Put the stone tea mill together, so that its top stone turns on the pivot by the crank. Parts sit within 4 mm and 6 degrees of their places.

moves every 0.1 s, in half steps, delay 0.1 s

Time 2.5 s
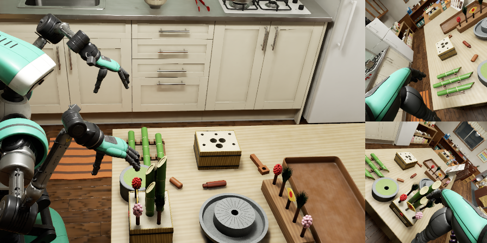C536 R462710482501600500592500539096t515488623i521606624m504606625r487607622l472604602e397731452 L446709591500600501408500462096t515512623i521394624m504394625r487393622l472396602e380683652

hold
B500501499
B501504495
B502509490
B503514485
R498498504 B504518481
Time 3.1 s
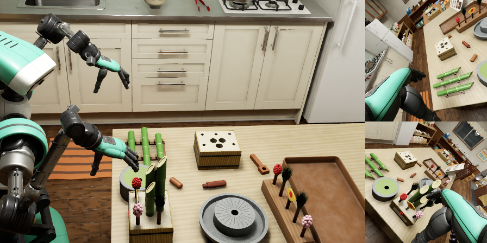C536 R461710482500600500593499538096t515488623i521606624m504606625r487607622l472604602e396731452 L446709590500600501407501463096t515512623i521394624m504394625r487393622l472396602e381683653

B506522476
B507526471
B508530467
B508534462
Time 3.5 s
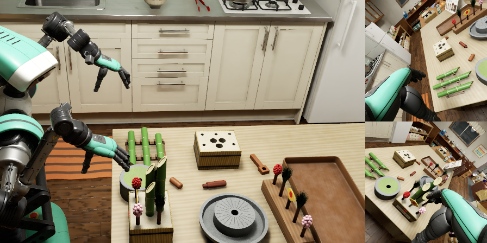C536 R454710483501600500595499531096t515488623i521606624m504606625r487607622l472604602e387731457 L446709592500600501405501469096t515512623i521394624m504394625r487393622l472396602e386683659

B510538458
B511542453
B513546449
B513549445
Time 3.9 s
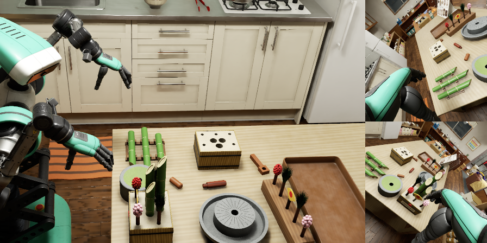C536 R441710485501600500598499520096t515488623i521606624m504606625r487607622l472604602e372731468 L447709594500600501402501481096t515512623i521394624m504394625r487393622l472396602e395683668

B514552442
B515555439
L499498501 B517559435
B518561432
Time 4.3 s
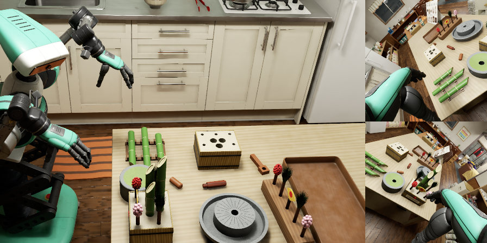C536 R424710490501600500600499503096t515488623i521606624m504606625r487607622l472604602e353731485 L448709597501600501400501498096t515512623i521394624m504394625r487393622l472396602e409683678

B519564429
B519566427
B520568424
B520569422
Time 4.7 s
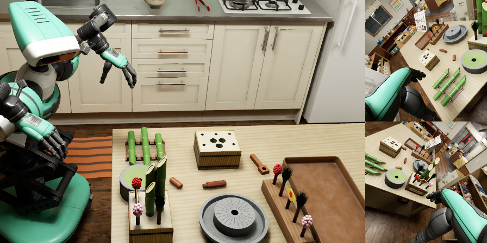C536 R405710501501600500598499483096t515488623i521606624m504606625r487607622l472604602e335731510 L451709600501600500402501518096t515512623i521394624m504394625r487393622l472396602e429683688

B521571420
B522572419
B523574418
B522574417
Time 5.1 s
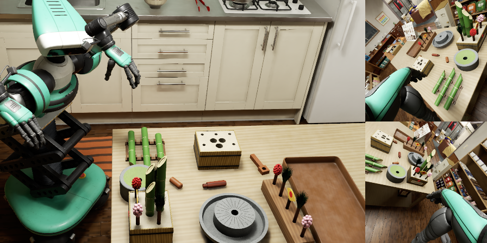C536 R385710519501600500591499458096t515488623i521606624m504606625r487607622l472604602e318731550 L454709604501600500410501543096t515512623i521394624m504394625r487393622l472396602e460683694

B522575416
B523575416
B523576415
B523575416
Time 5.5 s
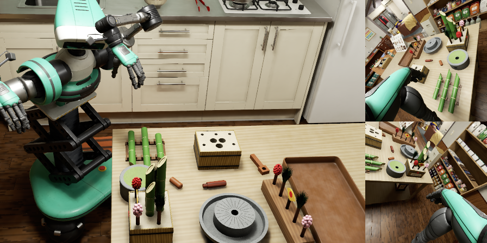C536 R372710537501600499579499439096t515488623i521606624m504606625r487607622l472604602e314731578 L458709605501600500421501561096t515512623i521394624m504394625r487393622l472396602e479683693

B523575416
B523574417
B522573418
B521572420
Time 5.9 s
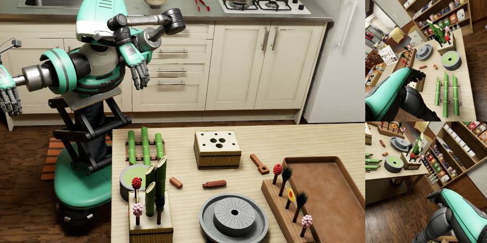C536 R362710564500600499560499420096t515488623i521606624m504606625r487607622l472604602e318731624 L464709606501600500440501580096t515512623i521394624m504394625r487393622l472396602e510683684

B521570421
B520569423
B520567425
B519565428
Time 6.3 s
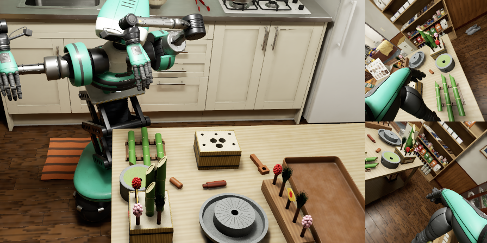C536 R360710588500600499540499408096t515488623i521606624m504606625r487607622l472604602e330731656 L468709606501600500460501592096t515512623i521394624m504394625r487393622l472396602e531683671

B518562430
B517560433
B516557436
B515554440
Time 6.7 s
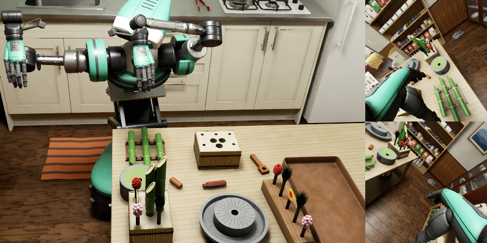C536 R362710607500600499523499403096t515488623i521606624m504606625r487607622l472604602e342731675 L471709605501600500477501597096t515512623i521394624m504394625r487393622l472396602e543683660

B514551443
B513548447
B512544451
B511540455
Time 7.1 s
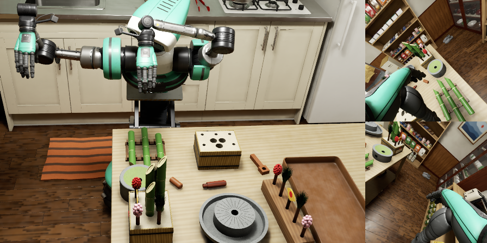C536 R367710625500600499505499400096t515488623i521606624m504606625r487607622l472604602e362731698 L475709603500600500496500600096t515512623i521394624m504394625r487393622l472396602e556683643

B510537459
B508533464
B507529469
B506524473
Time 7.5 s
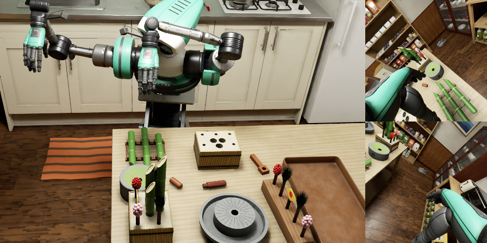C536 R372710635500600499495499400096t515488623i521606624m504606625r487607622l472604602e372731707 L476709602500600500506500600096t515512623i521394624m504394625r487393622l472396602e560683634

B505520477
B504516482
B502512488
B501507493
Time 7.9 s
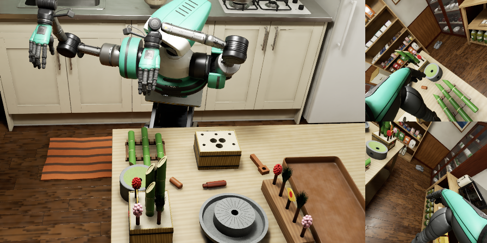C536 R375710641500600500488499401096t515488623i521606624m504606625r487607622l472604602e380731713 L477709601500600499513500599096t515512623i521394624m504394625r487393622l472396602e563683628

hold
hold
hold
hold
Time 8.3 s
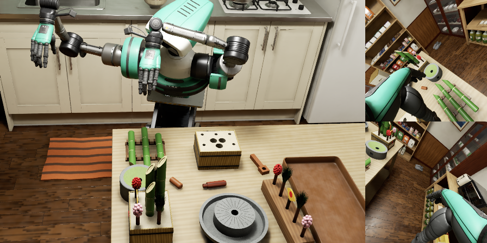C536 R376710642500600499486499401096t515488623i521606624m504606625r487607622l472604602e382731714 L477709601500600499514501599096t515512623i521394624m504394625r487393622l472396602e564683627

hold
R501500499 L500502500
R500514497e495524480 L499516499e491542470
R499534496503500500500e491552461 L499536496501500499500e479588443
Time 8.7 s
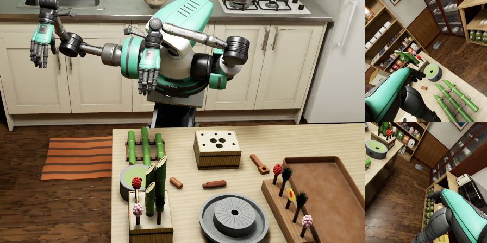C536 R376710642500600499487499401096t515488623i521606624m504606625r487607622l472604602e382731714 L477709601500600499514501599096t515512623i521394624m504394625r487393622l472396602e564683626

R499552490e492570453 L497556491e471618431
R499558490e495568472 L497558491503500500500e467618438
R499550499e500554492 L499550499e471602451
R501538507e503540503 L503538506e481570471
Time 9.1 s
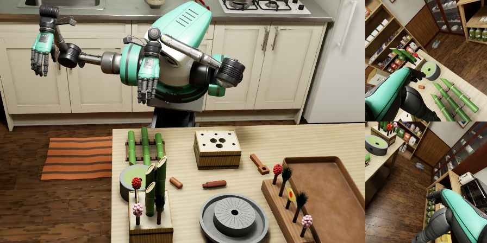C536 R376720640500600501486501401096t515488623i521606624m504606625r487607622l472604602e381743707 L477720599501600501514499599096t515512623i521394624m504394625r487393622l472396602e559704614

R503532509e503536500 L503532509e491546484
R501524507e500536492 L501524507497500500500e495530494
R501508507497500500500e499526487 L500506506e496514501
R501498507 L501496507
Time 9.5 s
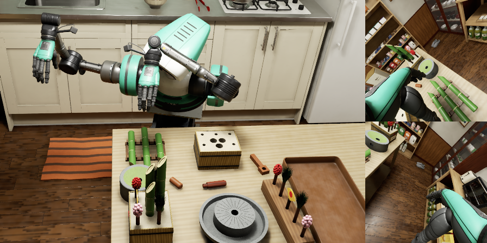C536 R376728642500600501486501401096t515488623i521606624m504606625r487607622l472604602e381751707 L477727600500600500514500599096t515512623i521394624m504394625r487393622l472396602e556716609

hold
hold
hold
hold
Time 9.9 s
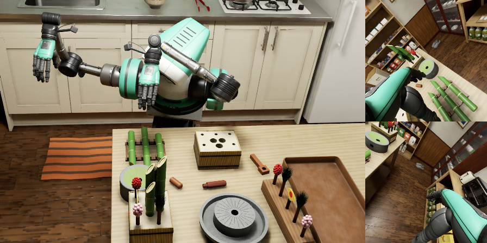C536 R376727643500600499487499401096t515488623i521606624m504606625r487607622l472604602e381753706 L478726602500600499514500599096t515512623i521394624m504394625r487393622l472396602e556716610

Li499500500m500504500
Li498500500m500524497r500516501l500505502
Li496500500m501551480r500544493l502529507
Li495500500m502555456r502562465l506558492
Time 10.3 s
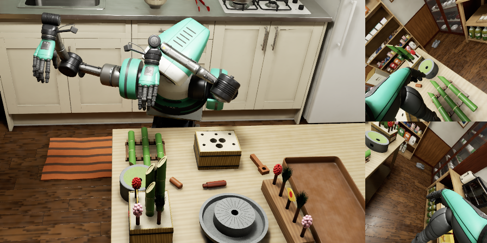C536 R376728643500600500487500401096t515488623i521606624m504606625r487607622l472604602e381753706 L477727601500600500514500599096t515512623i520394624m504401625r488396622l472397603e556716610

L500500500m502535456r503549448l507559464
Lm501513473r502521456l505534455
Lr501504480l501507467
Lm500501495l500499488
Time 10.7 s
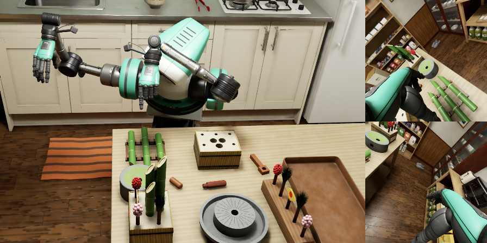C536 R376728642500600500487500401096t515488623i521606624m504606625r487607622l472604602e381753706 L477727601500600500514500599071t515512623i515396624m506455579r490460575l479462575e556716610

Lr500500498
Lr500500496l501500497e511482512
Lr500499497l500500498e525462526
Lr500500498l500500498e528450536
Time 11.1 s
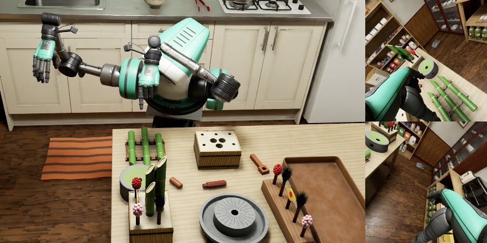C536 R376728642500600500487500401096t515488623i521606624m504606625r487607622l472604602e381753706 L477727601501600500514500599071t515512623i515396624m506456575r490460569l479461562e556715611

Lr500500499l500500499e527450541
L501498499e525450545
L501500499e520456545
Le513472532
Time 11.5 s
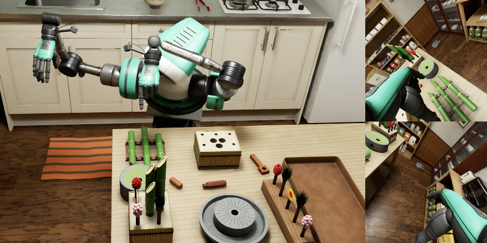C536 R376728643500600500487500401096t515488623i521606624m504606625r487607622l472604602e381753706 L477727601501600500514500599071t515512623i515396624m506456575r490460567l479461560e562704619

hold
hold
hold
hold
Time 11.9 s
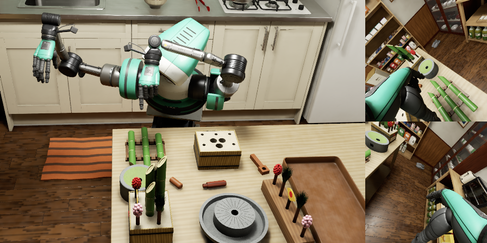C536 R376728642500600500487500401096t515488623i521606624m504606625r487607622l472604602e381753706 L477727601500600500514500599071t515512623i515396624m506456575r490460566l479461560e564701623

R506500492499500499500 L507504493500502503500t500497501i500503501
R512504481496498496500 L513512482503506506500t500491501i500509501e522524474
R523510463492498494500e499508499 L527524461505510509500t500489501i500512501e541546456
R533514447488498490500e497514494 L539534445508514514500t500489501i500510500
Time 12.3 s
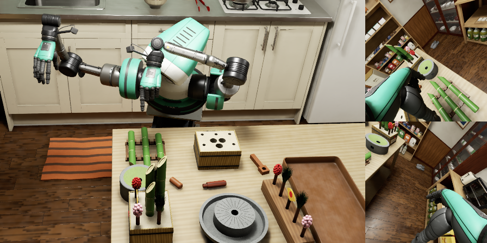C536 R378729639502600497487497401096t515488623i521606624m504606625r487607622l472604602e381753706 L480729597497600501518499598058t515504624i515405627m506456575r490460566l479461560e568706618

R545518428482496487500 L549546427509520519500t500488500
R553522416481494485500 L558552416512524522500t500488500i500506499
R557522411479494484500 L563556412510526523500t500489500i500510500
R557524409478494482500 L563556412512524524500t500489500i500511500e584586487
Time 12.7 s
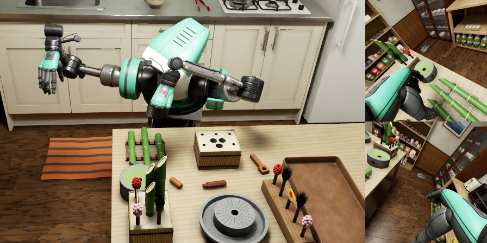C536 R387732624511598486490487401096t515488623i521606624m504606625r487607622l472604602e381755705 L489738583485598509532496595042t515492625i515413626m506456575r490460566l479461560e582717612

R556524410477496481500 L561556410512524524500t500497500i500503500e571578497
R553524413478496482500 L561556407512524524500t501483498i501516498m500500498r500500498l500500498
R548522422481496485500 L561560407510524523500t500499500i500503500m500501500r500500499l500500499
R541518435483496488500 L561558407510524523500t500499500i500503500
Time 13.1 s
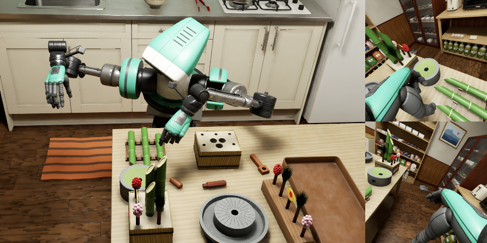C536 R400737603524593471491473404096t515488623i521606624m504606625r487607622l472604602e380755703 L503752562470593523551495586021t516478624i516428625m506456573r490460565l479461559e599739610

R527512456486498491500 L560556409510524523500i499495500m500500501r500500501l500500501
R517508474 L560554412510524523500
R506502489497500497500 L552550421508522520500
R502500496499500499500 L543542435507518516500
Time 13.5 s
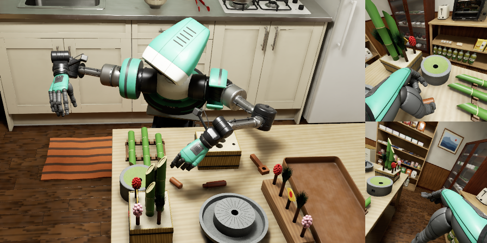C536 R404739596528590466491468406096t515488623i521606624m504606625r487607622l472604602e380755702 L514761546462585535564497577027t515483624i515424625m506457574r490460566l478461560e599748609

L529528454505512512500
L518516472503508506500
R500500503 L509506486500504503500
L503502497
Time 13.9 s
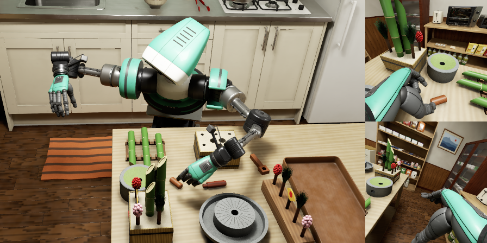C536 R404739596529589466491467406096t515488623i521606624m504606625r487607622l472604602e380755702 L519767538459581542571499571028t515483624i515424625m506456574r490460566l478461560e593754605

hold
hold
hold
hold
Le501492499
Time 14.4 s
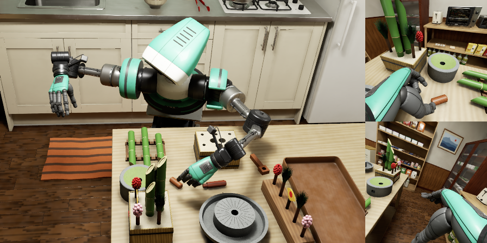C536 R404739596529589466491467406096t515488623i521606624m504606625r487607622l472604602e380755702 L519767538459581542571500570028t515483624i515424625m506456574r490460566l478461560e593754605

L499496501
hold
hold
hold
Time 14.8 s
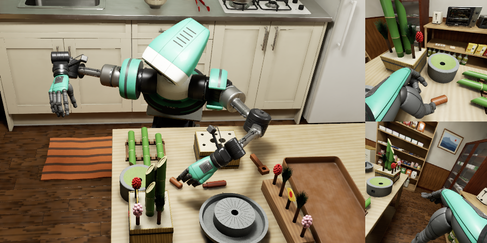C536 R404739596529589466491467406096t515488623i521606624m504606625r487607622l472604602e380755702 L519767538459581542571500571028t515483624i515424625m506456574r490460566l478461560e593753605

hold
L498512504
L494526508
L490546512500502500500
L485558516501504501500
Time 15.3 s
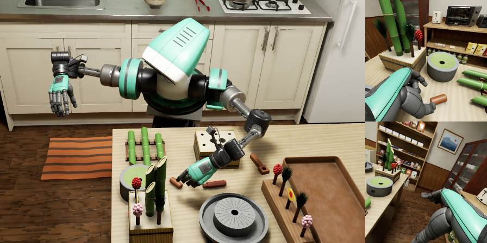C536 R404739596529589466491467406096t515488623i521606624m504606625r487607622l472604602e380755702 L518770539459581542571500570028t515483624i515424625m506456574r490460566l478461560e595756606

L488560517
L490552512
L494540508
L497530506
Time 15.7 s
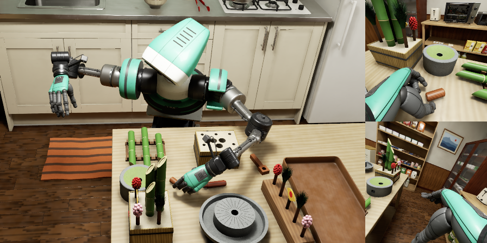C536 R404739596529589466491467406096t515488623i521606624m504606625r487607622l472604602e380755702 L516781541459581543572500569028t515483624i515424625m506456574r490460566l478461560e596760607

L500516503
Le501494501
Lt499500500
hold
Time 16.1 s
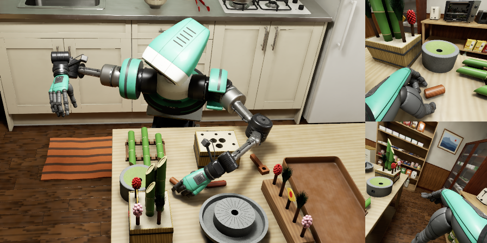C536 R404739596529589466491467406096t515488623i521606624m504606625r487607622l472604602e380755702 L515785542459581543572500569027t516482624i515423625m506456574r490460566l478461560e597762607

Lt499496500i500502501
Lt499490500i500508500
Lt499488500i500512500
L500502500t499488500i500513500
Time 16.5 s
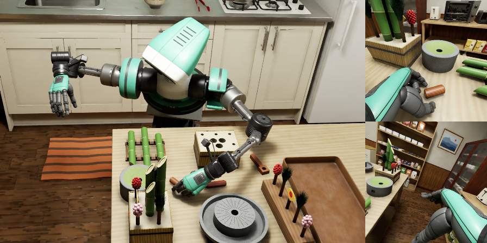C536 R404739596529589466491467406096t515488623i521606624m504606625r487607622l472604602e380755702 L515785542459581543572500569024t516479625i515424626m506456574r490460566l478461560e597761607

Lt499493500i500509500
Lt499495499i500505499m500500499r500500499l500500499
L500500500t500493498i501507498m500500497r500500497l501500497
L500490500
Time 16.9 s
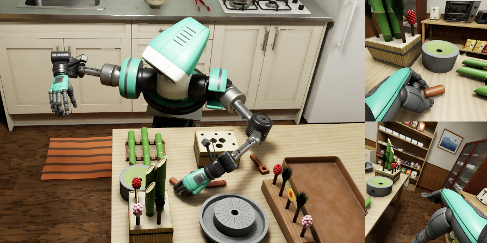C536 R404739596529589466491467406096t515488623i521606624m504606625r487607622l472604602e380755702 L515785542459581543572500569010t516470625i515435626m506456574r490460566l478461560e597761607

L500472500499500499500t500491498i501508498m500500497r500500497
L503448497496500498500t500494499i500506499m500500497r500500497l500500498
L507432493493500496500t500495499i500505499m500500497l500500498
L520426481484500485500m500500497r500499498l500499498
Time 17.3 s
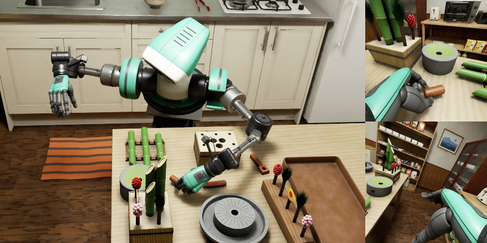C536 R404739596529589466491467406096t515488623i521606624m504606625r487607622l472604602e380755702 L516778541460582541572500569009t515470625i515435626m506456570r490460562l479460556e596757607

L534430469473502474500
L545432455463500463500
L554434447458500457500e482432498
L559438445453500456500
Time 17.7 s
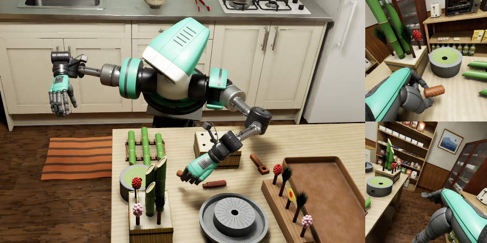C536 R404739596529589466491467406096t515488623i521606624m504606625r487607622l472604602e380755702 L523766535474593527572500569009t515470625i515435626m506456568r490459560l479459555e594749606

L560446444452500454500
L559454445452500454500t501494498
L556462445452500454500t501493498i501506498r500499499
L557474444452500454500i501507498m500500499l500500499
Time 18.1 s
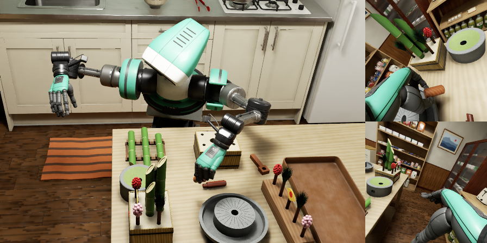C536 R404739596529589466491467406096t515488623i521606624m504606625r487607622l472604602e380756702 L536755522506600494572500569009t515470625i515435626m506456568r490459560l479459555e591739606

L557484444453500456500t500492498i501508498m500500498r499499498
L559494445453502456500l500500498e521496511
Re501494504 L557498447453502456500m500499498r500499498e524500511
L553502451458500460500e522502512
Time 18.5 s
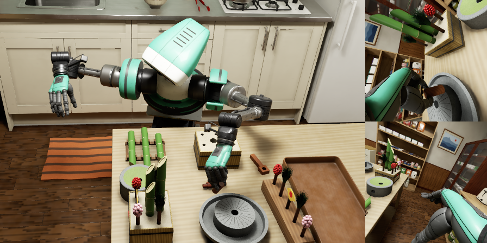C536 R404739596529589466491467406096t515488623i521606624m504606625r487607622l472604602e380755702 L551750507539583459572500569008t515469624i515436625m506456566r490458558l478459553e595736609

L544502456463500466500e515510505
L532504470474500475500e511508503
L518506481485500484500e506510500
L509496492t501493498i501507498l500499500e503504500
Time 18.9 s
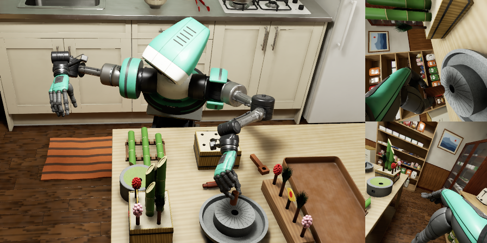C536 R404739596529589466491467406096t515488623i521606624m504606625r487607622l472604602e380755702 L559750499554562444572500570009t515469624i515436625m506455565r490458558l478459552e597738610

L503498500497502497500t501495499i501505499m500501501r500500501l500500501e503502500
Lm500501502e501496501
L500502500500500500500r500501502l501501502
Lm500500502
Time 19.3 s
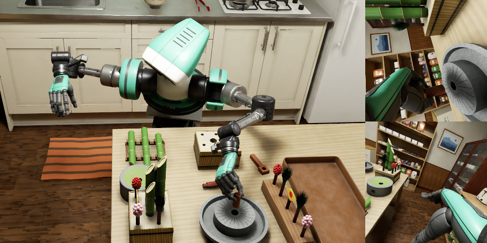C536 R404739596529589466491467406096t515488623i521606624m504606625r487607622l472604602e380754702 L561749498556558441572500569009t516470624i515435626m506456566r490458558l478459553e597737610

hold
hold
hold
L503510500501500501500
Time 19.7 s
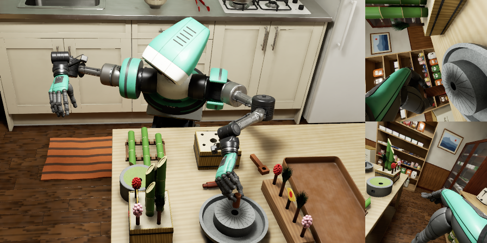C536 R404739596529589466491467406096t515488623i521606624m504606625r487607622l472604602e380754703 L561750498556558442572500569009t516470624i515435626m506456568r490459560l479460554e597738610

L506524500501500504500
L504532499
L501526499501500501500
L500516500
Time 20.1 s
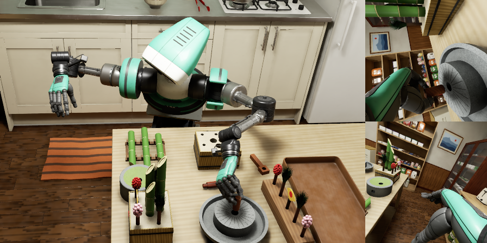C536 R404739596529589466491467406096t515488623i521606624m504606625r487607622l472604602e380754703 L561754498555560442572501569009t516470624i515435626m506456568r490459560l479460554e598739610

hold
hold
hold
L501494499
L503492497497500500500
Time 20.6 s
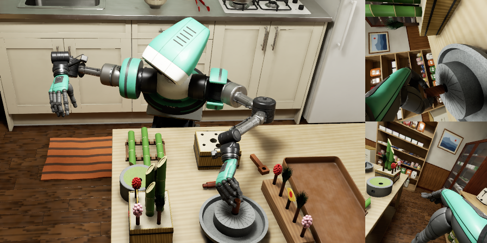C536 R404739596529589466491467406096t515488623i521606624m504606625r487607622l472604602e380754703 L561756497555560442572500569009t516470624i515435626m506456568r490459560l479460554e598740610

L501496499
L501504501
L501506501
L500506500
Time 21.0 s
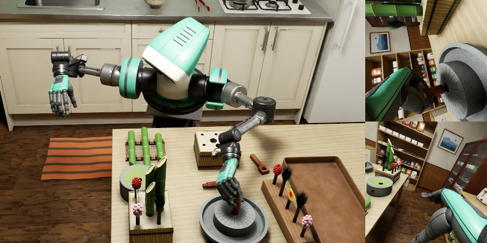C536 R404739596529589466491467406096t515488623i521606624m504606625r487607622l472604602e380754703 L562755497555560442572501569009t516470624i515435626m506456568r490459560l479460554e599740610

L500506500
L500506500
hold
hold
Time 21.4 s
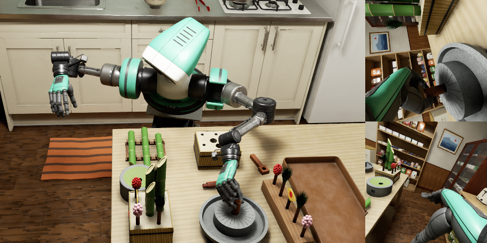C536 R404739596529589466491467406096t515488623i521606624m504606625r487607622l472604602e380754703 L562757497555560442572501569009t516470624i515435626m506456568r490459560l479460554e599741610

hold
L500504500
L499510501
L500514503
L501518501
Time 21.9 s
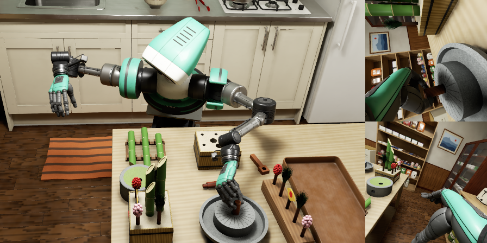C536 R404739596529589466491467406096t515488623i521606624m504606625r487607622l472604602e380754703 L561758497555559442572501569008t515469624i515435626m506456568r490459560l479460554e599742610

L501518499503500500500
L500516500t500498500r500500501
L499512501t499499500
L499510501t499503501i499498501m500500507r500501506l500501505
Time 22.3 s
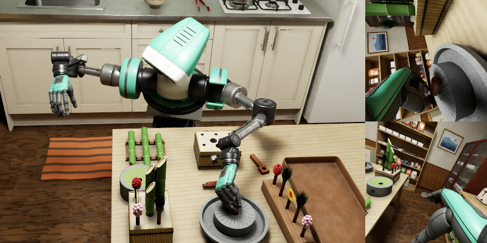C536 R404739596529589466491467406096t515488623i521606624m504606625r487607622l472604602e380754703 L562762497555560442572501570001t516465624i516440625m506456568r490459560l479460554e600743610

Lt500499500i500502500m500500505r500501504l500501504
Lm500500502r499500501l500500501
Lt500497499i500504499m500500497
Li500502499m500500498r500500498
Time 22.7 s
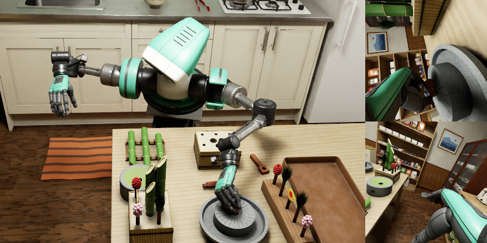C536 R404739596529589466491467406096t515488623i521606624m504606625r487607622l472604602e380754703 L562763497555560442572501569002t515465624i516440625m507456572r490459563l479461557e600743610

Lt500504500i500496500r500501500l501500500
Lt500513501i499487501m500500502r500500502l500500502
Lt500517501i499484501m500501503r500500502
Lt500514500i499487500m500501503r500500502
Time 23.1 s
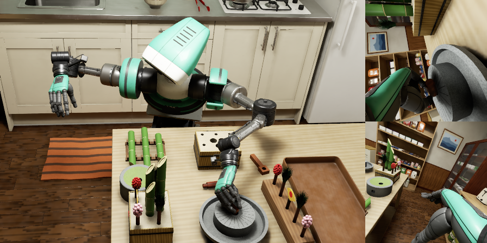C536 R404739596529589466491467406096t515488623i521606624m504606625r487607622l472604602e380754703 L562763497555560442572501570007t515469624i516437625m507456571r490460563l479460557e600743610

Lt500508500m500500502r500500502l500500501
hold
Lr500500501
hold
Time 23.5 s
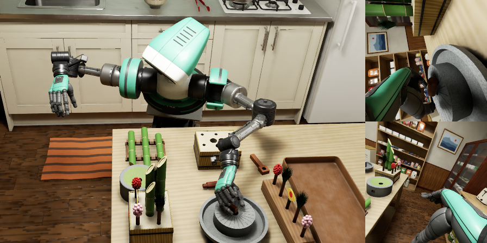C536 R404739596529589466491467406096t515488623i521606624m504606625r487607622l472604602e380754703 L561763497555560442572501570027t515483624i515424625m507457574r490460566l478460559e600743610

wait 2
L493502510501500501500
L484504518503502503500
L478506526503502503500
L475508529506502503500
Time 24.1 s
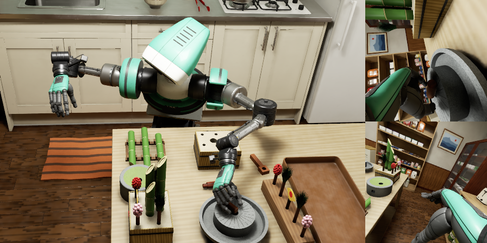C536 R404739596529589466491467406096t515488623i521606624m504606625r487607622l472604602e380754703 L559764500554562443573501569028t515483624i515424625m507457574r490460566l478460559e601743610

L476508527
L482506522504500502500
L490504512503500503500
hold
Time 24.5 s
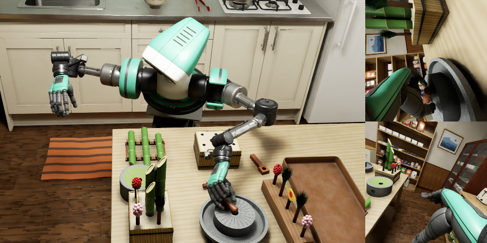C536 R404739596529589466491467406096t515488623i521606624m504606625r487607622l472604602e380754703 L555765505553564444573500569028t515483624i515424625m507457574r490460566l478460559e601744611

L499500501
hold
Lt500497500i500502500
Lt500491500i500508500
Lt500488500i500512500
Lt500488500i500511500
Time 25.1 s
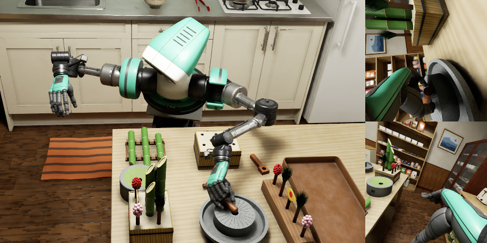C536 R404739596529589466491467406096t515488623i521606624m504606625r487607622l472604602e380754703 L555766505552565444573500568021t515478624i515428625m507457574r490460566l478460559e602744611

Lt500495500i500506500
Lt501496499i501505499m500500499r500500499
L500496500t501495498i501506498m500500497r500500497l501500497
L500486500t501493498i501507498
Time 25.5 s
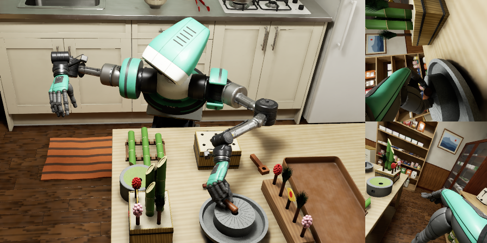C536 R404739596529589466491467406096t515488623i521606624m504606625r487607622l472604602e380754703 L555766505552564444573500568010t515471625i515435625m507457574r490460566l478460559e601744611

L500472500m500500497r500500497
L500456500498496504500m500500497r500500497l500500498
L503448497500492511500m500500497l500500498
L506456495502482526500t500494499m500500497r500500497l500499498
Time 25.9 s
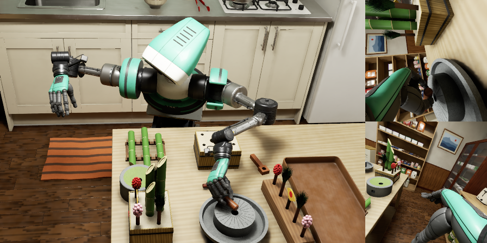C536 R404739596529589466491467406096t515488623i521606624m504606625r487607622l472604602e380754703 L554761505552565444572501569009t515471624i515436625m507456570r490460562l479460556e601742611

L509472492503472538500e490492495
L510486490501466545500m500500497r500499498l500499498e493492498
L510490490500464550500
L512486492500462552500
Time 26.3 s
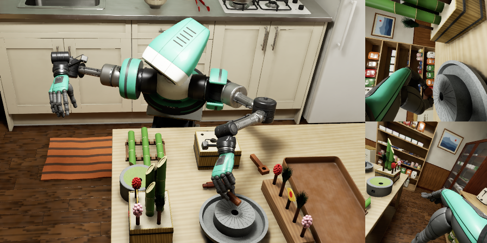C536 R404740596529590466491467406096t515488623i521606624m504606625r487607622l472604602e380755702 L556755503544577454557516581009t515471624i515436625m507456567r490460559l478459554e599741610

L513496493502462552500
L513492491501464551500
L513492491501464551500
L514490492501464551500
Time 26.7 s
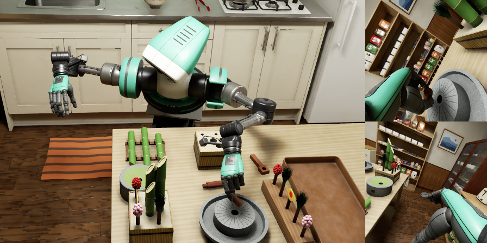C536 R404739596529590466491467406096t515488623i521606624m504606625r487607622l472604602e380754703 L558754502519591464520532593009t515471624i515436625m507456565r490459559l478459553e598742609

L514492492501464551500
L514494492501462551500e503502500
L513494493501462551500e504500502
L513494493501464551500
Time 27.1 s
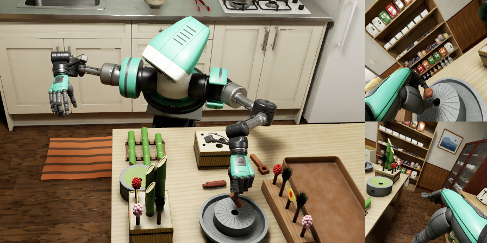C536 R404739596529589466491467406096t515488623i521606624m504606625r487607622l472604602e380755702 L559752500494594467482532593009t515471624i515436625m507456565r490459559l478459553e599743609

L513492493501464551500
L514496495504464551500
L512496495502464550500
L510498496501466545500
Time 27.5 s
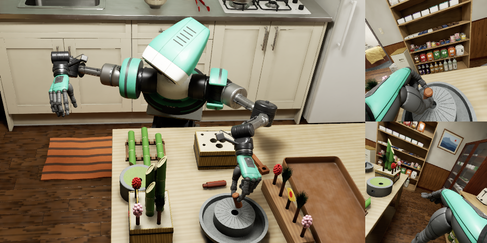C536 R404739596529589466491467406096t515488623i521606624m504606625r487607622l472604602e380754703 L561751499471589464453520586009t515471624i515436625m507456565r490459559l478459553e599744609

L509498497501472540500
L507496499502480528500
L504498499499488517500
L500498500500494508500
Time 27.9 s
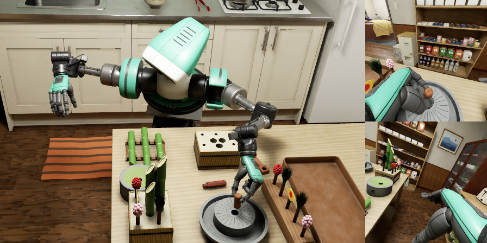C536 R404739596529589466491467406096t515488623i521606624m504606625r487607622l472604602e380754703 L562751498455578457432502573009t515471624i515436625m507456565r490459559l478459553e600747610

L500500500
hold
hold
L500504500503500503500
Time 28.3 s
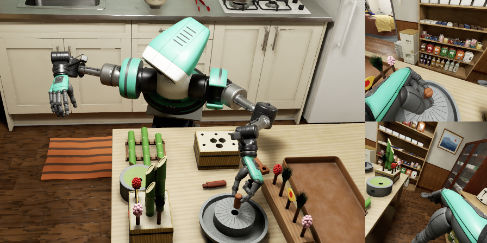C536 R404739596529589466491467406096t515488623i521606624m504606625r487607622l472604602e380754703 L562751497454577456431500572009t515471624i515436625m507456565r490459559l478459553e600747610

L501510501504500504500e501496501
L501518501
L501522501501500501500
L501522501
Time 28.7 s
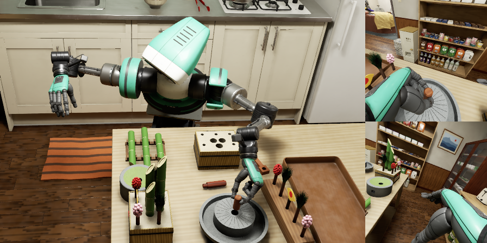C536 R404739596529589466491467406096t515488623i521606624m504606625r487607622l472604602e380754703 L562753498452577457431497572009t515471624i515436625m507456565r490459559l478459553e601747610

L500516500
L500508500
hold
hold
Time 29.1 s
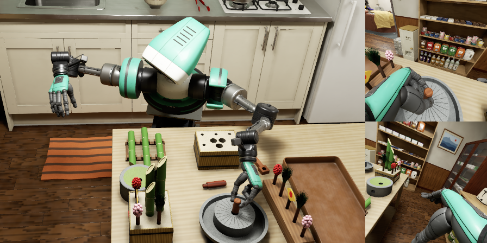C536 R404739596529589466491467406096t515488623i521606624m504606625r487607622l472604602e380754703 L562757497452577457431497572009t515471624i515436625m507456565r490459559l478459553e601748610

L501502501
L501504501
L501506501
L499504501
L499506501
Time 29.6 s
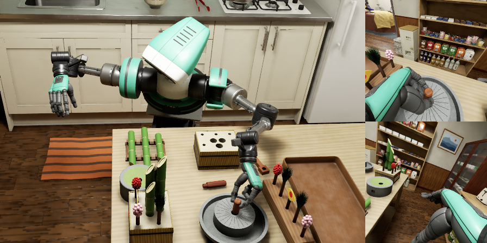C536 R404739596529589466491467406096t515488623i521606624m504606625r487607622l472604602e380754703 L563757498452577457431497572009t515471624i515436625m507456565r490459559l478459553e602749610

L499506501
L500506500
L500506500
hold
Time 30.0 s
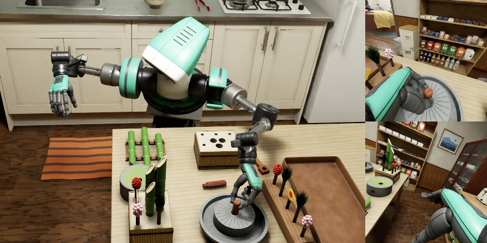C536 R404739596529589466491467406096t515488623i521606624m504606625r487607622l472604602e380754703 L562759498452577457431497572009t515471624i515436625m507456565r490459559l478459553e602749610

hold
hold
L501504501
L501510501
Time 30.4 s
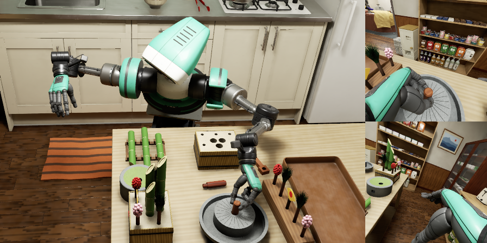C536 R404739596529589466491467406096t515488623i521606624m504606625r487607622l472604602e380754703 L562760498452577457431497572009t515471624i515436625m507456565r490459559l478459553e602750611

L500514500
L500514500
L501514501
L501514501
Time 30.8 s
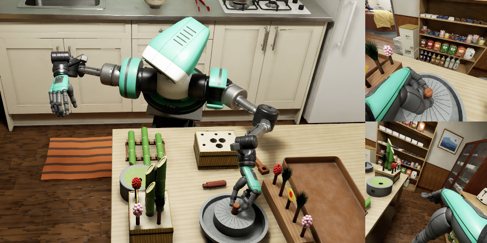C536 R404739596529589466491467406096t515488623i521606624m504606625r487607622l472604602e380754703 L562763498452577457431497572009t515471624i515436625m507456565r490459559l478459553e602751611

L500512500499502499500
L500512500
hold
hold
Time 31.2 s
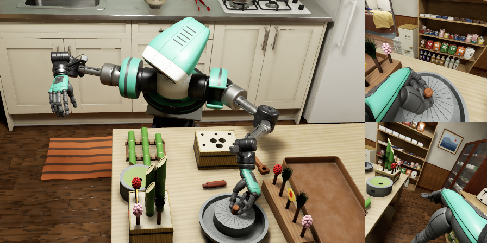C536 R404739596529589466491467406096t515488623i521606624m504606625r487607622l472604602e380754703 L562765498452577457432498573009t515471624i515436625m507456565r490459559l478459553e603752611

hold
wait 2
L503500500
hold
hold
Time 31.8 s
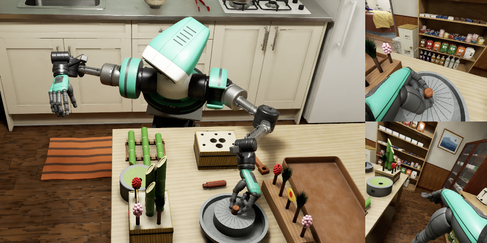C536 R404739596529589466491467406096t515488623i521606624m504606625r487607622l472604602e380754703 L562765498452577457432498573010t515471624i515436625m507456565r490459559l478459553e603752611

Lt500496499i500502500
Lt499500500i500499500
Lt500501500
Lt500502500i500498500
Lt500502500i500498500
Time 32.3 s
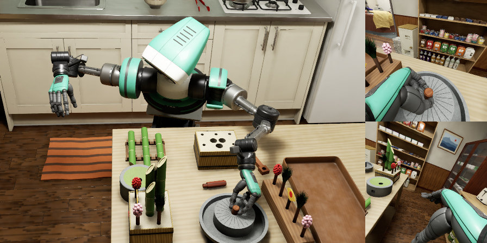C536 R404739596529589466491467406096t515488623i521606624m504606625r487607622l472604602e380754703 L563765498452577457431498573012t515473625i515435625m507456565r490459559l478459553e603752611

Lt500502500i500497500
Lt500508500i500491500m500500502r500500502l500501502
Lm500500506r500501504l500501504
Lm499500506r500501504
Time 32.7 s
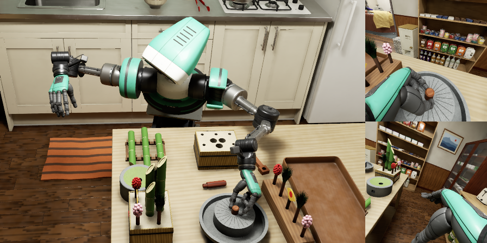C536 R404739596529589466491467406096t515488623i521606624m504606625r487607622l472604602e380754703 L563765497452577457431498573020t515477625i515429625m507456566r490459560l478460554e603752611

Lm499500506r500500504l500500503
Lr500500503
Ll500500502
L500494503m500500501r500500502
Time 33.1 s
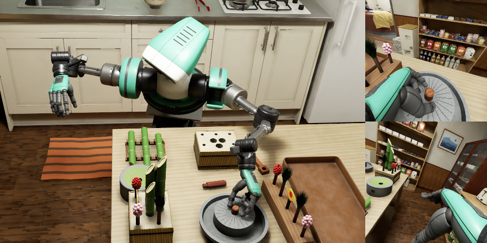C536 R404739596529589466491467406096t515488623i521606624m504606625r487607622l472604602e380754703 L563765497452577457431498573025t515481625i515425625m506457573r490460564l478460557e603752611

L503486503m500500501l501500501
L505472506l501501501
L510460507
L511446515e505474506
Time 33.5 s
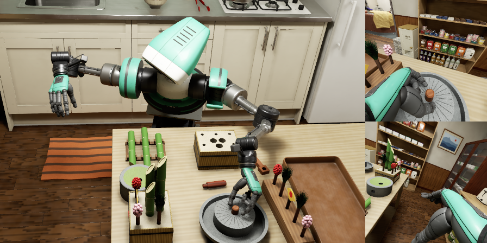C536 R404739596529589466491467406096t515488623i521606624m504606625r487607622l472604602e380754703 L563762498452577457432498573026t515482625i515425625m506457574r490460566l479461559e604751612

L509436522
L505432526
L503440527
L501458521
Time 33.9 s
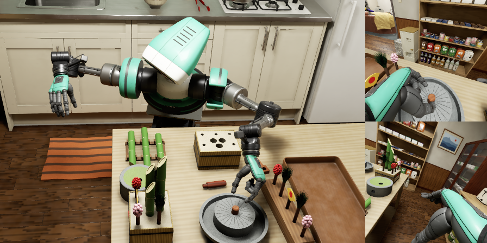C536 R404739596529589466491467406096t515488623i521606624m504606625r487607622l472604602e380754703 L565751502452577457432498573026t515482625i515425625m506457574r490460566l479461559e605746613

L498480510
hold
L500500500
hold
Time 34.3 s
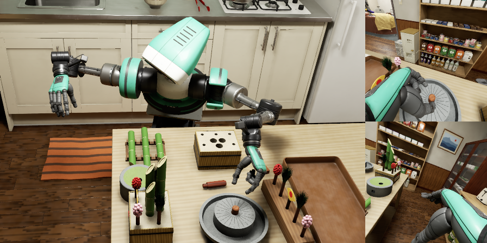C536 R404739596529589466491467406096t515488623i521606624m504606625r487607622l472604602e380754703 L565745505452577458432498573026t515482625i515425625m506457574r490460566l479461559e605745613

hold
Re496510493
hold
Re496516487 Le499502499
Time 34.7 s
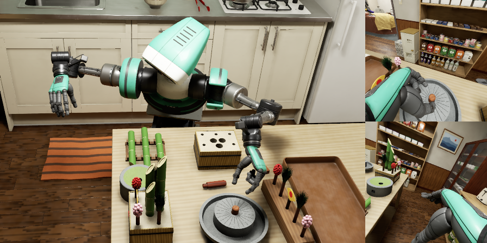C536 R404739596529589466491467406096t515488623i521606624m504606625r487607622l472604602e380755702 L565745505452577457432498573026t515482625i515425625m506457574r490460566l479461559e605745613

hold
Re498514489 Le499500501
hold
Re499514487
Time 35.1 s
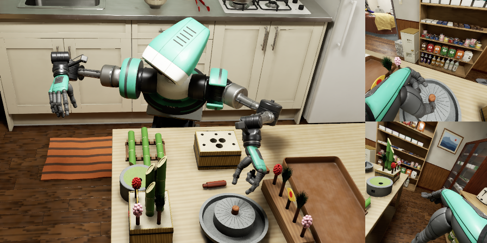C536 R404739596529589466491467406096t515488623i521606624m504606625r487607622l472604602e380758700 L565745505452577457432498573026t515482625i515425625m506457574r490460566l479461559e605745613

Le501498501
R501500499e499516484 Le501494504
Re499516484
Re499522482 L501504504501498499500
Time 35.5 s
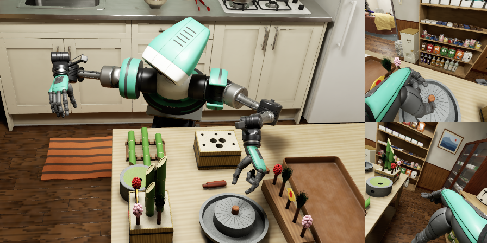C536 R404739596529589466491467406096t515488623i521606624m504606625r487607622l472604602e379759698 L565745505452577457432498573026t515482625i515425625m506457574r490460566l479461559e605744613

Re499518484
Re499516484
Re501516483 L500500500
Re501516483
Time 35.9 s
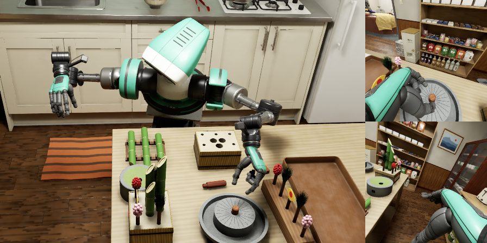C536 R404740596529589466490467406096t515488623i521606624m504606625r487607622l472604602e379763695 L565746505453577457431498572026t515482625i515425625m506457574r490460566l479461559e605745613

R501496501e501516480
Re501522477
Re502522473
R500498500e504526469
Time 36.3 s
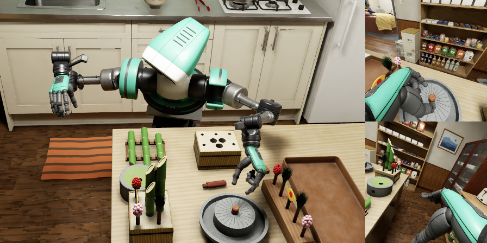C536 R404740596529590466490467406096t515488623i521606624m504606625r487607622l472604602e380768689 L565746504453577457431498572026t515482625i515425625m506457574r490460566l479461559e605745613

Re506528462
R503498500e509532456
Re512536448
Re516536441
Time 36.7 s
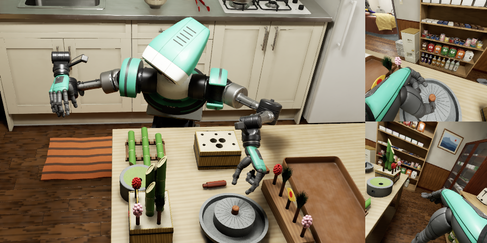C536 R404739596529589466490467406096t515488623i521606624m504606625r487607622l472604602e381775680 L565745505453577457431498572026t515482625i515425625m506457574r490460566l479461559e605744613

Re522538436
R500496500499498501500e525532433
Re519520453
hold
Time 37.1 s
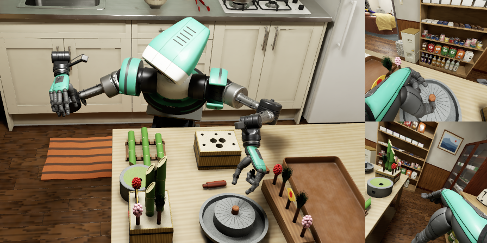C536 R404739596529589465491467406096t515488623i521606624m504606625r487607622l472604602e385781670 L565745505453577457431498572026t515482625i515425625m506457574r490460566l479461559e605744613

hold
hold
hold
Li500499500
Lt499507501i500491500m500499505r500500501
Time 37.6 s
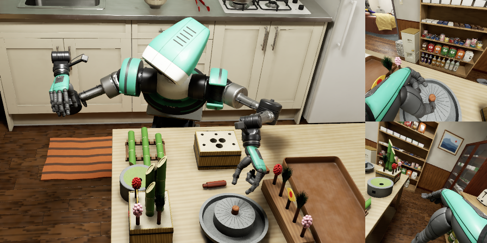C536 R404739596529589466491467406096t515488623i521606624m504606625r487607622l472604602e386782668 L565745505453577457431498572026t515482625i515425625m506457574r490460566l479461559e605745613

Lt499524499i501473496m499487524r499498515l500501505
Lt500542491i504456488m498454540r497477541l499493529
Lt500545484i505458485m498423530r496436545l494460545
Lt498532484i503474488m499425509r496413521l489422525
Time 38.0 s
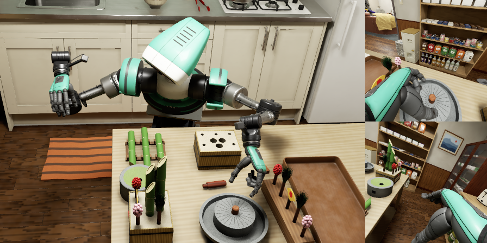C536 R404739596529589466491467406096t515488623i521606624m504606625r487607622l472604602e386782668 L565745505453577457431498572067t515503624i516399622m505444599r489458584l479463568e605745613

Lt500515489i503487491r500431498l491424498
Lt501506494l495454483
Lt501502496r502490495l501485488
Ll501495494
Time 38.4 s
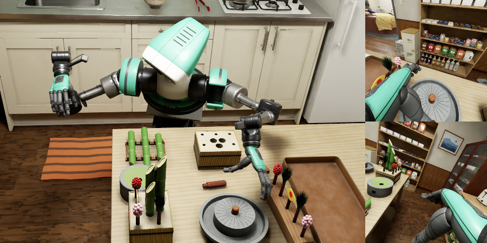C536 R404739596529589466491467406096t515488623i521606624m504606625r487607622l472604602e386782668 L565745505453577457431498572096t515535608i521372608m504370609r487372606l469382591e605745613

Rt500497499i500504498m500502499 Lt500501499r500499499l500496495
Rt499489495i500513494m500508496r500505498l500502499
Rt499482490i500519488m500515491r500509495l499507495 Ll500499499
Rt502480486i500520486m500516489r500518488l498515488 Ll500499500
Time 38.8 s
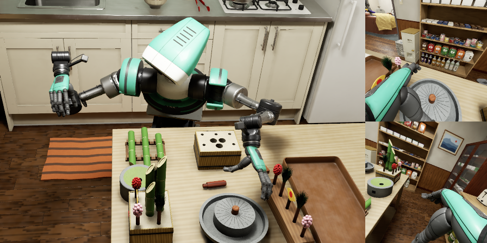C536 R404739596529589466491467406096t515485622i521608623m504609624r487608621l472605602e386782668 L565745505453577457431498572096t515536606i521371607m504370608r488369604l469375584e605745613

Rt502485488i500513489m500515488r500519486l498517485
Ri500508492m500511491l499512488
Rt498497496i500503496r500507493
Rr500503497l499504495
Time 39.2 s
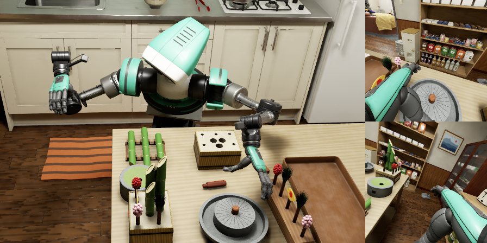C536 R404739596529589466491467406096t516464608i521628609m504628611r487628607l470621588e386782668 L565745505453577457431498572096t515537606i521371607m504370608r487369604l469376585e605745613

Rt499500499l499504496
Le504486507
Rl499502497 Le504474507
Le505468512
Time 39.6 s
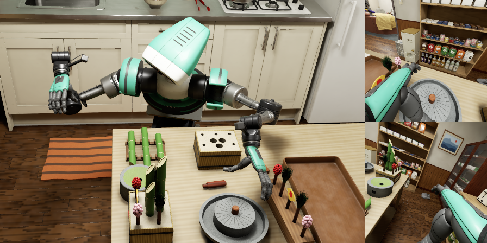C536 R404739596529589466491467406096t515464606i521629607m504631608r487631604l470624585e386782668 L565745505453577457431498572096t515537606i521371607m504370608r487369604l470376585e605742614

Le504468510
Le505468512
R501500501e500500503 L501500501e501468513
Re500500497 L501498501e500468511
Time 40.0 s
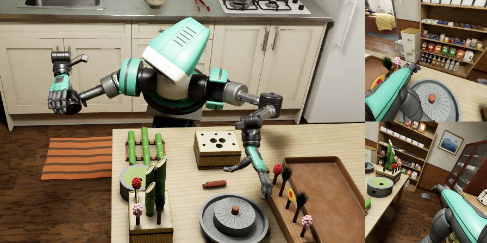C536 R404739596529589466491467406096t515464606i521629607m504631608r487631604l469625583e386782668 L565745505453577457431498572096t515537606i521371607m504370608r487369604l470376585e606737616

Le500480508
hold
hold
hold
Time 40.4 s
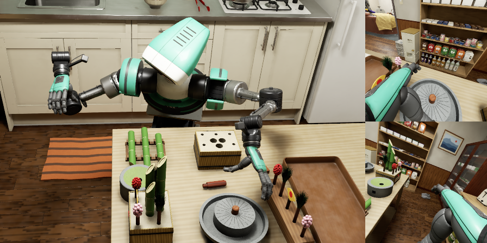C536 R404739596529589466491467406096t515464606i521629607m504631608r487631604l469625583e386782667 L565745505453577457431498572096t515537606i521371607m504370608r487369604l470376585e606733618

hold
R507504490501500499500t500503503i500497503m500497503r500497503l501498503 L491502505t500497503i500503503m500503503r500503503l501501501
R518508478503500497500t500505504i500497502m500497501 L480504513500502500500t500495504i500503502m500502501
R535518459506498492500t500502502i500499502m500497502r500498502l501499502 L461510525500504500500t500498502i500502502m500502502r500502502
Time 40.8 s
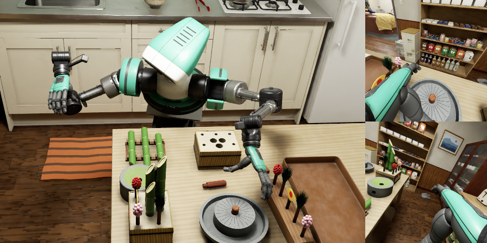C536 R406740594530589466491468406096t515465607i521628608m504629610r487630606l469624584e386782667 L564746505453577457431498573096t515535608i521372608m504371610r488371606l470377586e606733618

R552526441508498488500t500504503i500498501m500498501r500499501 L442516538500504500500t500496503i500502502m500503501l500499499
R566534422509496486500t500510506i500494503m500496502 L422524548499506499500t500489506i500506503m500505502
R575538411510496485500t501500500i500498501m500499500 L409526555499506499500t500498501i500501501m500501501e500494503
R580542407511496482500t500497498i500502500m500501500 L403528560499508499500t500503498i500498499
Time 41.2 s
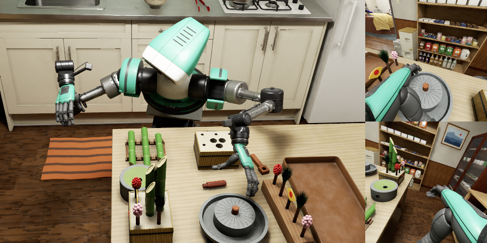C536 R417746581538589473491474404096t515472612i521624611m504625611r487628607l470623586e389781659 L550749514452577458434499575096t515528613i521377611m504375611r488372607l470377587e607733619

R581542405511496482500t500494496 L402526562499508499500
R583542404509496483500 L402528562500508497500m500499499
R583540404509496483500 L400528560500508497500e475488485
R581542405511498482500 L399528561499508499500e467484482
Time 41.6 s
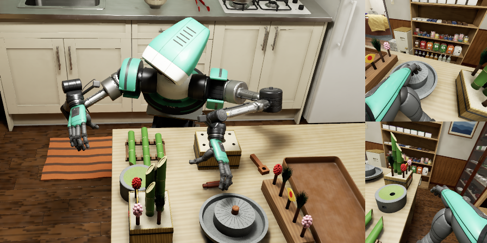C536 R434755561549585482491484402096t515467609i521627610m504627611r487628608l470623586e398783645 L530755526451577459437501578096t515533610i521373610m504373611r488372607l470377586e604732616

R580540407509498483500 L402526562499508499500e462484480
R574538415508498485500 L403528560499508499500
R563530427506498486500 L404524559499508499500
R546522449505498490500 L415524555500506497500
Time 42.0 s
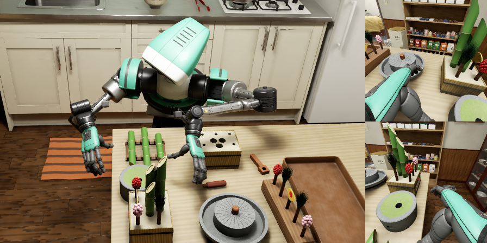C536 R448762545558581489492492401096t515467609i521627610m504627611r487628608l470623586e407783635 L512760537450577460441503581096t515533609i521373610m504373611r488372607l470377586e598730613

R528512468502500493500 L429520544500506497500e453488481
R512506486 L451512529
L471504519
R500500500500500500500 L487504509500502500500
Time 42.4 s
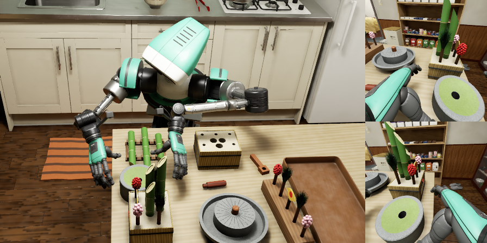C536 R455765537562578491493495400096t515467609i521627610m504627611r487628608l470623586e413783631 L496764546450578462444505583096t515533609i521373610m504373611r488372607l470377586e588728609

hold
hold
hold
hold
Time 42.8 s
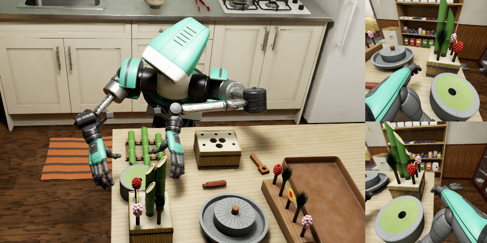C536 R455765537562578491493495400096t515467609i521627610m504627611r487628608l470623586e413783630 L495765547450578462445505583096t515533609i521373610m504373611r488372607l470377586e587728608

hold
Re491494503
Re471478510
Re456462517
Re454456521
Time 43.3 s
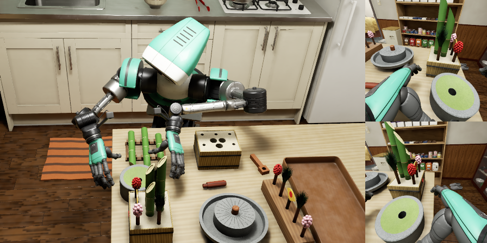C536 R455765537562578491493495400096t515467609i521627610m504627611r487628608l470623586e410781631 L495765547450578462445505583096t515533609i521373610m504373611r488372607l470377586e587728608

R499500501e458454520
Re463452518
R499502501e467452517
Re472452517
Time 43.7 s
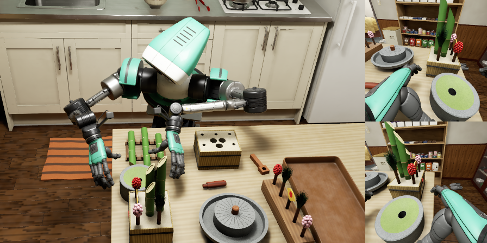C536 R455765537562578491493495400096t515467609i521627610m504627611r487628608l470623586e401771635 L495765547450578462445505583096t515533609i521373610m504373611r488372607l470377586e587728608

Re477450516
R499498501e483454511
Re490474507
hold
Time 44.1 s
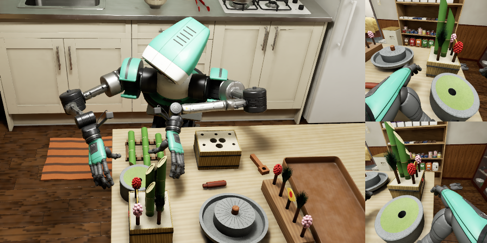C536 R455765537562578491493494400096t515467609i521627610m504627611r487628608l470623586e396761639 L495765547450578462445505583096t515533609i521373610m504373611r488372607l470377586e587728608

hold
hold
R504508502 L497506500
R510520502 L490518495
R515536502501500499500 L483534491
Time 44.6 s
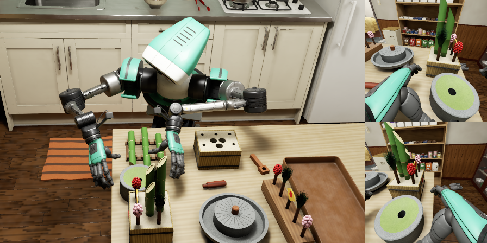C536 R455766537562578491493494400096t515467609i521627610m504627611r487628608l470623586e396761639 L495765547450578462445505583096t515533609i521373610m504373611r488372607l470377586e587728608

R521544502 L476544486
R525542501 L475542485e469512485
R530532500 L475534485497498500500
R530522500 L475520485
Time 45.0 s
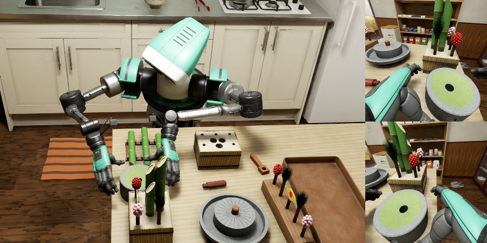C536 R460775537563577491493495400096t515467609i521627610m504627611r487628608l470623586e397765639 L490774544450578462445505583096t515533609i521373610m504373611r488372607l470377586e581731605

R530516500 L475516485500500500500
R526510498 L478510485
R521506499 L482506489
R513502502 L490502495
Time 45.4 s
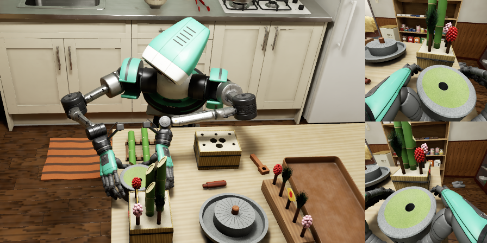C536 R465778537563577491493495400096t515467609i521627610m504627611r487628608l470623586e398766638 L485778541450578462444505583096t515533609i521373610m504373611r488372607l470377586e577733603

R504500502
hold
hold
Rt500501502i500495503m500497502r500496503l501497503 Lt500498502i500503502m500502502r500503502l501503503
Rt500507506i500489508m500491507r500490507l502492508 Lt500492506i500509507m500508507r500508507l502508508
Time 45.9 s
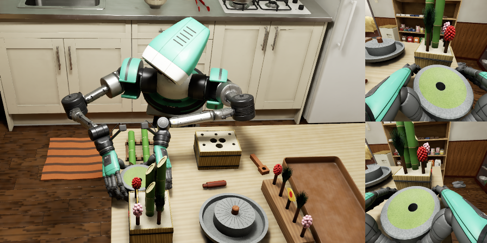C536 R467778537563577491493495400096t515467609i521627610m504627611r487628608l470623586e398766637 L484778540450578462444505583096t515533609i521373610m504373611r488372607l470377586e575733603

Rt500511508i500486509m500488509r500487509l502488511 Lt500488508i500512509m500511509r500512509l502510510
Rt500511507i500488509m500488509r500488508l500488510 Li500512509m500512509r500512509l501509508
Rt500505504i500494505m500488508r500489507l500489508 Lt500494504i500512508m500513508r500513508l500510508
Rt500493496i500500499m500488506r500489505l500490506 Lt500506498i500504503m500513506r500512506l500510507
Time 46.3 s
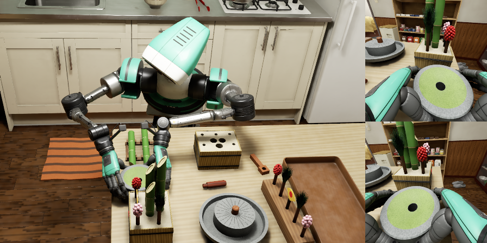C536 R467778536563577491492495400096t515475616i521618618m504616620r487615616l473609599e398766637 L484778540450578462444505583096t515524616i521383618m504383619r488383616l472387596e575733603

R506502503501500501500t501491493m500487503r500489503l500490506 Lt500510493i500500499m500513504r500512504l500510506
Rm500487501r500489501l500492504 Li500500498m500512501r500511501l500510506
Rt500506503i500489505m500497500r500498501l500502499 Lt500503497i500503501m500501501r500505500l500504502
Rt500522511i500480508m501493501l500506497 Lt500493504i500514506m500502501r500502500
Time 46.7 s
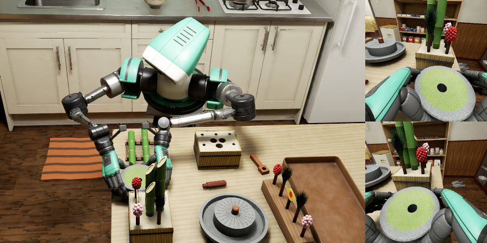C536 R467778536562578491492495400096t515468611i521617617m503607624r488602621l472596606e399766637 L485778540450577461444505583096t515531612i521383619m504396625r488398622l472399604e576733603

Rt501537514i500472509m501488502r500503500
Rt502538509i500471508m501486502
Rt503537506i499469508m500484501r500499500l500499500 Lm501502500
Rt502544504i499465508m500481500r500494500l500495503
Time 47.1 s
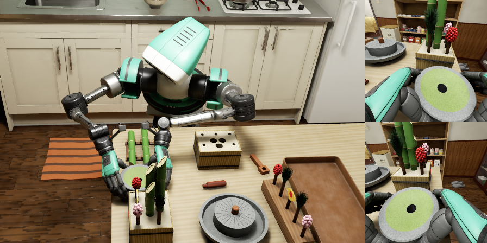C536 R466778536562578491492495400096t515481620i521612621m504605625r487603622l472602604e399765637 L485777540450577461443506582096t515525616i520388621m503397626r488400622l472401605e576733603

hold
Rr500495500
Rt502539503i500467507
Rt502534504i500470507m502484501
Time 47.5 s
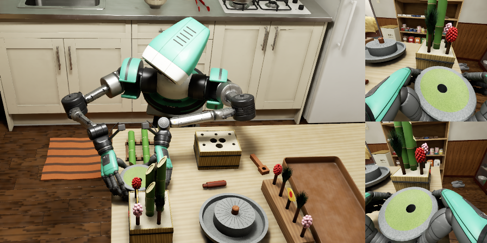C536 R466778536562578491492495400096t514483621i520611622m502603625r488597622l472597606e398765637 L485777540450577461443505582096t515525615i520388621m504397625r488400622l472400605e576733603

R511506503
Rt500525504i501478506m501488500 Li501507503m500501500
Rt500508502i500493503m500496500 Li500502501
Rt500499500i500501500m499501500r500501500 Lt500501500i500499500m500499500r500499500
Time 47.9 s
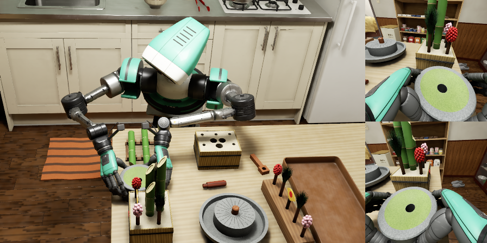C536 R465778536563578491492496400096t514485622i520611622m503603625r488597622l472597606e398765637 L485777540450577461443505582096t514525615i520388621m504396625r488400622l472400605e576733603

Rt501498499i500501499m500501500r500502500l500501499 Lt500502498i500499499m500499500r500498500l500498499
Rt502498499i501499500m500502500r500503500l500502499 Lt500503497i500500499m500498500r500497500l500497498
Rt502500500i501501499m500503500r500503500l500503499 Lt500503497i501500500m500498500r500497500l500496498
Rt503499500i501502497m500506498r500507500l500506497 Lt500505495i501494495m501492496r500493499l500491495
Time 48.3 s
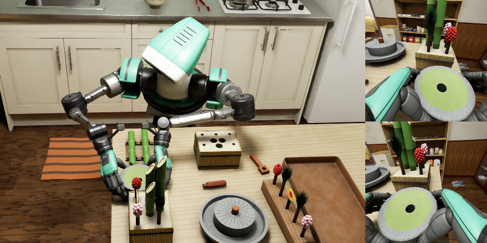C536 R465778536563577491492495400096t512479619i519616619m503604625r488598622l472598606e398765637 L485778540450577461443505582096t514527614i519384619m503394625r488398622l472399604e576733603

Rt504495496i502507493m501511495r500516495l500512492 Lt501507494i502490492m501486491r500488495l500489493
Rt504491493i503511489m501513492r500519491l500516488 Lt501507494i502495492m501487491r500484491l499487490
Rt503490492i502512488m501513492r500513493 Li503495491m500490493l500491492
Rt501493493i501505496m501508494r500509494 Lt500501500i501500498r500491494
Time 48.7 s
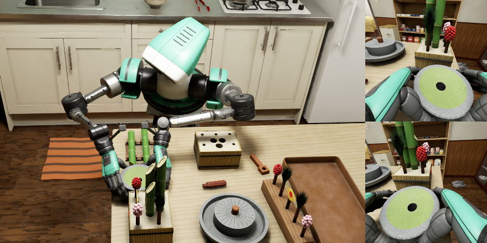C536 R467779537562578491492495400096t515472615i520622613m503615620r487613618l473608600e399766637 L484778540450578461444505583096t515534607i520377614m504382618r488386617l472387596e575733603

Rt500499498i500498502r500505496l499505495 Lt500499502i500500502r500495497l500497497
Rt499502502i500495506r500504497 Lt500497504i499502504
Ri500495505 Lt500497504
Rt499502502l499504497 Lt500497503
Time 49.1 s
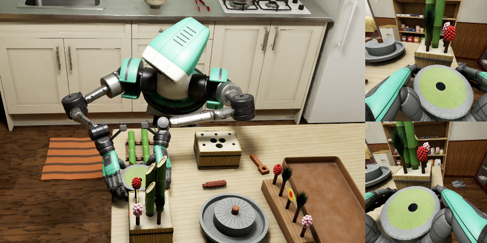C536 R467779536562578491492495400096t516469611i521625612m504623614r487623611l473614595e399766637 L484778540450578462444505583096t515533610i521377613m504377615r488377611l472382592e575733603

Rt500502501i500498501 Lt500496503i500501500
Rl499504496
L497496500
L494494500
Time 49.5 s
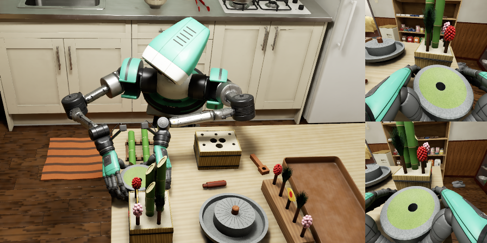C536 R467779536562578491492495400096t515471613i521622613m504623614r487623611l472617592e399766637 L484778540450578462444505583096t515530613i521378613m504377615r488377611l471382591e575733603

Rl500501499 L494496500
L497498500
hold
hold
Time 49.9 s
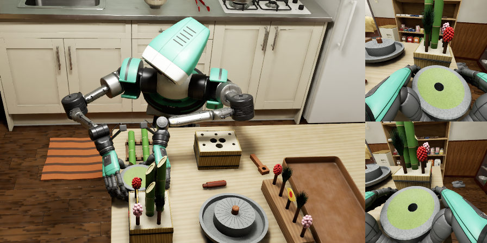C536 R467779536562578491492495400096t515471613i521622613m504623614r487623611l471619590e399766637 L483777540450578462444505583096t515529613i521378613m504377615r488377611l471382591e574733603

Rt500505503i500495504m500495504r500495504l501496504 Lt500495503i500504504m500505504r500506504l500506505
Rt500511507i500489508m500489508r500489508l501491508 Lt500489507i500510508m500511508r500512508l500511509
Rt500511507i500488508m500488508r500488508l501490509 Lt500489507i500512508m500512508r500512508l500512509
Ri500490506m500487507r500488507l500489508 Lt500492505i500502501m500513507r500512507l500510506
Rt501498499i500500499m500487504r500488504l500490507 Lt500501500i501500499m500513504r500512504l500509505
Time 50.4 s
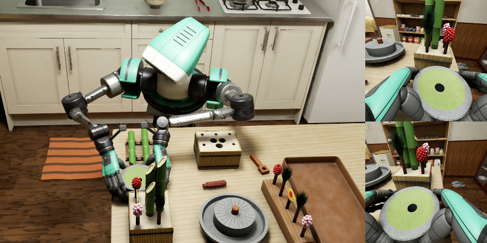C536 R467778536562578491492495400096t514479619i521617619m504612622r487612619l472610598e399766637 L483777540450578461444505583096t515522618i520382618m504388622r488388619l472396602e575733603

Rt501492495i500500499m500488503r500488502l500490506 Lt500506496i501501500m500502501l500502501
Rt501502500i500490504m500499500r500497501l500498502 Lt501491502i500516507m500505501r500502500l499496498
Rt500505501i500490505 Lt501473506i500524509m500510501
Rt500508503i500490505m500499500 Lt503459508i499530509m500515502
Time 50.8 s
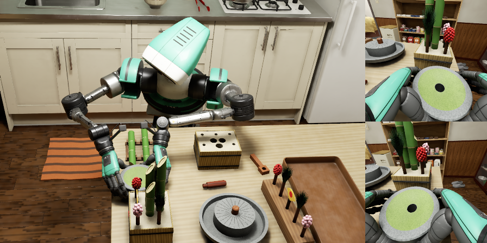C536 R467778536562578491492495400096t515477617i521615619m504607624r487602622l472602604e399766637 L484777540450578461444505583096t515521618i520385619m504391624r488397622l472401605e575733603

Rt500505501 Li500529507m500515501
Rt501502501 Lt502464505i501531508m501518502r500501500
Rt501500500 Lt501465504
hold
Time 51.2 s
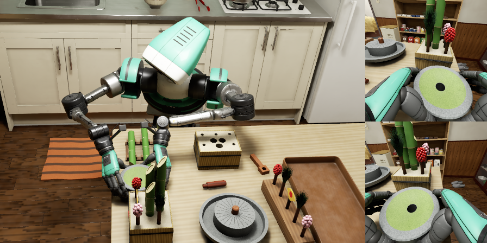C536 R466778536562578491492495400096t515479618i521614620m504607624r487604622l472601604e399766637 L484777541450577461443505582096t515515622i519386620m502393624r488397621l472398604e575733603

hold
Rm500499500
Ri500492503 Lt500466504i501531508
hold
Rt500501500i500496502l500501500 Lt500480504i501516505m501508501
Rt501500500i500501500m500499500 Lt501499500i500501500m500499500
Rt500499499i500501499m500501499r500501500 Lt501500499i500499499m500499499r500499500
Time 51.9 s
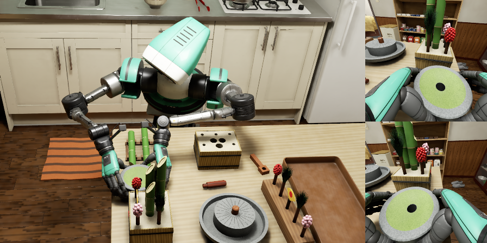C536 R466778536562578491492495400096t515480618i520614620m504608624r487604622l472602604e399766637 L484777541450577462444505583096t514516621i519386620m502393624r488397621l472398604e575733603

Rt500497499i500500499m500502499r500502500l500501499 Lt501501499i501499499m500499499r500498500l500498499
Rt500496498i500500499m500503498r500503499l500502499 Lt501501499i501499499m501499499r500497500
Rt500496498i500502498m500503498r500503499 Lt501502499i501498499m501498499r500496500l500497498
Rt500494495i501509493m500511493r500510495l500508495 Lt501508496i502493495m502491494r500489494l500491493
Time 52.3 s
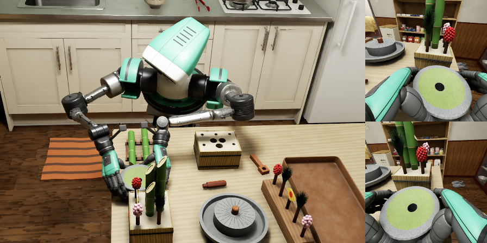C536 R467778536562578491492495400096t515477617i520617618m503610623r487606622l472603603e399766637 L483777540450578461444505583096t514518620i518383617m501390623r488395621l472397603e575733603

Rt500495497m500512493r500515490l500512491 Lt506514491i503490492m503489492r500486491l500486489
Ri501504496 Lt501511492i503491492m502489492
Ri500499500r500508494 Lt497504496i501498498m501494496r500491494
Rt501500500i500498502l499505495 Lt497499500i500504503m500498499l499496496
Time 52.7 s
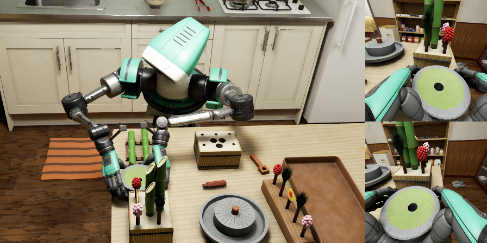C536 R467779536562578491492495400096t514472613i521625612m503622616r487620613l472614595e399766637 L483777540450578462444505583096t518531613i521374610m504379615r487381614l472385594e574733603

Lm500500501
Ri500499501
hold
R499496501
R494494500
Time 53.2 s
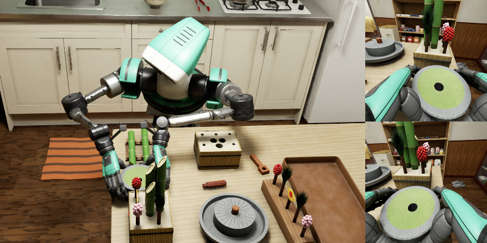C536 R467779536562578491492495400096t515472613i521622613m503623615r487623611l472617593e399766637 L483777540450578462444505583096t515529613i521378613m504377615r487377611l471383592e574733603

R493494498
R496496498
hold
R501498501
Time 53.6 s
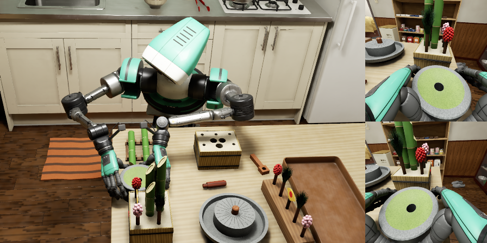C536 R466778536562578491492495400096t515472613i521622613m503623615r487623611l472617593e399765637 L483777540450578462444505583096t515529613i521378613m504377615r487377611l471383592e574733603

hold
Rt500505503i500494504m501494504r500495504l500494505 Lt500495503i500505504m500506504r500505504l500506505
Rt500511507i500489508m501488508r500490508l500489509 Lt500489507i500511508m500512508r500511508l500511509
Rt500512507i500488508m500488508r500488508l500489508 Lt500489507i500512508m500512508r500512508l500511508
Ri500488507m500488506r500487507l500490506 Lt500492505i500501500m500512507r500513507l500510506
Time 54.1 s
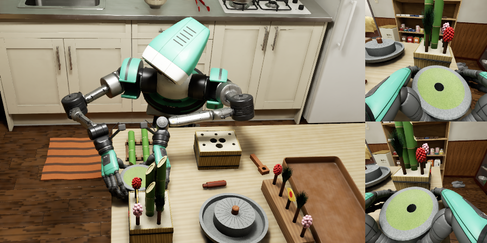C536 R466778536562578491492495400096t515478618i521616619m504615621r487616617l472608600e399765637 L483777540450578461444505583096t515523617i521382617m504385620r487383616l472392600e574733603

Rt500500501i500498500m500487503r500486504l501490506 Lt500500501i500498498m500512504r500513504l501510506
Rt500491494i500499500m500488502r500488502l500494503 Lt500506495i501500499m500503500r500508502l500503502
Rt501492495i500498501m500501500r500493500l500500501 Lt501490502i500514506m500505500r500500501l500497498
Rt501514503i500487505m500499500r500502500l500504498 Lt501472507i500522509m500510501
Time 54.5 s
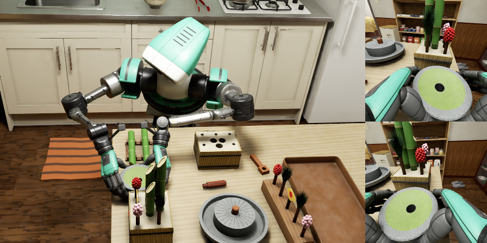C536 R466778536562578491492495400096t515476617i521613620m504605625r487600622l472598606e399765637 L483777540450578461444505583096t515524617i521382617m504390623r488397621l472400605e575733603

Rt501533509i500477507m500493501 Lt502458508i499528508m500514502
Rt502546508i500470507m500488501 Lm500514502
Lt503462505i500527507m500516502r500501500
Rt502539504i500471506 Li501528507m501517502l499497499
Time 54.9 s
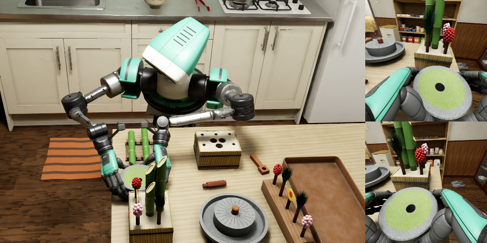C536 R465777536562578491492496400096t515484620i520611621m503604625r487603622l473600605e398765637 L484777540450578461444505583096t515515621i520386619m503391623r487393622l473399604e575733603

Rt502539503m501489501 Lt502465504
Ri500470506
Rm501488501
hold
hold
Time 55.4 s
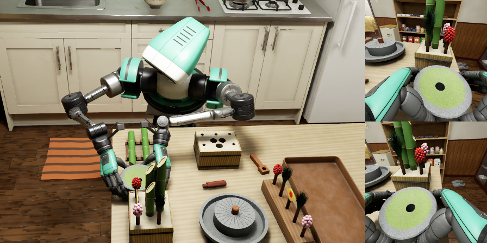C536 R465777537562578492492496400096t515486622i520611621m503604625r487603622l473600604e398765637 L484777541450578462444505583096t515514622i520385619m503391624r487394622l472397603e575733603

R513502499 L489502494t501467503i501530507m502517502
R520502501t501536502i501469506m501487501 L483502491
R523496504 L480494494
R524486505t503538501i501471507m501488501e500488497 L480486496t504463503i501528508m502514502e482488501
R522468509 L480468502
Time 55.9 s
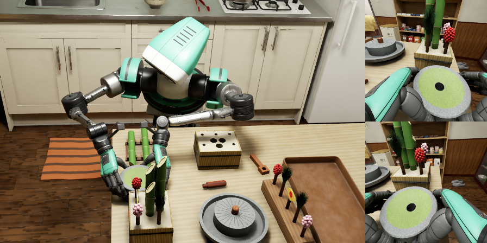C536 R465777537562578493492497400096t513489623i518613620m503607624r487603622l472601604e399765637 L483777540450578462443504582096t511513622i519385618m502390624r487394622l472397603e574733603

R523446516496500501500 L484446509496506498500
R530422527493506501500t506536501 L495422515494512500500
R540406537493512501500 L506406524496520501500e533466521
R552404547496518501500 L519402532497528500500
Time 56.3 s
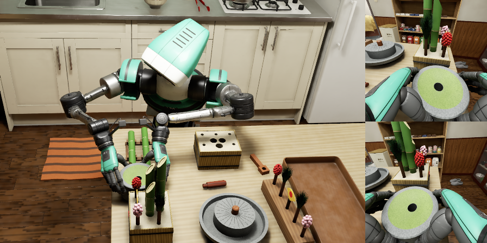C536 R466771537562578491488498401096t508492623i516614620m501608624r487603622l472601604e398761637 L483771540450579464445503584096t507511622i517383618m501389623r487394622l472397603e575730604

R559406552497524500500 L526402533499534501500t509465503
R562408552497528500500 L527406532499536501500
R560412550497526503500 L524408532499536501500
R554420546497522503500 L517416530499532501500
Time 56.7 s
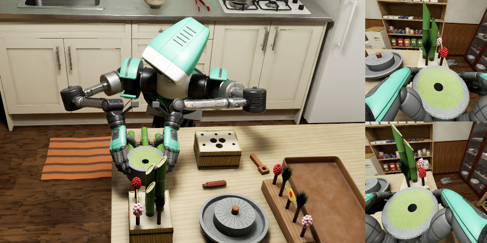C536 R473755545559579480469500405096t507492623i516614620m501608624r487603622l472601604e399753636 L490755545443578475461502592096t506511622i517383618m500388623r487394622l472397603e588727609

R547432538496516501500e526454481 L512428527497528500500e526490519
R537450528496510501500 L502446523497522500500e512488513
R529464519496504501500 L495460518497516500500
R524476514 L490470515
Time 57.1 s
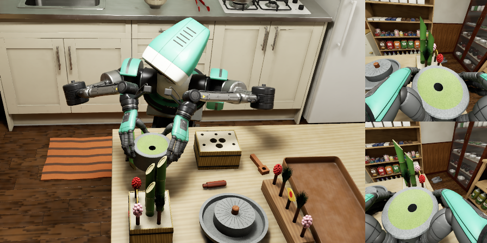C536 R479744551555579472454501411096t507492623i516614620m501608624r487603622l472601604e403745633 L496744549440579485477500597096t506510622i517383618m500388623r487394622l472397603e596727613

R519482509
R518484508
L484480515
B500501501
B500506510
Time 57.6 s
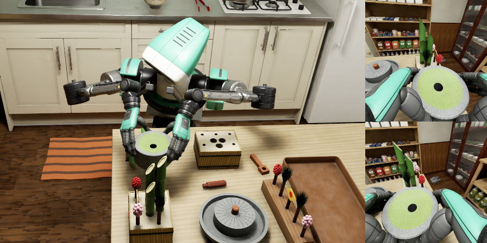C536 R480743552554579471452501412096t507492623i515614620m501608624r487603622l472601604e404744633 L497743549440579487479500598096t505510622i517383618m500388623r487394622l472397603e597727614

B500516527
B500527545
B500535558
B500538563
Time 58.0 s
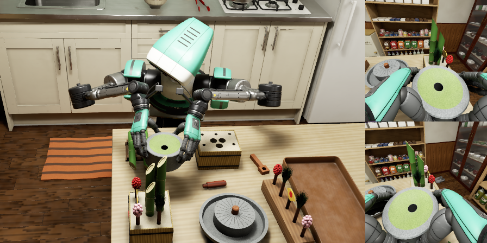C536 R495743550556579475458501409096t506492623i515614620m500608624r487603622l472601604e415744625 L512743548441579483472500596096t506510622i517383618m501388623r487394622l472397603e609727619

B500536561
B500530550
B500520534
B500508515
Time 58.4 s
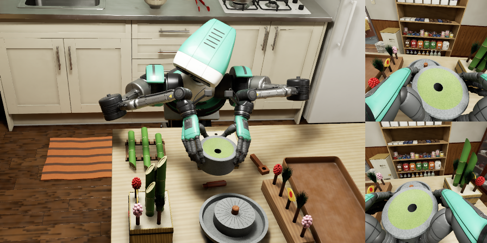C536 R544743548559579486476501403096t507492623i515614620m501608624r487603622l472601604e451744606 L561743549445578472454500589096t505510622i517383618m500388623r487394622l472397603e642727638

hold
hold
hold
hold
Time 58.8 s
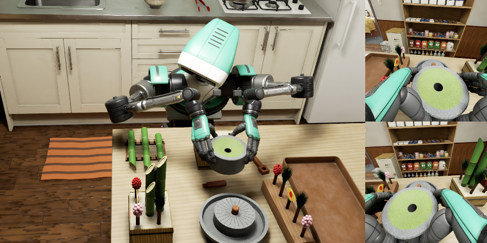C536 R545743548560579487477501403096t507492623i515614620m501608624r487603622l472601604e451744606 L562743550445579471453500589096t505510622i517383618m500388623r487394622l472397603e642727639

hold
hold
hold
hold
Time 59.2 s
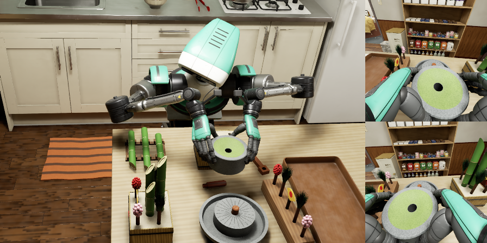C536 R546743548560579487477501403096t507492623i515614620m501608624r487603622l472601604e451744606 L563743550445579471453500588096t505510622i516383618m500388623r487394622l472397603e643727639

hold
hold
R517484506 L481478504
R519484496 L480478494
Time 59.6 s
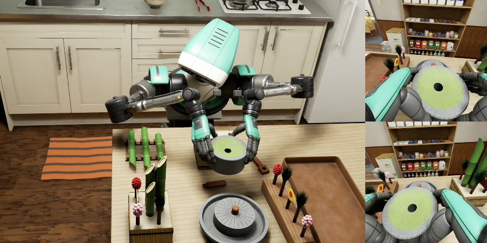C536 R546743548560579487477501403096t507492623i515614620m501608624r487603622l472601604e451744606 L563744550445579471453500588096t505510622i516383618m500388623r487394622l472397603e642727639

R520484481 L482478478
R522486468 L483478464
R524486450 L486478447
R526486437 L488478434
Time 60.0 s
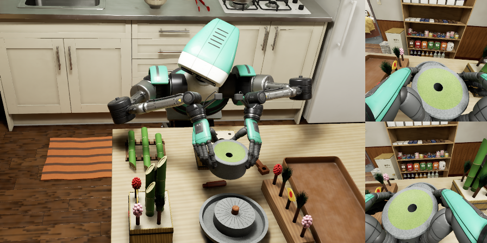C536 R547743541560579487477501403096t507492623i515614620m501608624r487603622l472601604e454744604 L564744542445579472453499588096t505510622i516383618m500388623r487394622l472397603e640727636

R528484430 L488478426e450496461
R527484429 L488478426e445494461
R527482429 L488474426493504498500
R527480429e567484487 L487474427
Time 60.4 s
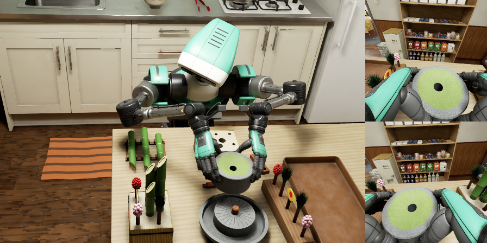C536 R549744521560579488478502403096t507492623i515614620m501608624r487603622l472601604e465744600 L566744523445579472453499588096t505510622i516383618m500388623r487394622l472397603e629729627

R527478429e573478490 L488474426
R526478434e578478493 L487472430
R525480444 L485474440
R524476458 L485472454492504500500
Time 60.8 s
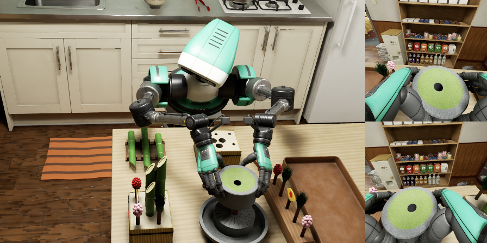C536 R550745507560579488478502402096t508492623i515614620m501608624r487603622l472601604e476742599 L567745508445579473454499589096t506510622i517383618m500388623r487394622l472397603e618731620

R522476477 L484470474
R521474494490496501500 L482470489493504498500
R518476505 L479472501
R518478511
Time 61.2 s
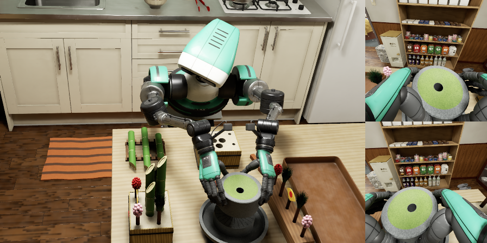C536 R551745499560579487478501402096t508492623i516614620m501608624r487603622l472601604e487739599 L568745501445579472453499589096t506510622i517383618m500388623r487394622l472397603e607733616

hold
hold
R521482516 L478476512
R521486519 L475482515
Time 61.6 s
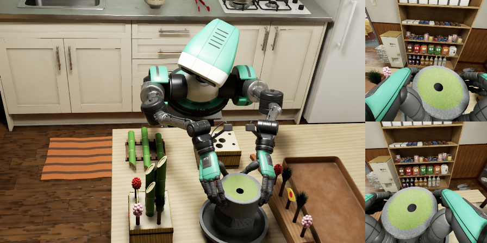C536 R551745499560579487478501403096t508492623i516613620m501608624r487603622l472601604e488739599 L568745501446579471453500588096t506510622i517383618m501388623r487394622l472397603e606733616

R522494521494494503500 L477490516496506501500
R522498521 L477494516
R522498521494494503500 L477492516
R522492521 L475488515496504501500
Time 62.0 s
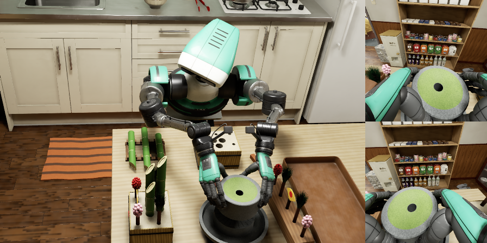C536 R551748500559580487478501403096t508492623i515614620m501608624r487603622l472601604e486741599 L568748502445578471453500588096t505510622i517383618m500388623r487394622l472397603e609734616

R521484519 L475480515
L475474515494506500500
hold
L476472512
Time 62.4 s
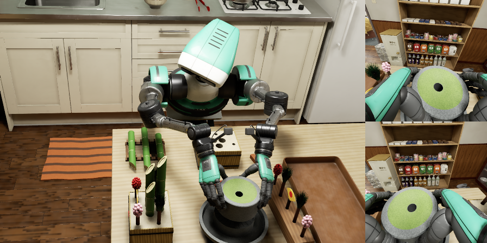C536 R551750500559580487478501403096t507492623i516614620m501608624r487603622l472601604e484742598 L568750502445578471453499588096t505510622i517383618m500388623r487394622l472397603e611735617

hold
R519482515 L474478510
R519486515 L474482510
R519490515 L474484510
R521490516 L476484512
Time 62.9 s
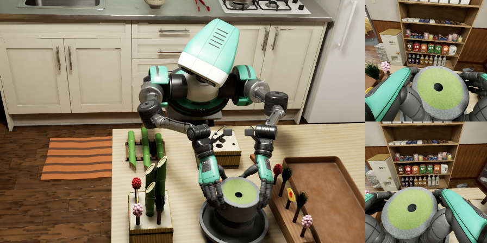C536 R551751500559580487478500403096t507492623i516614620m501608624r487603622l472601604e484743598 L568751502445578471453499588096t505510622i517383618m500388623r487394622l472397603e612736617

R521490516 L476484512
R521490516 L476484512
R521490516 L476484512
R521490516 L476484512
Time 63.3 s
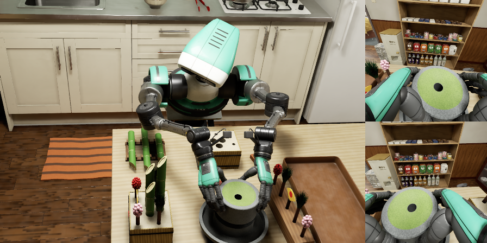C536 R551753500559580487478500403096t507492623i515614620m501608624r487603622l472601604e483744598 L568753502445578471453500588096t505510622i517383618m500388623r487394622l472397603e612737617

R521490516 L476484512
R521490516 L476484512
R521490516 L476484512
R521490516 L476484512e496490501
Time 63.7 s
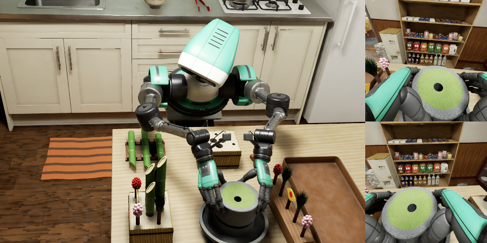C536 R551756500559580487477500403096t507492623i516614620m501608624r487603622l472601604e481746598 L568756502445578471453500588096t505510622i517383618m500388623r487394622l472397603e614738617

R521488516 L476484512
R522488515 L476482512
R522488515 L476484512
R522490515 L477486510
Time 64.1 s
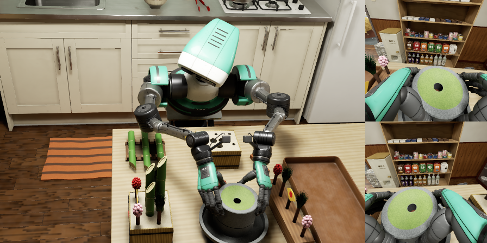C536 R551758500559580487478500403096t508492623i516613620m501608624r487603622l472601604e481747598 L568758502445578470453500588096t505510622i517383618m500388623r487394622l472397603e615738617

R522494515 L476490509497506500500
L476490509
R524494514
R500494503500500500500 L500494503500500500500
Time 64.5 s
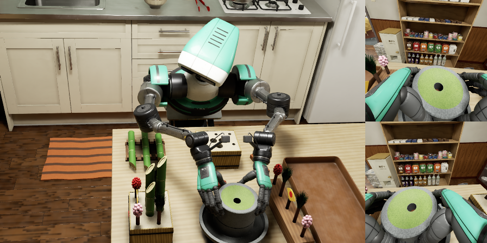C536 R551758501559580486478500402096t509492623i516614620m502608624r487603622l472601604e480748598 L568758502445578470453500588096t507510622i518382618m501388623r487394622l472397603e615738617

hold
R503494503 L497494503
hold
Lt505465502m502513502
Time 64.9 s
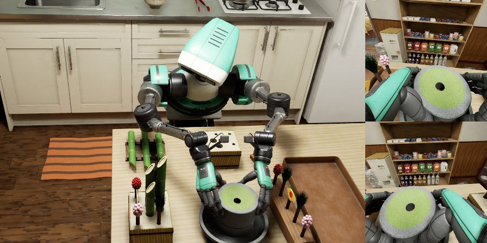C536 R550758501559580487477501403096t511493623i518612621m503605625r487603622l472601604e480748598 L569758502445578470452500588096t510510623i521383618m502391624r487394622l472397603e615739617

hold
Rt501520503i500485505m500494501l500501500 Lt503479503i499516506m501507501
Rt500502500i500499500m500499500 L494492503t500499500i500502501m500501500
R505492506t500499500i500501499m500501500r500501500 Lt500502500i500500499m500500499r500499500l500499499
Ri501502499m500502500r500502500l500501499 L496490504t501502500i501499499m500499499r500498499l500498499
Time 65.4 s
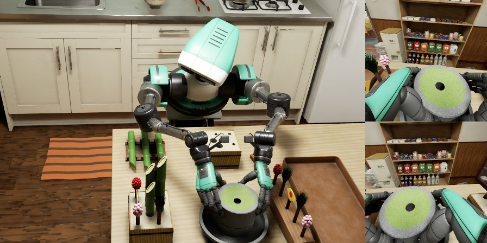C536 R550758500559580486477500403096t510492623i518612621m503605625r487603622l472601604e480748598 L569758502445578470453500588096t509510623i521382618m502390623r487394622l472397603e615738617

R503492506t501499501i501502499m501502500r500503500l500502499 Lt501502500i501499499m500499499r500497499l500497498
R501492504t501499500i501502499m501502499r500503499 L498490504t501501500i501498499m500498499r500496498l500497498
R498492504t502492497i502506495m501507496r500508496l500509494 Lt502508497i501495496m501492495r500492496l500493494
Rt502486494i503512490m501510493r500509495l500510493 L500492503t504513493i501490490m502490492r500492495l499486489
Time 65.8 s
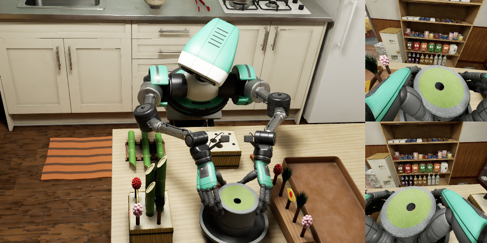C536 R550758501559580487478500403096t511490623i518616619m503609624r487606622l472603603e480748598 L569758503445578471453500588096t509514622i521379616m502388622r487391621l472395602e615738617

R494494503t503482491i503515487m501514490r501512492l499513490 L503494503t502517490i500489489m502487489r500484489l498483485
R493494501t504483489i501510491m501512490r501513491l498514487 L507492504t504514490i500494494m501488491r500489492l498488489
R490480504t502490492i500504496m500509493 L511480506t505509493m500493495r500492493l499495495
R486454505t501495495r500508494l499506493 L515452510t506504496i500501501m500498499r500496496l499497497
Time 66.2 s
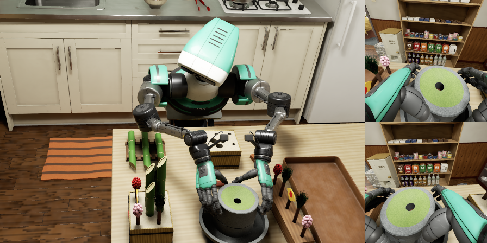C536 R549757501559580487478500403096t514472615i521630607m504623614r488619613l471617593e479748598 L569757503445578471453500588096t513530613i521369606m504374611r487377611l471380590e616738617

R481428515i500499502m500502499 L518426522i500501501m500501501l500498498
R478414535i500497503 L514412542t496499498i500502502
R477412552t498500498l499503497 L511412558t497499499i500503503e540456531
R477420560t500500499 L509422568i500503503e545454540
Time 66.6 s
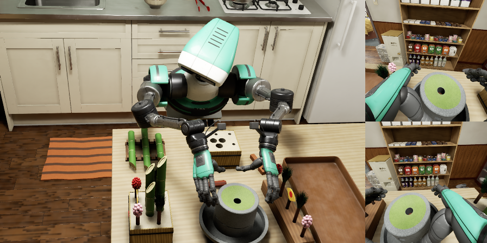C536 R546745504559580487478500402096t515467610i521629608m504627611r488627608l471620589e477743599 L572744508444578470453500588096t517534609i521370607m504372611r487373607l470377586e619733620

R478436556 L508438564e541466535
R484460539 L505460544
R492474521 L502476523
R498490510 L501490510
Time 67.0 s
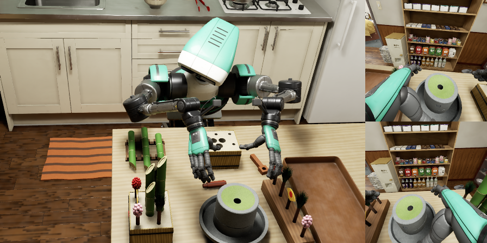C536 R541731515559579486478499403096t515467609i521627609m504627611r488627607l470623586e470739601 L574731520445578470453501588096t515533609i521373610m504372611r487373607l470377586e627726627

hold
hold
hold
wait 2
R499496501 L499498501
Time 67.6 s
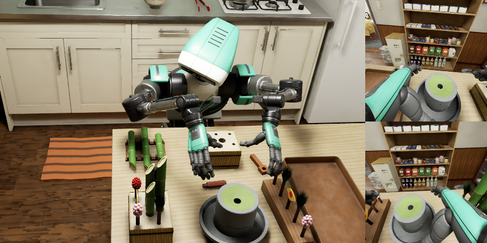C536 R541730516559580486478500402096t515467609i521627609m504627611r488627607l470623586e469738601 L574730521445578470453500588096t515533609i521373610m504372611r487373607l470377586e627726627

hold
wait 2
Lt500500501i500501501
Lt500496504i501505504m501503502r500507503l500501501
Lt500490509i502510509m501509507r500539509l501518514
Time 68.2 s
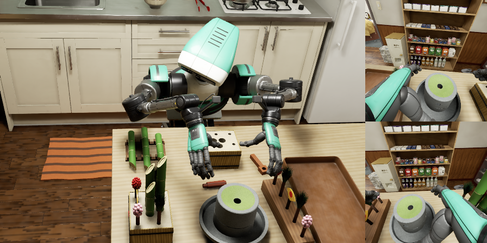C536 R541730516559580487478500402096t515467609i521627609m504627611r488627607l470623586e469738601 L574730521445578470453500588096t515533609i521374610m504372611r487373607l470377586e627726627

Lt500484511i502517512m502516511r501576488l505555517
Lt499483510i502514509m502518512r502576460l508578491
Lt501488506i501512506r503546456l507563461
Lr502513472l504530460
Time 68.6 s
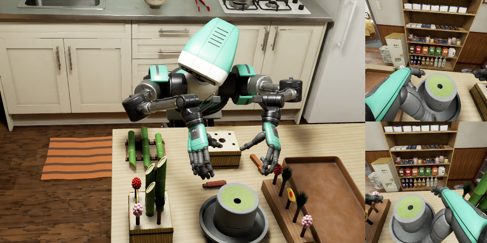C536 R541730516559580487478500402096t515467609i521627609m504627611r488627607l470623586e469738601 L574730521445578470453500588096t514516621i524390622m506389623r489455587l476447595e627726627

Lt501498501l501505478
Ll501500496
Lr500500495l501500496
Ll500499497
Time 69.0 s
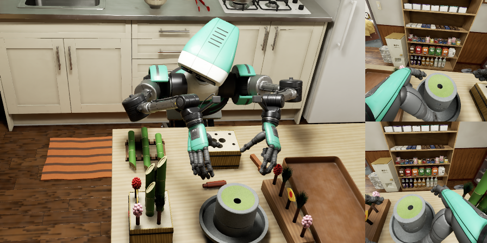C536 R541730516559580487478500402096t515467609i521627609m504627611r488627607l470623586e469738601 L574730521445578470453500588096t515513623i524394624m506393625r490459569l479461563e627726627

Rt500500501i501498502 Lr500500498
Rt500505505i501493507m500496504r499490505l500498503 Lr500500499l500500499
Rt501511509i502486511m501490508r499455508l501479515
Rt501517511i502484511m502485511r501420482l506438514
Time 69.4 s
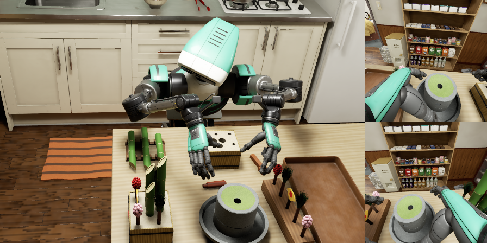C536 R541730516559580487478500402096t515469612i521624613m504626613r487621610l470621588e469738601 L574730521445578470453500588096t515512623i524394624m506393625r490459566l478461560e627726627

Rt500516509i502485509m502483511r503427459l509421485
Rt500511505r503459456l507441461
Rr501490476l504476460
Rt500502501r501499490l501497482
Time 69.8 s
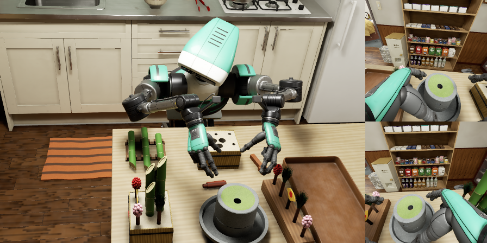C536 R541730516559580487478500402096t515487623i524607624m506608625r490540574l478539572e469738601 L574730521445578470453500588096t515512623i524394624m506393625r490460566l479461560e627726627

Rr500500495l501500497
Rr500501497l500500498
Rt500503501i500499500m500499500r500500498l500500497 Lt500499500i500503501m500501500
R501500504500500503500t500510501i500494501m500493500 L501496504499504499500t500494501i500509501m500507500
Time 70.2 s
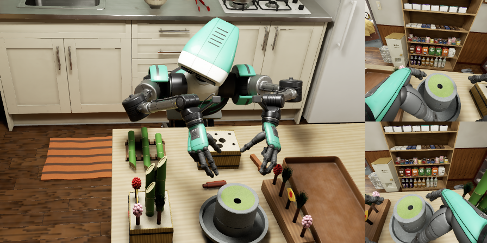C536 R541730516559580486478500402096t515488623i524606624m506607625r490540567l479539562e469738601 L574730521445578470453500588096t515512623i524394624m506393625r490460566l479461560e627726627

R504504510500496508500t500511501i500489501m500488500 L505492509499510499500t500488501i500514501m500512500
R511508520499492517500t500511500i500486501m500488500e503486503 L512484519497520494500t500485501i500513500m500512500
R517512530500488527500t499511500i500487500m500488500 L522476532497532491500i500511500m500512500
R522518545500482538500t499512500i500488500m500488500 L530468544496546487500i500511500m500512500
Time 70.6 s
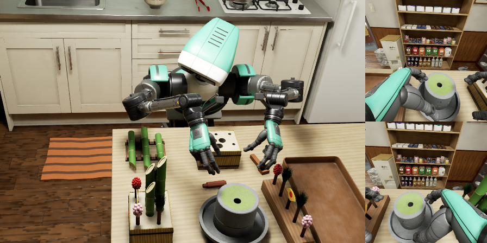C536 R542732519552584488482498402078t516501624i524593626m506594625r490540566l479539560e469737601 L575728524444579475463503593078t515501624i524409625m506406625r490460566l479461560e629726628

R528532553500478547500t500514500i500489500m500488500 L534464551495554486500i500505500m500511500
R529546558500476550500t500506500i500490500m500488500 L535466552493558484500t499499498i500505500m500505500
R529560558501476551500t500504500i500495500m500495500 L533474554493560484500t500493499m500504500
R528574556501476551500t500503500i500496500m500495500 L532492555495560483500t500495500
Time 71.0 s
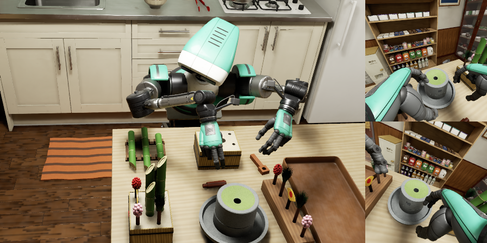C536 R547742532519598495501494400050t515513624i524578625m506579625r490540566l479539560e474734601 L583721536448585496507509599061t515494624i524418625m506417625r490460566l479461560e634729630

R529588555501476548500m500498500e516506496 L531512553495560483500t500495500
R526590552501478543500i500498500 L532534552496558484500t500497500i500502500m500502500e514516506
R521580543502482537500t501513498i500493499m500493498r500500497l500501498 L531552553496556484500t500490499i500505499m500505499r500500498l500500498
R516560532500486527500t500501500i500501500m501500500r500500499l500500499 L529572552495556486500t500497500i500501500m500501500r500501500l501500500
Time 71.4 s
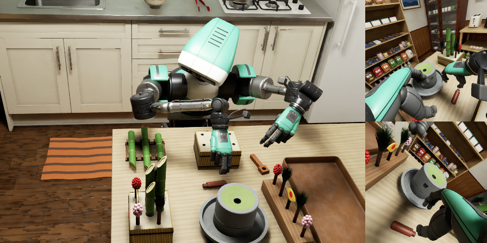C536 R552760542488599496518498402042t515518624i524575625m506576625r490540566l479539560e477736600 L590728548460591512548509588052t515487624i524421625m506420625r490460566l479461559e638732631

R510540523501492518500i500502500m500501500 L528592553495556486500t500501500i500498500m500498500
R505520512501496510500r500500502l500500501 L528608553496554484500r500500501l500500501
Rr500500501 L528612553496554484500t500502500e532548517
L524604549498550486500
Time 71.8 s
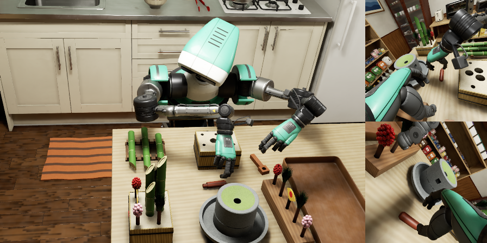C536 R553765545480598495522500402044t515517624i524577625m506577625r490540566l478539559e479738600 L596746558474594520575506566053t515487624i524419625m506419625r490460566l479461559e643741633

R499498501 L521594543496544487500
L517572533497534491500
L510546523499524493500
L505522512
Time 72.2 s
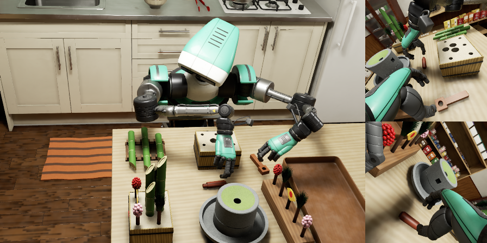C536 R553765545480598495522500402045t515517624i524577625m506577625r490540566l478539560e479738600 L601763566488596524591501542054t515488624i524419625m506419625r490460566l478461560e648749636

L501508504500504497500
L500502503
hold
hold
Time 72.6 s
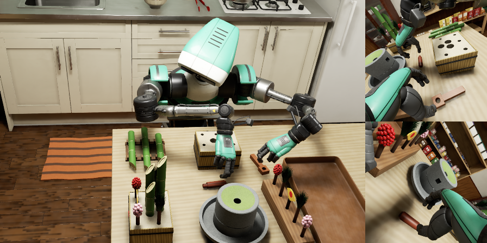C536 R553765545480598496522500402045t515517624i524577625m506577625r490540566l478539560e479738600 L601765567490597524592500538054t515488624i524419625m506418625r490460566l478461560e648750637

L500506500
L500518503
L501536507500502500500
L501556510501504501500e514520517
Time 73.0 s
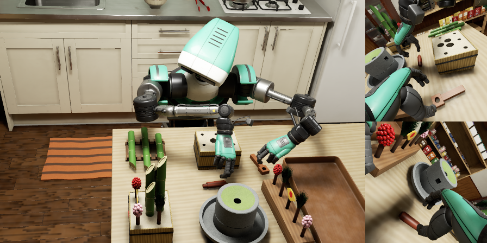C536 R553765545480598496522500402045t515517624i524577625m506577625r490540566l478539560e479738600 L601768567490597524592500538054t515488624i524419625m506418625r490460566l478461560e649751637

L500562511
L498556510499502501500
L500546506
L500534503
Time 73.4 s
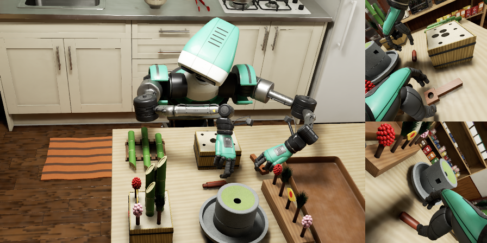C536 R553765545480598496522500402045t515517624i524577625m506577625r490540566l478539560e479738600 L601780569490597524593501536054t515488624i524419625m506418625r490460566l478461560e651755640

L499520501
hold
hold
R501500501
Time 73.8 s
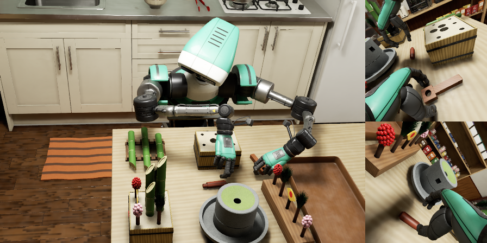C536 R553765545480598496522500402045t515517624i524577625m506577625r490540566l478539560e479738600 L601784569490597524593501536054t515488624i524419625m506418625r490460566l478461560e652757641

R500510503
R497526503
R493546504
R493560507500498500500
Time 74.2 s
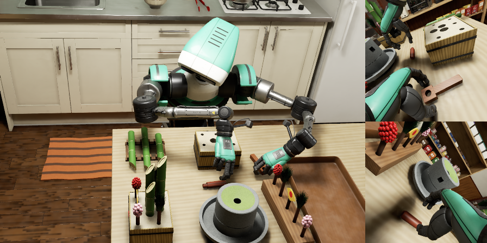C536 R552769545480598495522500402045t515517624i524577625m506577625r490540566l478539560e478739599 L601784569490597524593501536054t515488624i524419625m506418625r490460566l478461560e652757641

R493562507
R494554505e483516499
R496540501e489512500
R499528501
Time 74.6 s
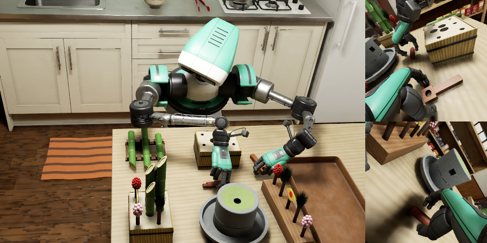C536 R551781546480598495523500403045t515517624i524577625m506577625r490540566l478539560e474744599 L601784569490597524593501536054t515488624i524419625m506418625r490460566l478461560e652757641

R500514500
hold
hold
hold
R500476500
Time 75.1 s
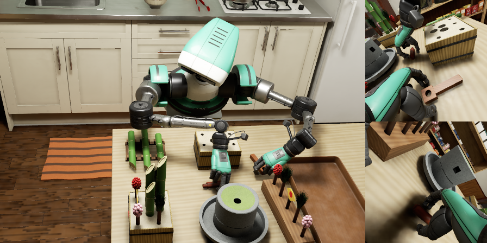C536 R551784546480598495523500403045t515517624i524577625m506577625r490540566l478539560e474746598 L601784569490597524593501536054t515488624i524419625m506418625r490460566l478461560e652757641

R500452500
R503428503500502500500
R507420504
R507430504500502500500e517464506
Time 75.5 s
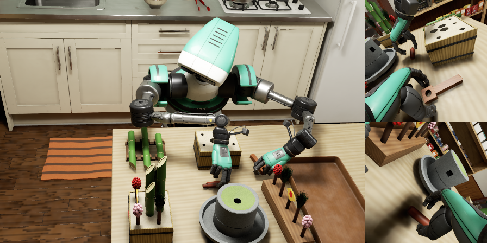C536 R551775546480598495522500403045t515517624i524577625m506577625r490540566l478539560e475743599 L601784569490597524593501536054t515488624i524419625m506418625r490460566l478461560e652758641

R506452503
R501474501500502500500
hold
hold
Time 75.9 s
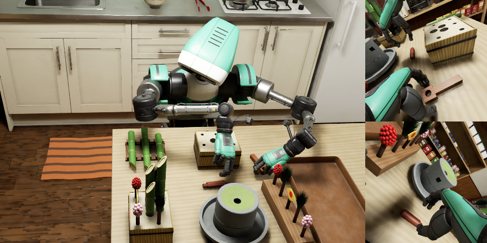C536 R552765547480598496521500402045t515517624i524577625m506577625r490540566l478539560e478737600 L601784569490597524593501536054t515488624i524419625m506418625r490460566l478461560e652757641

hold
R499510501
R494526500
R490548498500498500500
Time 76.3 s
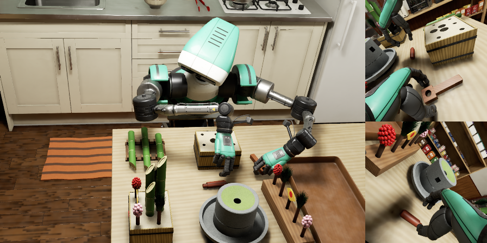C536 R552765547480598496521500402045t515517624i524577625m506577625r490540566l478539560e478737600 L601784569490597524593501536054t515488624i524419625m506418625r490460566l478461560e652757641

R487562498
R489562497500498500500
R493554498e483520499
R496540501
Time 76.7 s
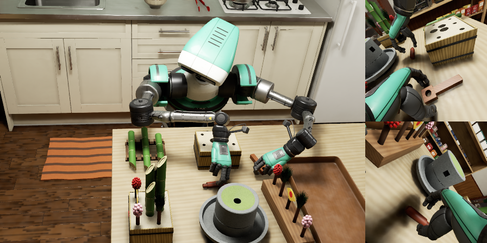C536 R550778546480598495522500402045t515517624i524577625m506577625r490540566l478539560e474744599 L601784569490597524593501536054t515488624i524419625m506418625r490460566l478461560e652757641

R497528500
R499516501
hold
hold
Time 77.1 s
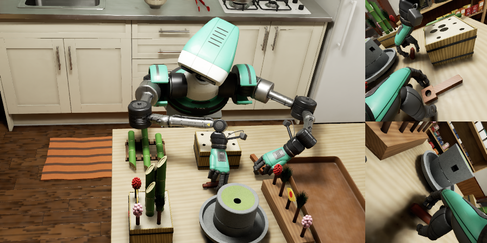C536 R549783546480598495522500402045t515517624i524577625m506577625r490540566l478539560e473746599 L601784569490597524593501536054t515488624i524419625m506418625r490460566l478461560e652757641

hold
R507498502t500506500i500495500m500495500 Lt500494500i500506500m500505500
R513498502t500512500i500489500m500489500 Lt500488500i500511500m500511500
R511498503t500512500i500488500m500488500 L501500501t500488500i500512500m500512500
Rt500511500i500488500m500488500 Lt500489500i500511500m500512500
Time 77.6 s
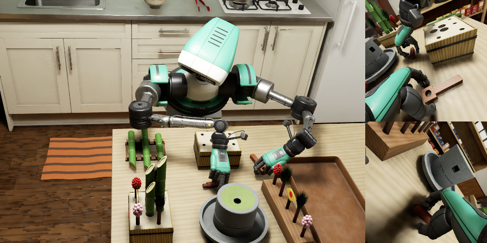C536 R551783546480598495522500402035t515522624i524572625m506572625r490540566l478539560e474746599 L601784569490597524593501536044t515483624i524424625m506423625r490460566l478461560e652757641

Rt500503499i500498499m500499499 Lt500499500i500501500m500501500
Rt501507498i500498499m500498499r500500498l501500498 Lt500495499i499502499m500501499r500500498l500500498
Rt501513496i499497498m500497498r500500497 Lt501489497i499504498m500502498r500500497l501500497
Rt501512497i499495499m500495498l501500497 Lm500504498
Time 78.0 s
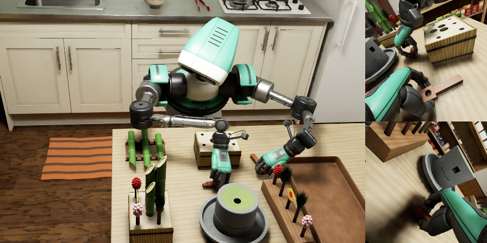C536 R551783546480598495522500402021t515529624i524565625m506566625r490540565l479539559e474746599 L601784569490597524593501536031t515476624i524430625m506430625r490460565l478461559e652757641

Ri499493499m500494498r500500497 Lt501489498i500507499m500506499r500500497l501499497
R500496500r500500497l501500497 L499496501r500500497
R500490500i499493498r500500497 L500486500l500500498
R500478500t501511497r500500497l500500498 L500472500r500500497l500500498
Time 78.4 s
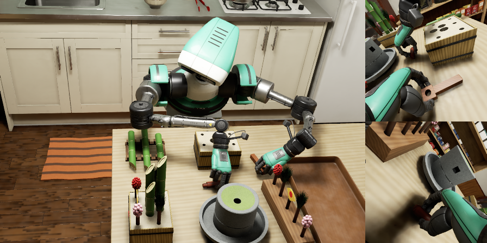C536 R551783546480598495522500402020t515530624i524565626m506565625r490540561l479539555e474746599 L601784569490597524593501536030t515476624i524431625m507431625r490460561l479460555e652757641

R499462501i499494498r500500497l500500498 L500450500500498500500
R499446501 L501436501499492499500t501488497r500499497l500499498
R501432501r500501498l500501498 L507428504493480498500e512470516
R501422501e510462507 L514430509490466498500e526472536
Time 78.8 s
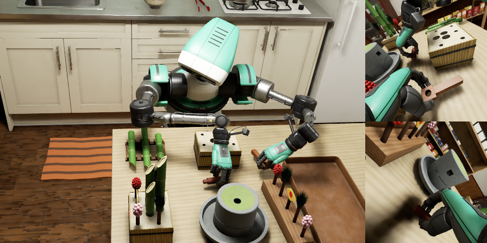C536 R551776546480598496522500402020t515530624i523565625m506565625r491540559l479539553e475743599 L601775569490597523592501539030t515476624i524431625m507431625r490460559l479460553e652754641

R501414501e511456509 L519432512486452497500r500499498l500499498e532476552
R499410501497500500500r499501499l500501499 L519434512483444497500e535478563
R499428501 L521436513483442497500e530482562
R499454501 L521436513483440497500r499498499e524484555
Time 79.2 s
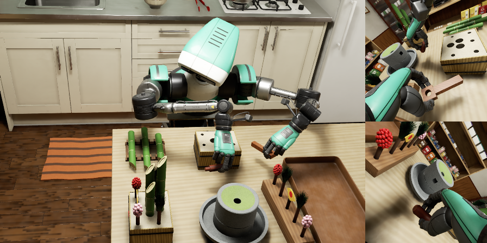C536 R551759546480598495522500403020t515530624i523565625m506565625r490541557l479541552e478735600 L605761571487599510576503565029t515475624i524431625m507431625r490459556l478459551e658749651

R500478500r500501499l500501499 L519436512482440495500e518484549
L519436512482440495500
L519436512482442495500
L519438512483442497500
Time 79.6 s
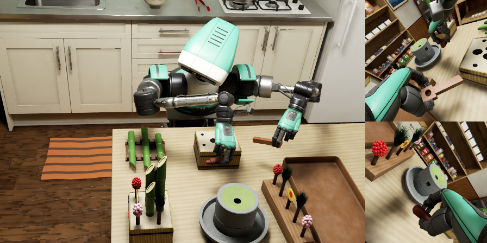C536 R551753546480598494522499403020t515530624i523565625m506565625r490542556l478542551e479732601 L609748572490599491541512590029t515475624i524431625m507431625r490457556l478458551e662745661

L517442509483448497500
L512452508486454497500
L508466506492468497500
L504478504496480498500
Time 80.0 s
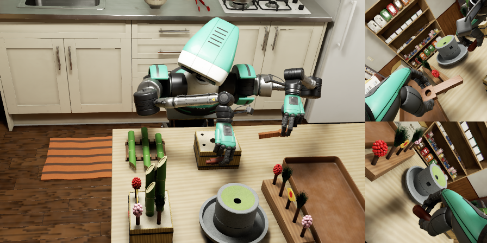C536 R551753546480598494522499403020t515530624i523565625m506565625r490542556l478542551e479732601 L614736574498597477505523597029t515475624i524431625m507431625r490457556l478458551e662742663

L503490503497490500500
hold
hold
hold
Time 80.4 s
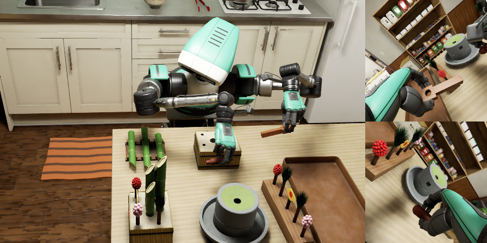C536 R551753546480598494522499403020t515530624i523565625m506565625r490542556l478542551e479732601 L614733574501597474496526597029t515475624i524431625m507431625r490457556l478458551e661741662

B500497500
Lt502489497m499505498 B499489502
B498477505
B498464508
B497452510
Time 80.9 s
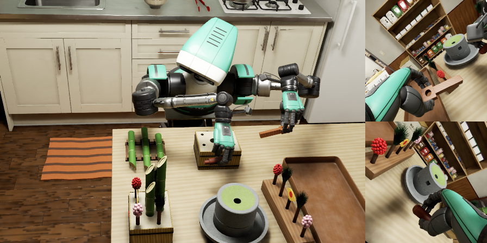C536 R549753546480598494523499403020t515530624i523565625m506565625r490542556l478542551e475732601 L612734575501597474495526597030t516476624i524431625m506431625r490457556l478458551e657741663

B497444511
B496438512
B496435513
B496433514
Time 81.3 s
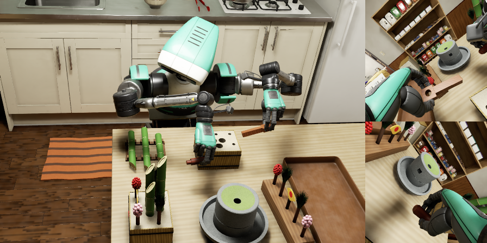C536 R528753545480598494526499404020t515530624i523565625m506565625r490542556l478542551e451732596 L590733576502597474492526596030t516476624i524431625m506431625r490457556l478458551e630741666

B496435514
B497439513
B497445511
B497453510
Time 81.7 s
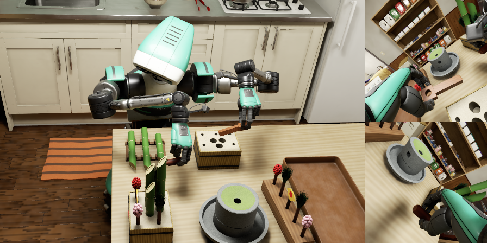C536 R510753543481598493530499405020t515530624i523565625m506565625r490542556l478542551e434732592 L571733576503597474489526596030t516476624i524431625m506431625r490457556l478458551e611741667

B497464508
B498476505
B499489502
hold
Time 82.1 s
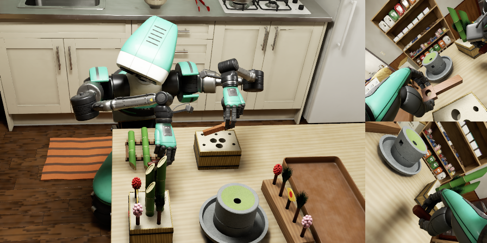C536 R497753542481598492532499405020t515530624i523565625m506565625r490542556l478542551e421732589 L557733576504597475486526596030t516476624i524431625m506431625r490457556l478458551e596741668

hold
hold
hold
R497498500
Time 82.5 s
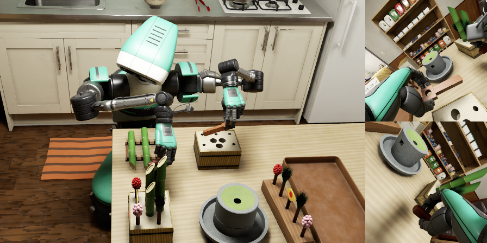C536 R498753542481598492532499405020t515530624i523565625m506565625r490542556l478542551e420732589 L558733576503597475486526596030t516476624i524431625m506431625r490457556l478458551e596741668

hold
hold
Lt500489498
hold
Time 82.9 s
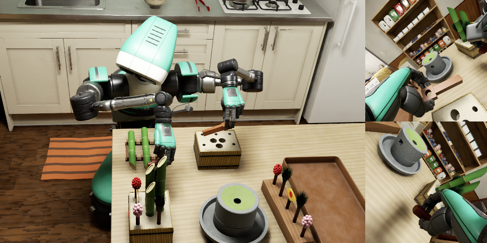C536 R498753541481598492532499405020t515530624i523565625m506565625r490542556l478542551e420732589 L558733576503597475486526596030t516476624i524431625m506431625r490457556l478458551e595741668

hold
R494496505496498498500 L501502499500494503500
R485492514490494495500 L503506494498486504500
R472486526482490492500 L503514486500474508500
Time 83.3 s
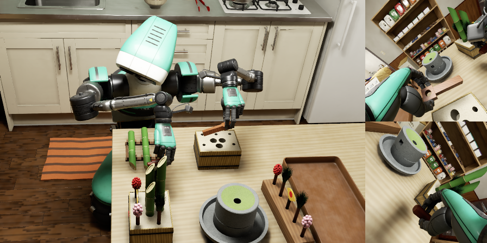C536 R497753542481598491533498405020t515530624i523565625m506565625r490542556l478542551e419732589 L558733576503597475485526595030t515476624i524431625m506431625r490457556l478458551e595741668

R460480537475486491500 L506520480500460511500
R447474546466480487500 L509528475499450514500
R439470554461476484500 L511532471499442517500
R443474553462478486500 L512534469498440518500
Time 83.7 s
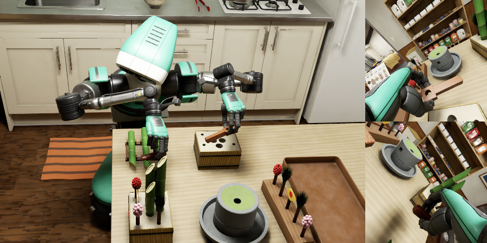C536 R489748549492594468543474413020t515530624i523565625m506565625r490542556l478542551e397735591 L560739571502597475454523586030t515476624i524431625m506431625r490457556l478458551e594740661

R452480545469482488500e411514531 L512532469498438518500e480490455
R469486531479486492500 L514532468498438518500e478488453
R481490521487492495500 L514530468498438518500e474492448
R491496508 L514532468498438518500e472498447
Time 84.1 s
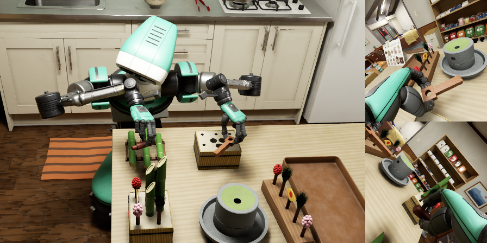C536 R481744556503586449549455426020t515530624i523565625m506565625r490542556l478542551e385737596 L562745565500596474422516561030t515476624i524431625m506431625r490457556l478458551e590739654

R497496503499498499500 L512532469498440518500e471494451
L511532474499446517500e470488456
L509524478499454514500e473478468
R500500500 L508516485498466510500e482480484
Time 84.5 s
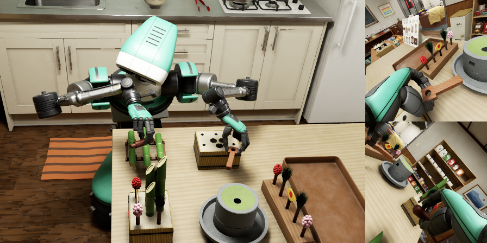C536 R480743557505585447550452428020t515530624i523565625m506565625r490542556l478542551e382738596 L565752558498596472402503519030t515476624i524431625m506431625r490457556l478458551e583737643

L506506492498480504500e488484490
L503504497500490503500e495490494
hold
hold
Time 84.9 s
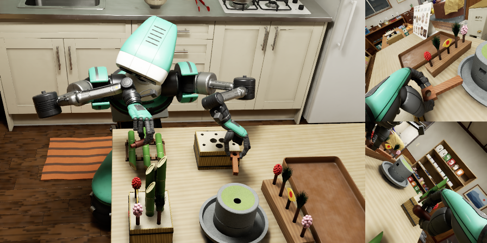C536 R480743557505585447550452428020t515530624i523565625m506565625r490542556l478542551e382738597 L566754556498596472400500505030t515476624i524431625m506431625r490457556l478458551e581734641

hold
L497500494
L495504483499500499500
L493508466497500500500
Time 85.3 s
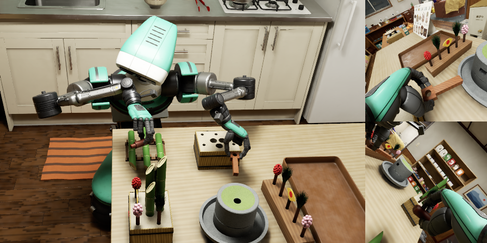C536 R480743557505585447550452428020t515530624i523565625m506565625r490542556l478542551e382738597 L565754556498596472400499505030t515476624i524431625m506431625r490457556l478458551e581734641

L490512454497500500500
L492510453497500500500
L493506457
L495502469t502488498i498507498m500504499
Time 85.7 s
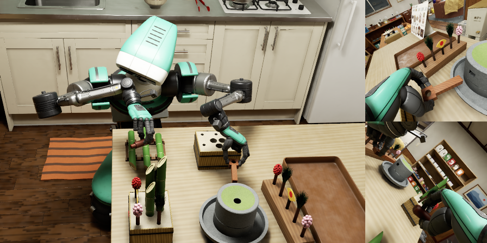C536 R480743557505585447550452428020t515530624i523565625m506565625r490542556l478542551e382738596 L564757546498595470400500505030t515476624i524431625m506431625r490457556l478458551e575735634

L497500479
L499498490
L500498497499500499500
hold
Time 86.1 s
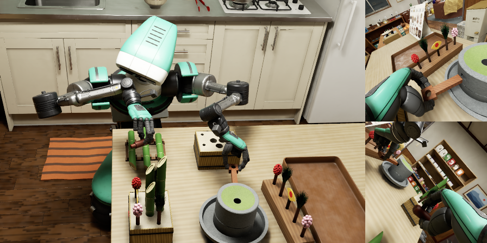C536 R480743557505585447550452428020t515530624i523565625m506565625r490542556l478542551e382737596 L563757542498595470400500505030t515476624i523431625m506431625r490457556l478458551e573735632

hold
L501498499
L502498493500502503500
L502500490500504503500
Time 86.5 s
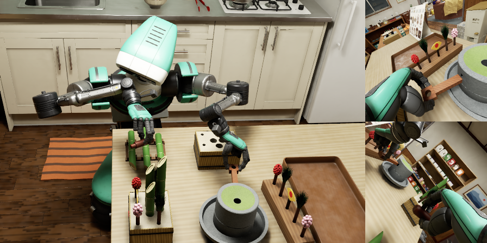C536 R480743557505585447550452428020t515530624i523565625m506565625r490542556l478542551e382738597 L563757541499595470400500505030t515476624i523431625m506431625r490457556l478458551e573735632

L500500489
L499498490t500488497
L499498490
L500498489
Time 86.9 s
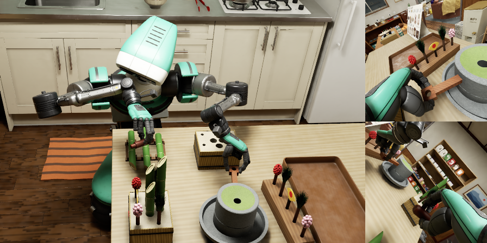C536 R480743557505585447550452428020t515530624i523565625m506565625r490542556l478542551e382738597 L563757539497595470400499507029t515476624i523431625m506431625r490457556l478458551e572735631

L499500487
L499498487
L499498490
L499498490
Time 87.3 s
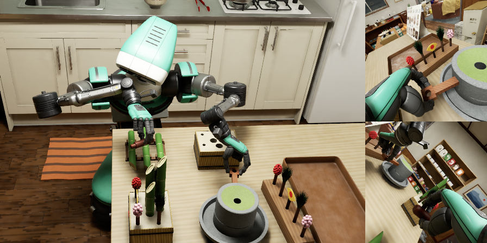C536 R480743557505585447550452428020t515530624i523565625m506565625r490542556l478542551e382738596 L563757536497595470400499506029t515476624i523431625m506431625r490457556l478458551e570735629

L499498490
L500498489
L499498487
L498500489
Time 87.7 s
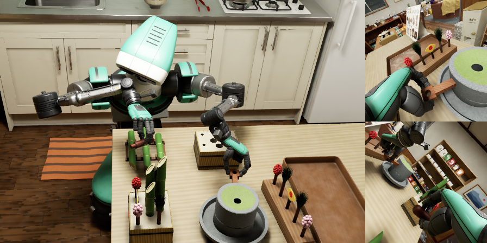C536 R480743557505585447550452428020t515530624i523565625m506565625r490542556l478542551e382737596 L563757534497595470400499507029t515476624i523431625m506431625r490457556l478458551e568735628

L498500489
L500498489
L499498490
L499498490
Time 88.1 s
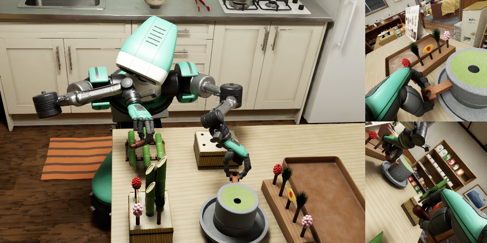C536 R480743557505585447550452428020t515530624i523565625m506565625r490542556l478542551e382738596 L563757531497595470400499507029t515476624i523431625m506431625r490457556l478458551e566735626

L500498489
L499498487
L498498489
hold
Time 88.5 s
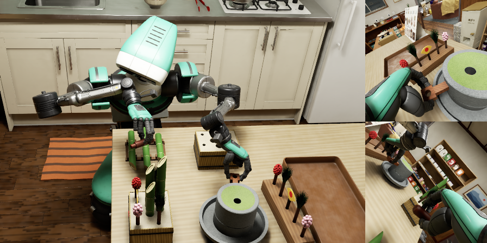C536 R480743557505585447550452428020t515530624i523565625m506565625r490542556l478542551e382738596 L563757529497595470400499507029t514476624i523431625m506431625r490457556l478458551e563735624

hold
hold
L494498497499496499500i500506499e492494497
L487498498499490499500e483490494
L479498498500484500500
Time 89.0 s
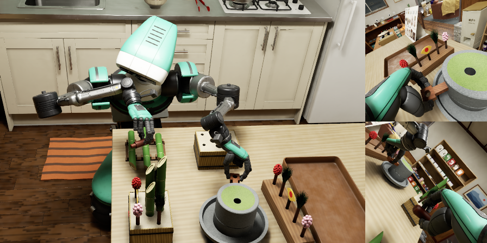C536 R480743557505585447550452428020t515530624i523565625m506565625r490542556l478542551e382737597 L563757529497595470400499505029t513476624i523431625m506431625r490457556l478458551e562735623

L475498496500480500500
L472498496500482500500t504490498i500508498m500506498
L476498498500488500500
L485500498500494500500
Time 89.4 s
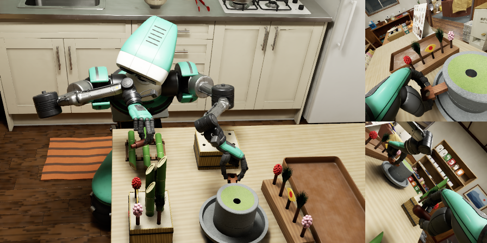C536 R480743557505585447550452428020t515530624i523565625m506565625r490542556l478542551e382737597 L559757528502595470400499491029t513474624i523430626m506429625r490457556l478458551e554734620

hold
hold
L496498498
L500500500
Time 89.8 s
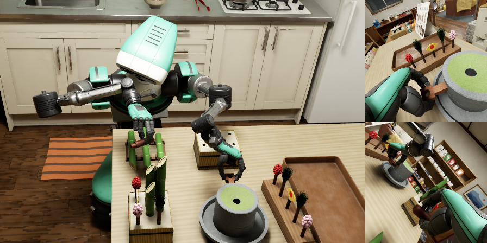C536 R480743557505585447550452428020t515530624i523565625m506565625r490542556l478542551e382737597 L558757528503595470401500490029t513474624i524430625m506429625r490457556l478458551e553734619

Lt504490498
hold
L499498499
L500500500
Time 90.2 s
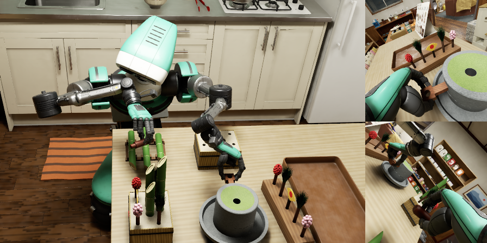C536 R479743557505585447550452428020t515530624i523565625m506565625r490542556l478542551e382737597 L558757528502595470401499490029t514475624i524431625m506430625r490457556l478458551e554734619

hold
hold
L500498500
hold
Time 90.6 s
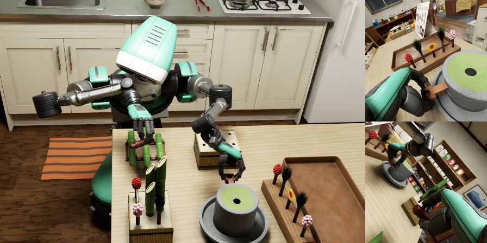C536 R479743557505585447550452428020t515530624i523565625m506565625r490542556l478542551e382737597 L558757528502595470401499490029t514475624i524431625m506430625r490457556l478458551e554734620

hold
L500500500
hold
Lt504489498
Lt502494499i499504499m500503499
Lt500499500i500501500m500501500
Lt500501500i500499500m500499500
Lt500501500i500498500m500498500
Lt500502500i500497500m500497500
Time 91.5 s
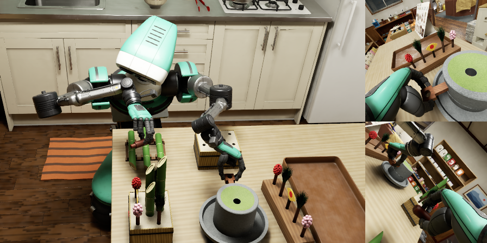C536 R480743557505585447550452428020t515530624i523565625m506565625r490542556l478542551e382737597 L558757528502595470401499490032t514477624i524430625m507430625r490457556l478458551e554734620

Lt500502500i500497500m500497500
Lt501508500i500492500m500492500r500501502l500501501
Lt501509500i500491500m500492500r500502506l501502506
Lm500493500r500501505l500501504
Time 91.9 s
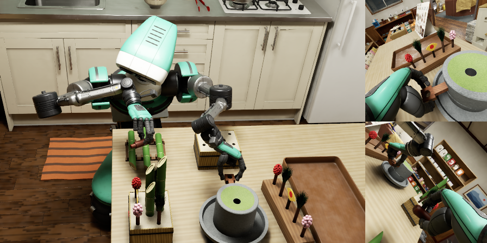C536 R480743557505585447550452428020t515530624i523565625m506565625r490542556l478542551e382737597 L558757528502595470401499490039t514480624i524426625m507426625r490457556l478459551e554734620

Lt500504500r500501503l500501503
Lr500502504l500500502
hold
L499494501
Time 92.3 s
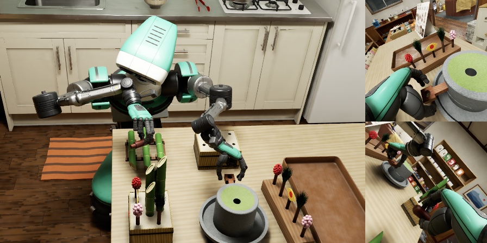C536 R480743557505585447550452428020t515530624i523565625m506565625r490542556l478542551e382737597 L558757528502595470401499490053t515487624i524419625m507419625r490460563l478460556e554734620

L497482500r500500502l501500502
L496464498
L499448499r500499501
L500436500r500499501l500500501
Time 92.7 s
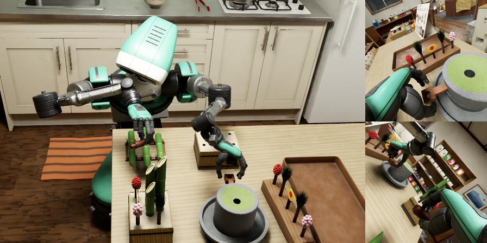C536 R480743557505585447550452428020t515530624i523565625m506565625r490542556l478542551e382737597 L558754528502595470401499490054t515488624i524419625m507419625r490461565l479460558e552732619

L500428500
L499436501
L499464501
Ll501501501
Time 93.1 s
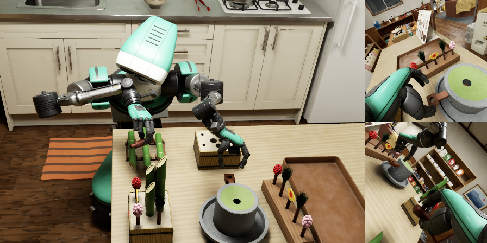C536 R480743557505585447550452428020t515530624i523565625m506565625r490542556l478542551e382737597 L557741528502596471400499490054t515488624i524419625m507419625r490460566l478460559e543726618

hold
hold
hold
R510496496503500494500 L504496507500504497500
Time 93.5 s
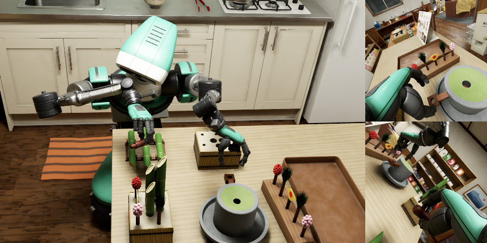C536 R480744557505585447550452428020t515530624i523565625m506565625r490542556l478542551e382737597 L557740528502596471400499490054t515488624i524419625m507419625r490460566l479461560e542726618

R523494490508500488500 L509496513502512496500
R546494482515500478500 L520494528502526493500
R563490474522500468500 L527492541503538489500e607496551
R583488466528500457500 L535488555505548485500e615498568
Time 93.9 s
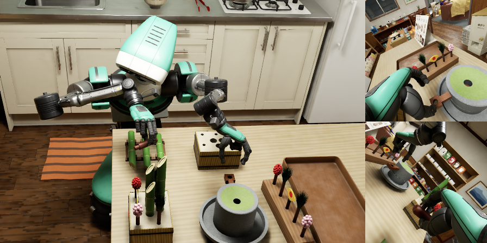C536 R484743555513587452546452425020t515530624i523565625m506565625r490542556l478542551e385738595 L559739531503596471400503499054t515488624i524419625m507419625r490460566l479461560e552726622

R593486459532502449500 L539484562506556483500e610504580
R598488458534502446500 L539484565508560482500e600512584
R599490457534500446500 L539486565508560482500e588520585
R599488457533500445500 L539482565505560482500e576520588
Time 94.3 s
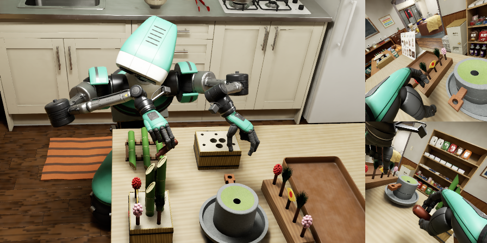C536 R504741548542587473530458414020t515530624i523565625m506565625r490542556l478542551e397742589 L567736543504596473408514537054t515488624i524419625m507419625r490460566l479461560e575727637

R601492458533502445500 L540484564505560482500e566524589
R602490457533502445500 L540480564506560480500
R602490460533500445500 L540482564506558480500
R602494460534500446500e584534499 L536486556506552483500
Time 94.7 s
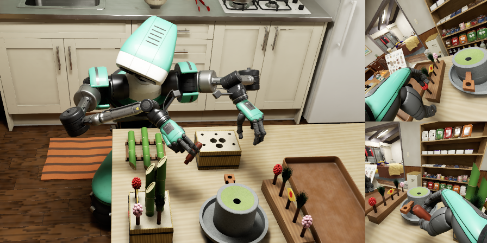C536 R526738539572569492516472405020t515530624i523565625m506565625r490542556l478542551e412749585 L576732556507596474435524572054t515488624i524419625m507419625r490460566l479461560e589732655

R601492458533502447500e586528504 L531488548505544487500
R592492464530502450500e586526510 L521490535503532492500
R578496469526502457500e579524514 L515494522502520493500
R556494478518502470500e560512515 L505494509502510496500
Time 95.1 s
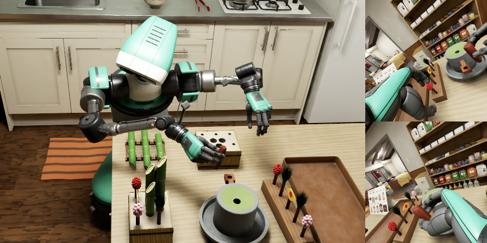C536 R548736531592539505509491401020t515530624i523565625m506565625r490542556l478542551e430755586 L583730566508596475463526589054t515488624i524419625m507419625r490460566l479461560e594737667

R534496487511502479500e538506511
R514496495e517502503
hold
L499500501
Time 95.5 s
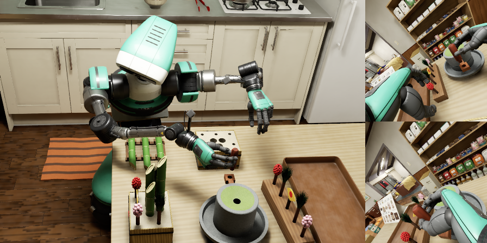C536 R556735528597522508508499400020t515530624i523565625m506565625r490542556l478542551e439757588 L584730567509596475468526591054t515488624i524419625m507419625r490460566l479461560e595737669

hold
R500498500500500500500
R499506496503500503500
R496514490504500504500
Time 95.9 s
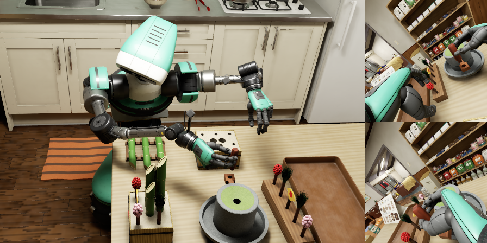C536 R556735528597522507508499400020t515530624i523565625m506565625r490542556l478542551e439757588 L583730567509596475468526591054t515488624i524419625m507419625r490460566l479461560e595737668

R496522490
R497526497
R499522501
R499516501
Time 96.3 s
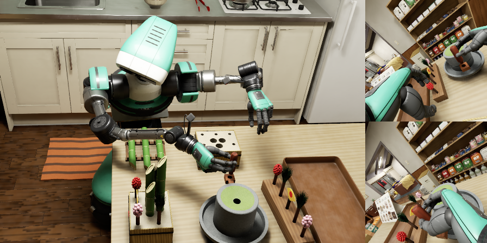C536 R556739526597524508508501400020t515530624i523565625m506565625r490542556l478542551e439758588 L583730567509596475468526591054t515488624i524419625m507419625r490460566l479461560e595737668

R501508501
hold
hold
hold
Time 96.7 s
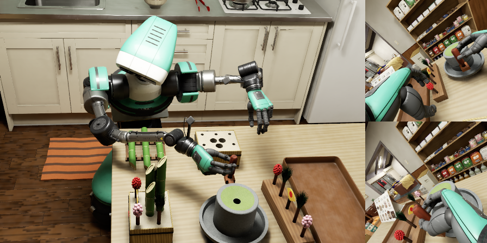C536 R556742526597524508508501400020t515530624i523565625m506565625r490542556l478542551e439760588 L583730567509596475468526591054t515488624i524419625m507419625r490460566l479461560e595737668

hold
R497502500503500500500
R497504500
R497504500
R499502501
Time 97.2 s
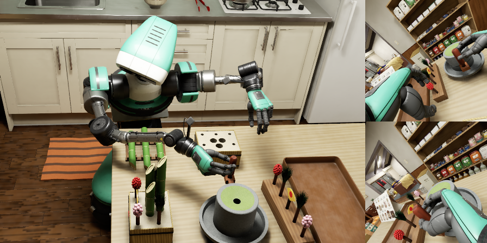C536 R556742526597524508508502400020t515530624i523565625m506565625r490542556l478542551e439760588 L583730567509596475468526591054t515488624i524419625m507419625r490460566l479461560e595737668

R499502501
hold
R501502501
hold
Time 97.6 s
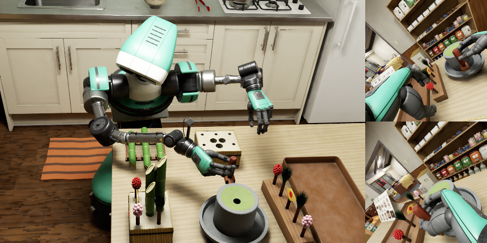C536 R555743526597524508508502400020t515530624i523565625m506565625r490542556l478542551e438761588 L583730567509596475468526591054t515488624i524419625m507419625r490460566l479461560e595737668

R500502500
R499502501
hold
hold
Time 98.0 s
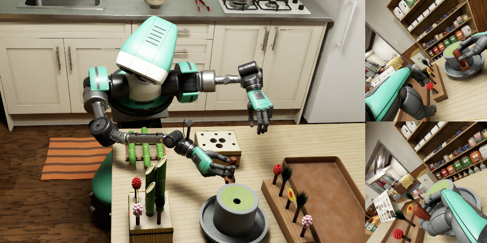C536 R555744526597524508508502400020t515530624i523565625m506565625r490542556l478542551e438761588 L583730567509596475468526591054t515488624i524419625m507419625r490460566l479461560e595737668

R500502500
hold
R500506500
R499506501
R499508501
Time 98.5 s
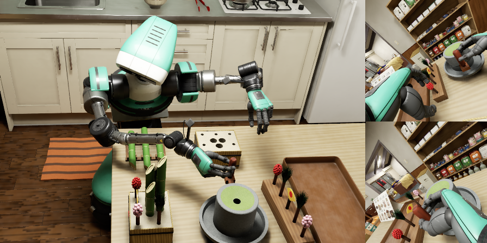C536 R555745526597524508508502400020t515530624i523565625m506565625r490542556l478542551e438761588 L583730567509596475468526591054t515488624i524419625m507419625r490460566l479461560e595737668

R499510501
R500510500
R500508500
hold
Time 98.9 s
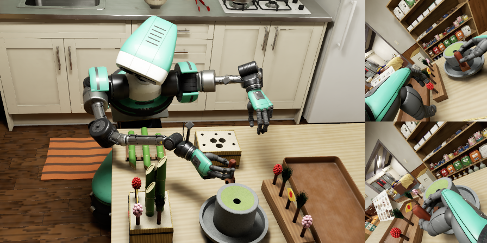C536 R555747526597524508508502400020t515530624i523565625m506565625r490542556l478542551e438763588 L583730567509596475468526591054t515488624i524419625m507419625r490460566l479461560e595737668

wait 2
R500500500t500505498i500497499m499497499
Rt499500500i500499500m500499500
Rt500499500i500501500m500501500
Rt500499500i500502500m500502500
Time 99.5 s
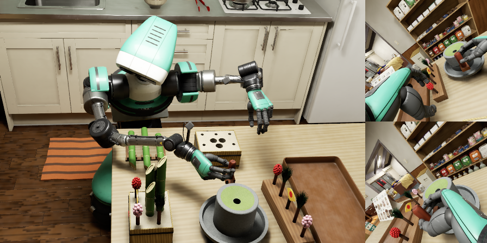C536 R555747526597524508508502400021t515529624i524565625m506565625r490542556l478542551e438763588 L583730567509596475468526591054t515488624i524419625m507419625r490460566l479461560e595737668

Rt500499500i500503500m500503500
Rt500498500i500503500m500503500
Rt500491500i500508500m500508500r500500503l500499503
Rt500489500i500510500m500510500r500499503
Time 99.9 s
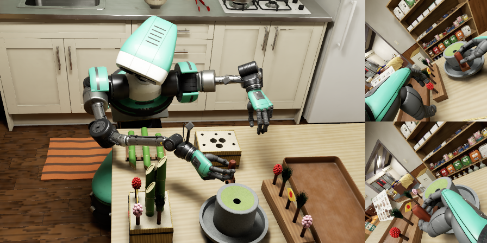C536 R555747526597524508508502400026t515527624i524568625m506568625r490542556l478542551e438763588 L583730567509596475468526591054t515488624i524419625m507419625r490460566l479461560e595737668

Ri500509500m500509500r500498507l501498506
Rt500495500r500499505l500499503
Rr500500504
Rr500501503l500500502
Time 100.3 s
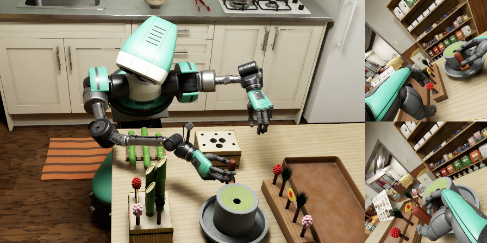C536 R555747526597524508508502400046t515517624i524578625m506578625r490540562l478540556e438763588 L583730567509596475468526591054t515488624i524419625m507419625r490460566l479461560e595737668

R493496501r500500502
R482494501r500500502
R465490497l501500501
R448484497e451498488
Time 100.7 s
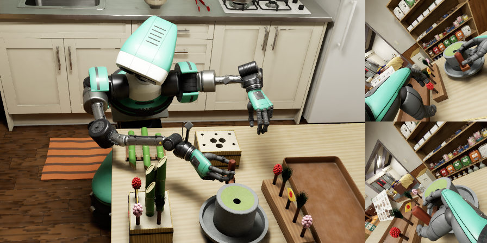C536 R554747526597524508507502400048t515516624i524578625m506578625r490541565l478540558e436764588 L584730567509596475468526591054t515488624i524419625m507419625r490460566l479461560e595737668

R428478493501500501500l500500501
R407472491l500499501
R408454492
R428428493
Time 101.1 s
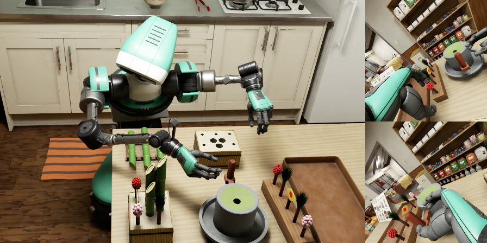C536 R537742525597525507507503400048t515515624i524578625m506578625r490541566l478539559e420763586 L583730567509596475468526591054t515488624i524419625m507419625r490460566l479461560e595737669

R459416497
R483424499e500456497
R499448501
R501476501
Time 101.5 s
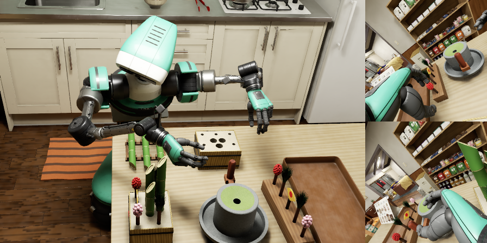C536 R529728524597525508507503400048t515515624i524578625m506578625r490541566l478539559e418757585 L583730567509596475468526591054t515488624i524419625m507419625r490460566l479461560e595737669

hold
hold
hold
hold
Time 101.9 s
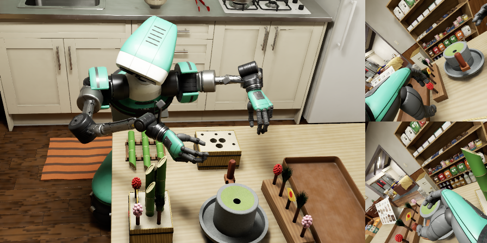C536 R529725524597525508508503400048t515515624i524578625m506578625r490541566l478539559e419755585 L583730567509596475468526591054t515488624i524419625m507419625r490460566l479461560e595737668

hold
hold
hold
hold
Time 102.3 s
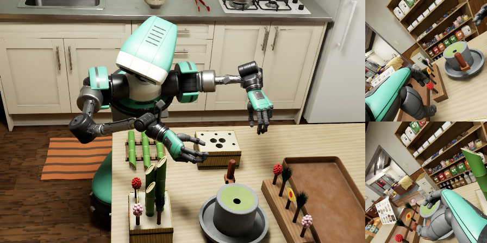C536 R529725524597525508508503400048t515515624i524578625m506578625r490541566l478539559e419755585 L583730567509596475468526591054t515488624i524419625m507419625r490460566l479461560e595737668

hold
hold
hold
hold
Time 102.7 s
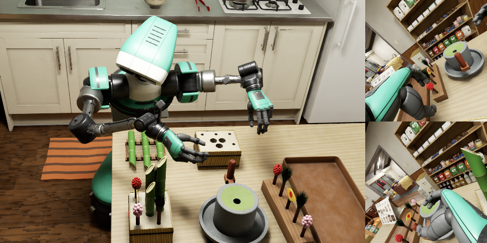C536 R529725524597525508508503400048t515515624i524578625m506578625r490541566l478539559e419755585 L583730567509596475468526591054t515488624i524419625m507419625r490460566l479461560e595737668

done
